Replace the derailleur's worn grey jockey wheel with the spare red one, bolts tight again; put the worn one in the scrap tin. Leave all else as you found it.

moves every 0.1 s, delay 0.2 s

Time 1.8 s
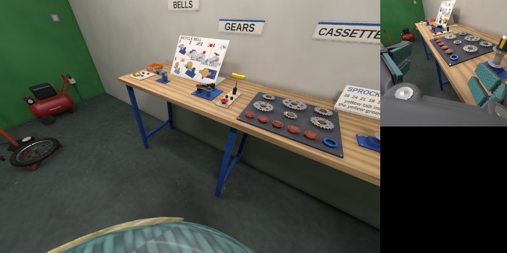C540 R656569284449522583583537542112e638521132 E556539

hold
R499497500
R499491500e500491500
R500483501e501483500
R500476501e500477501
R499473501e498476500
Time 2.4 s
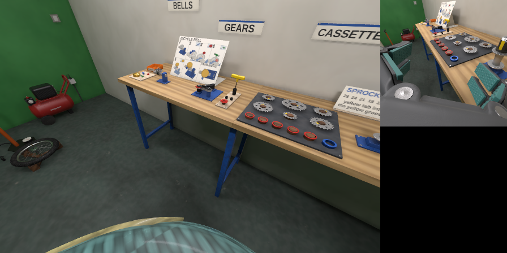C540 R656568284449522583583537542112e638521132 E556539

R499476500e499478500
R499479500e500479500
R500480500e500479500
R500478501e500479500
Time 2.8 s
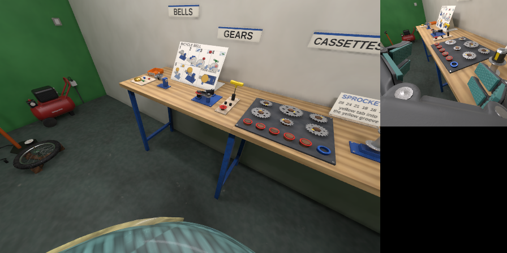C540 R656567284449522583583537542112e637520131 E556539

R499480501e501480500
R499487501e502483500
R500495500
hold
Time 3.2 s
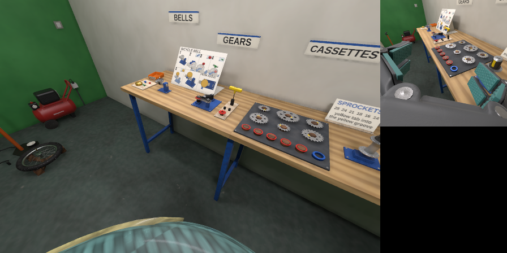C540 R656568284449522583583536542112e638521132 E556539

hold
hold
hold
B500500501
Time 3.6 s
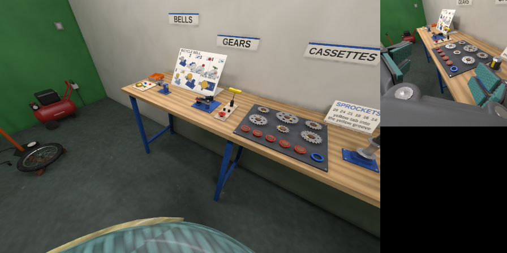C540 R657569284449522583583537542112e638521132 E556539

B501500505
B504500514
B506500524
R500500503 B509500534
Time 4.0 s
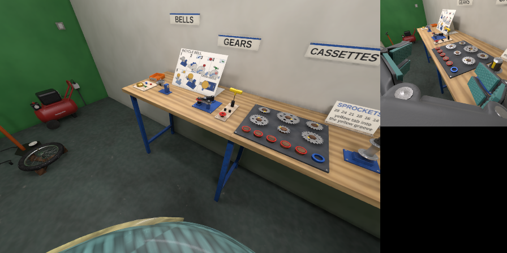C540 R657568284449522583583536542112e638521132 E556539

B511500543
R499500502 B513501551
B515501558
R499500502 B517501564
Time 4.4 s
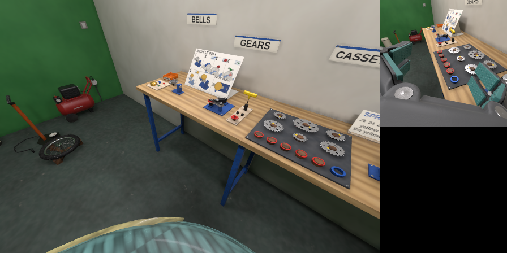C540 R656568284449522583583537542112e638521132 E556539

R499500502 B518501569
B519501575
B520502578
B521502581
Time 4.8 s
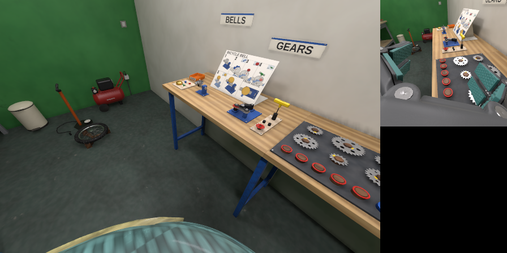C540 R656569284449522583583537542112e638521132 E556539

B521502581
R499499501 B521502580
B521502579
B520502578
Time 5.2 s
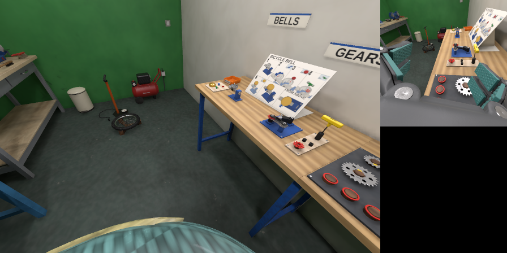C540 R656569285449522583583537542112e638521132 E556539

B519502574
B518501569
B517501563
B515501558
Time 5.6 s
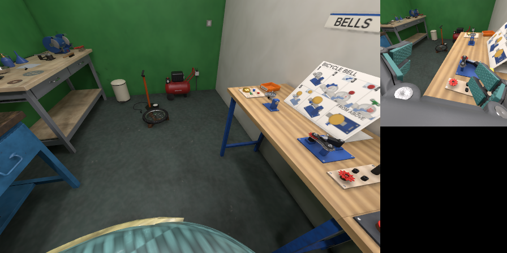C540 R656569285449522583583537542112e638521132 E556539

R500500500 B513501550
R499499499 B511501542
B508501533
R499499499 B506501524
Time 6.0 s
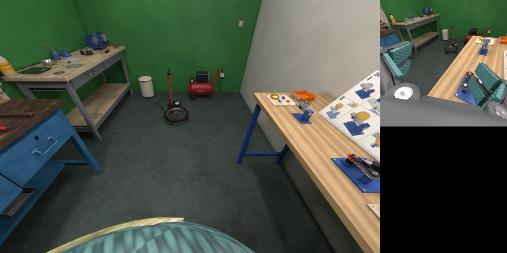C540 R656569284449522583583537542112e638521132 E556539

R499499498 B504501515
R500499498
hold
hold
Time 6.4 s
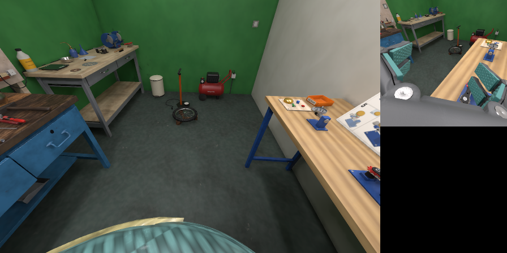C540 R656569284449522583583537542112e638521131 E556539

hold
B500500500
E490499
E467498
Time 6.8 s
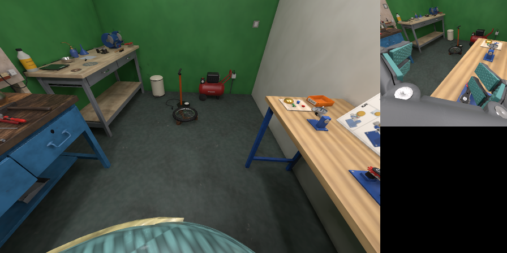C540 R656568284449522583583537542112e638521131 E556539

E436497
E403495
E375493
E356492
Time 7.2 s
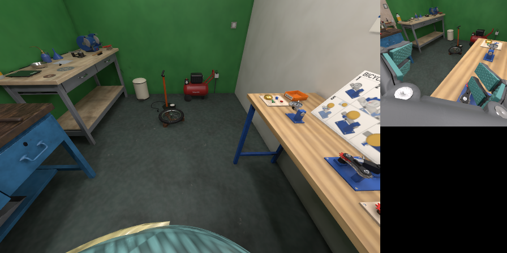C539 R640569316432522570572537559112e654521163 E544539

E349492
E353492
E369493
E395494
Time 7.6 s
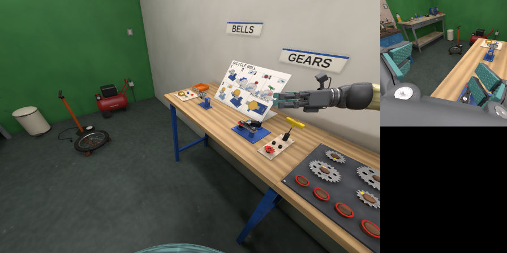C538 R559570380404522517524537590112e660522265 E508537

E429496
hold
hold
hold
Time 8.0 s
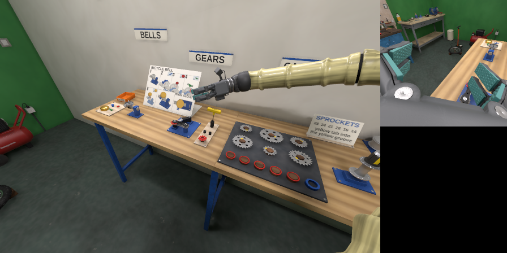C536 R498570391404522481490537593112e634523320 E487535

hold
hold
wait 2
R501499500495504501460
R502499501490510503460
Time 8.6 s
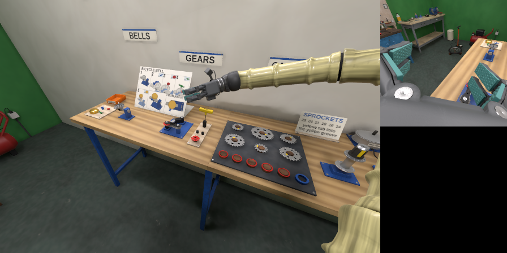C536 R495570391405522479488537592112e632523323 E486535

R503499502484516506460
R504499503478521507462
R506499504473523508500
R506499504471524508500
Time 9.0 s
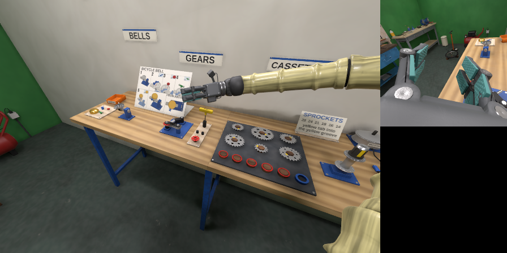C536 R496570392401512497504557582057e640527318 E486535

R507500506469524508500
R507501507468523507500
R507503507470521505500
R507503507473518503500
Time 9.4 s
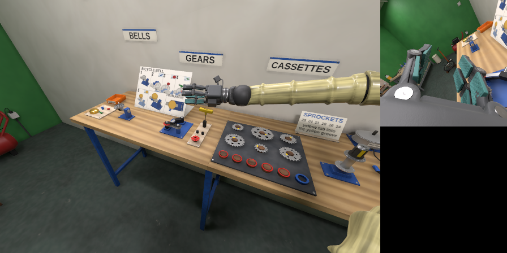C536 R499570395404506528518588544056e650537313 E486535

R507504507473517502500
R508505509471518500500e508522501
R511507511468519498500e500500500
R510505511469520497500e491478500
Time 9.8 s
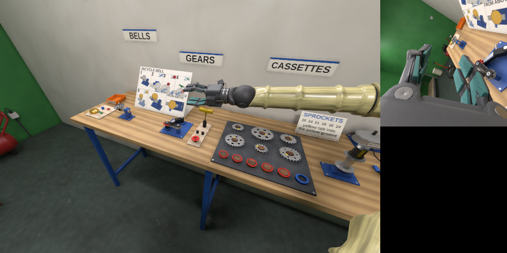C536 R502572398414520547522598498056e655548312 E486535

R509507511470519495500e486470502
R510508513471518493500e480467505
R510509513471518492500e478467507
R510509513472519491500
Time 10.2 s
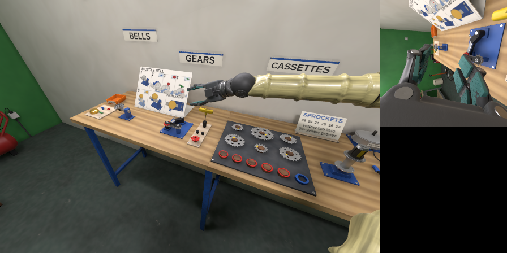C536 R507575403431548553520584450056e651537313 E486535

R509508513474519490500
R510509514475519489500
R510510514475520489500
R511510514476521489500
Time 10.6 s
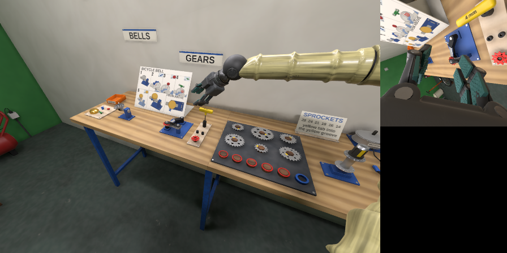C536 R512580409453576544511555417056e639524317 E486535

R510510515477521488500
R510511515478522487500
R511511516479523487500
R511510516481523487500
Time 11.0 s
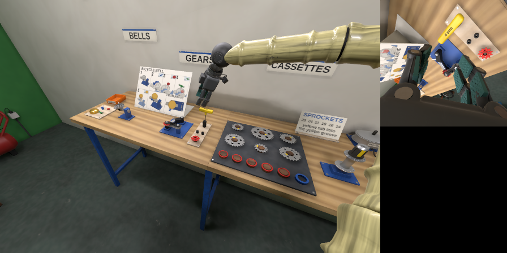C536 R517584414478594524488522403056e621513325 E486535

R509510514483520488500
R506507511488515491500
R504505507493509494500
R503501503497504497500
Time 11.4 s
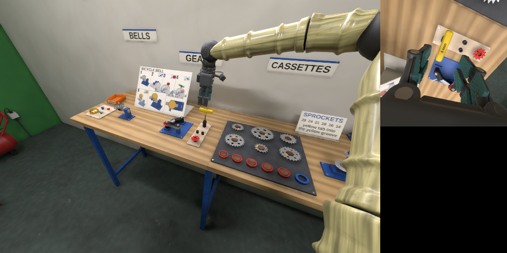C536 R521588420497600503462502407056e604508333 E486535

hold
hold
R501510499501500500478
R503520498502500501500
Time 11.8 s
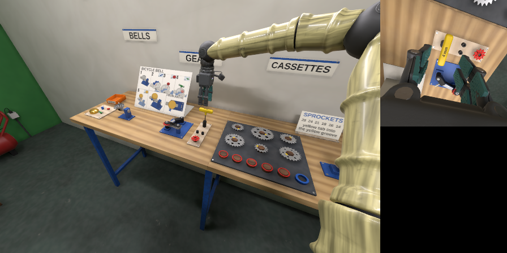C536 R521589421500600500459500409056e601508334 E486535

R505526498502500501500
R504526498502500501500e510510503
R501522498
R500516500
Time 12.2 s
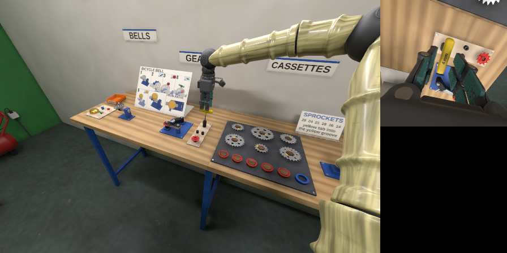C536 R523599420499600502459502409034e605511335 E486535

R500509500
hold
hold
hold
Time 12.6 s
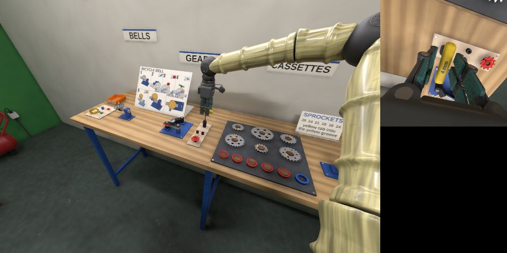C536 R523604420499600503459502409034e605513336 E486535

hold
hold
R499500499500500500466
hold
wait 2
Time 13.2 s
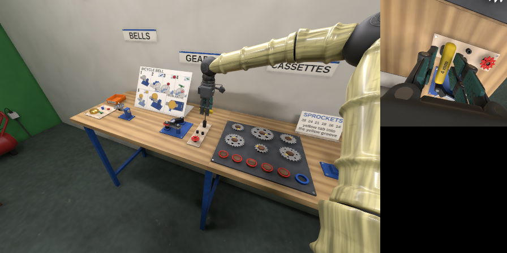C536 R523604420499600503459502409019e605513336 E486535

R500495500
R500488500
R500478500
R499468499
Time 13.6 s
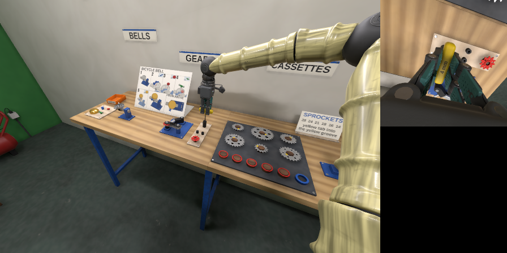C536 R523602420499600503459502409017e605512335 E486535

R494462498499500499500
R486461497498499499500
R472470496497499499500
R455485494
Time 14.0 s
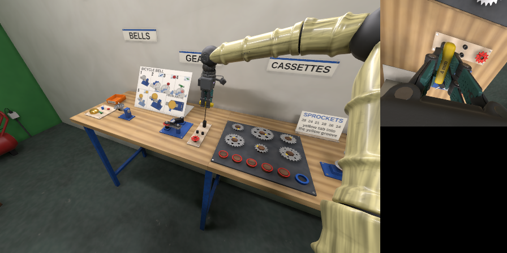C536 R522589420499600502459501409017e602507333 E486535

R444497492
R441501492e460495512
R442501492e460498512
R443501492e458498510
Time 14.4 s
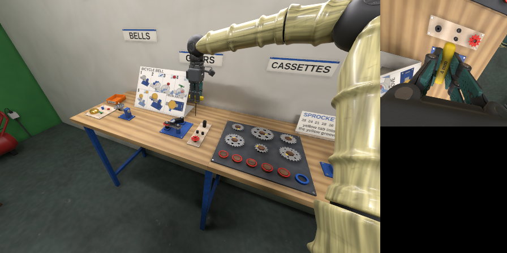C536 R502583417500600500460500408017e586504337 E486535

R444501492e458498508
R446500492e459499507
R456503494e467501506
R473509496e480503506
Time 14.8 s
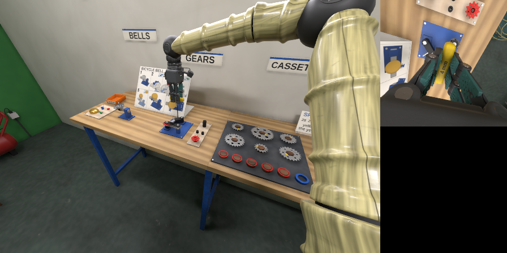C536 R478583414500600500460500408017e568503341 E486535

R488509498e492503504
R497505499e498502502
Re500501500
hold
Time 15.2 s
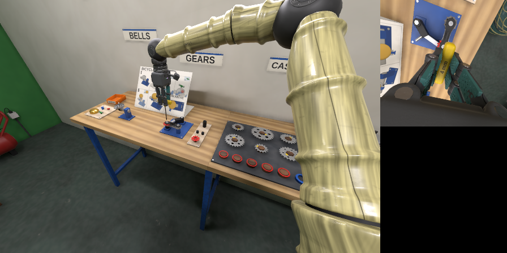C536 R468586412500600500460500409017e562504342 E486535

R500499500
hold
hold
hold
R500499500
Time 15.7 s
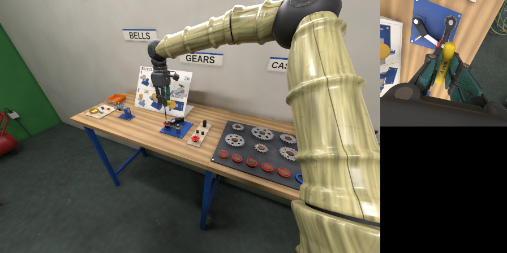C536 R468586413500600500460500408017e562504342 E486535

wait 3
R501502500500501499500
R502505500
R501505500
R501504500
R500504499
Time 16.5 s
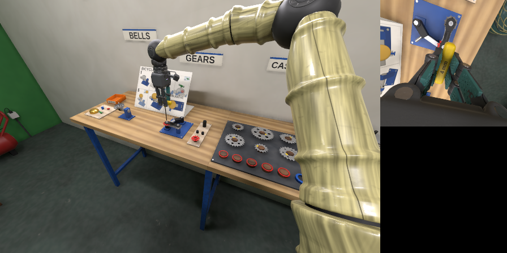C536 R468587413500600500459500409017e562504342 E486535

R500504499
R500503500
hold
hold
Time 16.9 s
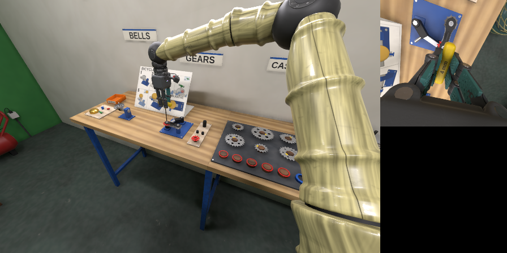C536 R468589413500600500459500409017e562504343 E486535

hold
R500500500501477500500
R500500500500454500500
R501500500500444500500
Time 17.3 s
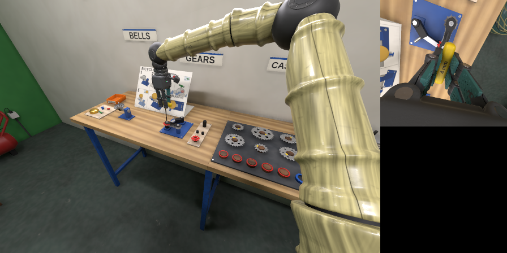C536 R468589413500600500462500407017e563505344 E486535

R501500500500443500500
R500500500500444500500
R500501500500445500500
R500501500500446500500
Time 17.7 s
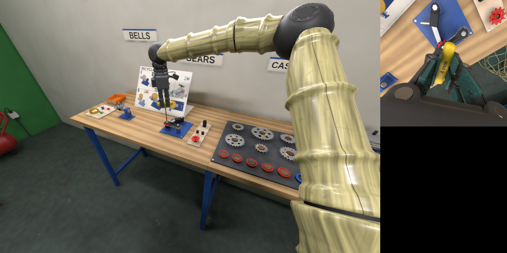C536 R468589412500600500542500409017e569514349 E486535

R501501500500446500500
R500501500500446500500
R500501500500446500500
R500501500500446500500
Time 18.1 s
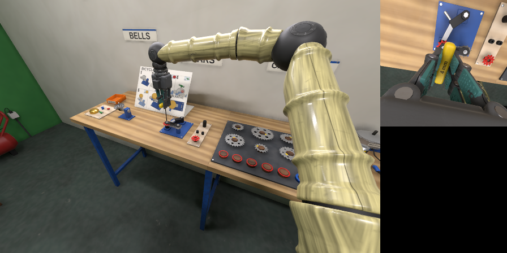C536 R468589412500600500595500468017e572521353 E486535

R500501501500446500500
R500501500500447500500e506520509
R500501500500447500500
R500501500500446500500
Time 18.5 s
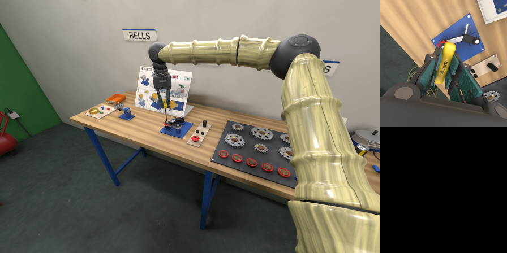C536 R468589413500600500589500545017e574528357 E486535

R500501500499446500500
R500501500499446500500
R500501500500446500500
R500501500500446500500
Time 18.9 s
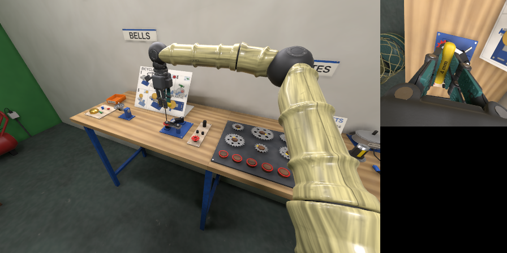C536 R468589413500600500530500596017e575535359 E486535

R500501500500446500500
R500501500500447500500
R500502500500448500500
R500502500500449500500
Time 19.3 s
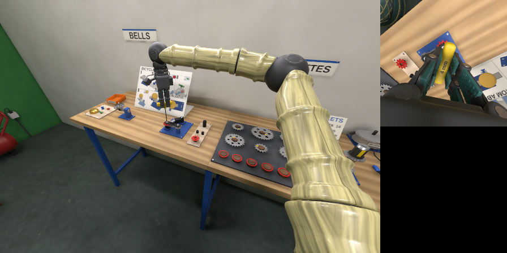C536 R468589413500600500452500588017e576540361 E486535

R500502500500449499500
R500502500500448499500e500514505
R500502500500448500500
R500502500499460500500
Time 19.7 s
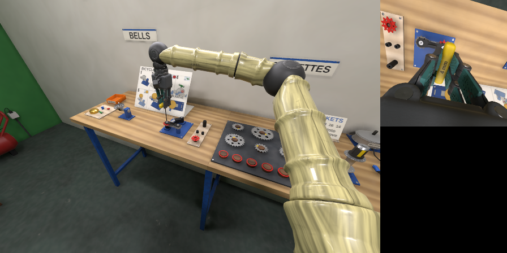C536 R468589413500600500405500530017e576544363 E486535

R500502500500481500500
R500502500500495499500
R500502500
hold
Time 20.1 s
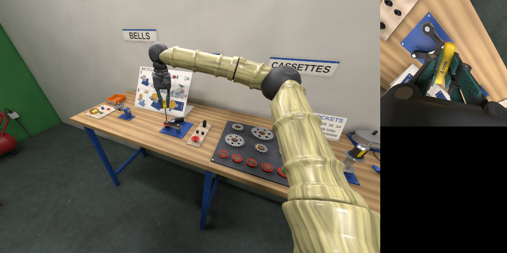C536 R468589413500600500401500484017e576547364 E486535

R500499500500502500500
R500493499500506500500
R501489499500518500500
R501491499500536499500
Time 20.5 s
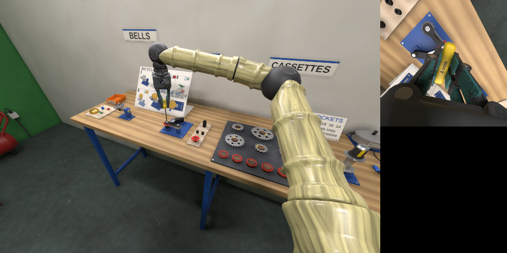C536 R468589413500600500401500485017e576546363 E486535

R502497498500549500500
R503499498500552500500
R505499498500551500500
R506499497500551500500e506492496
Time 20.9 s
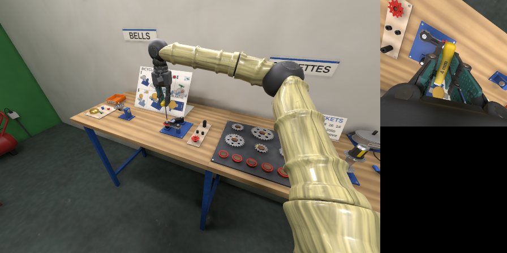C536 R469586412500600500408500540017e577541362 E486535

R507500496500551500500
R508500496500551500500
R509499495500551500500
R509499495500552500500
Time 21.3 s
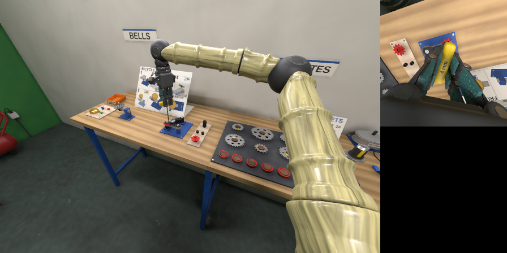C536 R472586411500600500461500592017e580537359 E486535

R510499495500553500500
R511499495500553500500
R511499495500554500500e511488491
R511499494500554500500e510489491
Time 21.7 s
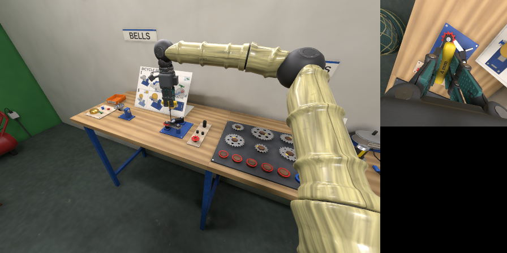C536 R476586409500600500537500593017e584531355 E486535

R510500495500554500500
R509499496500553500500
R508499496500553500500
R507499496500553500500
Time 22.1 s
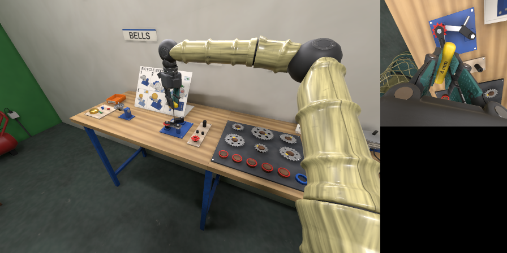C536 R481586407499600500593501538017e588525351 E486535

R506499497500554500500
R505499497500554500500e499483490
R503499498500553500500e497484491
R502500499500547500500
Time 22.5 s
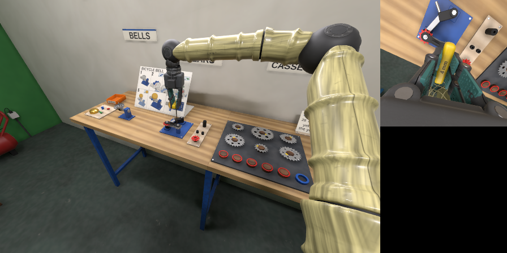C536 R484586406499600500592501460017e588517346 E486535

R500500500500527500500
R499499499500509499500
hold
hold
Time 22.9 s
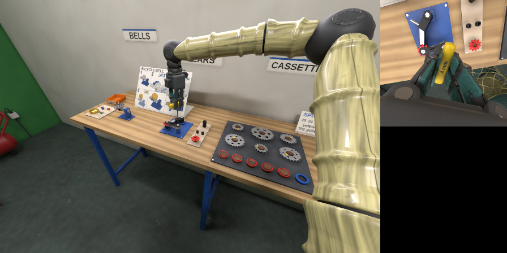C536 R485586405500600500558500419017e587513344 E486535

R501503500
R501505500
R500505500
R499503499
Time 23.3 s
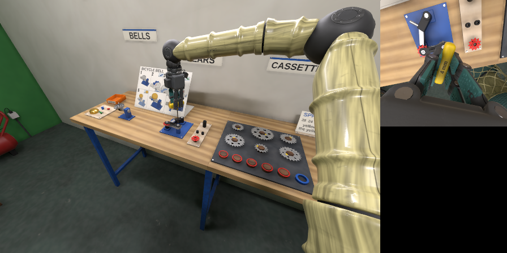C536 R485587405500600500558500419017e587513344 E486535

R499503499
R500504500
hold
R500501500500500500500
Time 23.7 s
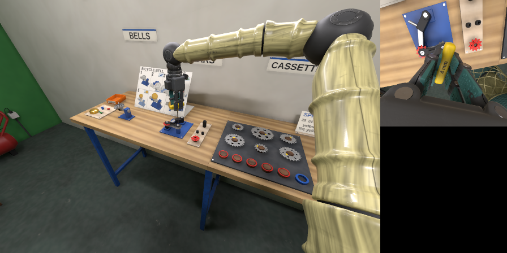C536 R485589405500600500558500419017e587514345 E486535

hold
hold
R500500500
hold
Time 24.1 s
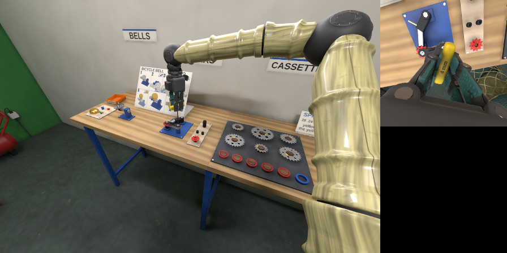C536 R485589405500600500558500419017e587514345 E486535

R500501500
hold
hold
R500501500500477500500
R500501500500455500500
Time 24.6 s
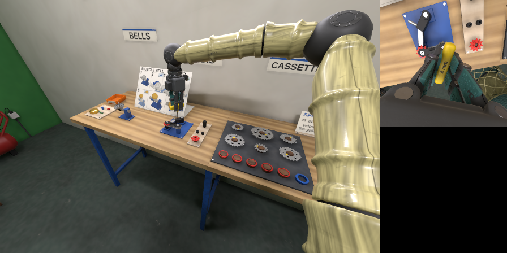C536 R485589405500600500558500419017e587514345 E486535

R501501500500446500500
R500501500500446500500
R500501500500447500500e507521510
R500501500500447500500
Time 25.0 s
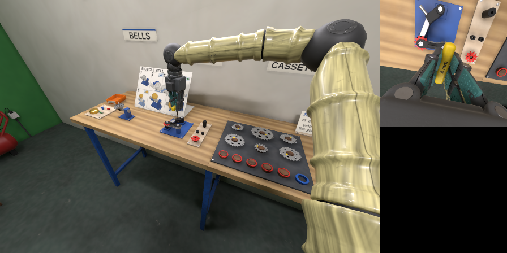C536 R485589405500600500595500468017e590521348 E486535

R500502500500447500500
R500502500500447500500
R500502500500447500500
R500502500500447500500
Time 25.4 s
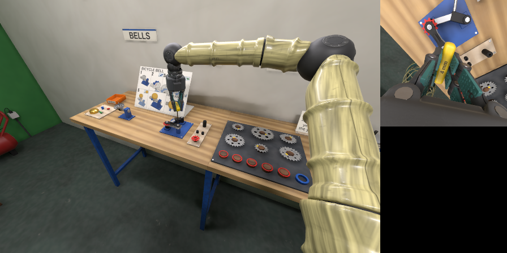C536 R485589405500600500590500544017e592528351 E486535

R500502500500447500500
R500502500500447499500e502517508
R500502500500447499500
R500502500499446500500
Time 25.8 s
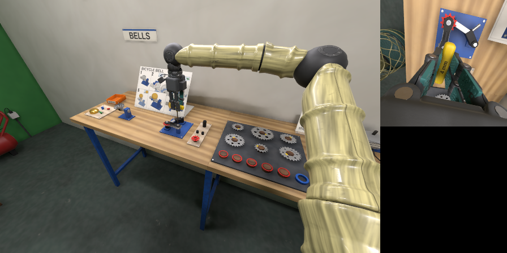C536 R485589405500600500532500595017e593534354 E486535

R500502500499447500500
R500502500500447500500
R500502499500447499500
R500502500500447499500
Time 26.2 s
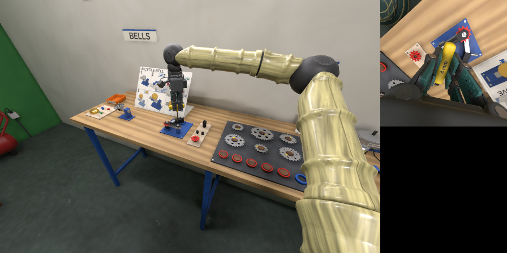C536 R485589405500600500456500590017e594540356 E486535

R500502500500447499500e500515505
R500502500500447500500
R501503500500447500500
R500503500500447499500
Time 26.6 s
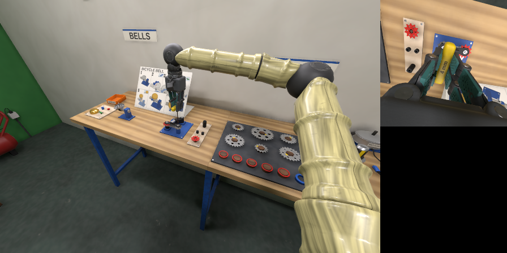C536 R485589405500600500405500532017e594545358 E486535

R500503500500446499500
R500503500500446499500
R500503500500447499500e498513505
R500503500500448499500
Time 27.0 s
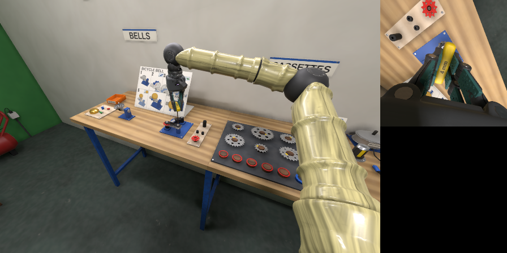C536 R485589405500600500411500455017e594548359 E486535

R500503500500463499500
R500503500500483500500
hold
R500503500
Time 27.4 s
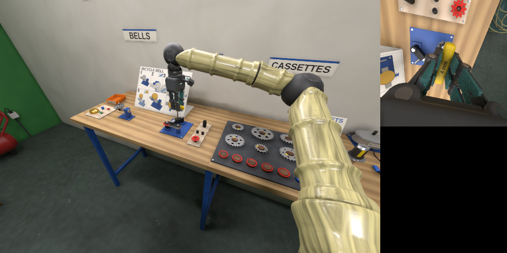C536 R485589405500600500454500411017e594552360 E486535

R500503500500501499500
R500500500500516499500
R500497500500537499500
R500494500500549499500
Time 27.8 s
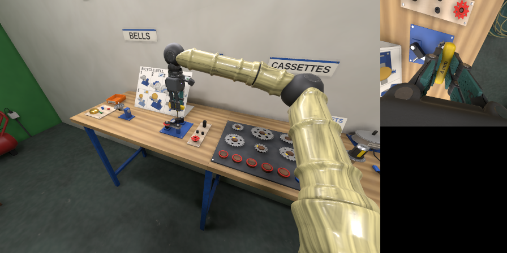C536 R485589405499600500453500412017e594551360 E486535

R500494499500552499500e499489497
R499497499500553499500e500491497
R499500500500552500500
R500500500500552500500
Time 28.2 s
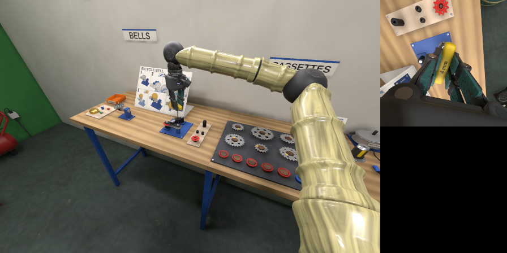C536 R485588405500600500406500465017e594547359 E486535

R500499499500552500500
R499499499501552500500
R499499500500552500500e501491496
R500499500500553500500
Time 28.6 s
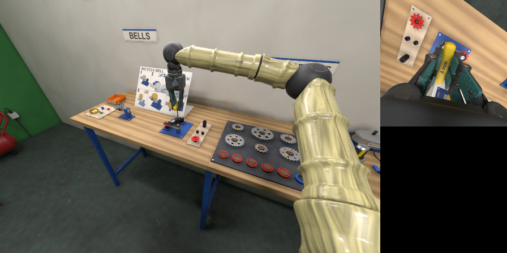C536 R485588405500600500409500540017e594541357 E486535

R500500500500553500500
R500499499500552500500
R500499499500552500500e500489495
R500500500501553500500
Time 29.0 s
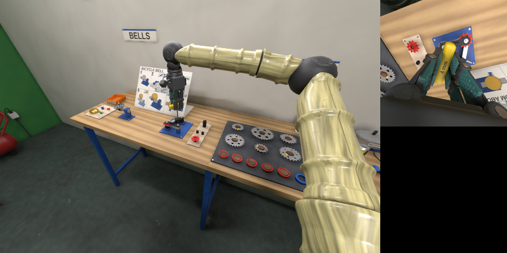C536 R485588405500600499464501593017e593536355 E486535

R500500500501552500500
R499499499500552501500
R499499499500552500500e498488495
R499499500500552500500
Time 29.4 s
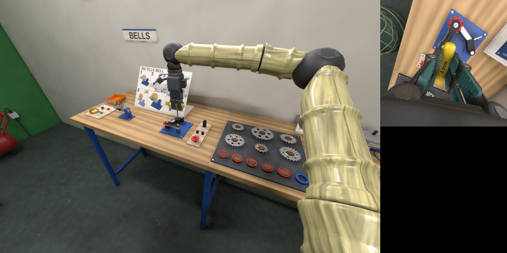C536 R485588405500600500539500592017e593531353 E486535

R499499500500552500500
R500499499500553500500
R500499499500554500500
R500500500500554500500e496485492
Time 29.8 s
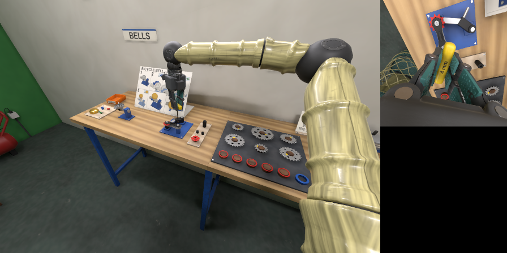C536 R485588405500600499593500538017e591525350 E486535

R500499500501554500500
R500499500500555500500
R499498500500555500500
R499500500500555500500e492482491
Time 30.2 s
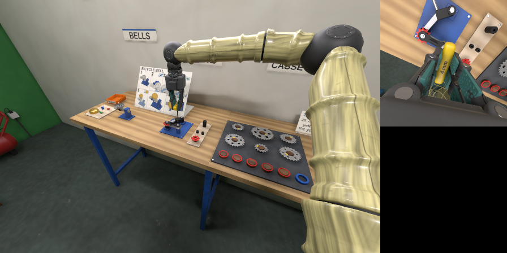C536 R485587405500600500591500459017e589517346 E486535

R500500500500544500500
R500499499500523500500
hold
hold
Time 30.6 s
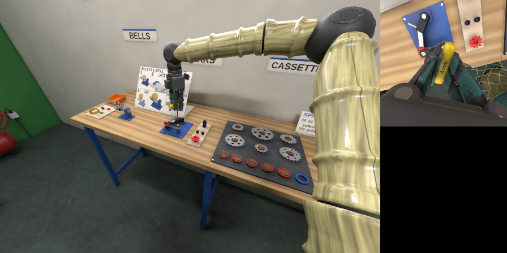C536 R485588405500600500544500410017e586511343 E486535

R500500500
hold
R499501500
R499503500
R499505500
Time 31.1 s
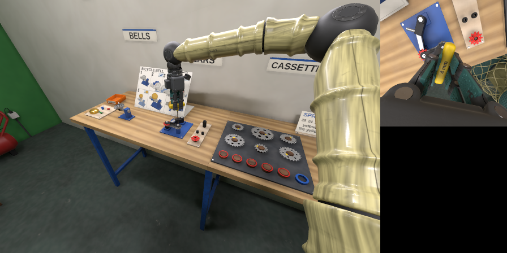C536 R485588405500600500542500409017e586511343 E486535

R500505500
hold
hold
R500502500500477500500
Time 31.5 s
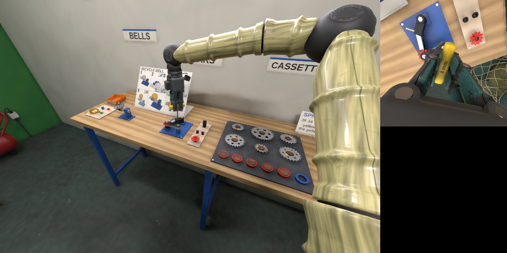C536 R485589405500600500542500409017e586512344 E486535

R500502500500455500500
R500502500500446500500
R500502500500445500500
R500502500500444500500
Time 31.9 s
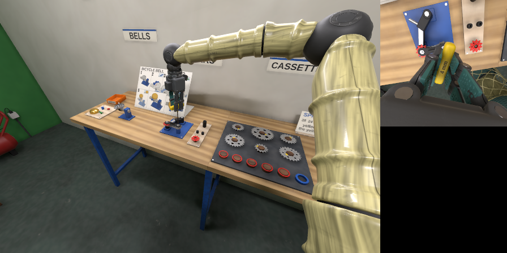C536 R485589405500600500575500434017e588517346 E486535

R500502500500444500500e508523511
R500502500500445500500
R500502500499446500500
R500502500499447500500
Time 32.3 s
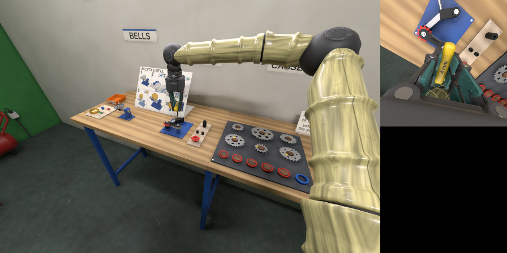C536 R485589405500600500599500510017e591525350 E486535

R500502500500447500500
R500502500500447500500
R500502500500447500500
R500502500499446500500
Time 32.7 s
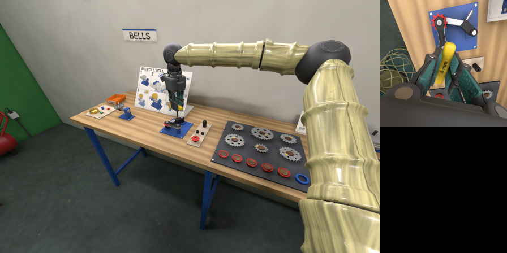C536 R485589405500600500564500577017e593531353 E486535

R500503500500446500500e501518508
R500503500500447500500
R500503500499447500500
R500503500499447500500
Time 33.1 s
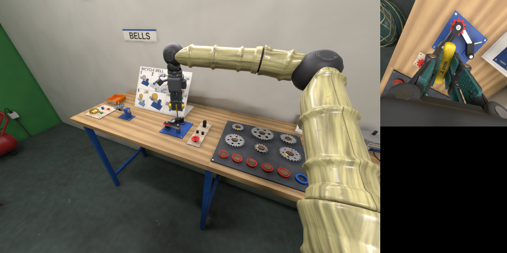C536 R485589405500600500490500600017e593537355 E486535

R500503500500447500500
R500503500500447500500
R500503500500447500500
R500503500500447499500e500516506
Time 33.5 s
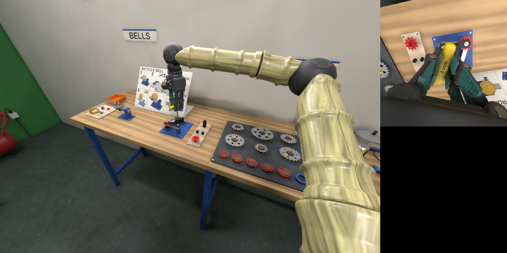C536 R485589405500600500423500564017e594541357 E486535

R500503500500447499500
R500503500499447500500
R500503500499447500500
R500503499500446500500
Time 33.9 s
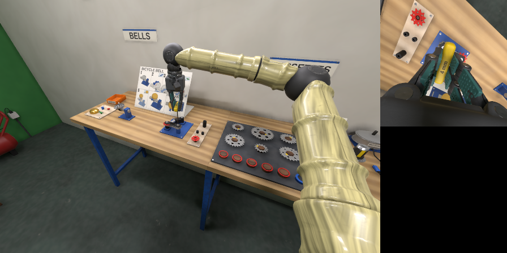C536 R485589405500600500400500492017e594547359 E486535

R499503500500446499500
R500503500500447499500
R500503500500463500500
R500503500500484500500
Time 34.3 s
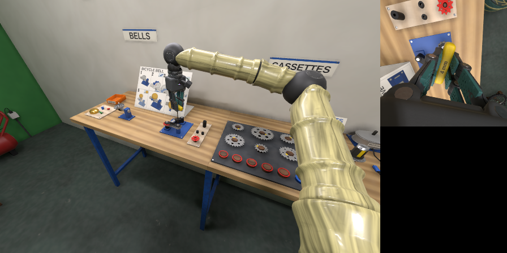C536 R485589405500600500435500424017e594550360 E486535

hold
hold
R500499500500521500500e499499500
R500495500500543500500
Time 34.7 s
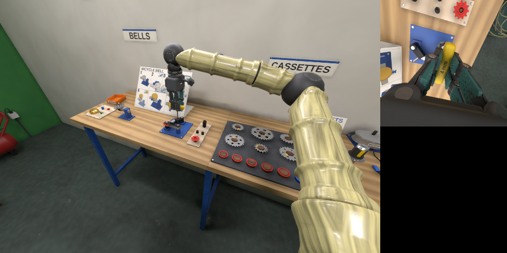C536 R485589405500600500454500411017e594551360 E486535

R500494500500551500500
R499496499500552499500
R499499499500552500500
R500500500500552500500e501492497
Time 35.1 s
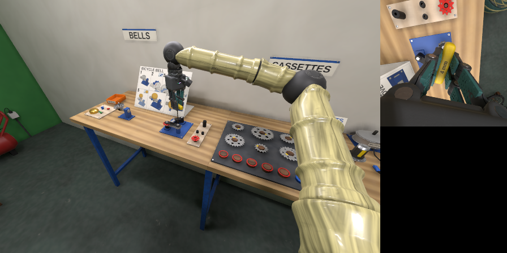C536 R485587405500600500412500452017e594547359 E486535

R500499500500552500500
R500499500500552500500
R499499499500553500500
R500500499500553500500
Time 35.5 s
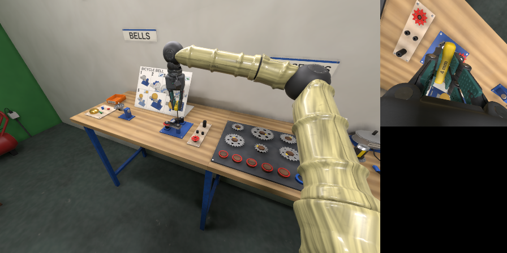C536 R485588405500600500404500527017e593542357 E486535

R500499500500552500500e500491496
R500499500500552500500
R500500500500552500500
R499499499501553500500
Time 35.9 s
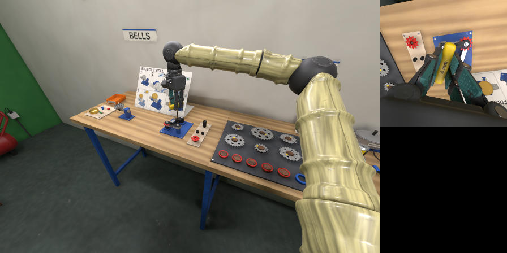C536 R485587405500600499451501587017e593538356 E486535

R499499499501552500500
R500499500500552500500e499489495
R500500500500553501500
R500500500500553500500
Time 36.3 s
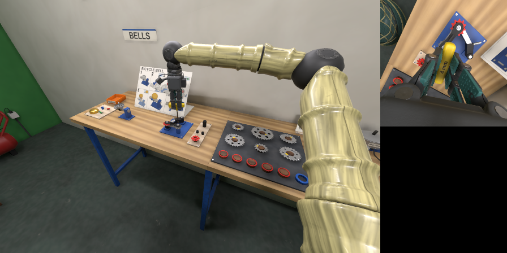C536 R485587405500600500526500597017e593532353 E486535

R499499499500552500500
R499498499500552500500
R500499500500553500500e497486494
R501499500500553500500
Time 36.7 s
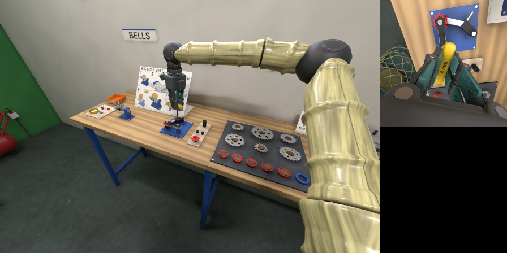C536 R485587405500600500587500550017e591525350 E486535

R500500500500554500500
R499499499501555500500
R499499499501555500500
R500499500500555500500e492483491
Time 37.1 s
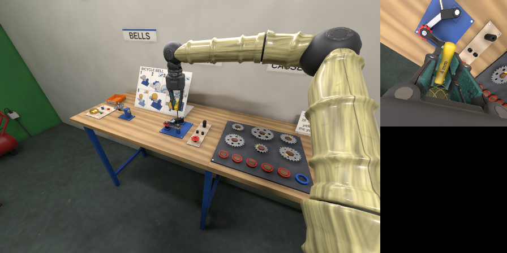C536 R485588405500600500596500473017e589518347 E486535

R500500500500554500500
R500500500500538500500
R499499500500517500500
hold
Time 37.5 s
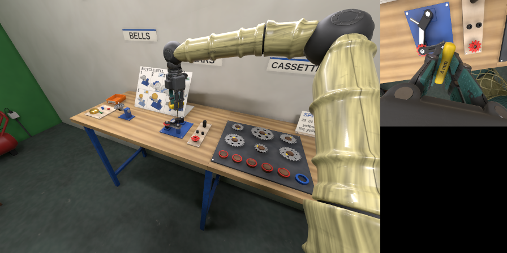C536 R485588405500600500549500413017e586511343 E486535

R500500500
hold
hold
hold
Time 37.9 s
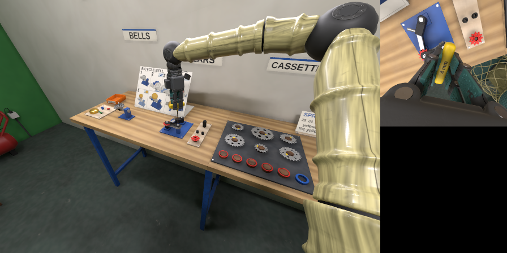C536 R485588405500600500542500409017e586511343 E486535

R499499499
hold
hold
hold
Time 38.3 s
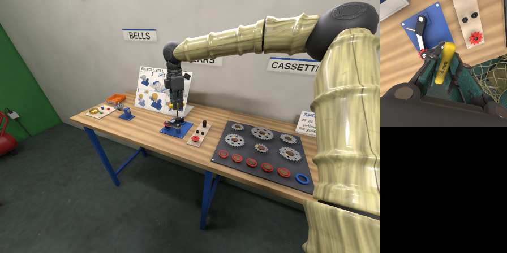C536 R484587405500600500542500409017e586511343 E486535

R500501500
R500502500
R500504500
R500505500
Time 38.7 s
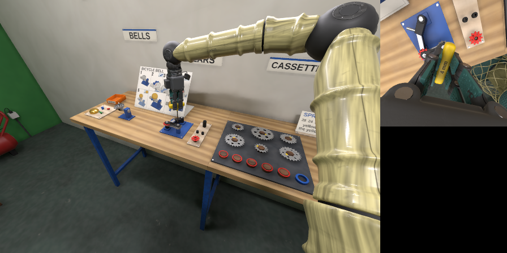C536 R485588405500600500542500409017e586511343 E486535

R500504500
hold
hold
R500502500500478500500
R500502500500455500500
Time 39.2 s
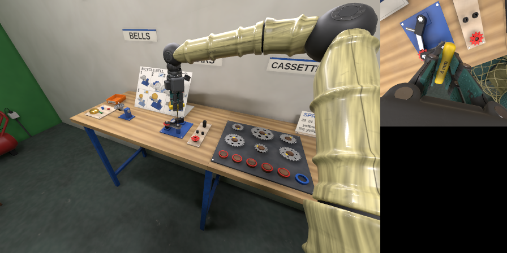C536 R485589405500600500542500409017e586511343 E486535

R500502500499446500500
R500502500499445500500
R500502499500444500500
R500502499500444500500e508522511
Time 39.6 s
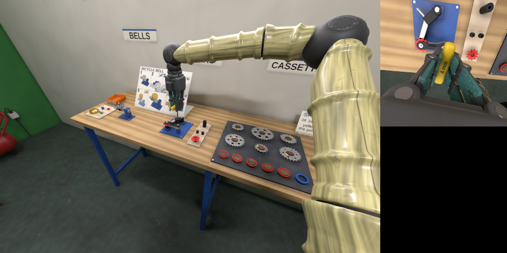C536 R485589405500600500592500460017e588518347 E486535

R500501500499445500500
R500501500499446500500
R500501500499447500500
R500501500500447500500
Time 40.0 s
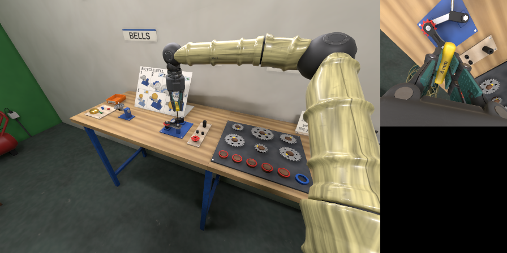C536 R485589405500600500592500539017e591526350 E486535

R500501500499447500500
R500501500499447500500
R499501499500447500500
R499501499500447500500e503518507
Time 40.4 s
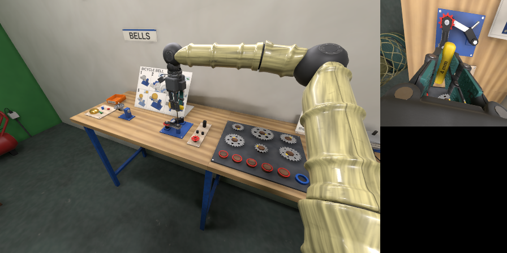C536 R485589405500600500538500592017e593532353 E486535

R500501500499447500500
R500501500499447500500
R500501499499447500500
R500501499500447500500
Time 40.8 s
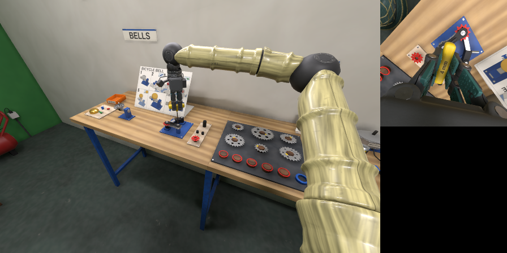C536 R485589405500600500462500593017e593538356 E486535

R500501500499447500500
R500501500499448500500
R499501499499448500500e500516506
R499501499500447500500
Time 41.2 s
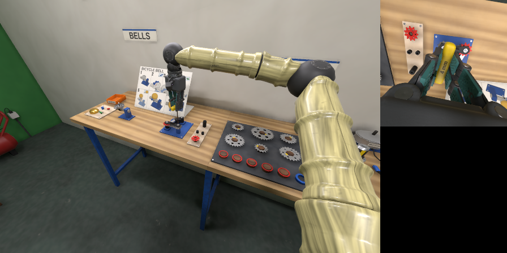C536 R485589405500600500408500539017e594542357 E486535

R500501499499447500500
R500501499499447500500
R499501499499448500500
R499501499499448499500
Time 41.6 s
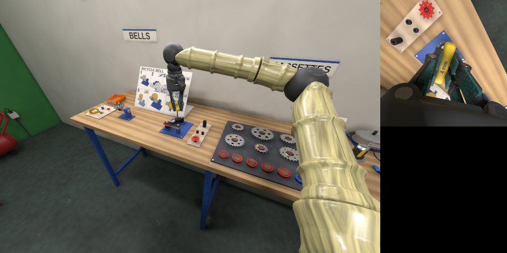C536 R485589405500600501407500463017e594548359 E486535

R499501499499448500500
R500501499499463500500
R500501499499484500500
hold
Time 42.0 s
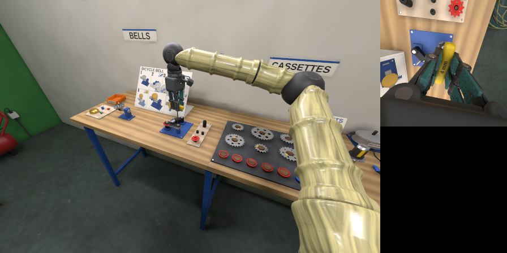C536 R485589405500600500452500412017e594550360 E486535

hold
R500497499500522500500e499499500
R500494499499543500500
R499493500499552500500
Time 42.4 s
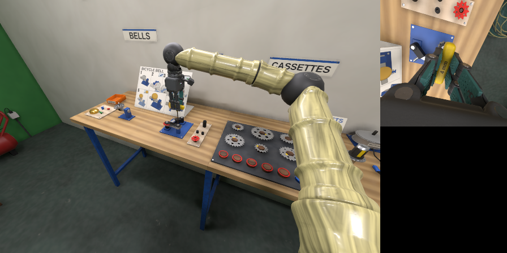C536 R485588405500600501445501417017e594550360 E486535

R499496500500552500500
R499499500500552500500
R500499499500552500500
R500499499500553500500e500491497
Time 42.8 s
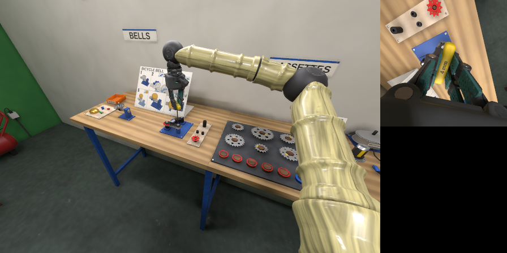C536 R485587405500600500402500479017e594545359 E486535

R500499500501552500500
R500500500500552500500
R500500499500552500500
R499499500500553500500
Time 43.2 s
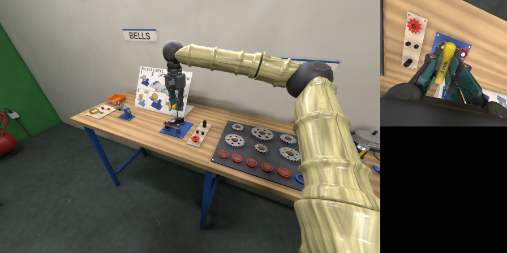C536 R485587405500600500416500554017e593541357 E486535

R499499500500553500500e499490496
R500499500500552500500
R500500500500552500500
R500499499501553500500
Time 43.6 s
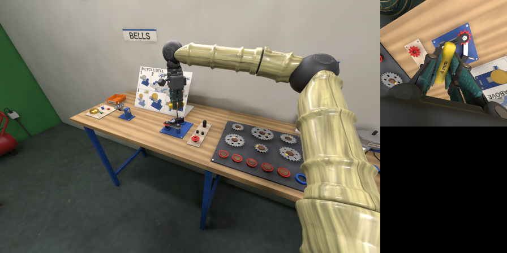C536 R485587405500600500478500597017e593536355 E486535

R500499499501552500500
R500499500500552500500e499489495
R500499500500553501500
R499500500500553500500
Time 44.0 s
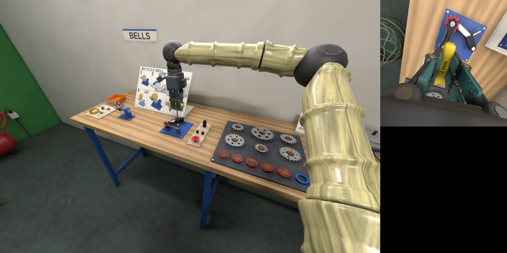C536 R485587405500600500553500585017e592530353 E486535

R499499499500554500500
R499499499500554500500
R500499500500554500500
R500499500500554500500e495484492
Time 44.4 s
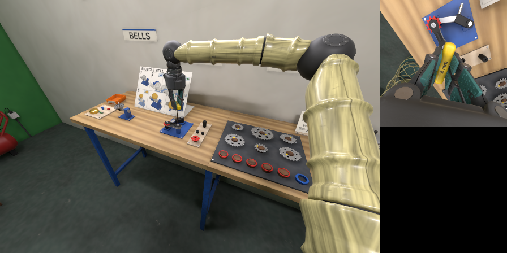C536 R485587405500600500598500521017e591523349 E486535

R499499499500555500500
R499499499501555500500
R500500500500555500500
R500500500500553500500e491483491
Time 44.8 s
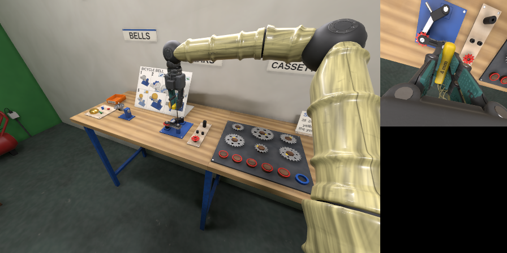C536 R484587405500600500582500443017e588515345 E486535

R500500500500536500500
R500500500500515500500
R500499500
hold
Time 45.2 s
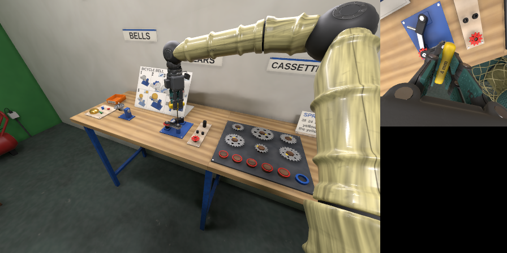C536 R485587405500600500542500409017e586510343 E486535

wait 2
R500501499
R500503499500501499500
R500504500
R499505500500500500500
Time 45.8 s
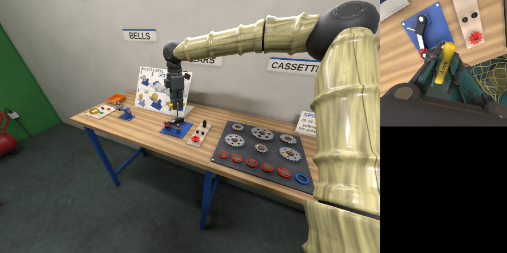C536 R485588405500600500542500409017e585510343 E486535

hold
hold
R500501500500477500500
R500501500500455500500
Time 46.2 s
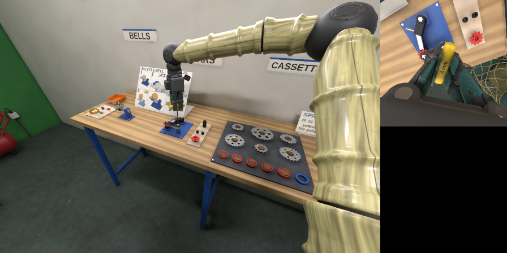C536 R484589405500600500542500409017e585511343 E486535

R500501500499446500500
R500501500499445500500
R500501499500445500500
R500501499500445500500
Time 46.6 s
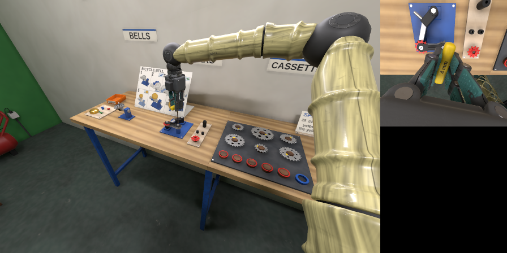C536 R484589405500600500587500451017e588518347 E486535

R500501500499445500500e508522510
R500501500499446500500
R500501500499447500500
R500501499499447500500
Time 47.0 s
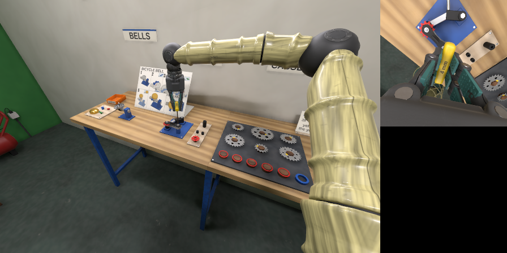C536 R485589405501600500595499530017e591525350 E486535

R500501500499447500500
R500501500499448500500
R500501499499448500500
R500501499500447500500
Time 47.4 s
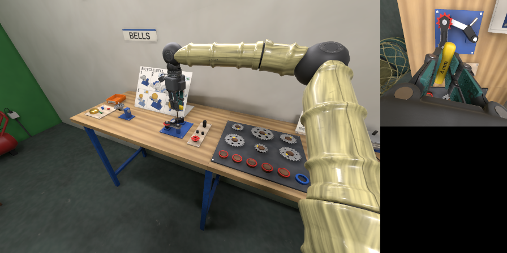C536 R485589405500600500547500588017e593531353 E486535

R500501499499447500500e503517507
R500501500499448500500
R500501500499448500500
R500501499499447500500
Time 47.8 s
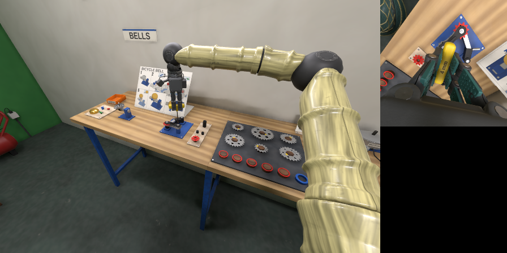C536 R485589405500600501471499596017e594538356 E486535

R499501499499447500500
R499501499499448500500
R500501499499448500500e500515505
R500501499499447500500
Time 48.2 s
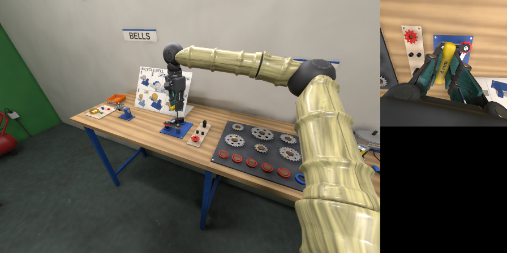C536 R485589405500600500412500548017e594542357 E486535

R500501499499447500500
R499501499499448500500
R499501499499448499500
R499501499499447499500
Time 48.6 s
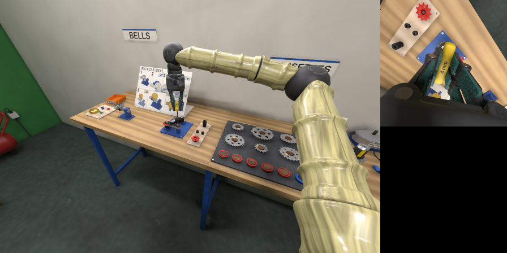C536 R485588405500600500404500472017e594547359 E486535

R500501499499448500500e500512504
R500501499499463500500
R500501499499484500500
hold
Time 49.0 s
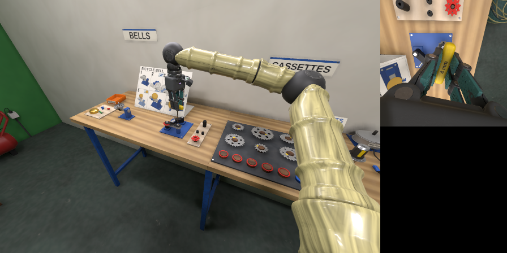C536 R485589405500600501449500414017e594551360 E486535

hold
R500497499499522500500
R500493499499543500500
R500492499499552500500e498488497
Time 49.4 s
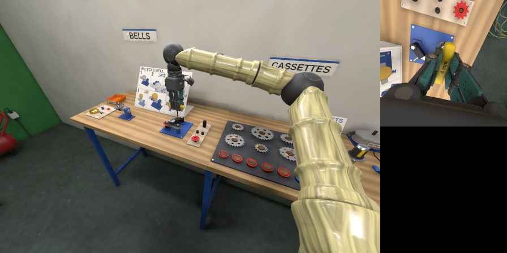C536 R485589405500600500452500412017e594550360 E486535

R499496499500553499500e499491497
R499500500500552500500
R499500500500552500500
R500498500500552500500
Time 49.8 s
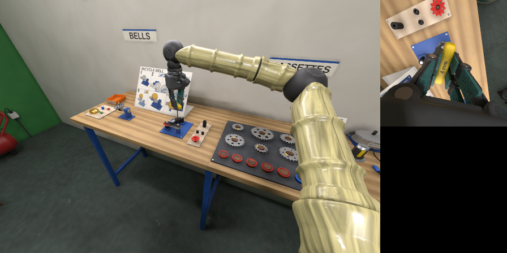C536 R485586405500600500405500470017e594545359 E486535

R500499500500552500500
R500500500500553500500e502491496
R500500499500552500500
R500499500500552500500
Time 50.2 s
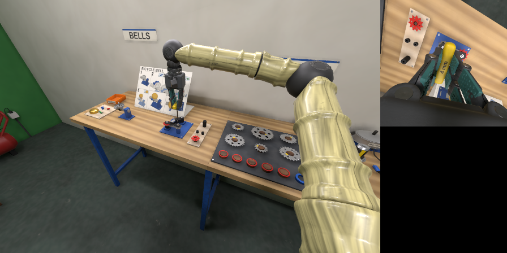C536 R485587405500600499411500546017e594540357 E486535

R499499499501552500500
R499499499500552500500
R500499500500552500500e499490496
R500499501500553500500
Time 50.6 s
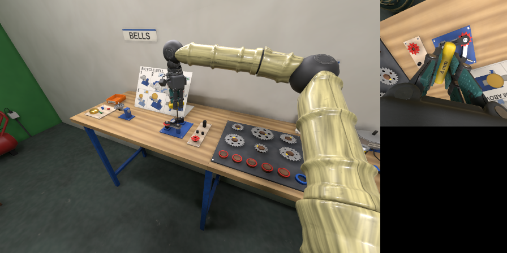C536 R484587405500600500468500595017e593535355 E486535

R500500500500553500500
R499499499500552500500
R499499499500552500500
R500500500501553500500
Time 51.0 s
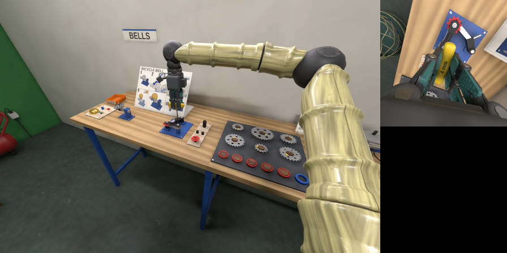C536 R485587405500600500545500589017e592530352 E486535

R500499500501554500500e497486493
R500499499500555500500
R500499500500555500500
R500499500500555500500
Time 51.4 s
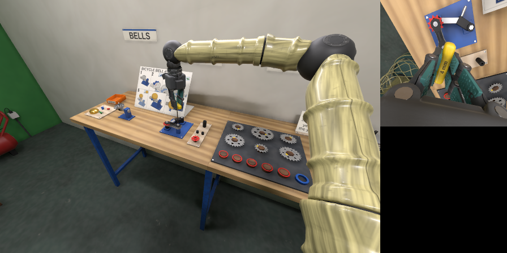C536 R484586405500600500595500531017e591523349 E486535

R499499499500555500500
R499499499500554500500
R500500500500555500500e493483491
R500500500500553500500
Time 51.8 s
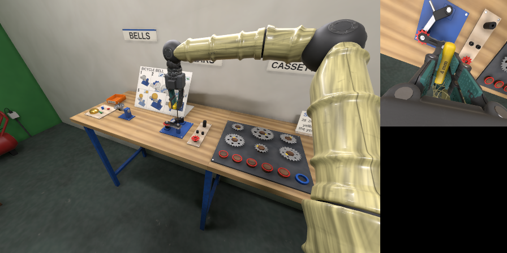C536 R484587405500600500588500452017e587515345 E486535

R500500500500536500500
R500499499500515500500
hold
R500500500
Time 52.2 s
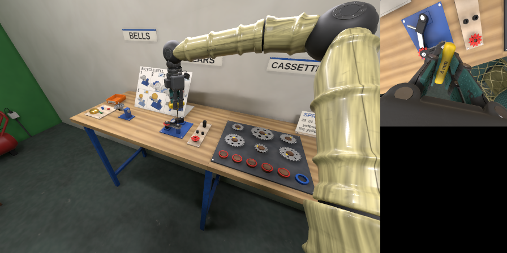C536 R485587405500600500543500410017e585510342 E486535

hold
hold
hold
R500500500
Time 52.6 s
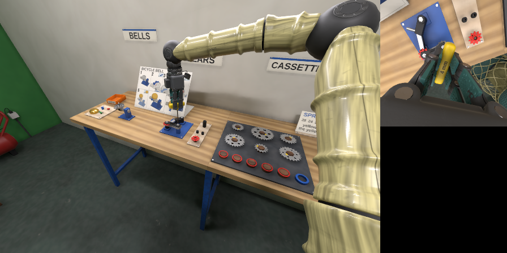C536 R485587405500600500542500409017e585510342 E486535

hold
R499500500
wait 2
R500501500
R500503500
R500505500
R500505500
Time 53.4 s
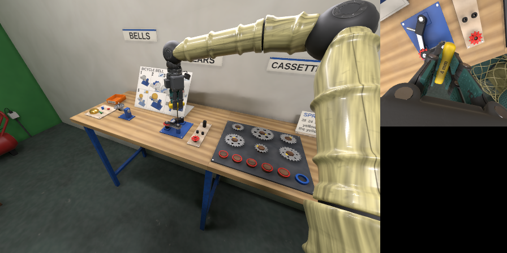C536 R485588405500600500542500409017e585510343 E486535

hold
hold
R499502500500478500500
R499502500500455500500
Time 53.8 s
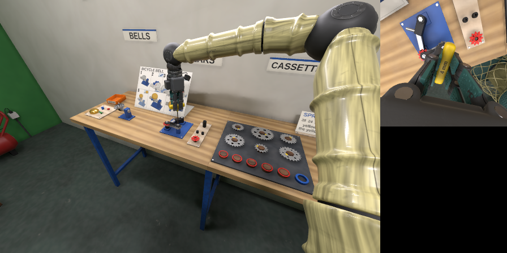C536 R485589405500600500542500409017e585510343 E486535

R500502500500446500500
R500502500500445501500
R500502500500445501500
R500502500500444500500
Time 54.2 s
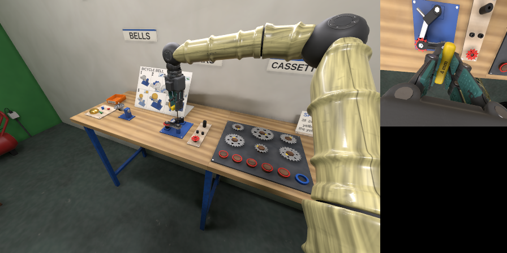C536 R485589405500600500592500460017e588517347 E486535

R500502500500445500500
R500502500500446500500e507521510
R500502500499447500500
R500502500499447500500
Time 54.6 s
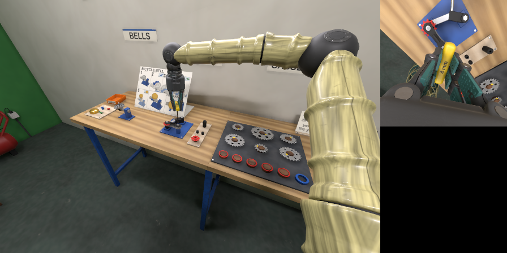C536 R485589405500600501592499538017e591525350 E486535

R500501500500447501500
R500501500500447501500
R499501500499447500500
R499501500499446500500
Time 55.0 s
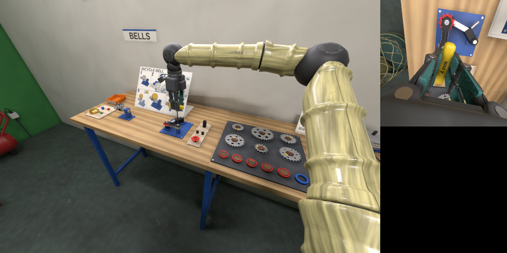C536 R485589405500600500539500592017e593531353 E486535

R499501499500446500500
R500501499500447501500e504517506
R500501500499447501500
R500501500499447500500
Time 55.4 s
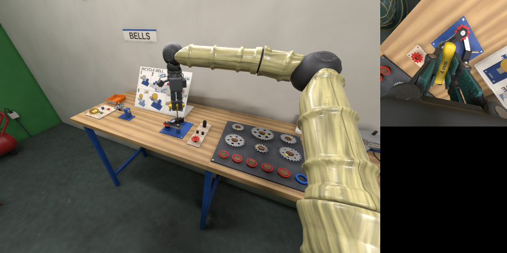C536 R484589405500600501463499593017e593537355 E486535

R499501500499447500500
R499501499500447500500
R500501499499447500500
R500501500499447500500e501515505
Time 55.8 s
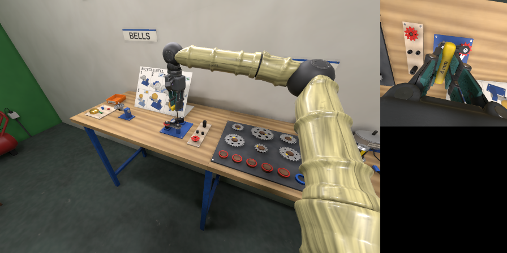C536 R485589405500600500408500540017e594542357 E486535

R500501500499447500500
R500501499499447500500
R500501499500447500500
R500501499500447500500
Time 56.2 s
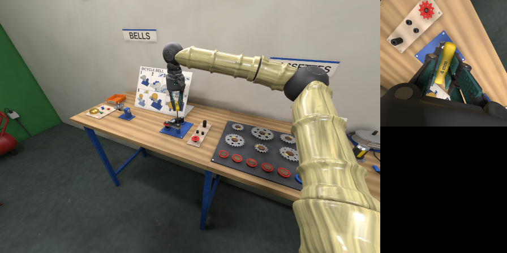C536 R485588405500600500407500464017e594547359 E486535

R499501500500448500500
R499501500500463500500
R500501500500484500500e500507502
hold
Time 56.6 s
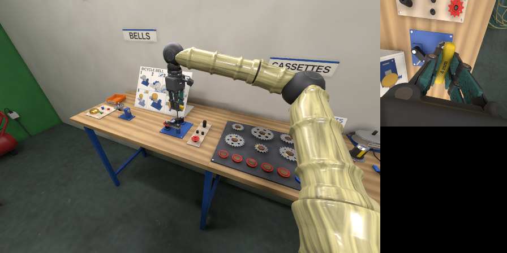C536 R484588405500600500452500412017e594550360 E486535

hold
R499495500500503499500
R500489500500508499500
R503486501500517500500
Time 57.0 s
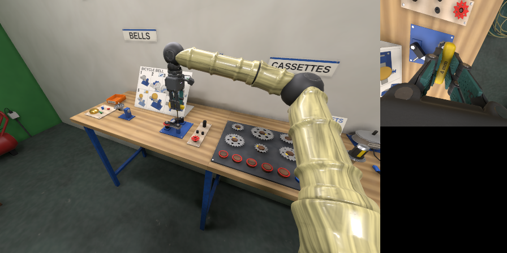C536 R485588405500600500454500411017e593551360 E486535

R509488503500527500500
R516493506500538500500
R522498509500546500500
R525500510500551500500
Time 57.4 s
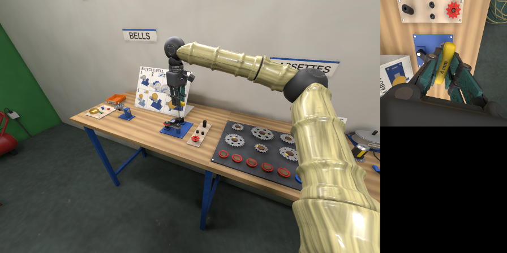C536 R488583407501600500424500435017e596547358 E486535

R525500510500552500500e517497492
R525500510500552500500e517498492
R525500510500552500500e517496491
R525500510500552500500e516495491
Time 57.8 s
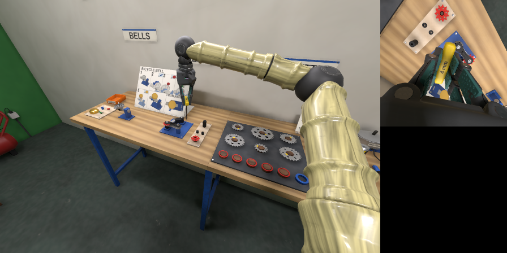C536 R499584411500600500400500507017e603545355 E486535

R525500510500552500500e515495491
R524500510500552500500e514495491
R525500510500552500500e513495491
R524500510500552499500e512495491
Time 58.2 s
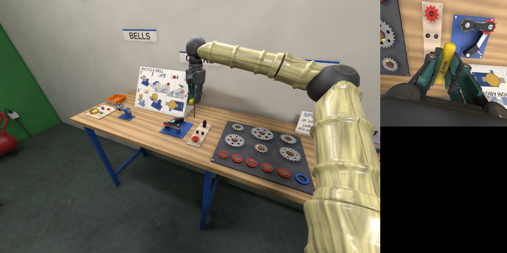C536 R510584415500600499433500575017e610543351 E486535

R523501509500552499500e511496492
R520507508501550500500
R516512506501546500500
R509514503500536500500
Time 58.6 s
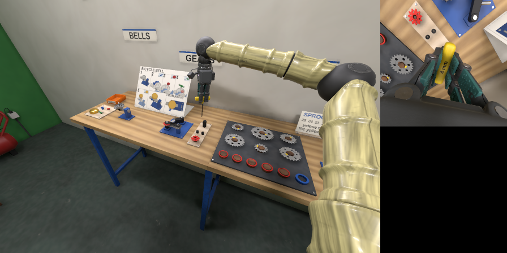C536 R520586420500600500504500600017e615541347 E486535

R503513501500524500500
R500508500500512500500
hold
hold
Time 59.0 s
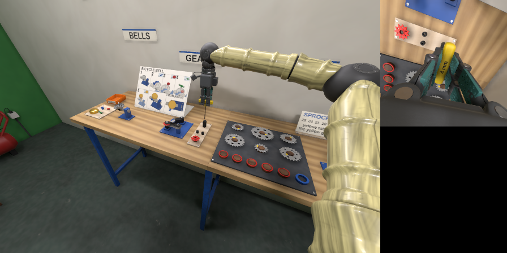C536 R523591420500600500541500591017e617541346 E486535

hold
R499503500
R500506500
R500508500
R500507500
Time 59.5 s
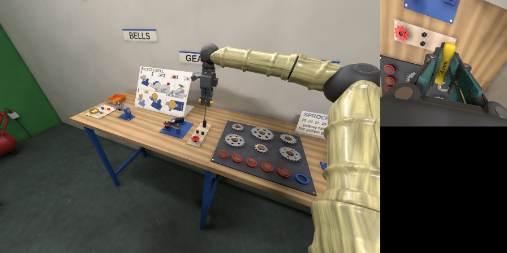C536 R523592421500600500541500591017e617542346 E486535

R500504499
hold
hold
R499499500
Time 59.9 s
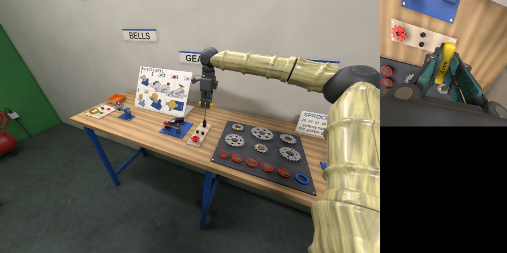C536 R523595420500600500541500591017e617543346 E486535

R499501500
R499509500
R500516500
R500520500
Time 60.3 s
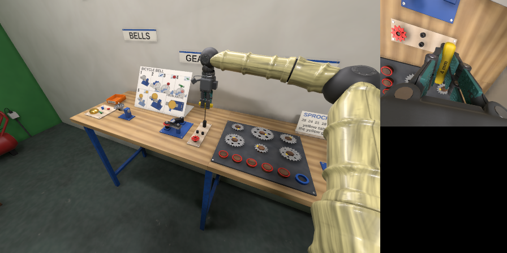C536 R523596421500600500541500591017e617543347 E486535

R499518500
R499510499
R499503499
hold
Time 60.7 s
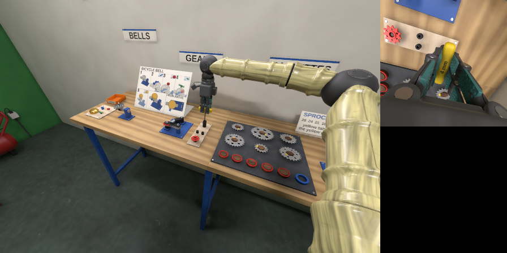C536 R523603421500600500541500591017e618546347 E486535

hold
R500499500500500500527
hold
hold
R499500499
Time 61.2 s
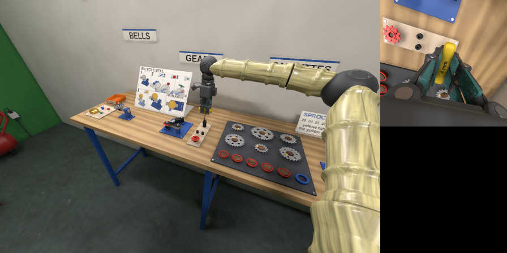C536 R523603421500600500541500591031e618546347 E486535

R498499500
R489493504e490499506
R478486508500500500480e479494510
R463479510500502499500e466489514
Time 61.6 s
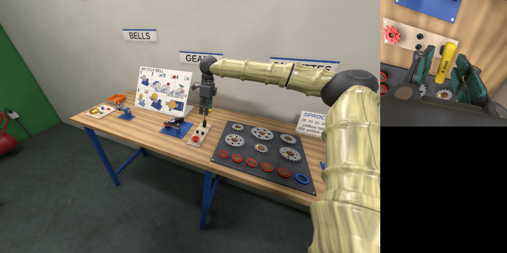C536 R521602421499600500541500591044e616546348 E486535

R454476506501505499500
R455491483501512500500
R462510459500519500500
R466520450500523500500
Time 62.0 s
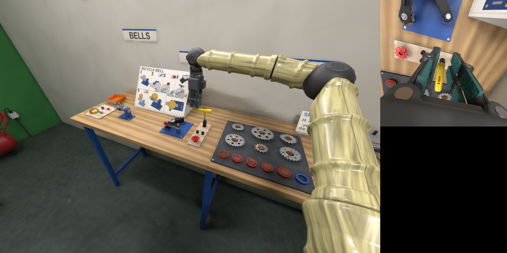C536 R505595421500600500549500587024e603540353 E486535

R466523455500522500500
R470520468500517501500
R478515481500512501500
R489508491
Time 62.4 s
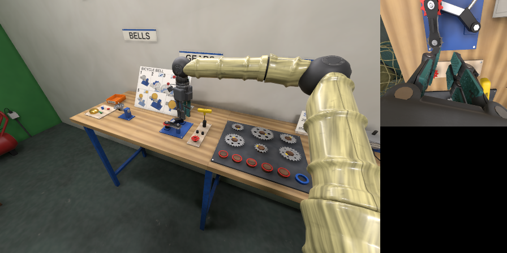C536 R490604404500600501573499569024e599537354 E486535

R497503497499502500500
hold
R500500500
R500501500500500500494
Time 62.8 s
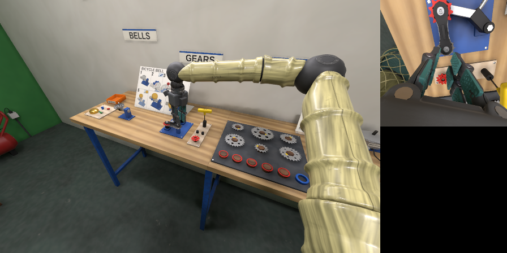C536 R487606402500600500577500564024e597537354 E486535

R500507500
R500513500
R501514500500500501500
R501512500e502509503
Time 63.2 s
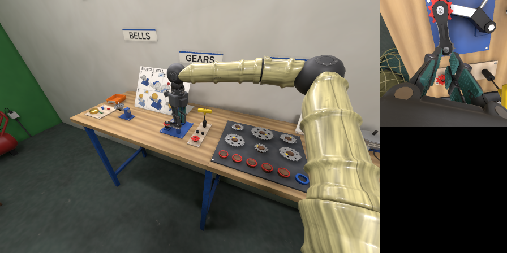C536 R487609402500600500577500564018e597538355 E486535

R501509500
R500507500
hold
R499500499
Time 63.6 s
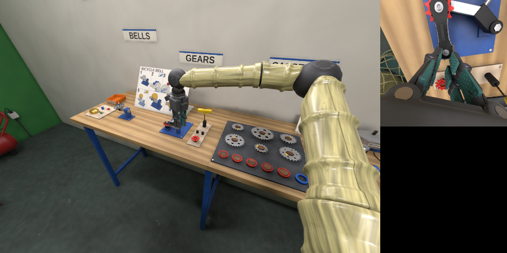C536 R488613402499600500577501564018e597541355 E486535

hold
hold
R500500500500500500482
hold
hold
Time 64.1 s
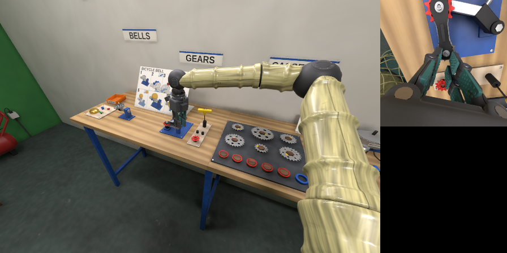C536 R487613402499600500577501564018e597541356 E486535

hold
hold
R500498500
R500497500
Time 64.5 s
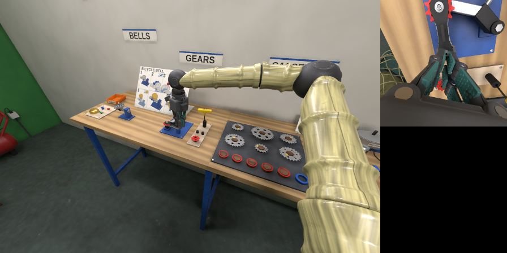C536 R488613402499600500577501564006e597541356 E486535

R500497500
R500497500
hold
hold
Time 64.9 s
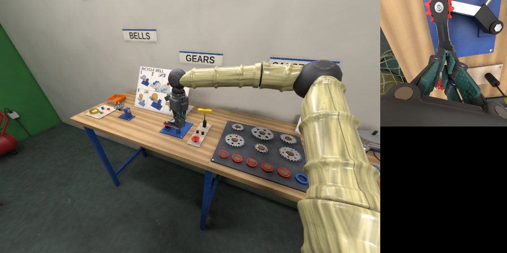C536 R488612402499600500577501564006e597541355 E486535

hold
R505492499500498500500
R513486500500495500500
R531489501500489500500
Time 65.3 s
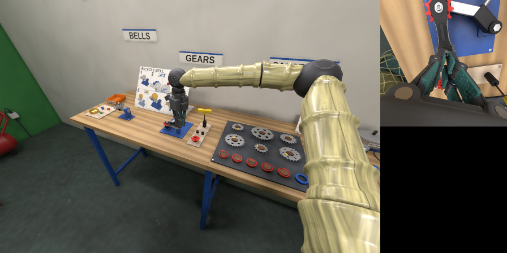C536 R488612402499600500576501564006e598540355 E486535

R548500503500482499500
R556508504500478500500
R551511503500478500500
R533515502500482499500e526518491
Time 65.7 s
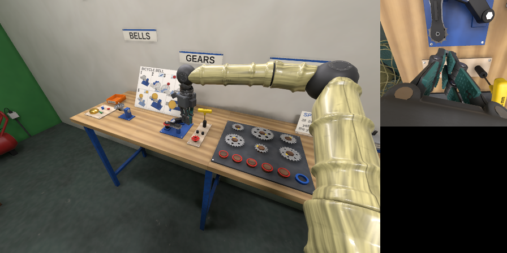C536 R503609403500600500562500578006e613543349 E486535

R515518501500487499500
R503513501
hold
R499499499
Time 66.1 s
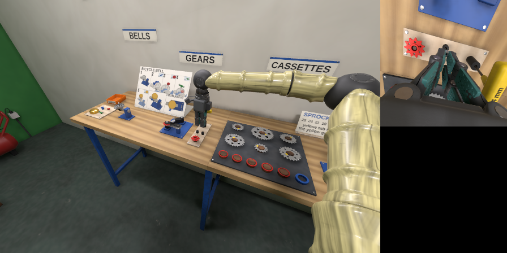C536 R516616403499600500542500591006e621549346 E486535

hold
R500501500
R500506499500499499500
R499512499
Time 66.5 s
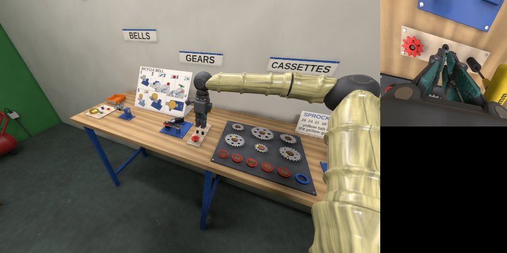C536 R516616403500600500542500591006e621549346 E486535

R499512499
R500509500
R500506500
R499506500
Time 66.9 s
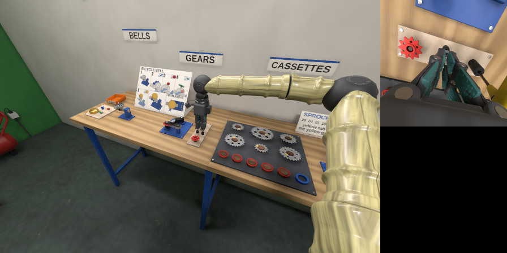C536 R516620403501600500541500591006e621550347 E486535

R499505499
R500505499
hold
hold
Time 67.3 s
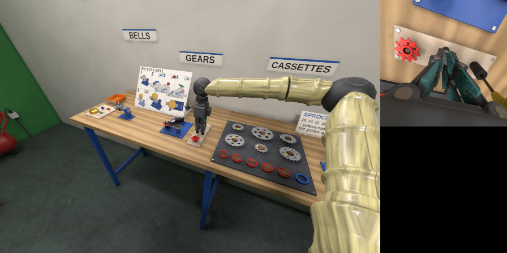C536 R516623403500600500541500591006e620551347 E486535

hold
R499500500500500500512
hold
hold
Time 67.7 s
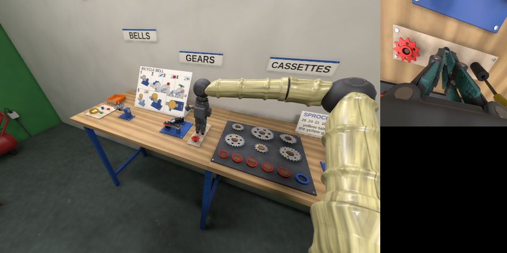C536 R516623403500600500541500591007e620551347 E486535

hold
R500493499
R500482499
R494472500501500504508
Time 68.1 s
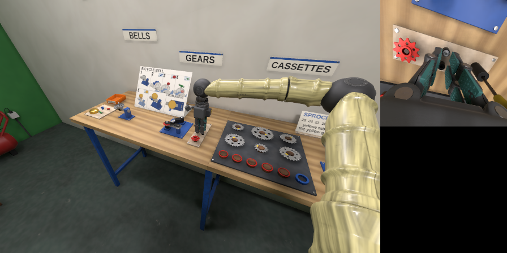C536 R516623403500600500541500591018e620551347 E486535

R485467500504500511500
R478471501507500516500
R474480501509500520500
R471488502510500522500
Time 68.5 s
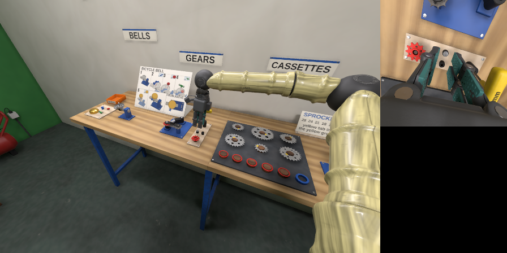C536 R510610404487599506541500591027e624549344 E486535

R470492502510500522500
R470492502510500522500e516522495
R470492502510500523500e516523495
R472492501509500523500
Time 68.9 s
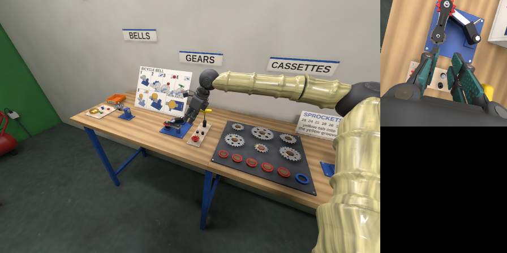C536 R498606405457588520541499591026e630555342 E486535

R474491501509500521500
R478493501507500518500
R483496500505500513500
R490498500504500508500
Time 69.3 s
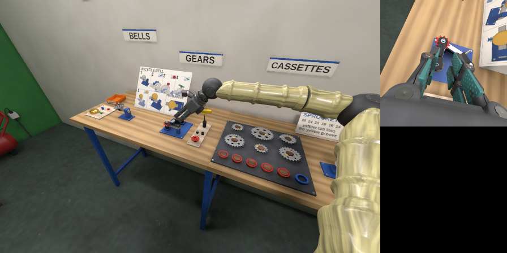C536 R487603405434569529541500591026e634563340 E486535

R496499500
hold
hold
hold
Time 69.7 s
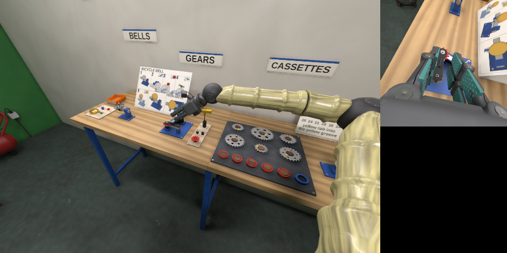C536 R484602405430564532541500591026e635564340 E486535

R493505502500500500492
R487511505
R485515506
R486513505500500501500
R491510503
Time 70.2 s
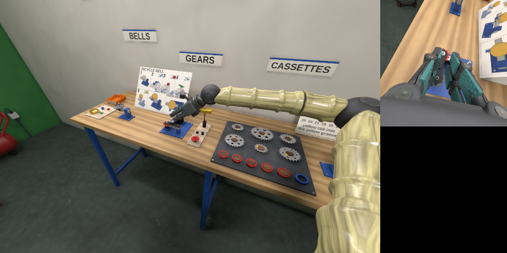C536 R481605407430564532541500591018e631565343 E486535

R495508502
R497507501
R497506500
R498504500
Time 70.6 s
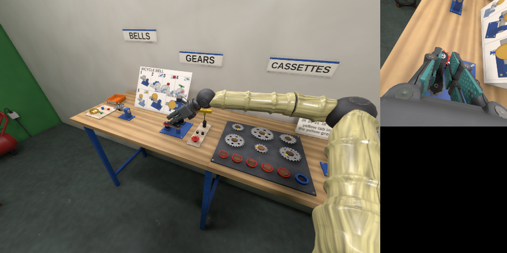C536 R478610408429563531541501591018e629566345 E486535

hold
hold
hold
R500499500500500500482
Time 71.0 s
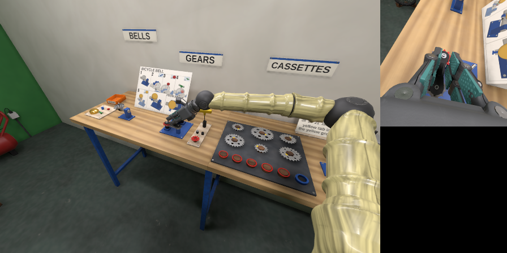C536 R477611408429563531541501591018e629566346 E486535

hold
hold
hold
hold
hold
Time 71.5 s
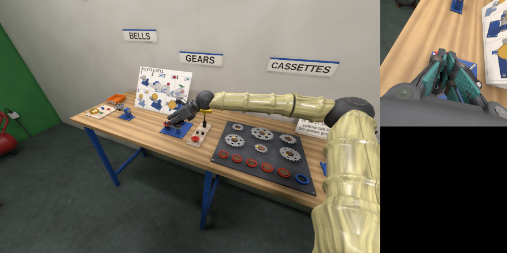C536 R477611408429563531541501591005e629566345 E486535

R499500500499500498500
R498499500498500495500
R497498500498503494500
R498499499499507496500
R498500496499512499500e494493502
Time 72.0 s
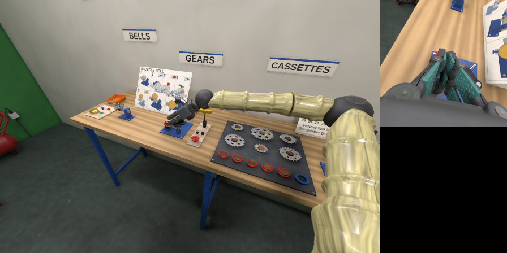C536 R477611408432567530541501591005e626564347 E486535

R497500494500518500500e493493503
R495501493500524500500e487499508
R493501493500528500500e481501513
R492500494501530501500e474498516
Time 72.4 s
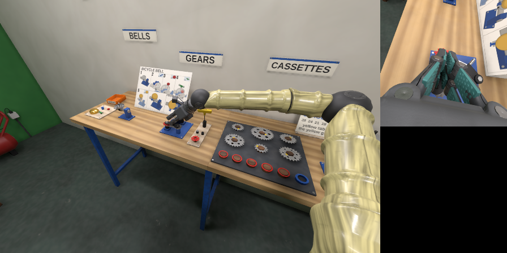C536 R476610407441568544560500580005e623561348 E486535

R492500494502531501500e465494519
R491500494502530501500e459493520
R490500495502529501500e453493521
R491500496503527500500
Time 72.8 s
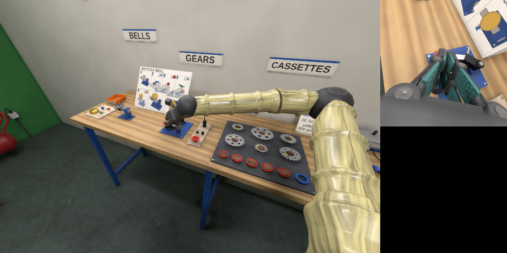C536 R473611404464566566588501547005e610560356 E486535

R493500497503523500500
R495500498503517500500
R497500499502510500500
R498500499502505500500
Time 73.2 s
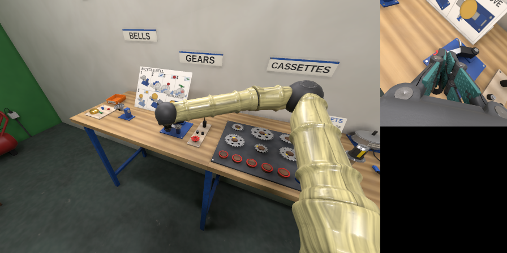C536 R470611403490563577599501513005e593557362 E486535

hold
hold
R500500500500500500516
hold
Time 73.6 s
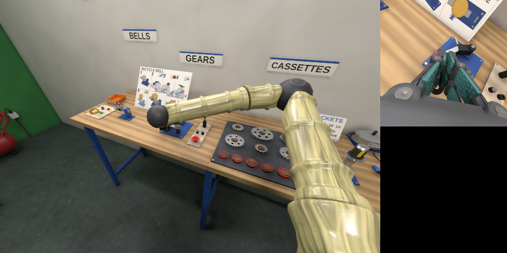C536 R469611403495562578600500506005e590557363 E486535

hold
hold
R500499499
R501490497500499500500
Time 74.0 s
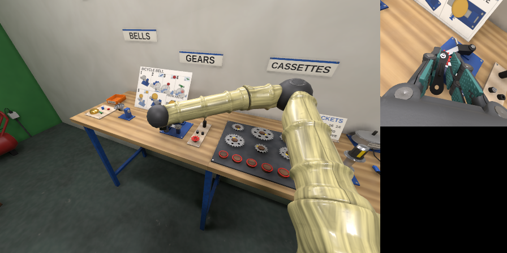C536 R469611403495562578600500506022e590557363 E486535

R504481495500497500538
R515481495499489500500
R528487497499480500500
R536493498499475500500
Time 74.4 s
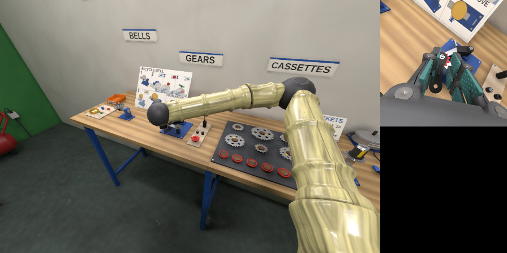C536 R470606401492562578599500510038e597554360 E486535

R535496497499475499500
R526497497499480500500
R518498498500486500500
R509499499500493500500
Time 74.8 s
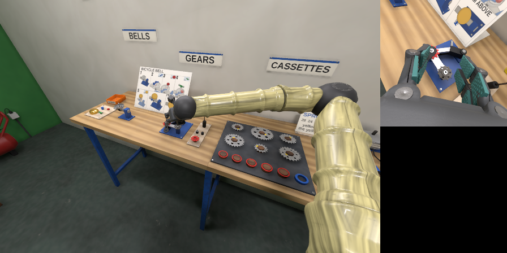C536 R484603400467563570591500542060e624558347 E486535

hold
hold
hold
hold
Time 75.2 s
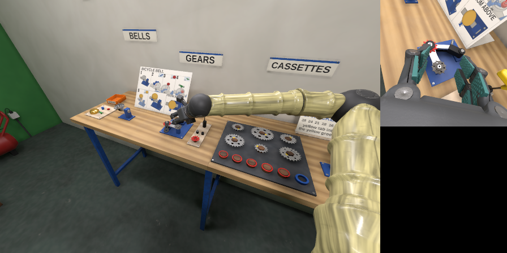C536 R488603400461563567586500551060e629559344 E486535

hold
R497507505500499500495e497507503
R494514509
R493518512
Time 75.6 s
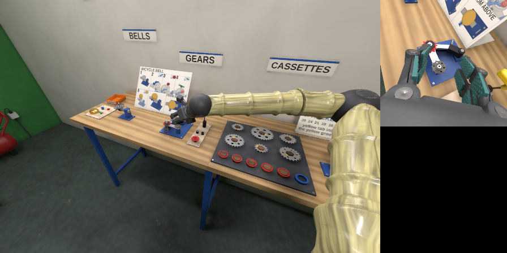C536 R488603400461563567586500551060e628560345 E486535

R493517511
R495514507500500500500
R497512503
R499511502
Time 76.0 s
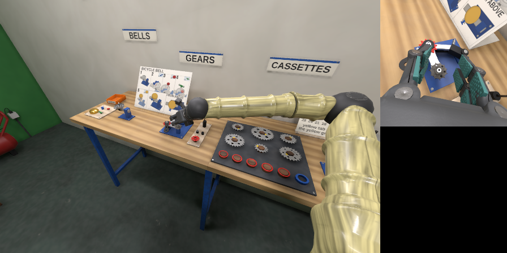C536 R485610405460563566586500551055e625563347 E486535

R499510501
hold
R499501500
hold
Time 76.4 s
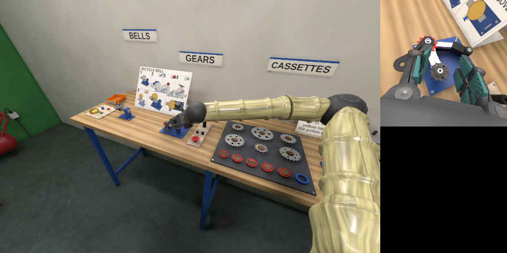C536 R484615405460564566586500551055e625565348 E486535

hold
R500499500500500500460
R500499500500500500460
R500500500500500500460
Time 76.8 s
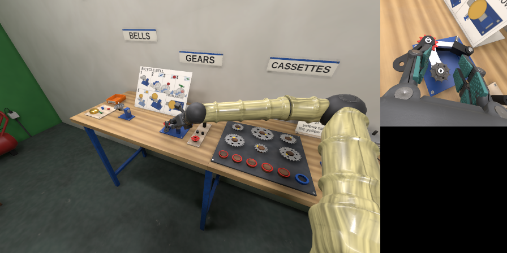C536 R484615406460563566586500551054e625565348 E486535

R500500500500500500490
R500499500500500500490
R500492500500500500490
R500483500500501500500
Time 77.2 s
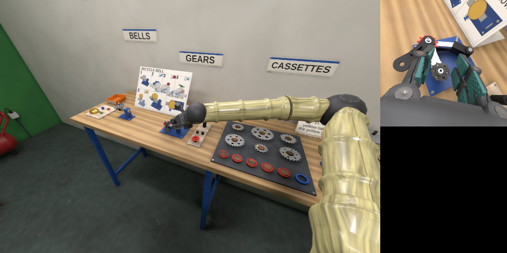C536 R484615406460563566586500551045e625565348 E486535

R501472498500503499500
R501466494499506499500e496482499
R505464479498509500500e497481497
R509466463497511500500e499480495
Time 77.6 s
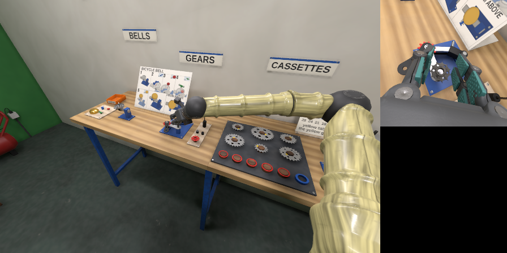C536 R485604405463564568588500547045e624559347 E486535

R513469453497511499500
R514474449498511499500
R513478450498511499500
R512480454497510499500
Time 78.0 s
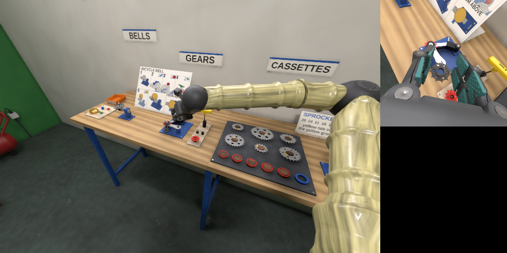C536 R490591387474566570594502533045e625550344 E486535

R509484464497508499500
R506490476498505499500e496490498
R503495489
R501499497500501500500
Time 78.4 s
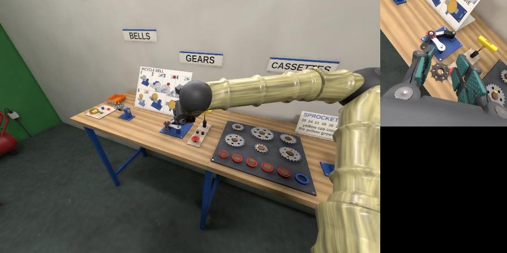C536 R494584371483568571598502522045e623542342 E486535

hold
hold
B501500501
B507500508
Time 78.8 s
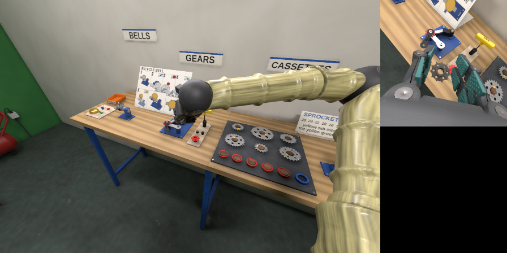C536 R495583370483568571598502521045e623542342 E486535

R499500500 B518500520
R497502502 B531501534
B543502547
R497501502 B552503557
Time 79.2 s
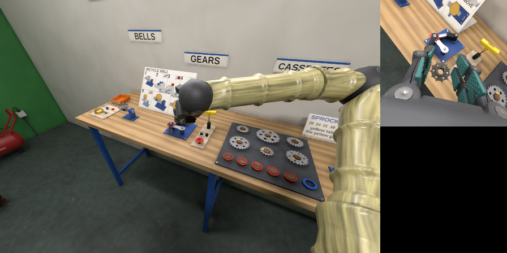C536 R494583370483568571598502521045e623542343 E486535

B558503563
R498500500 B562504566
B563504567
B561504564
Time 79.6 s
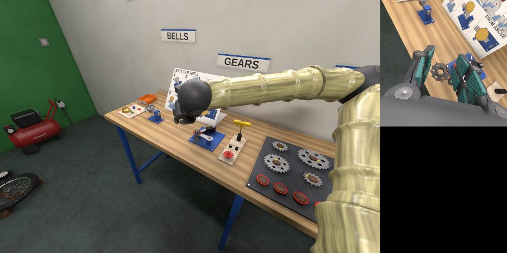C536 R494583370483568571598502521045e622542342 E486535

B554503558
B545502548
B535501537
R501498498 B522501524
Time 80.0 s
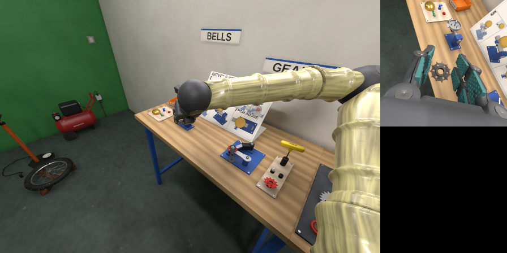C536 R494584370484569571598502521045e623542342 E486535

hold
R502498497
R502498497
hold
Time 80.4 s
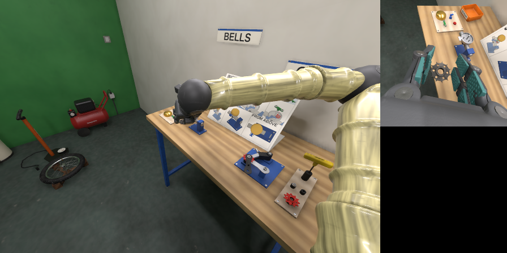C536 R494583370483568571598502521045e623542343 E486535

hold
hold
hold
hold
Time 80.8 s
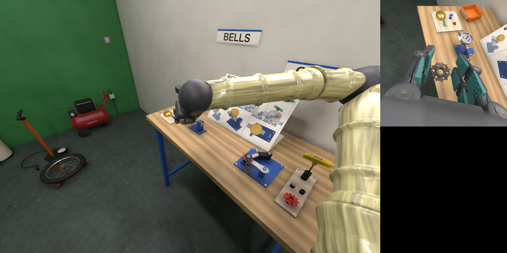C536 R494583370483568571598502521045e623542342 E486535

R499500502
R498499511500503500500
R496499523499506500500
R493499540499510500500
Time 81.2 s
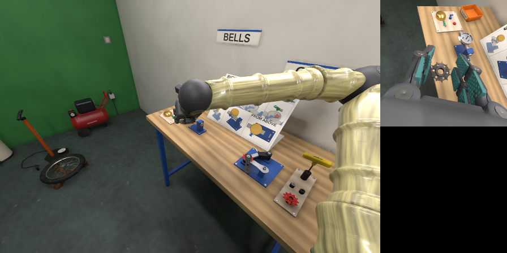C536 R494583372484568571598502519045e622542343 E486535

R491499552499513500500
R490499558499514500500e470499517
R489498560499515500500e468500518
R489498560499515500500e465500518
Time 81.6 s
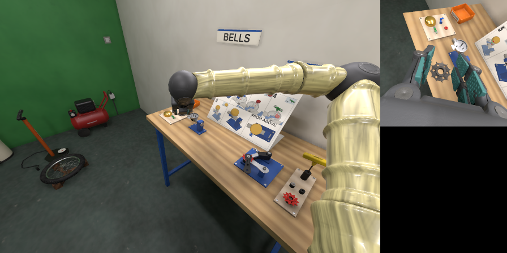C536 R491583393497570571600502502045e613541348 E486535

R489498560499515500500e464500517
R490498560500515500500
R490498560500515501500
R490499560500516501500
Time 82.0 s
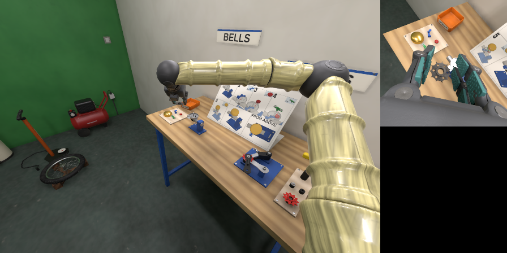C536 R487582419513572568598502479045e597540356 E486535

R491501560499516500500
R493507560499517500500e451509515
R496514557499518500500e451515515
R503526548499518500500
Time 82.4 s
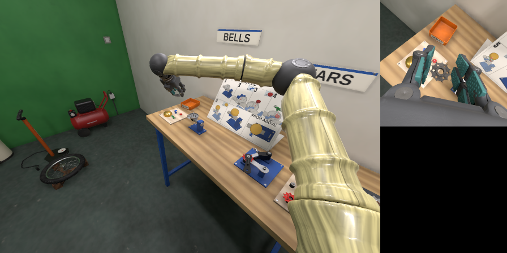C536 R484583445529574560590501456045e577542362 E486535

R508534537500517500500
R510532522500513500500
R508524509500508500500
R505512501500504500500
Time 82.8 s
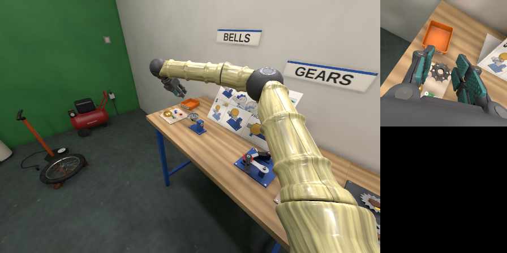C536 R486596461542576550576500436045e563550366 E486535

hold
hold
hold
R504504509
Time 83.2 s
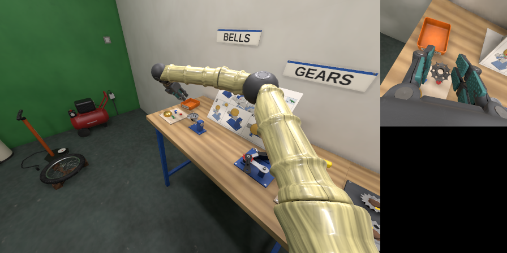C536 R488599461544576549574500433045e562552367 E486535

R509509520500499500500
R514515532
R518518539501499500500
R520519543501498500500
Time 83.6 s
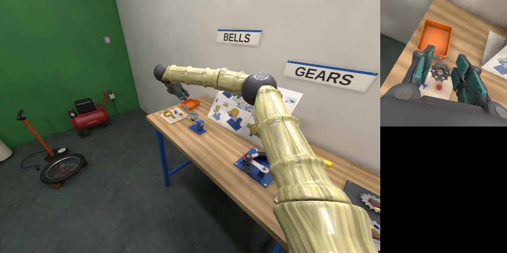C536 R491603469544576548574500433045e561555368 E486535

R521519543
R519520537501498500500
R514520530
R510521520
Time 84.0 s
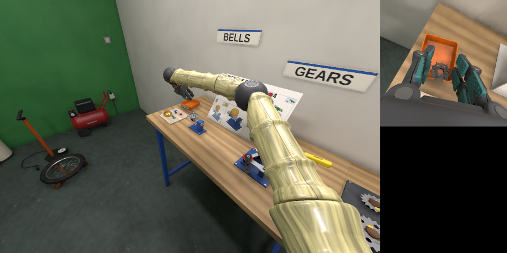C536 R500611487543576549576500435045e556562370 E486535

R506522512
R504521506
R503518503
R501514501
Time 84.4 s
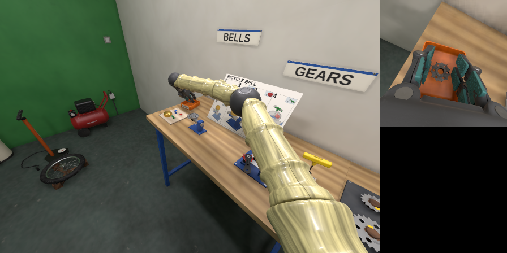C536 R503621493543575550576500435045e553568371 E486535

R499510499
R499504499
hold
hold
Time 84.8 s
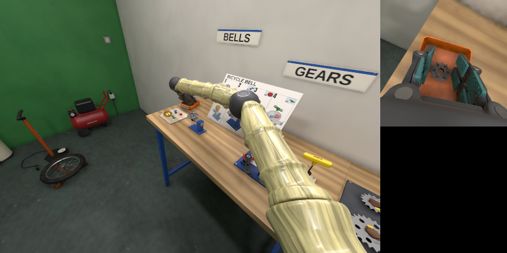C536 R504626494542575550576500435045e554570371 E486535

hold
hold
hold
R500499500
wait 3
R500499499500500500510
R500499500500500500507
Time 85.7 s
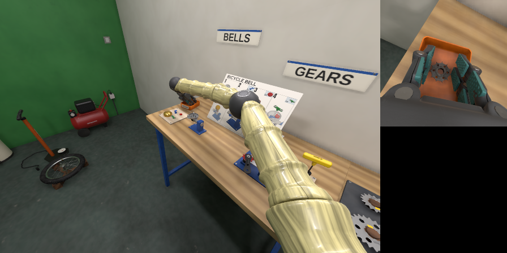C536 R504625494542575550576500435045e553570371 E486535

hold
hold
R500494499
R500482499
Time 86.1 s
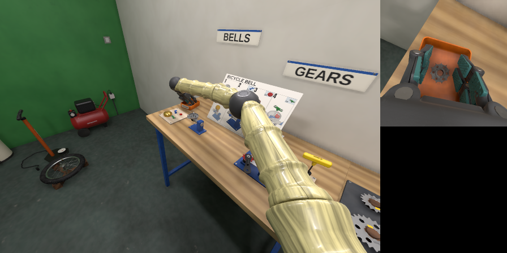C536 R504625494542575550576500435052e553570371 E486535

R497468496500499500500
R491458490500497500500
R484453483501494500500
R477452476501492500500e513474495
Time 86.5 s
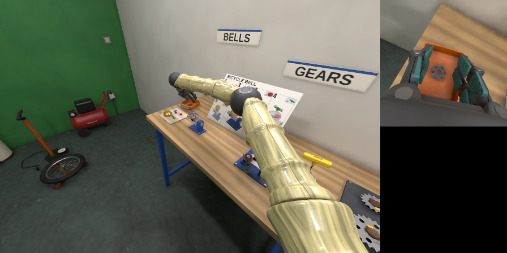C536 R502613492541575551578500437052e555564370 E486535

R469455471501492500500e509476494
R461460469501491500500e503477494
R460465465501491499500e502479494
R464469459501491499500e507479493
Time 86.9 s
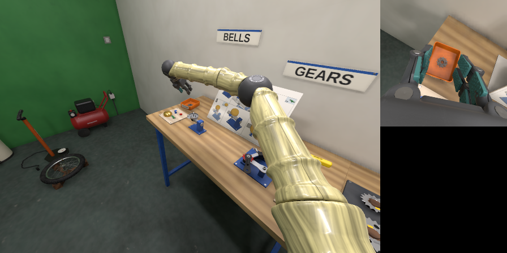C536 R489594481534574557585502447052e559553367 E486535

R474476452501490500508
R486483445501490500500
R497489439501490500500
R504495438501490500500
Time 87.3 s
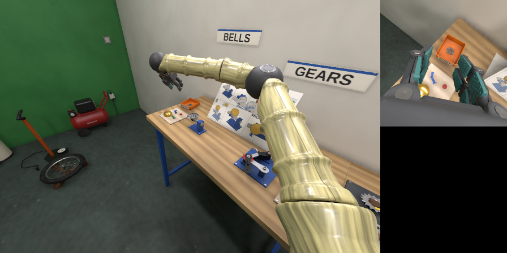C536 R478583460526572564592502460060e567544364 E486535

R509499438500491500500
R512501438500492500500e542497489
R513502438500492500500
R514503439500491500500
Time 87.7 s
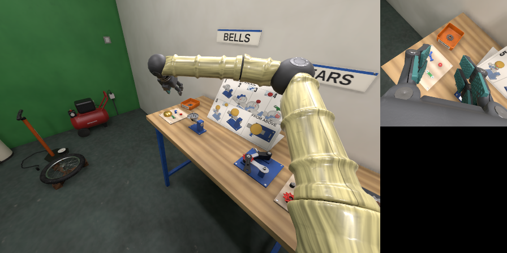C536 R481582434517571569596503473060e586540359 E486535

R514502438500491500500
R513502438500492499500
R513502439500492499500e529500487
R513503438500492500500
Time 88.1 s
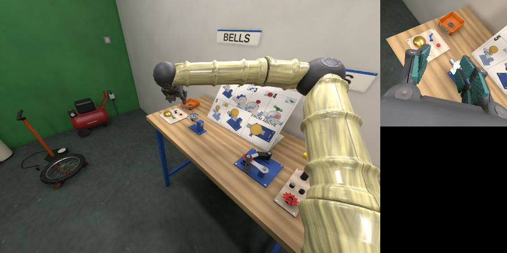C536 R486582407508569572599503486060e601538353 E486535

R514503440500492500500
R513502441500492499500
R510502450499493499500e518499490
R507502464499495500500
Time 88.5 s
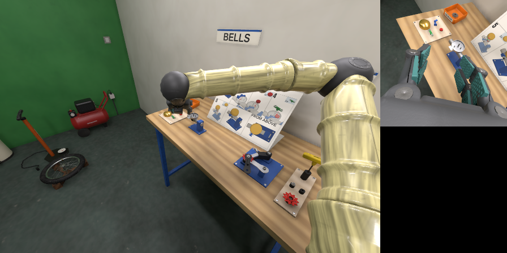C536 R492583381499568573600503499060e612537347 E486535

R505502479499497500500
hold
hold
R499501500
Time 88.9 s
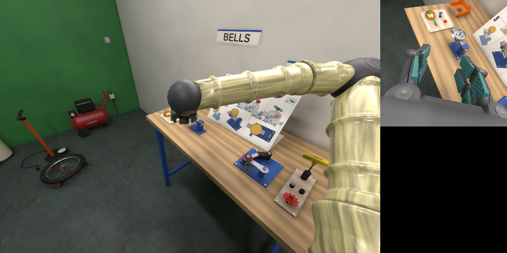C536 R494583370495568573600503505060e616537345 E486535

hold
B497500497
B488500487
B475501474
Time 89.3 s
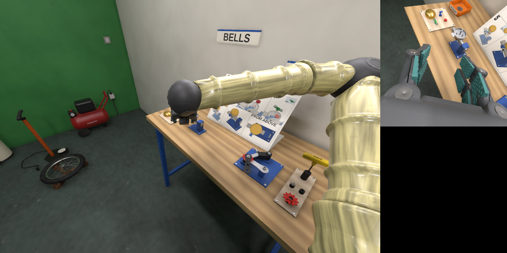C536 R494583370495569573600503504060e616537344 E486535

R503497497 B462501465
B452501458
R499499498 B445502448
B440502440
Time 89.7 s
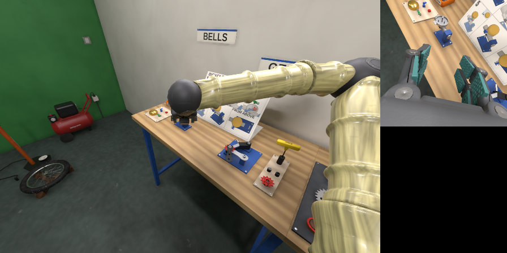C536 R495583371495569573600503504060e616537344 E486535

B438502438
R499499499 B439502438
B444502441
B451501448
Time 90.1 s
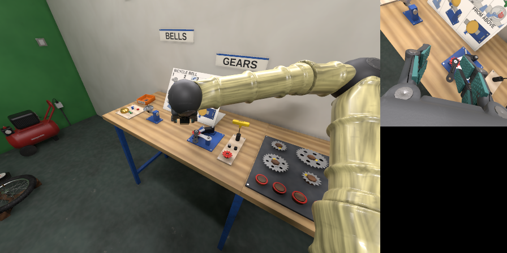C536 R495583371495568573600503504060e616538345 E486535

B461500459
B473500471
R497501502 B487499485
R497502502
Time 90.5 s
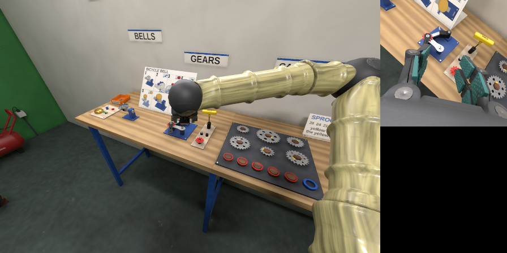C536 R495583371494568573600503505060e616538345 E486535

hold
R499500500
hold
hold
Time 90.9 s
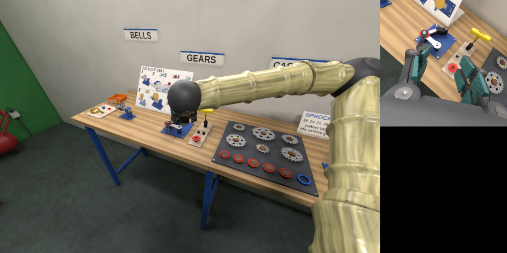C536 R494583371495569573600503504060e616537345 E486535

hold
hold
hold
hold
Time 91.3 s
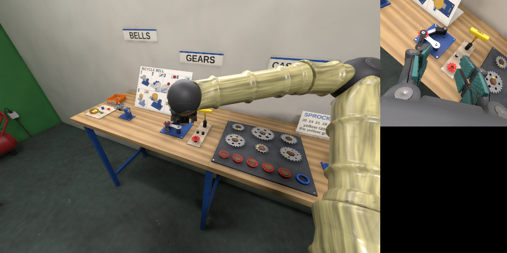C536 R494583370495568573600503504060e616537345 E486535

R507506505501496500500 B500500500
R516514511502490500500
R527525517502484500500e552522472
R531534521503479500500e562520459
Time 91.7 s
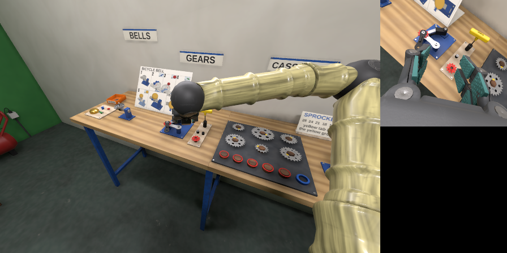C536 R498586373490568573599503511060e623542343 E486535

R529541519504477500500e559533459
R524544514503477500500
R516538510502482500500
R508526505502488500500
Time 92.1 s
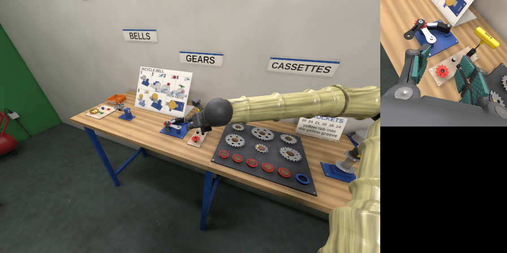C536 R509603381468565569591501541060e646555327 E486535

R502513501
hold
hold
R497506505500499500495
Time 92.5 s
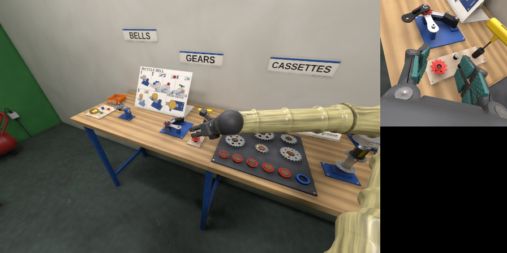C536 R512610382461563567586500551060e652561323 E486535

R493513510
R491517511
R492517510
R495514507
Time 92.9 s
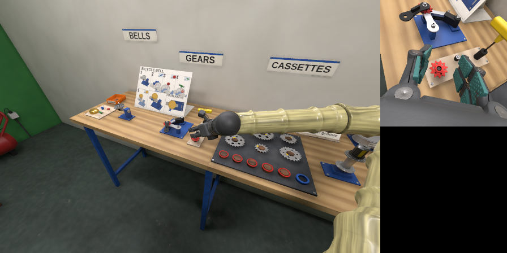C536 R509615385460563566586500552055e649562326 E486535

R497512504
R499510502
R499509501
hold
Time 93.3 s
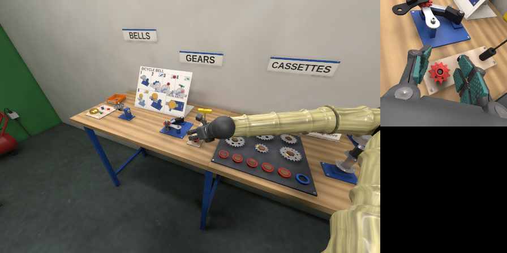C536 R508620387460563566586500552055e647563328 E486535

hold
hold
R500500500500500500460
R500500500500500500460
R500500500499500500460
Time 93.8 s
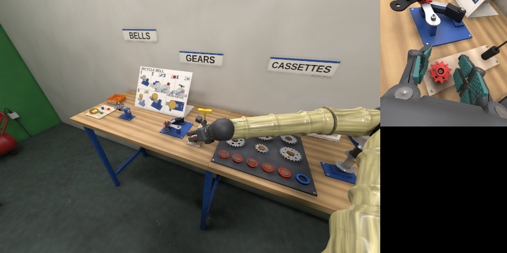C536 R508621388460563566586500552055e647564329 E486535

R499500499500500500490
R499499500500500500490
R500492500500500500490
R499482500
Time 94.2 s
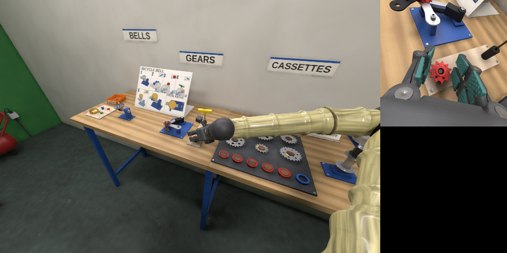C536 R508622387460563566586500552045e647564329 E486535

R495471502
R488465508
R473474519e475482520
R459488529e461484533
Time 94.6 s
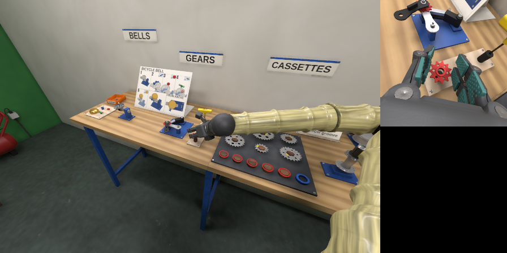C536 R506613389460563566586500552045e645558329 E486535

R453498533e453488537
R457501530
R471506520
R485511510
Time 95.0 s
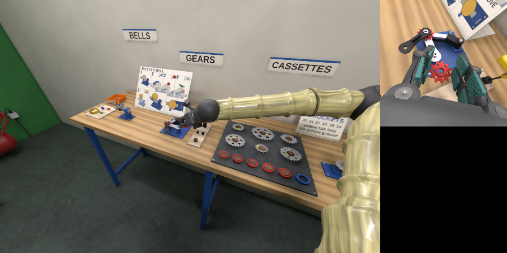C536 R490608401460564566586500552045e627552343 E486535

R495509503
hold
hold
hold
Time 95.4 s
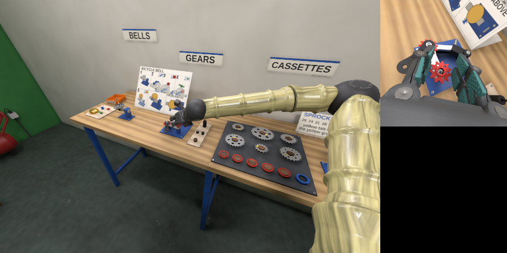C536 R484611405460563566586500552045e623553346 E486535

R500500500
R500501501
R500502501
R500503500
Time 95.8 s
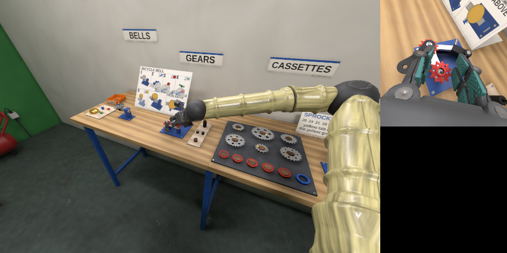C536 R484611405460563566586500552045e623553346 E486535

R500502500
R500501499
hold
hold
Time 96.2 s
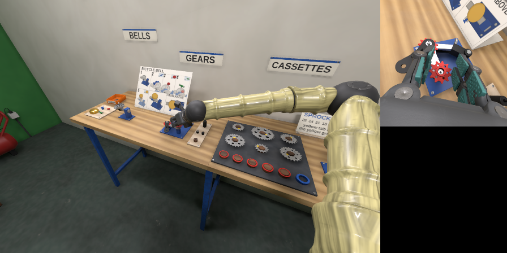C536 R484612405460563566586500552045e623554346 E486535

R500501500
R500503500
R500504500
R499504500
R499503500
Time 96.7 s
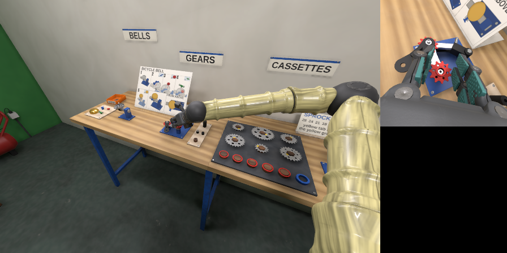C536 R484613405460563566586500552045e623554346 E486535

R499502499
hold
hold
hold
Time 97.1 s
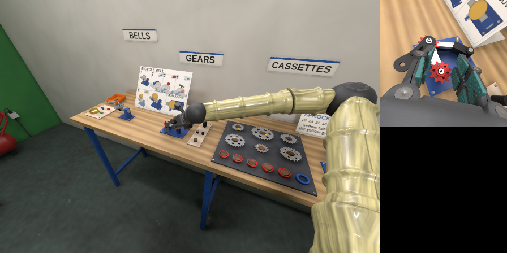C536 R484615405460563566586500552045e623555347 E486535

R500500500500500500510
R500500500500500500509
hold
hold
R499493499
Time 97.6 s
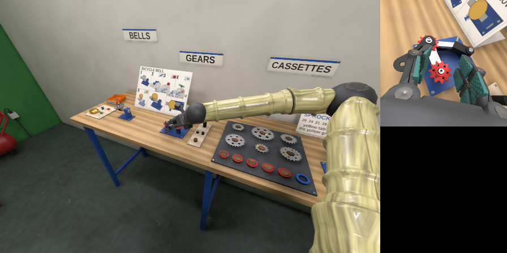C536 R484615405460563566586500552054e623555347 E486535

R499482497500501500500
R493477492500507500472
R481481485501517500500
R472486480502524500500
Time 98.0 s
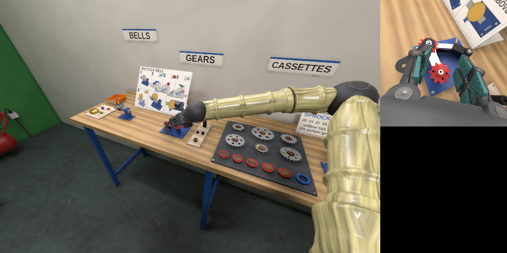C536 R484610404461563567587500550051e621551347 E486535

R469488479503526500500
R475490481503523500500e437482521
R482493486502517500500
R490497492501510500500
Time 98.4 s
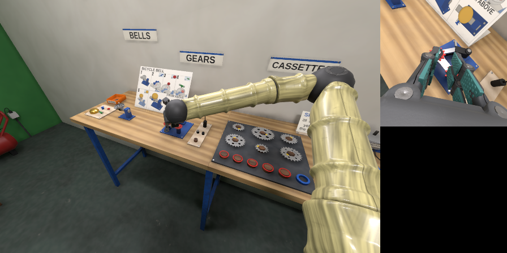C536 R473604397484561578598500520026e597542356 E486535

R496499497501505500500
R499499499
R500500500500500500500
hold
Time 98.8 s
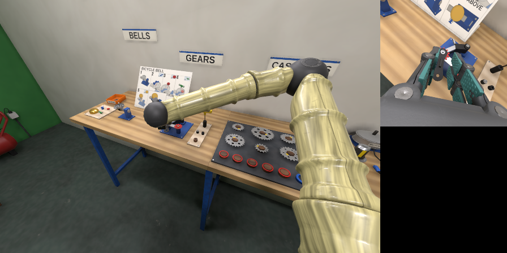C536 R470602394495560580600500507026e589540358 E486535

R500503504500500500492
R499508510
R499512515500499500500
R499513517
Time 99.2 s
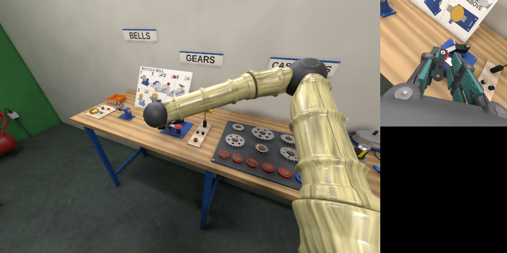C536 R470603395495560580600500507018e589541359 E486535

R499511513
R499509508
R499507504
R500506502
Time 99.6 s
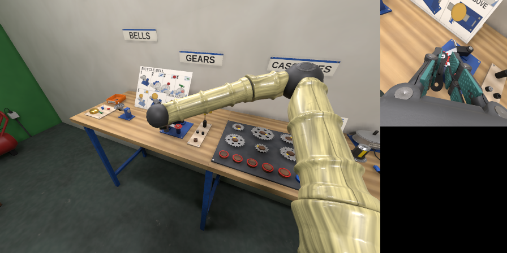C536 R469609401494560580600500507018e589544360 E486535

R500505501
hold
hold
hold
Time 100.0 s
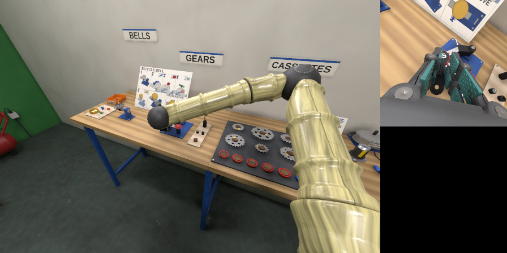C536 R469611402494560580600500508018e588545360 E486535

R500500500500500500482
hold
hold
hold
hold
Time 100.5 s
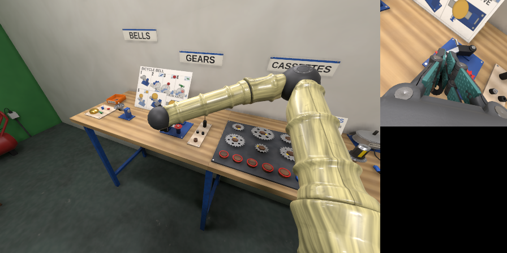C536 R469611402494560580600500508005e588545360 E486535

hold
R500499500499499500500
R501499500497497500500
R502498501497493500500
R504498501497486499500
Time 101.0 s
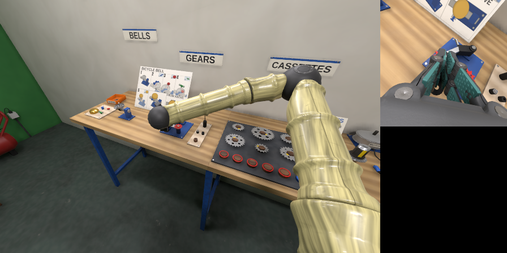C536 R470611402492561579600500509005e590545360 E486535

R506499502497480499500
R508499503497475499500
R508499504497472500500
R508499505498470500500
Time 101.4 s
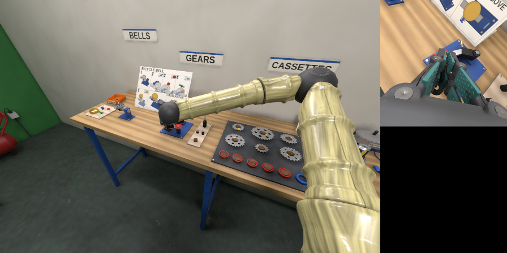C536 R472611403474565571594499535005e604547355 E486535

R508499505498470499500e538510482
R507499506498471498500
R505499506498474499500
R504499505499477500500
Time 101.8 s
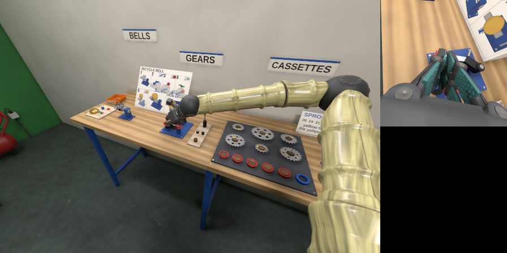C536 R475611405448568552570500571005e619551348 E486535

R503499505500481501500
R503500503502486502500
R502500502503491504500
R501501500503496506500
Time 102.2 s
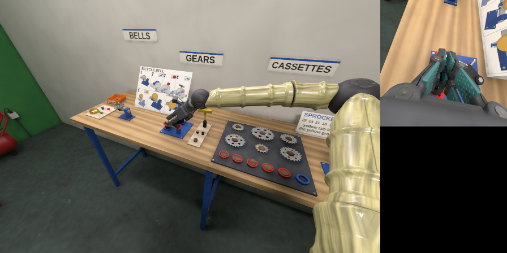C536 R477611407435567535548500588005e625552345 E486535

R501501500502498505500
R501502500501497503500
R501502501501496501500
R501502501500496500500
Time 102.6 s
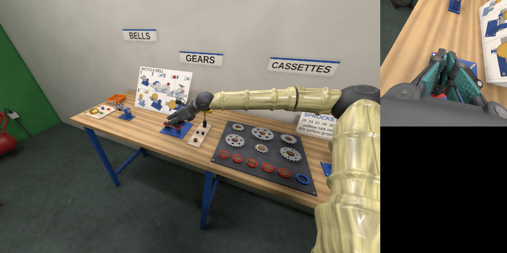C536 R477611408428561533543501590005e628556344 E486535

R500502501500496500500
R500501501500496499500
R500501501500497499500
R500500501500498499500
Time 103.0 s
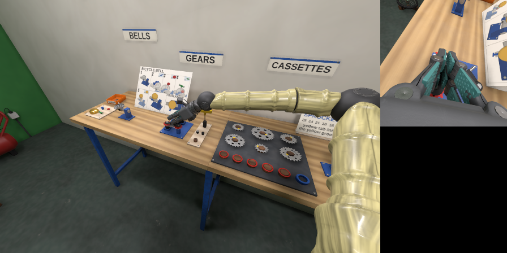C536 R477611408426561529537501593005e629558344 E486535

hold
R500500501500499499500
hold
hold
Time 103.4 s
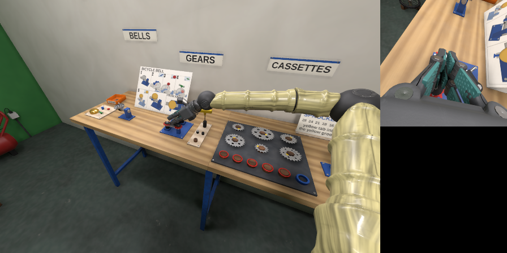C536 R477611408426561528536501593005e629559344 E486535

R500500500500500500500
hold
hold
hold
R500500500500500500500
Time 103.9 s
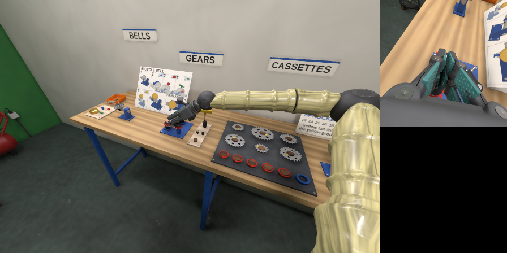C536 R477611408426561528537501593005e629559344 E486535

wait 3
R500500500500500500512
hold
hold
R499499499
R499497499500499499500
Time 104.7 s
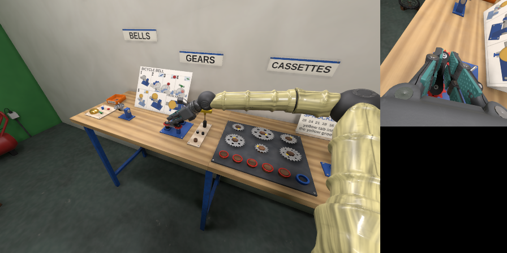C536 R478611408426561529537502593018e629559344 E486535

R502489499500499497500
R508483500499499494506
R520485498496500489500
R530493495493501483500
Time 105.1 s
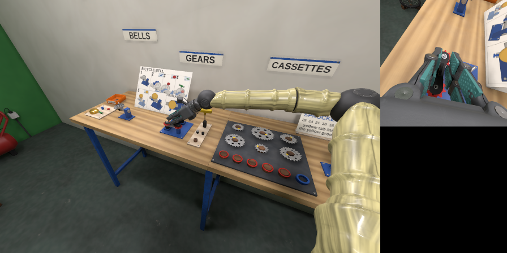C536 R478608408428563528536501593018e629557343 E486535

R536498494492501480500
R538500494491501478500
R539501494491501477500
R538503494491501477500
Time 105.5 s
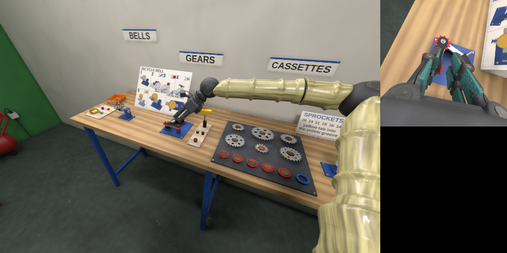C536 R492605406445581521537501593024e630549340 E486535

R535507495491502478500
R531513495491502478500
R525519496491501478500
R519522497492501480500
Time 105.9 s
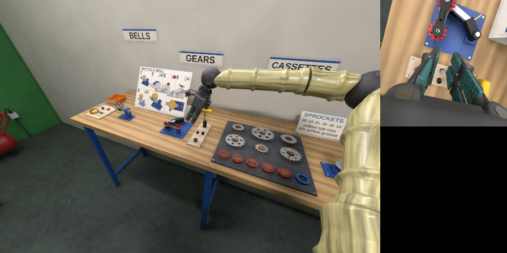C536 R507607404473596510539501592024e626542340 E486535

R513519498494501485500
R508513498497501490500
R504507499
R500502499499500498500
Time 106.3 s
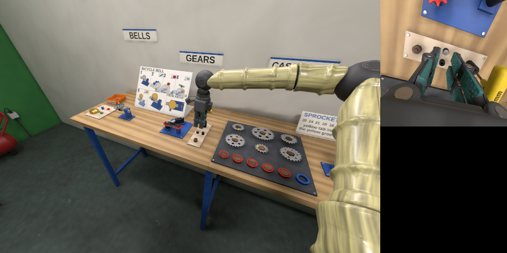C536 R515615403497600500541501591024e619538343 E486535

hold
hold
hold
R500500500
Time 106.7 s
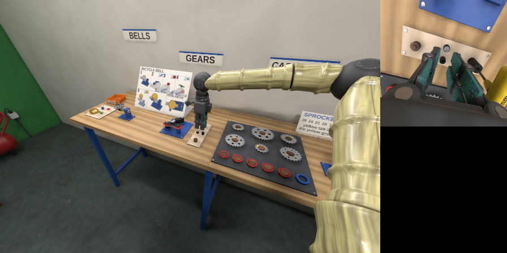C536 R515616402500600499541501591024e618538344 E486535

R500501500
R499501500
hold
hold
hold
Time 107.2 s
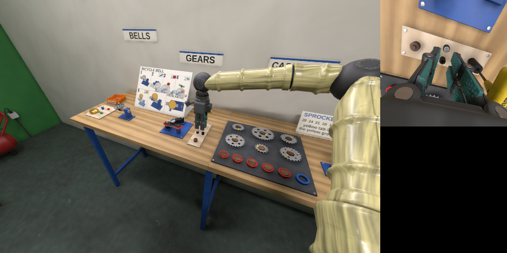C536 R515617403500600499541501591024e617538344 E486535

R501507500501500500494
R501514500e503509502
R501515500
R501512501
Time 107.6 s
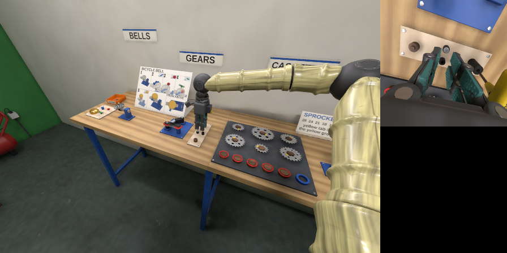C536 R516620403500600500541500591018e618540345 E486535

R500508500
R499506499
hold
R500501500
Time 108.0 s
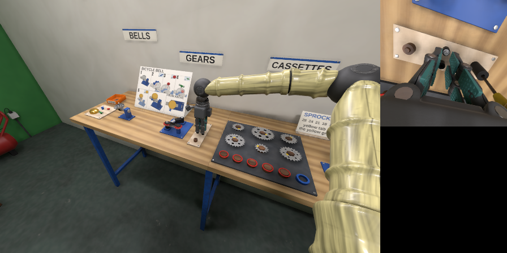C536 R516624403500600500541500591018e618542345 E486535

hold
hold
R499500500500500500482
hold
hold
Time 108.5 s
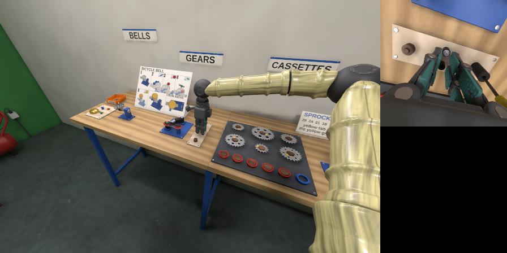C536 R516624403500600500541500591012e618542345 E486535

hold
R500498499
R500491499
R499480500500499500500
R498466500500496500500
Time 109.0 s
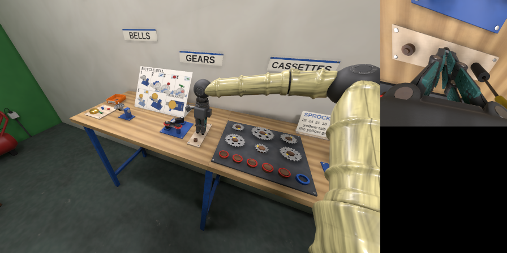C536 R516623403500600500541500591006e618541345 E486535

R494458499500494500500
R477463499500492500500
R459475500500491500500
R449490501500492500500
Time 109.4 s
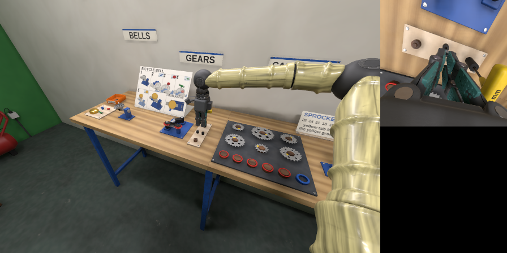C536 R514609403500600500535500594006e615535344 E486535

R450499501500493500500
R461502500500495500500
R474502500500497501500
R488500499
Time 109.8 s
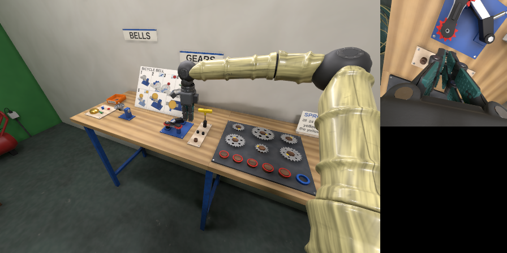C536 R494605403500600500524500597006e599531351 E486535

R497499500
hold
hold
R500509500
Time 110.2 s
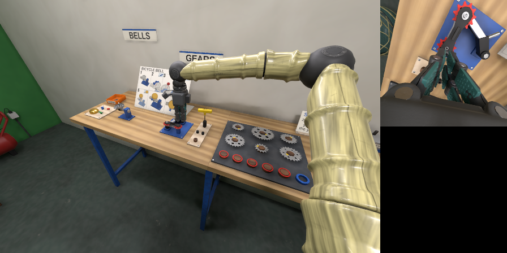C536 R489605403499600500522500597006e596532352 E486535

R500517501501500499500e499509505
R500516502
R500510501
R500505499
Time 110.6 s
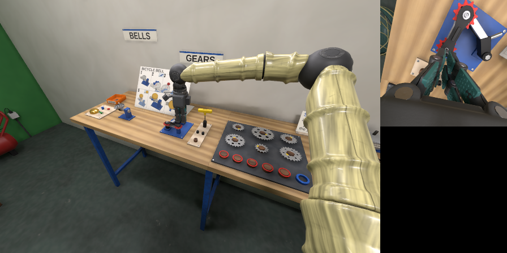C536 R489610404500600500522500597006e596534353 E486535

R499504499
R499504500
R500503500
hold
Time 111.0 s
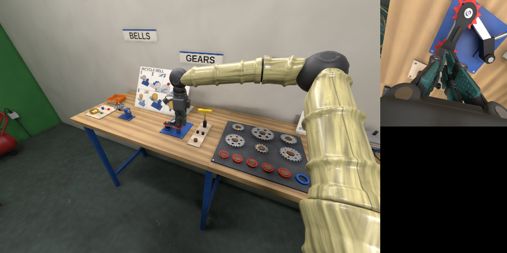C536 R489613404500600500522499597006e596535353 E486535

hold
hold
R500500500500500500512
hold
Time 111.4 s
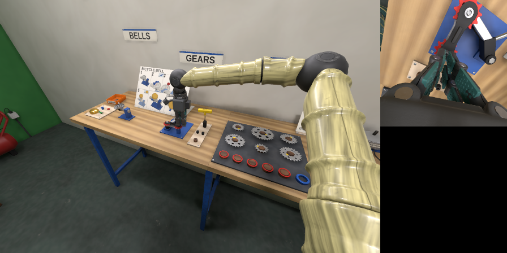C536 R489613404500600500522500597006e596535353 E486535

hold
hold
R499493500
R500482500
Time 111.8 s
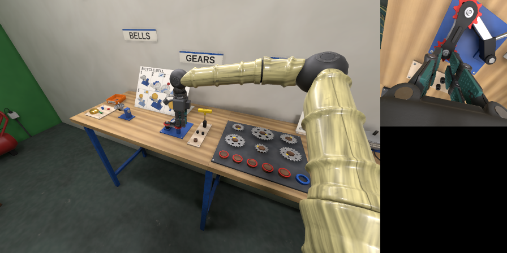C536 R489613404500600500522500597018e596535353 E486535

R507471508500502500532
R518464521500504500500
R530465530500506500500
R540470532500508500500
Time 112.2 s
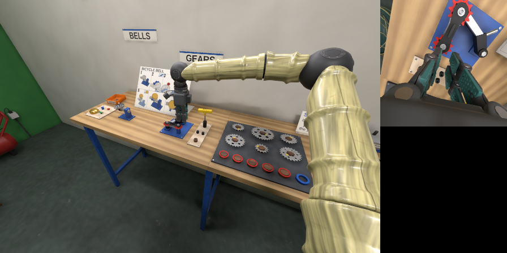C536 R493602408500600500525500597032e598532351 E486535

R548478526500508500500
R553486517500508500500
R549492509500507499500
R536496504500505499500
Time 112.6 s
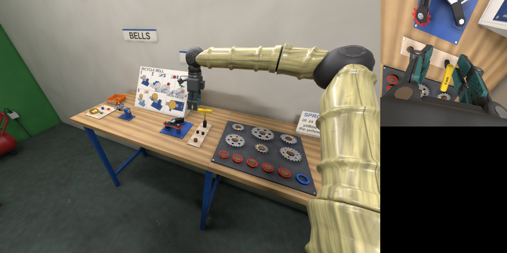C536 R513592419499600500536500593050e608531346 E486535

R520498501500503499500
hold
R501499499
hold
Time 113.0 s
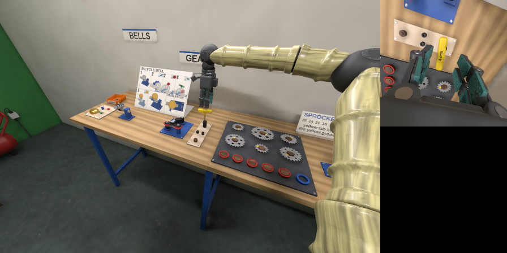C536 R523591420500600500541500591050e615532343 E486535

hold
R498508498502496498484
R497516496504492497500
R496521496504491496500
R497521497503493497500
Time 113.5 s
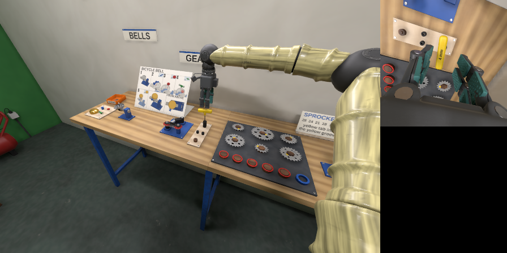C536 R523594420502600502537497593041e615532343 E486535

R499519498501496498500
R500514500
R500508500
hold
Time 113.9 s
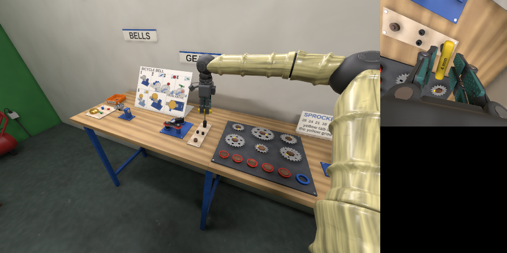C536 R522602418506600505529493595034e615534344 E486535

hold
hold
hold
R500500500500500500466
hold
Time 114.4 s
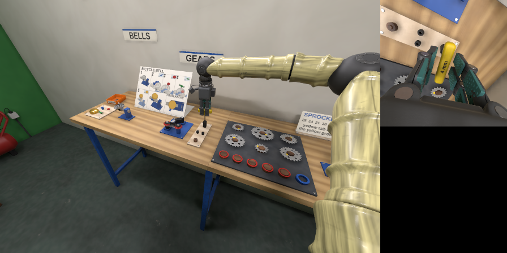C536 R522603419505600505529493595034e615535344 E486535

R499499500
hold
R499498499
R499492499
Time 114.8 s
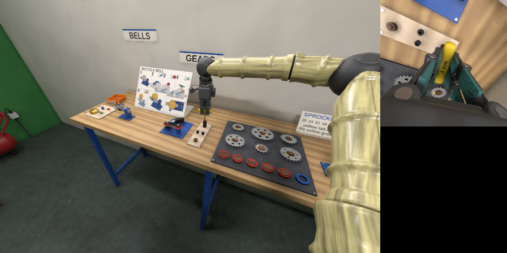C536 R522603419505600505529493595017e615535344 E486535

R499483499e501498498
R499472499
R499466499500497500500
R496465498498484502500
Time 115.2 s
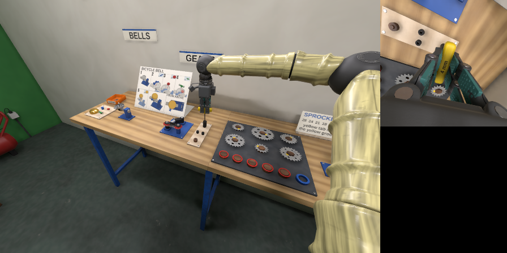C536 R522598418505600505529493595017e615533343 E486535

R493470496495469503500
R487479495495458502500
R479487493497451501500
R472493490498449500500
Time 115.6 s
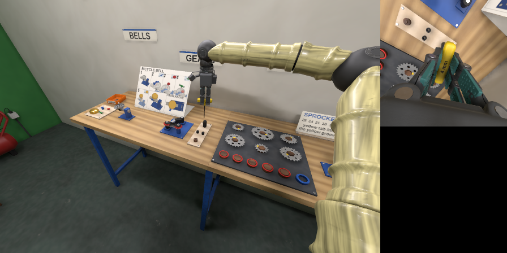C536 R520585418501600502498498600017e613531343 E486535

R470497488499449500500
R470499489500448500500
R470500489500448500500
R469500488500448500500
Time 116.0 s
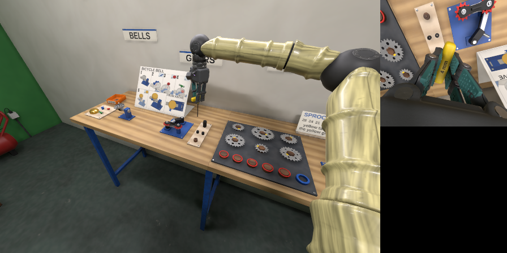C536 R509582413500600500430500571017e607533348 E486535

R469499489500449500500e482509513
R470499489500449500500
R471500489500449500500
R474503490499451500500
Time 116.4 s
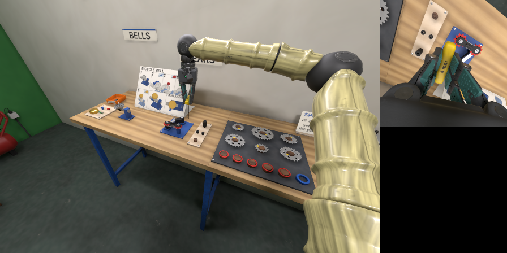C536 R496582409500600500400500502017e600537353 E486535

R479504492500455500500
R488507495500465500500
R495506498500477500500
R499504499500488500500
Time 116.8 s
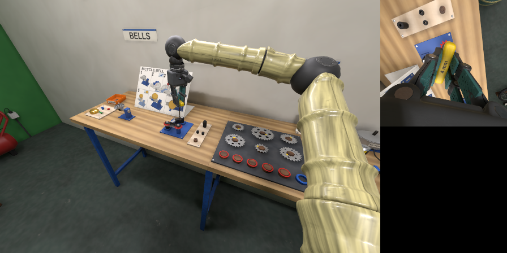C536 R486584405500600500422500438017e594540356 E486535

hold
hold
hold
hold
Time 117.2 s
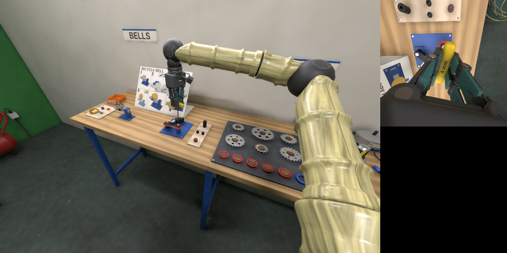C536 R485585405500600500432500426017e594541357 E486535

R499503500
R498505500
R498505500
R499503500500501501500
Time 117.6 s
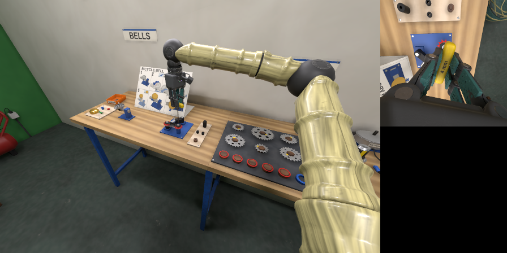C536 R485586405500600500432500427017e594541357 E486535

R500503500
R500504500500500500500
hold
hold
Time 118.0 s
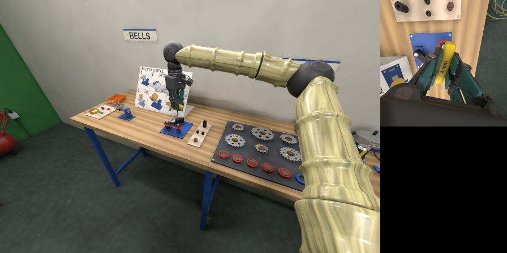C536 R485588405500600500432499427017e594542357 E486535

hold
R500501500
R500501500500504500500
R500502500500522500500
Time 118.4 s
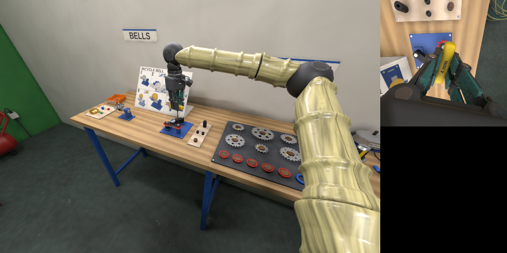C536 R485588405500600500432500427017e594542357 E486535

R500502500500541500500
R500502499500550500500
R499502500500552500500e499492497
R499502500500553500500
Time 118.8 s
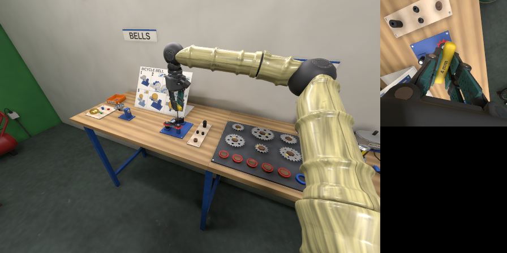C536 R485588405500600500405500469017e594539356 E486535

R499502500500553501500
R499502500500553501500
R499502500500553501500
R499502500500553501500
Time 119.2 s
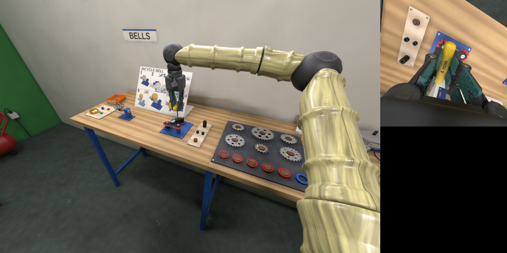C536 R485588405500600500410500544017e593534354 E486535

R499502500501553501500
R498502500501553501500
R498502500501553501500
R498502501501554501500
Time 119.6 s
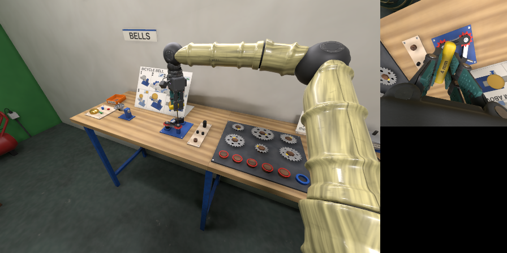C536 R485589405501600500468500595017e591527351 E486535

R499502501501555501500
R499502501501555501500e497487493
R498502501502555501500
R499502501502555501500
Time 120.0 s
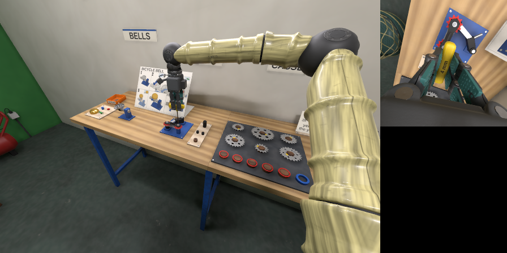C536 R485588405501600499546500589017e589521348 E486535

R499502501502555501500
R499502501502555501500
R499502502502556500500
R499502502502556500500
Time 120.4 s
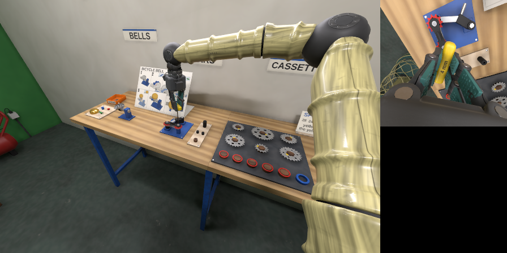C536 R485588405500600499596500528017e586513344 E486535

R499502501502557500500
R499502501502558500500
R499502501502558500500
R499502501501557499500
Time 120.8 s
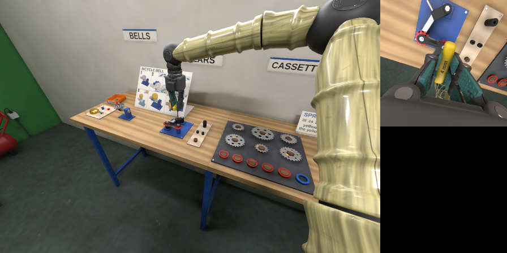C536 R485588405500600499584500446017e581504339 E486535

R500502501501557499500
R500502501501547499500
R500502501501525499500
hold
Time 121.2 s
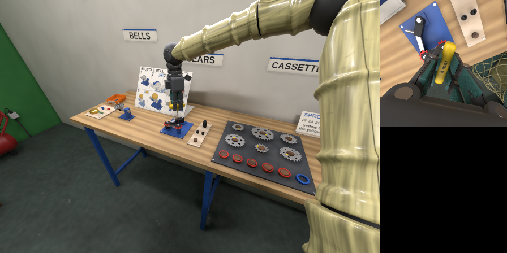C536 R485588405499600499521499402017e573495333 E486535

hold
hold
R500498500501476500500
R500494500501452500500
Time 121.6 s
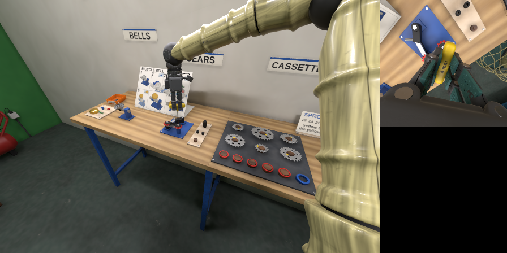C536 R485588405500600499515499401017e572494332 E486535

R501494501500443500500
R501497500500443500500
R499500499500443500500
R499500500500442500500
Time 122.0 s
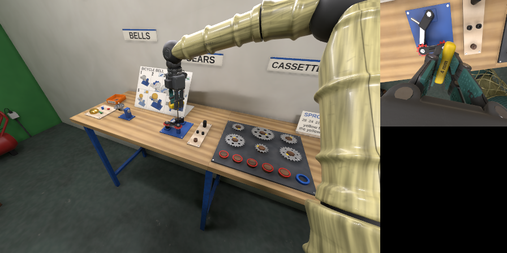C536 R485587405500600500579500439017e580502338 E486535

R500500500500443500500
R500500500500445500500
R499500500500446500500
R499499500500445500500
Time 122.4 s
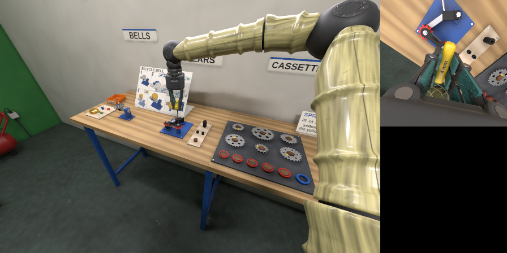C536 R485587405500600500598500519017e586512343 E486535

R500500499500445499500
R500500499500445499500
R500500500500445500500
R499500500499445500500
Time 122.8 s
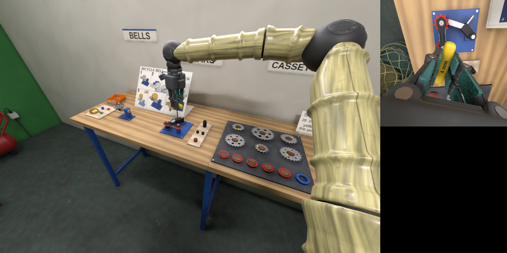C536 R485587405500600501554499584017e590520348 E486535

R500500500500446500500
R499500499500447500500
R500500499500447500500
R500499500500447500500
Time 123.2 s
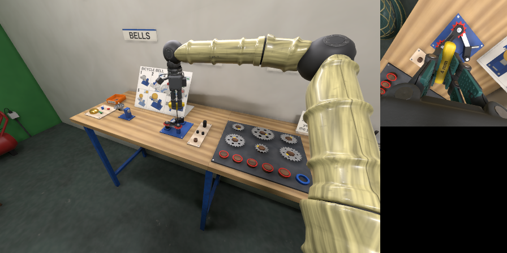C536 R485587405500600501476499597017e592527351 E486535

R500500500500447499500
R499500499500448499500
R499500499500448500500
R499499500500448500500
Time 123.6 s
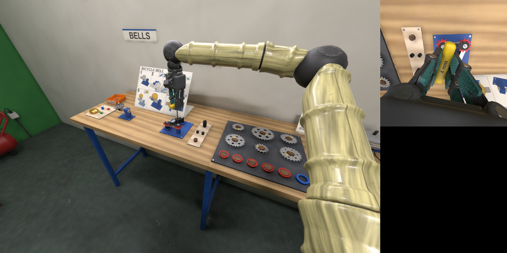C536 R485587405500600500415500552017e593533354 E486535

R500500500500448500500
R500500500500448500500
R500500500500448500500
R499499500500447499500
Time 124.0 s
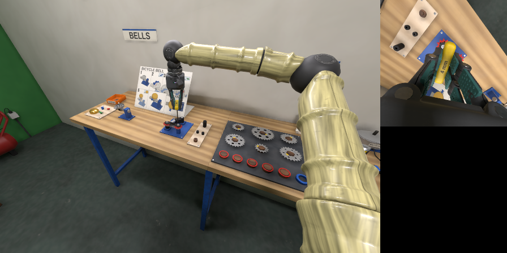C536 R485587405499600500403499477017e594538356 E486535

R499500499500457499500
R499500499500478500500
hold
hold
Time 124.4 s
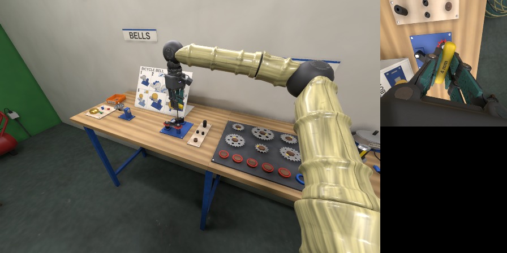C536 R485587405500600500431500427017e594542357 E486535

R499500500500500500500
R499501500
R500502499
R500503499
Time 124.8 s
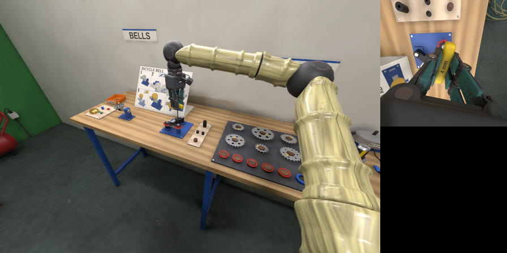C536 R485587405500600500432499427017e594542357 E486535

R500505500500499500500
R499505500e500505502
Re500505502
hold
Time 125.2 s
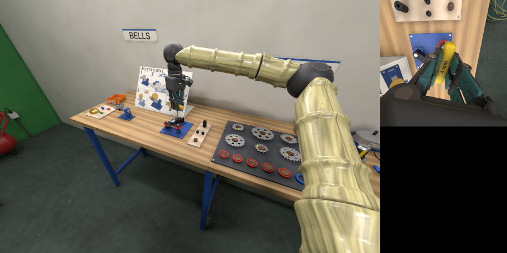C536 R485589405500600500432500427017e594543358 E486535

R500502500
hold
R500502500500510500500
R500502500500531500500
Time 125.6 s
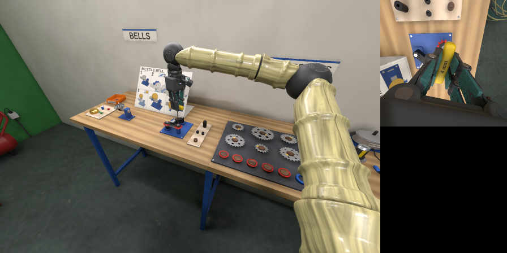C536 R485589405500600500432500427017e594544358 E486535

R499502500500546500500
R499502500500552500500
R499502500500553500500
R499502500500553500500
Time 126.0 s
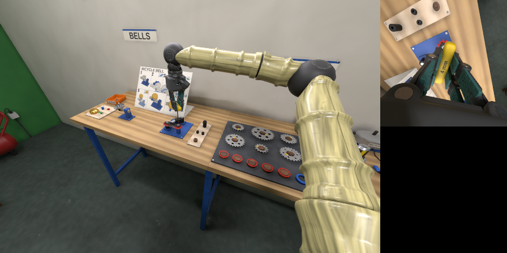C536 R485589405500600500403500476017e594539356 E486535

R499502500500553500500
R499502500500553501500e500491496
R499502500500553501500
R499502500500553501500
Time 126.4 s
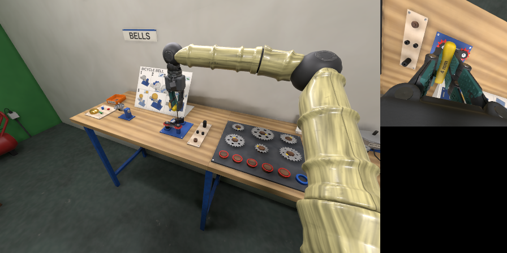C536 R485589405501600500414501551017e593534354 E486535

R499502500500553501500
R498502500501553501500
R498502500501552501500
R498502501501553501500
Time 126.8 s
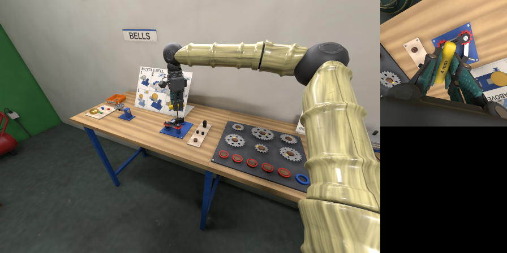C536 R485589405501600500475501597017e591528352 E486535

R499502501501554501500
R499502501501554501500
R499502501502555501500e497486492
R498502501502556500500
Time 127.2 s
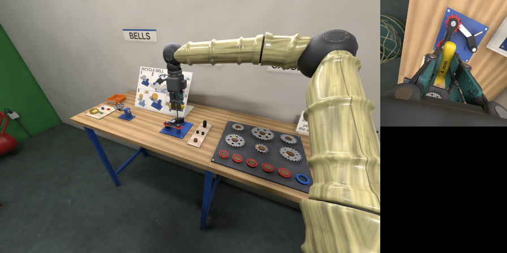C536 R485589405501600499551501586017e589521349 E486535

R499502501502555500500
R499502501502555501500
R499502501502555501500
R499502502502555500500
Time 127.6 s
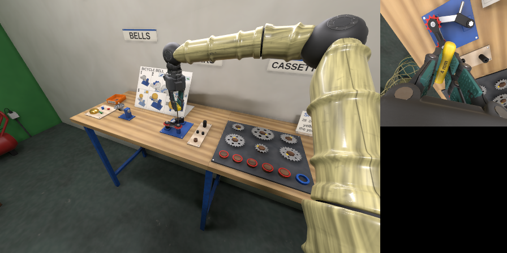C536 R485589405500600499598500522017e587514345 E486535

R499501502501556499500
R499501501502557499500
R500501501502557500500
R500501501502557500500
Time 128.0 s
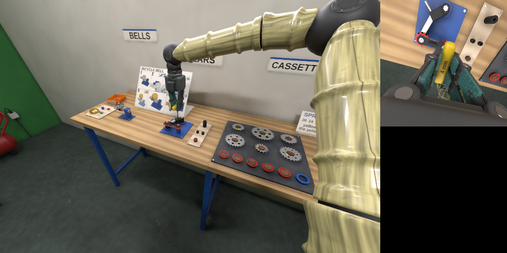C536 R485589405500600498582499443017e581505340 E486535

R500501501501557499500
R499501501501543499500
R499501500501520499500
R500501501
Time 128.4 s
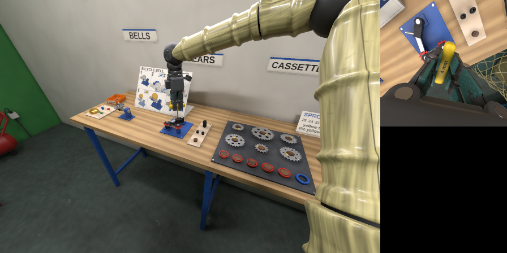C536 R485589405499600499519499402017e575496333 E486535

hold
hold
R500499500501485499500
R500495500501462499500
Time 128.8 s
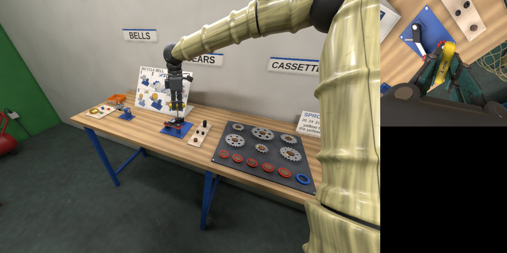C536 R485589405500600499515499401017e574495333 E486535

R501493501500447500500
R501495501500442501500
R500499500500442500500
R499500499500444500500
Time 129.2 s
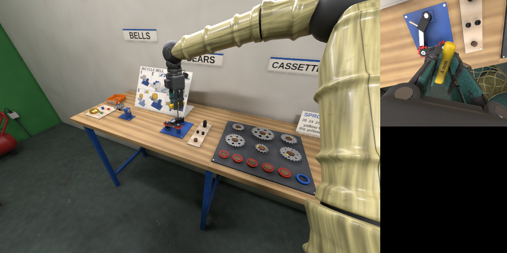C536 R485587405500600500574500433017e580503338 E486535

R499499499500445500500
R500500500500445500500
R500500500500446500500
R499500500499446500500
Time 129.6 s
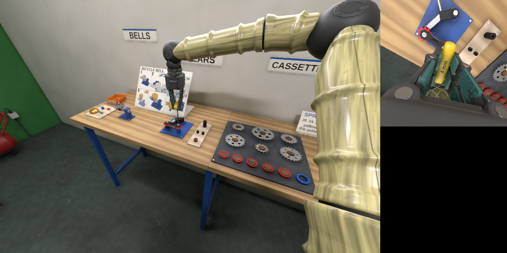C536 R485587405500600500600500509017e586512343 E486535

R499500499499445500500
R500500500500445500500
R500500500500446500500
R500500499500446500500
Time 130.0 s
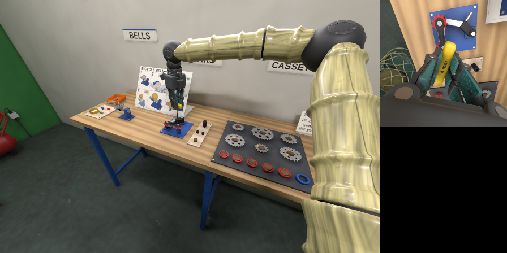C536 R485587405500600500562500579017e590520348 E486535

R499500499500445500500
R499499500500445500500
R500499500500447500500
R500500500500448500500
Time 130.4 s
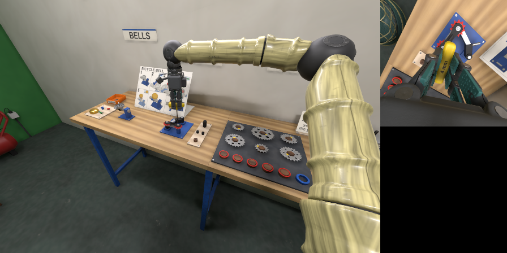C536 R485587405500600500485500599017e592527351 E486535

R500501499500448500500
R499500500500447500500
R499500500500447499500
R500499500500448500500
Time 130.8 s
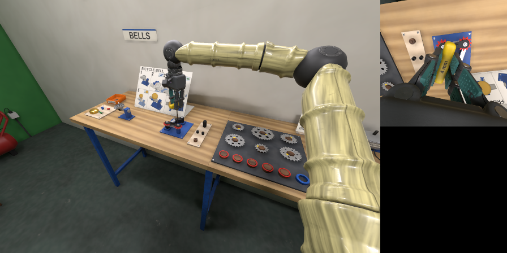C536 R485587405499600500420500560017e593533354 E486535

R500500499500448500500
R500499499500448500500
R499500500500448500500
R499500500500448500500
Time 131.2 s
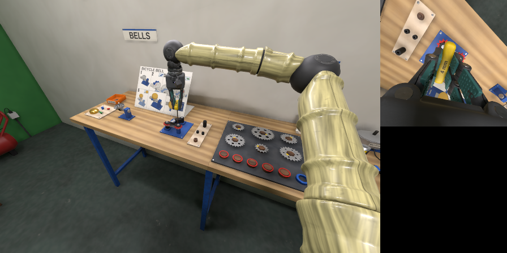C536 R485587405500600500401500486017e594538356 E486535

R500501500500450500500e500514506
R500500499500467500500
R499500499500487500500
hold
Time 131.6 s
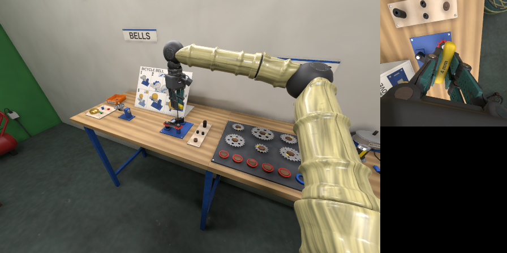C536 R485587405500600499430499428017e594544358 E486535

hold
R500501500
R500502500
R500504500
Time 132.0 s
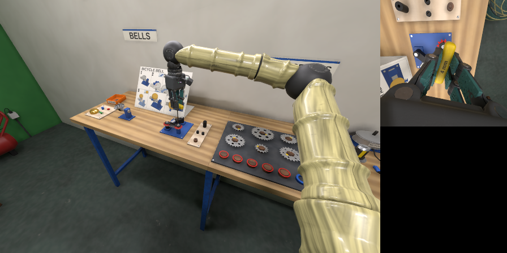C536 R485587405500600500432499427017e594544358 E486535

R500505500
R500504500
hold
hold
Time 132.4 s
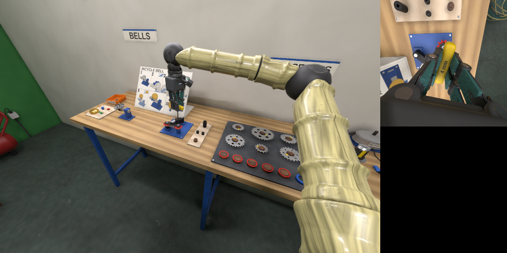C536 R485589405500600500432499427017e594544358 E486535

R500501500500521500500
R500501500500543500500
R499501500500552499500
R499501500500552499500
R499501500500552500500e500491496
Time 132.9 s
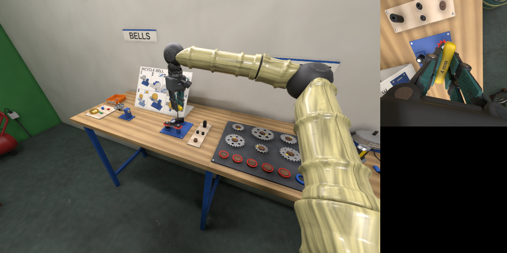C536 R485589405500600500408499460017e594541357 E486535

R500501500501552501500
R500501500501553501500
R499501500500553500500
R499501500500553500500
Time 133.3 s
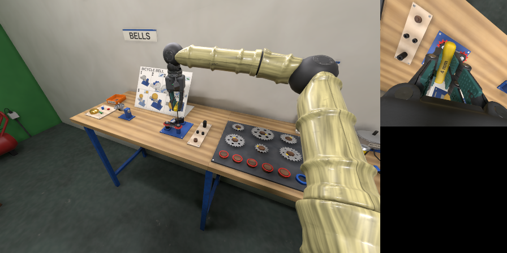C536 R485589405500600500406500535017e593536355 E486535

R499501500501552501500
R499501500501552501500
R498501500501552501500e498489495
R498501500501552500500
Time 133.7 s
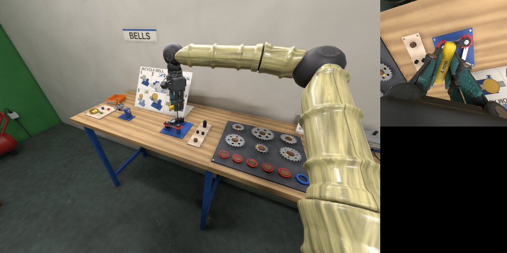C536 R485589405500600500458500591017e592529352 E486535

R498501501501553501500
R499501501501554501500
R499501501501554501500
R499501501502554501500
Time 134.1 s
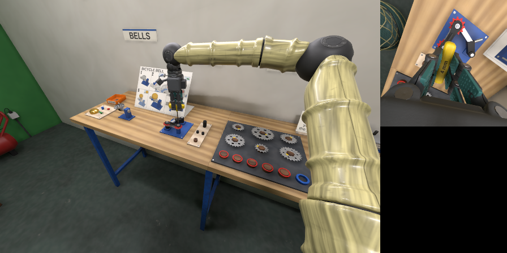C536 R485589405501600499535501594017e590523350 E486535

R499501501502555500500
R499501501502555500500
R499501501502555500500
R499501501502555500500
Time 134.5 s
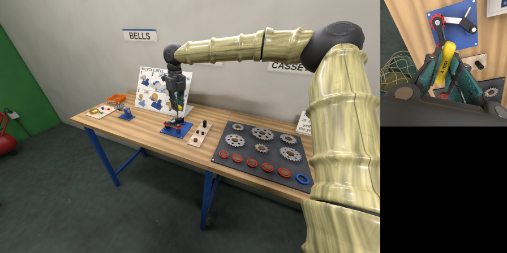C536 R485589405500600498592500539017e587516346 E486535

R499501501502555500500
R499501501502555499500e489481489
R499501501502556499500
R500501501501557500500
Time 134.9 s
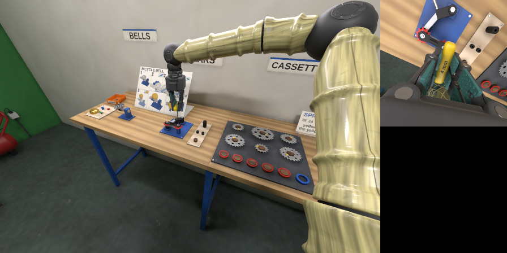C536 R485589405500600499591500459017e583507341 E486535

R500501501501558500500
R499501501501550499500
R499501501501529498500
hold
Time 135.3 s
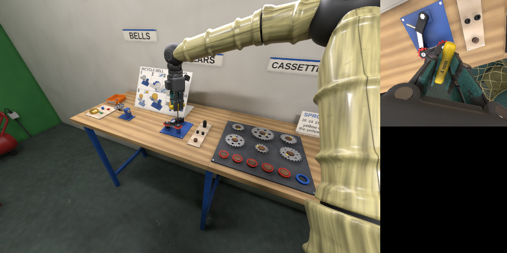C536 R485589405499600499531499405017e577499335 E486535

hold
R501497501501476500500
R500493500501452500500
R500493501501442500500
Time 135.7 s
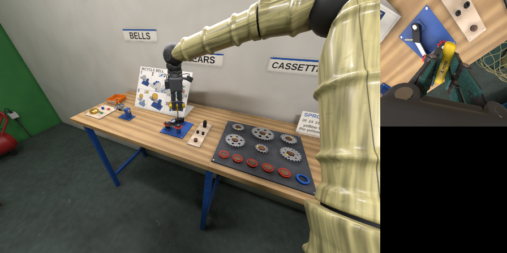C536 R485589405500600499519499402017e577499335 E486535

R500497500500442500500
R500499500500444500500
R499500500500445500500
R500500499500445500500
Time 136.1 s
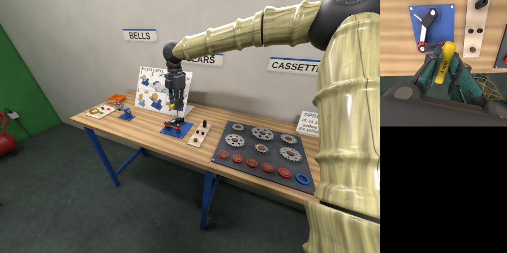C536 R485587405500600500586500448017e584508341 E486535

R500500499500445500500
R500499500500445500500
R500500500500445500500
R499500500500446500500
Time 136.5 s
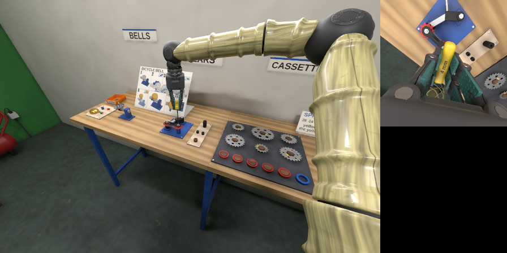C536 R485587405500600500596500527017e589516346 E486535

R499500500500446499500
R499500499500445499500
R500500499499446500500
R500499500499447500500
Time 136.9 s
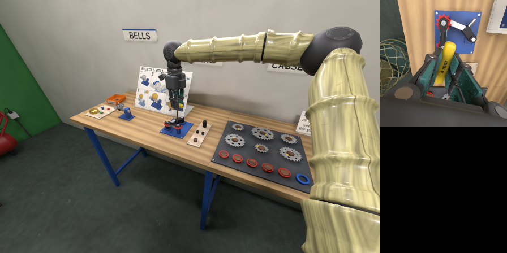C536 R485587405500600501547499589017e591524350 E486535

R500500500500448500500
R499500499500448500500
R499500499500448500500
R499499500500448500500
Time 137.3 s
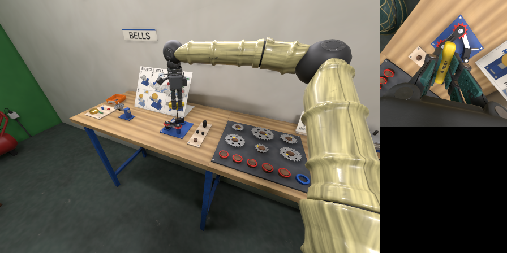C536 R485587405500600500470500595017e593530352 E486535

R500500500500448500500
R500500500500447500500
R500500499500447500500
R500500500500448499500
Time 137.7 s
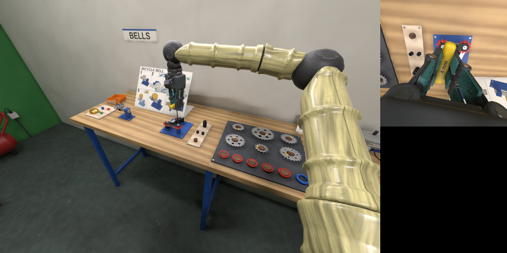C536 R485587405500600500412500547017e593536355 E486535

R500500500500448499500e500515506
R499500500500448500500
R499500500500448500500
R500500499500454500500
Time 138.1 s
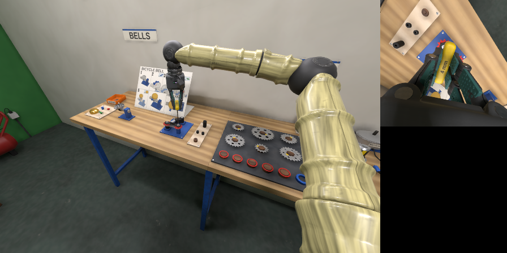C536 R485587405500600500404500471017e594542357 E486535

R499500499500473500500
hold
R499499500500499500500
hold
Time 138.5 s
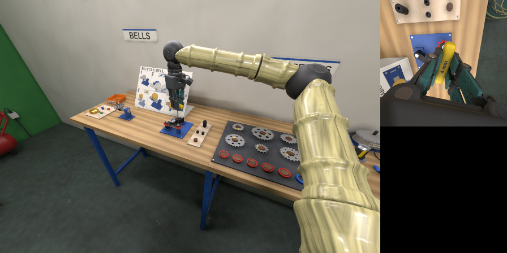C536 R485587405500600500432500427017e594544358 E486535

R500500499
R500501499
R500503500
R500505500
R500505500
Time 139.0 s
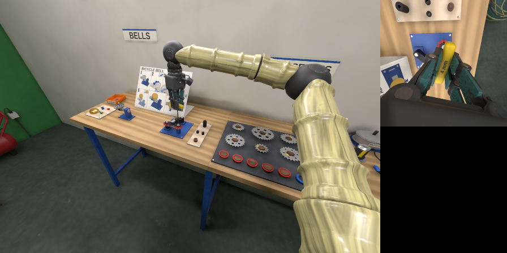C536 R485587405500600500432500427017e594544358 E486535

R500503500
hold
hold
R499501500500521500500
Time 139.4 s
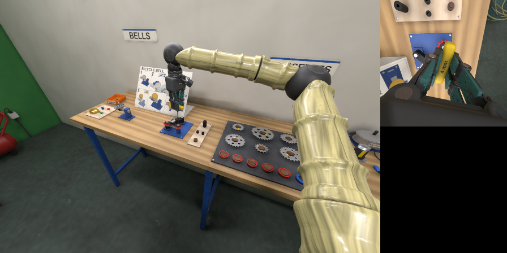C536 R485589405500600500432500427017e594545358 E486535

R499501500500543500500
R499501499500552500500
R499501499500552500500
R499501500500552500500e500492497
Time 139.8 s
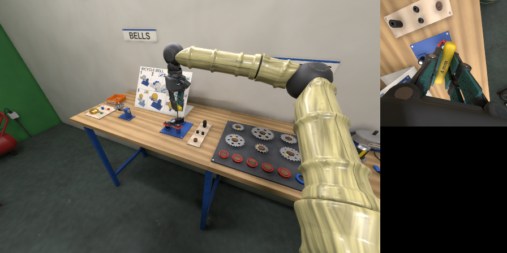C536 R485589405500600500405500469017e594541357 E486535

R499501500500553500500
R500501500500553501500
R500501500500552501500
R499501500500552501500
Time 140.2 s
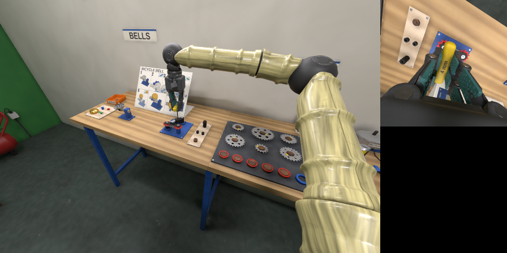C536 R485589405501600500411501545017e593537355 E486535

R499501500500553500500
R498501500501553500500
R499501500501552501500
R499501500501552501500e499489495
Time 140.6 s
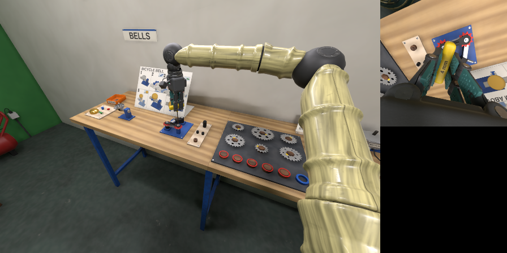C536 R485589405501600499468501595017e592531353 E486535

R499501501501553501500
R498501501501554500500
R499501501501555500500
R499501501502555501500
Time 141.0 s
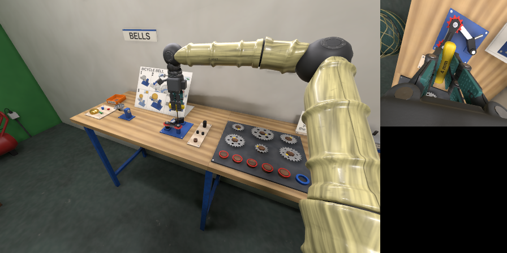C536 R485589405501600499544501590017e590525350 E486535

R499501501502554501500
R499501501502554500500
R499501501502555500500
R499501501502555500500
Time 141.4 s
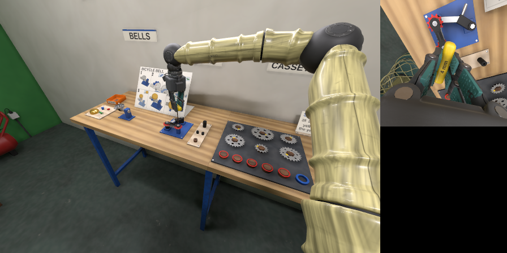C536 R485589405500600499596500530017e588517347 E486535

R499501501502555500500
R499501501501556500500e490481489
R499501501501557499500
R500501501501557499500
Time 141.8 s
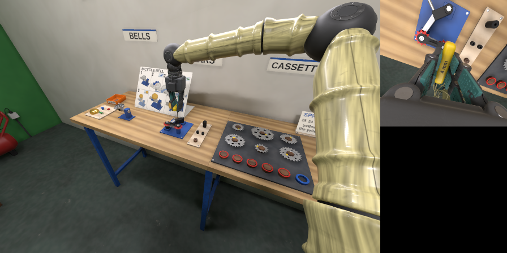C536 R485589405500600499587500450017e584509342 E486535

R500501501501557499500
R500501501501550499500
R500501501501529499500
hold
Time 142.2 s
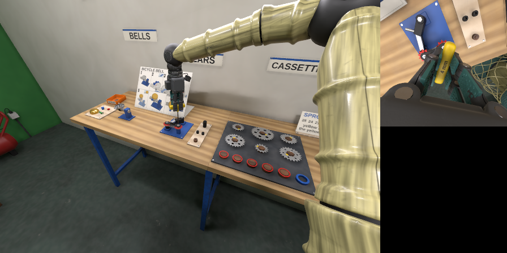C536 R485589405499600499523499403017e578500336 E486535

R500501501501501499500
hold
R500499500501493499500
R500496500501471500500
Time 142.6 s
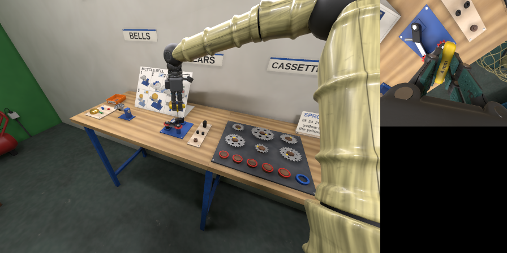C536 R485589405500600499515499401017e577499335 E486535

R500493500501451500500
R500494501501444500500
R499497500500443500500
R499499500500444500500
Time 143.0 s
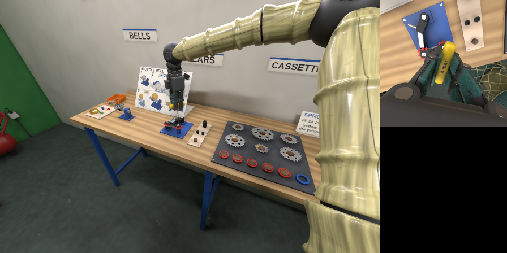C536 R485587405500600500568500427017e582505339 E486535

R500500500500445500500
R500500499500445500500
R500500499500445500500
R500500500499446500500
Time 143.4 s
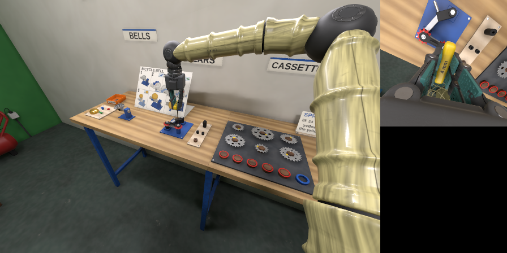C536 R485587405500600500600500501017e587514344 E486535

R500500500500445499500
R499500500500445500500
R499500499500445500500
R500499499500446500500
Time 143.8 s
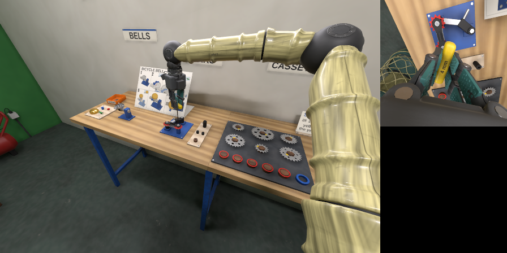C536 R485587405500600500568500574017e590522349 E486535

R500500500500447500500
R500500500500447499500
R499500500500448499500e503518508
R499500499500448500500
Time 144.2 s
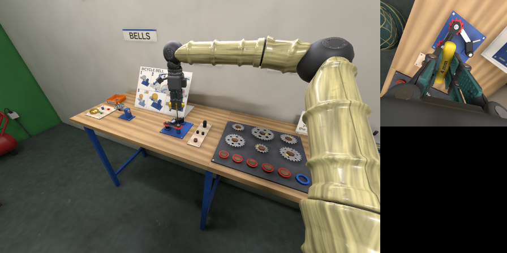C536 R485587405500600500495500600017e592528352 E486535

R500500500499448500500
R500500500500447500500
R499500499500447500500
R500500499500448500500
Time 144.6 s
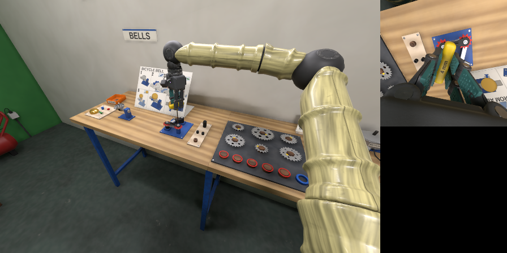C536 R485587405500600500426500567017e593535354 E486535

R500499500500448500500
R499500500500448500500
R499500500500447499500
R500500499500447499500
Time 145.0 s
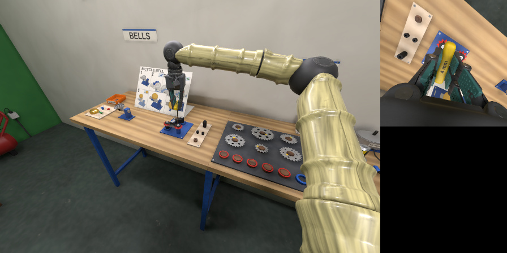C536 R485587405500600500400499496017e594540356 E486535

R500500499500448500500
R500500500500458500500
R499500500500478500500e500508503
R498499500500493500500
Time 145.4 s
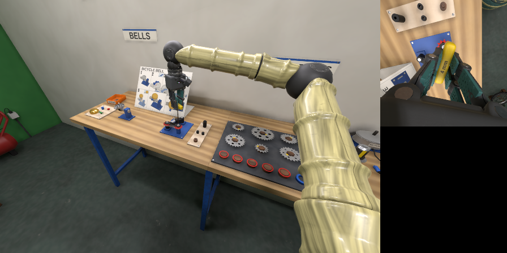C536 R485587405500600500428500431017e594544358 E486535

hold
R500500499
hold
hold
R500501500
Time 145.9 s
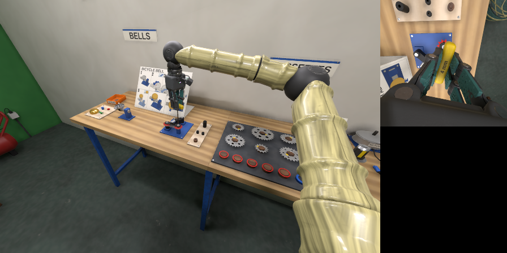C536 R485587405500600500432500427017e594545358 E486535

R500503500
R500505499
R500505499
R499503500
hold
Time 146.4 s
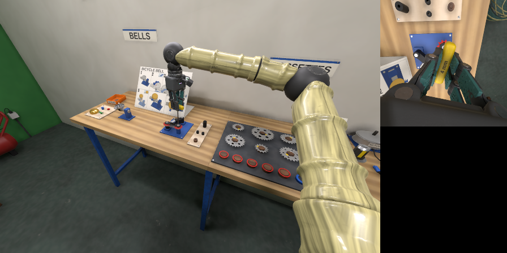C536 R485589405500600500432500427017e594546358 E486535

hold
R500501500
R500501500500503500500
R500501500500520500500
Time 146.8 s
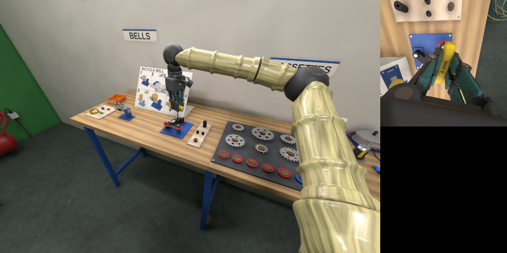C536 R485589405500600500432500427017e594546359 E486535

R500501500500539500500
R500501499500550500500
R499501499500552500500
R499501500500552500500
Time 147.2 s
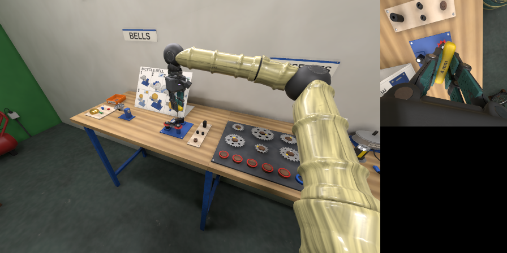C536 R485589405500600500410500457017e594543358 E486535

R499501500500552500500e499490496
R499501500500552500500
R499501500500552500500
R499501500500552501500
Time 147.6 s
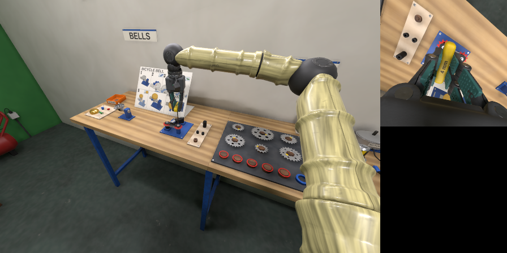C536 R485589405500600500406500533017e593538356 E486535

R499501500501552501500e500491496
R499501500501552501500
R499501501500552501500
R499501501501552501500
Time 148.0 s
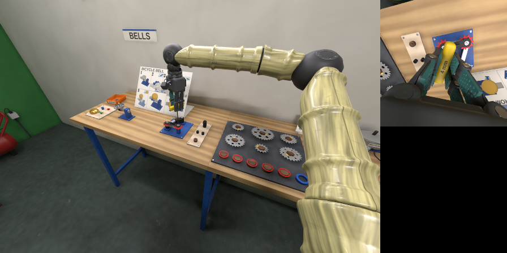C536 R485589405501600500456500590017e592533354 E486535

R499501500501553501500
R499501500501554500500
R499501501501555500500
R499501501501555500500
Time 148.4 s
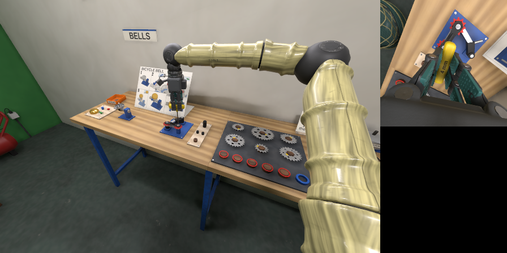C536 R485589405500600499532501595017e591526351 E486535

R499501501501554500500
R499501501502554500500e496485492
R499501501502549500500
R499501501502538500500
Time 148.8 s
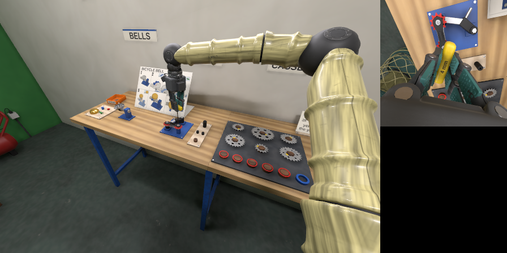C536 R485589405500600498591500542017e589519348 E486535

R500501501501528500500
R500501501501525500500
R500501501501524500500
R499501501502524500500
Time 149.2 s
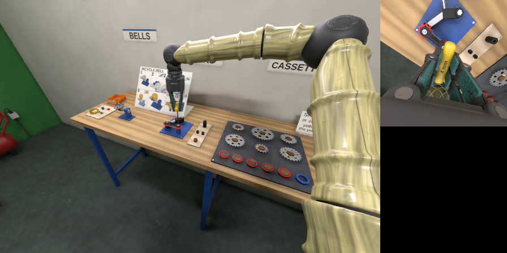C536 R485589405500600499599500490017e587515345 E486535

R499501501501525499500
R500501501501525500500
R500501501501524500500
R500501501501524500500
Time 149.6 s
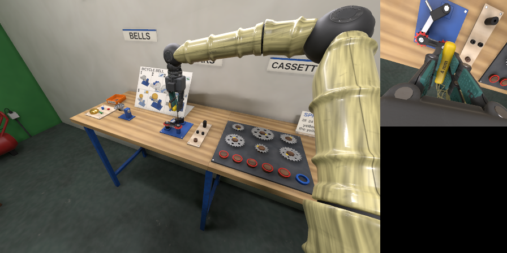C536 R485589405500600499589499455017e585511343 E486535

R499501501501525499500
R500501501501526499500
R500501501501523500500
R500501501501516500500
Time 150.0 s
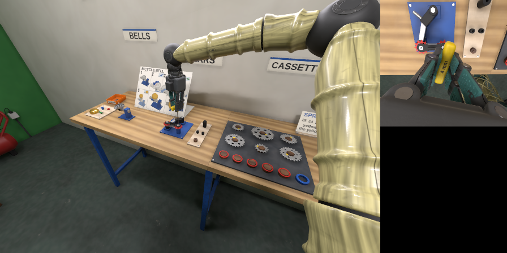C536 R485589405500600499568499427017e583506340 E486535

R500501501501511500500
R500501501501510500500
R500501501501510500500
R500501501500510500500
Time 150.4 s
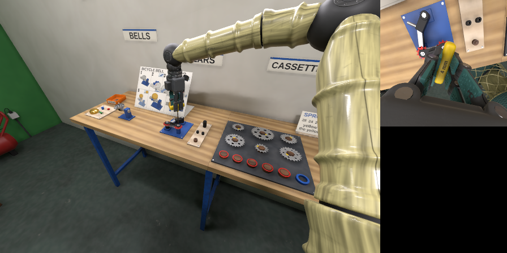C536 R485589405500600500552500414017e581504339 E486535

R500501501500509500500
R500501501501509500500
R501501501501510500500
R501501501500510500500
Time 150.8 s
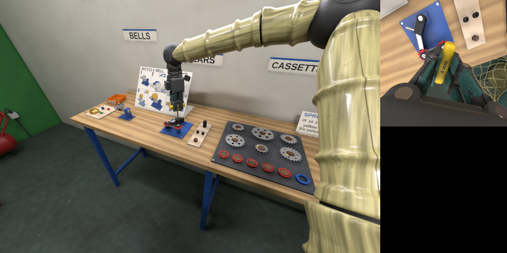C536 R485589405500600499541500409017e580503338 E486535

R500501501500510500500
R500501501501510500500
R500501501501510500500
R500500500500500500500
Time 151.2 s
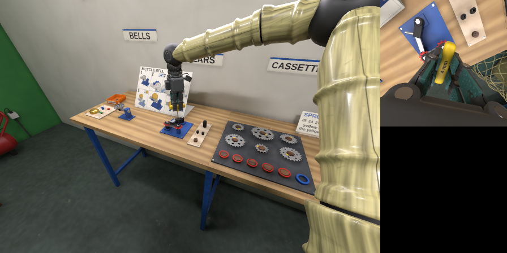C536 R485589405500600499530499404017e579501337 E486535

hold
hold
hold
hold
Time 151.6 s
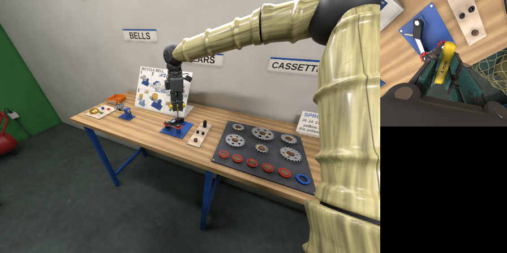C536 R485589405499600499528499404017e579501337 E486535

R500494500500497500500
R500488500500490500500
R499488500500472500500
R498495499500454500500
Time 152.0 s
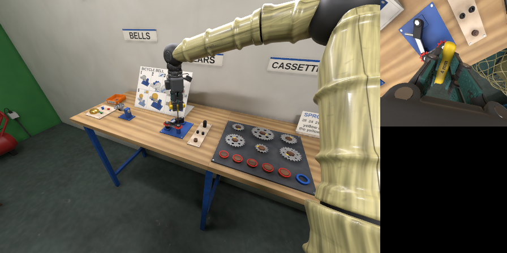C536 R485588405499600499532499405017e580502337 E486535

R498501501500445499500
R497501502500443500500
R495500501500443500500
R494499501500444500500
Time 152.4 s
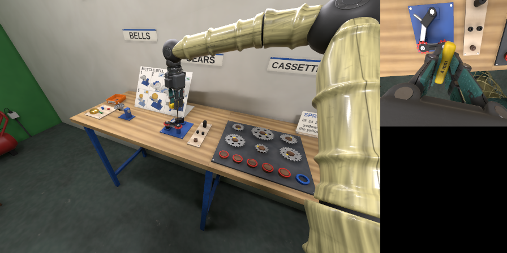C536 R484586405500600499584499446017e584510342 E486535

R494500502500445500500
R494500503500446500500
R493500503500447500500
R492500503500447500500
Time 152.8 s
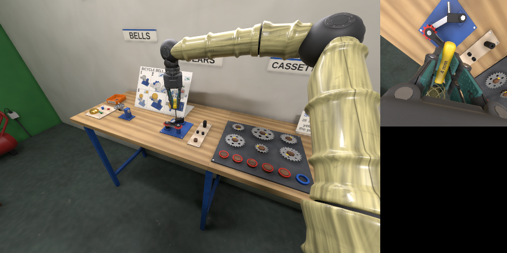C536 R482586406501600500597499526017e585518348 E486535

R491500504500446500500
R491500504500446500500
R491500503500447500500
R491500503500447500500
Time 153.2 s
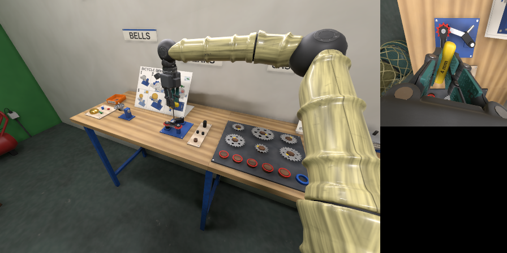C536 R478586408500600500549500587017e584525352 E486535

R491500503500446500500
R491500504500446500500
R491500504500447500500
R492500503500448500500
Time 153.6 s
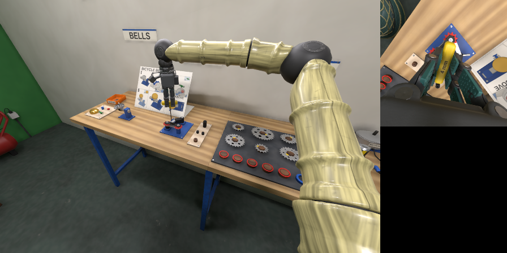C536 R475586409500600501471500596017e582531356 E486535

R492500503500448500500
R493500503500449500500
R493499503501449500500
R494499501501449500500e495514507
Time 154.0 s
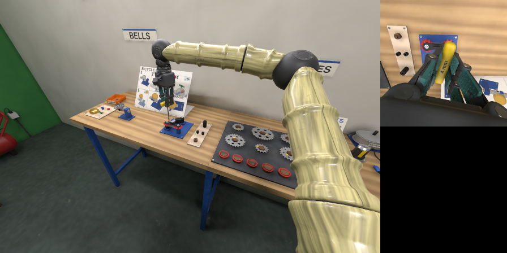C536 R471586411500600500412500548017e579537359 E486535

R495500501500449500500
R496500502500449500500
R496500501500448500500
R497501500500448499500
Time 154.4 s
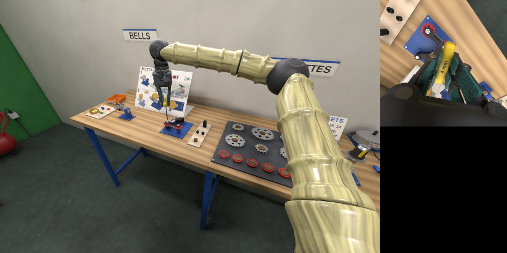C536 R469586412499600500403499475017e577543362 E486535

R498502500500449500500
R499502501500461500500e500516505
R500501500500481500500
R500501500
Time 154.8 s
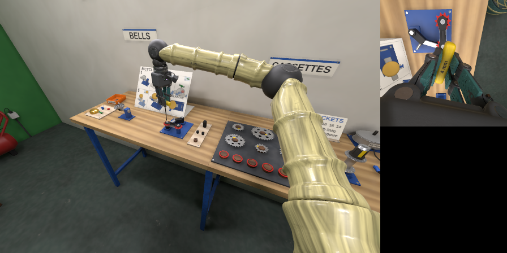C536 R468586412499600500446499416017e576548364 E486535

hold
R500499499501500500500
hold
R500500500500500500500
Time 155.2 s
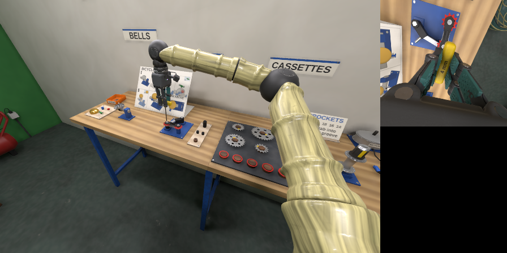C536 R468587412499600500454499411017e576549364 E486535

hold
R500502500
R500503500500499499500e499506502
R500503500
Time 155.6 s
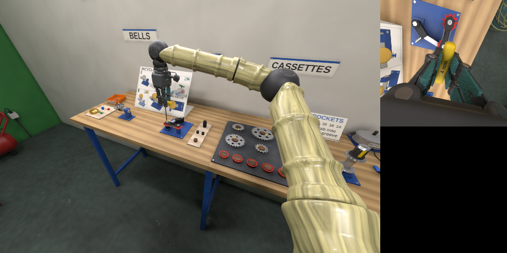C536 R468587412499600500454500411017e577549364 E486535

R499504500
R499504499
R500503499
hold
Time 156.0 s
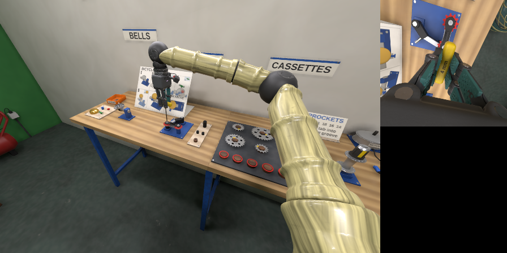C536 R468589412500600500455500411017e576551365 E486535

R500501500
hold
hold
R500501500500522500500
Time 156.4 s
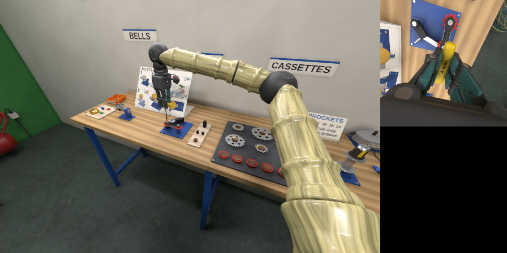C536 R468589412500600500455500411017e576551365 E486535

R500501500500543500500
R500501500500552500500
R499501500500552500500
R499501500500552500500
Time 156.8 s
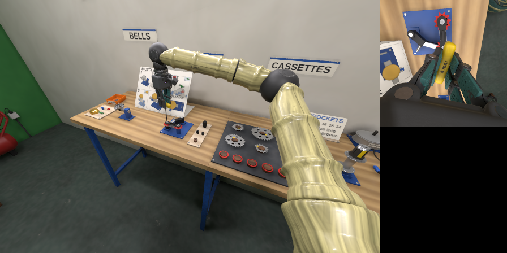C536 R468589413500600500417500444017e577548364 E486535

R499501500500552500500e500495498
R499501500500552501500
R499501500500552501500
R499501500500552501500
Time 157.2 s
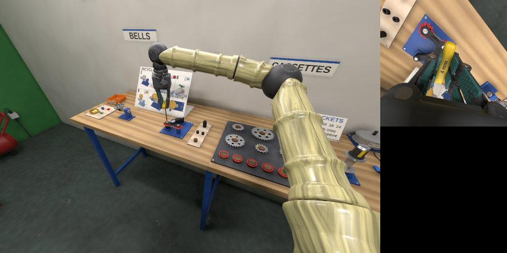C536 R468589413501600500402501518017e576544363 E486535

R499501500500552501500
R499501500500552501500
R498501500501552501500
R498501500501552501500
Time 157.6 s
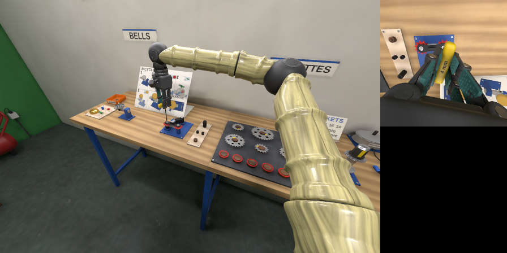C536 R469589413500600500442501582017e576539361 E486535

R498501500501552501500
R498501500501552501500
R498501500501552501500e500491496
R498502501501553501500
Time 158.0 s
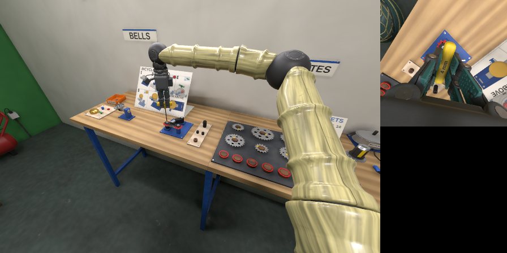C536 R469589412501600499516500599017e575534359 E486535

R499502501501554501500
R499502501502554501500
R498502501502554501500
R499502501502554500500
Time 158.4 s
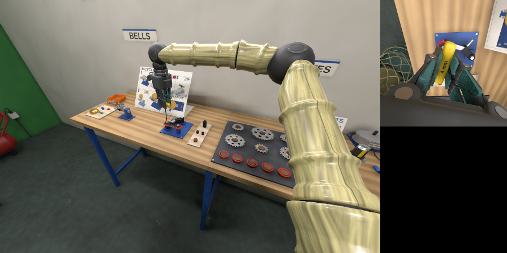C536 R468589412501600499581500558017e574528357 E486535

R499502501502554500500
R499502501502550500500
R499502501501538500500
R499502501501528500500
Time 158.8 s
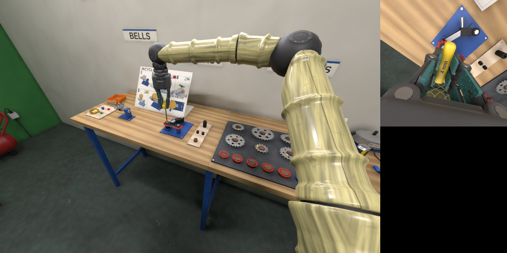C536 R468589412500600499599499484017e572521354 E486535

R499502501501524500500
R499502501502523500500
R499502501502523500500
R500502501501523500500e498494497
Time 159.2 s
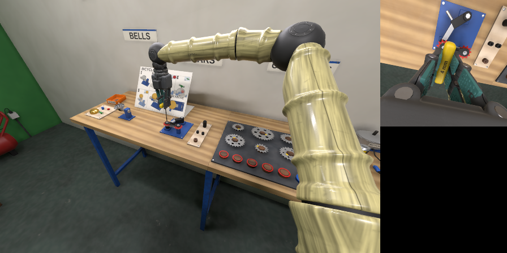C536 R468589412500600499585499447017e570518352 E486535

R500502501501524500500
R500502501501523500500
R499502501501523500500
R499502501501524499500
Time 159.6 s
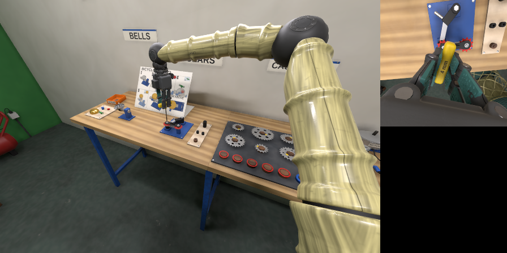C536 R468589412500600499562499421017e569515350 E486535

R499502501501524499500
R500502500501524500500
R500502500501524500500
R500502501501524500500
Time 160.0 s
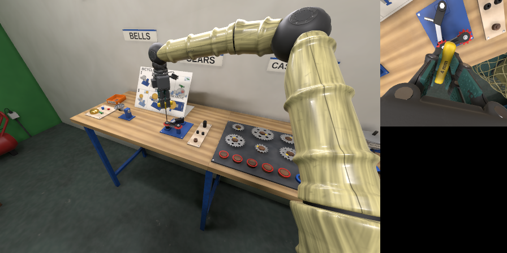C536 R468589412500600499531499405017e567511348 E486535

R500502501500524500500
R500502501500522500500
R500502500501516500500
R499502500501511500500
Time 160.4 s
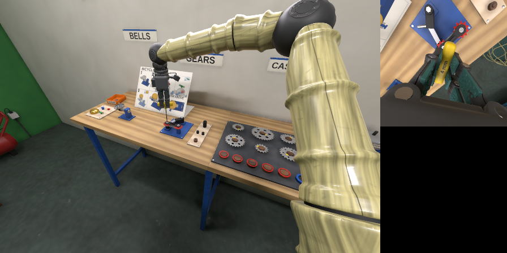C536 R468589412500600499498499400017e565508345 E486535

R499502501500509500500
R500502501500509500500e499500500
R500502500500509500500
R500502500501508500500
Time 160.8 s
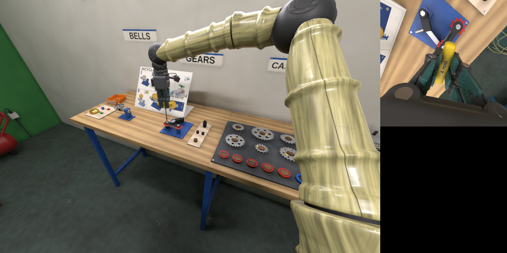C536 R468589412500600499485499401017e564506344 E486535

R500502501500505500500
hold
hold
R500502500500496501500
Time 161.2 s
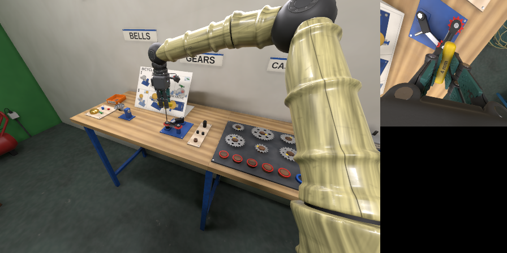C536 R468589413500600499479499402017e563506344 E486535

R500501500500492500500
R500495500500493500500
R502489500500498500500
R509486501501506500500
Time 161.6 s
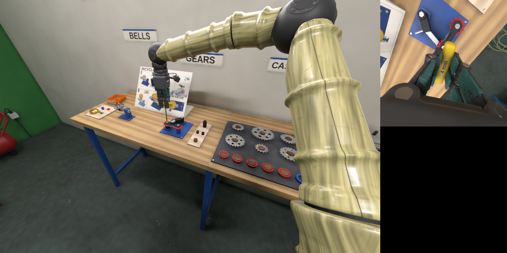C536 R468589412500600499486499401017e564507344 E486535

R520488502501511500500
R537494505500511500500
R551499508500508500500
R558500509500505500500
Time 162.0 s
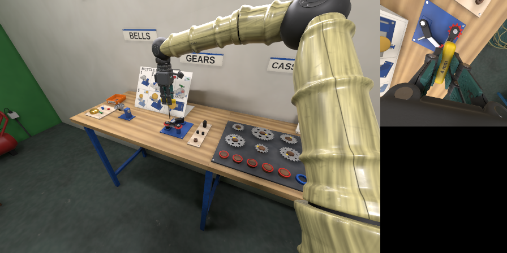C536 R477585414500600500474500403017e571504341 E486535

R559500508500505500500
R558500508499505499500
R558501508499505499500e540507491
R555504508500505499500e538509491
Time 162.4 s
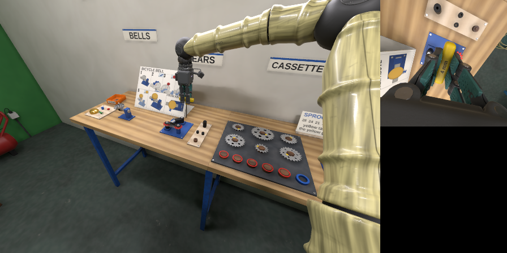C536 R502585417499600500467500406017e589504337 E486535

R549507507500505500500
R532512505500504499500
R513516502500503499500
R502511500
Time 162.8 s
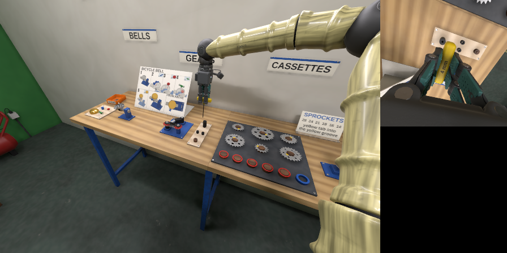C536 R522588420499600500460499408017e602508333 E486535

hold
hold
R499500500
hold
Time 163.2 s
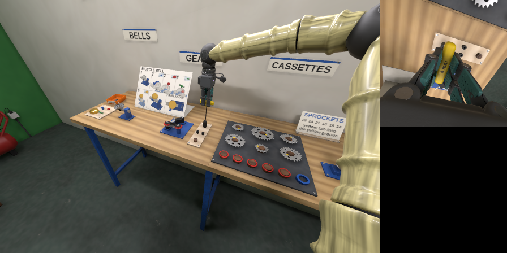C536 R523591420500600500459500409017e603509334 E486535

hold
hold
R499499500
hold
hold
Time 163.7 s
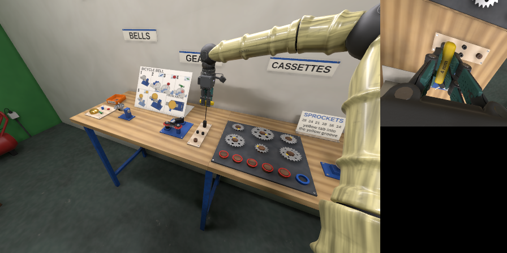C536 R523591420500600500459500409017e603509334 E486535

hold
R499503499
R498506499
R498508499
R499507499
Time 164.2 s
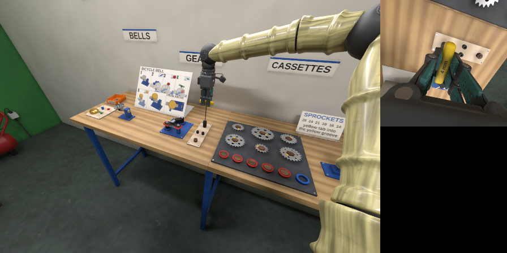C536 R523592420500600500459500409017e602509334 E486535

R500504500
hold
hold
hold
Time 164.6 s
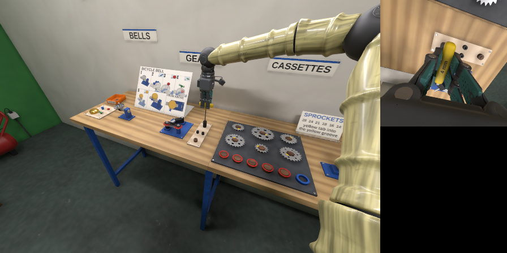C536 R523595420500600500459500409017e602510335 E486535

hold
hold
R500499499
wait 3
R500508500
R500517500
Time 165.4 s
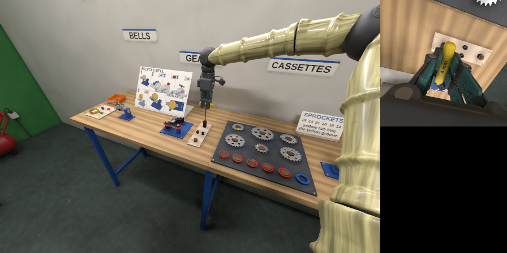C536 R523594420500600500459500409017e602509335 E486535

R500521500
R499518499
R499510499
hold
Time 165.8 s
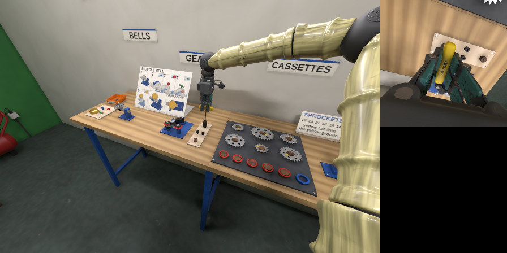C536 R523601420500600499459500409017e602512336 E486535

hold
R500500499500500500533
hold
hold
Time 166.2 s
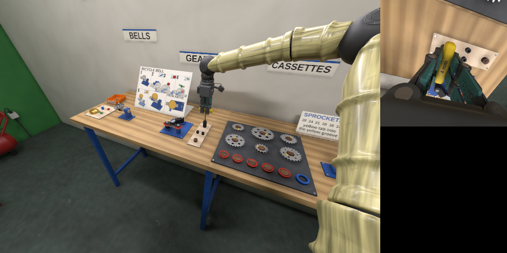C536 R523603420500600500459500409017e602512337 E486535

hold
hold
hold
R500497500
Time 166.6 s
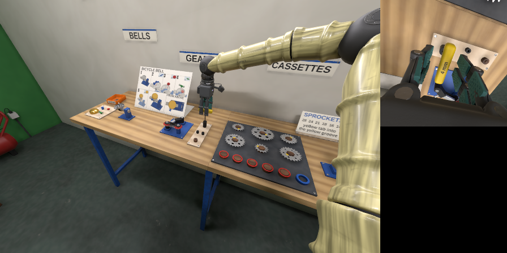C536 R523603420500600500459500409050e603512337 E486535

R500487500
R499475498500498499500
R495466489500491493500
R491464479499483486500
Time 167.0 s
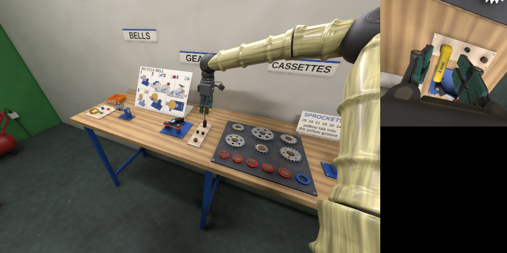C536 R523598420500600500460500408050e602510335 E486535

R487468472498477481500
R486474469498475479500
R487479469497475479500
R488481472497476480500e471480491
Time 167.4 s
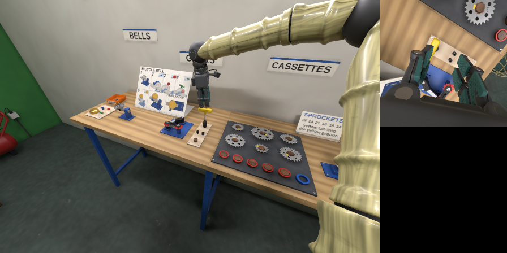C536 R519585410524597502490504401050e592499331 E486535

R491486479498481484500
R494490486499487489500
R498495493499494494500
hold
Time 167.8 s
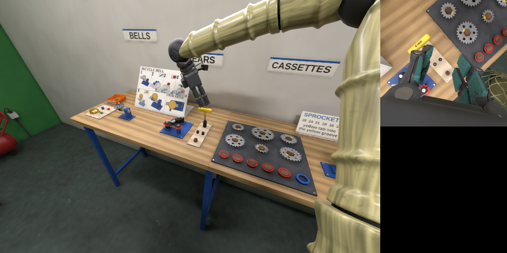C536 R515578400545589509519501402050e582492327 E486535

hold
hold
hold
R499500499
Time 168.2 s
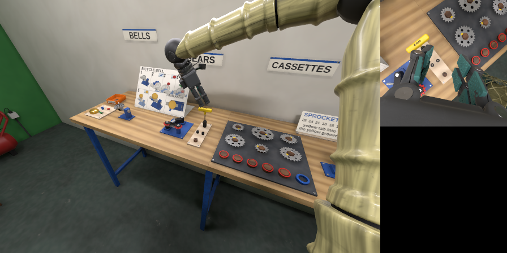C536 R515578400546588509520500402050e581492327 E486535

hold
hold
hold
hold
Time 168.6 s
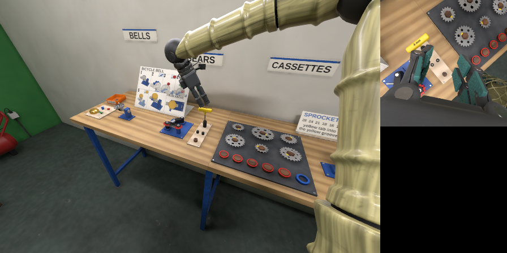C536 R515578400546588509520500402050e581492327 E486535

hold
hold
hold
hold
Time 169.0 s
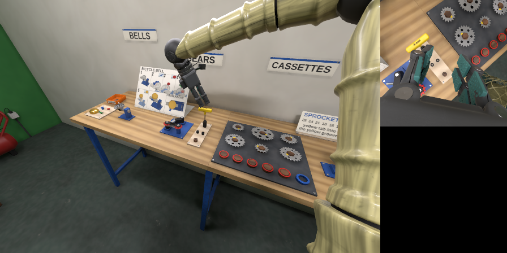C536 R515578400546588509520500402050e581492327 E486535

done
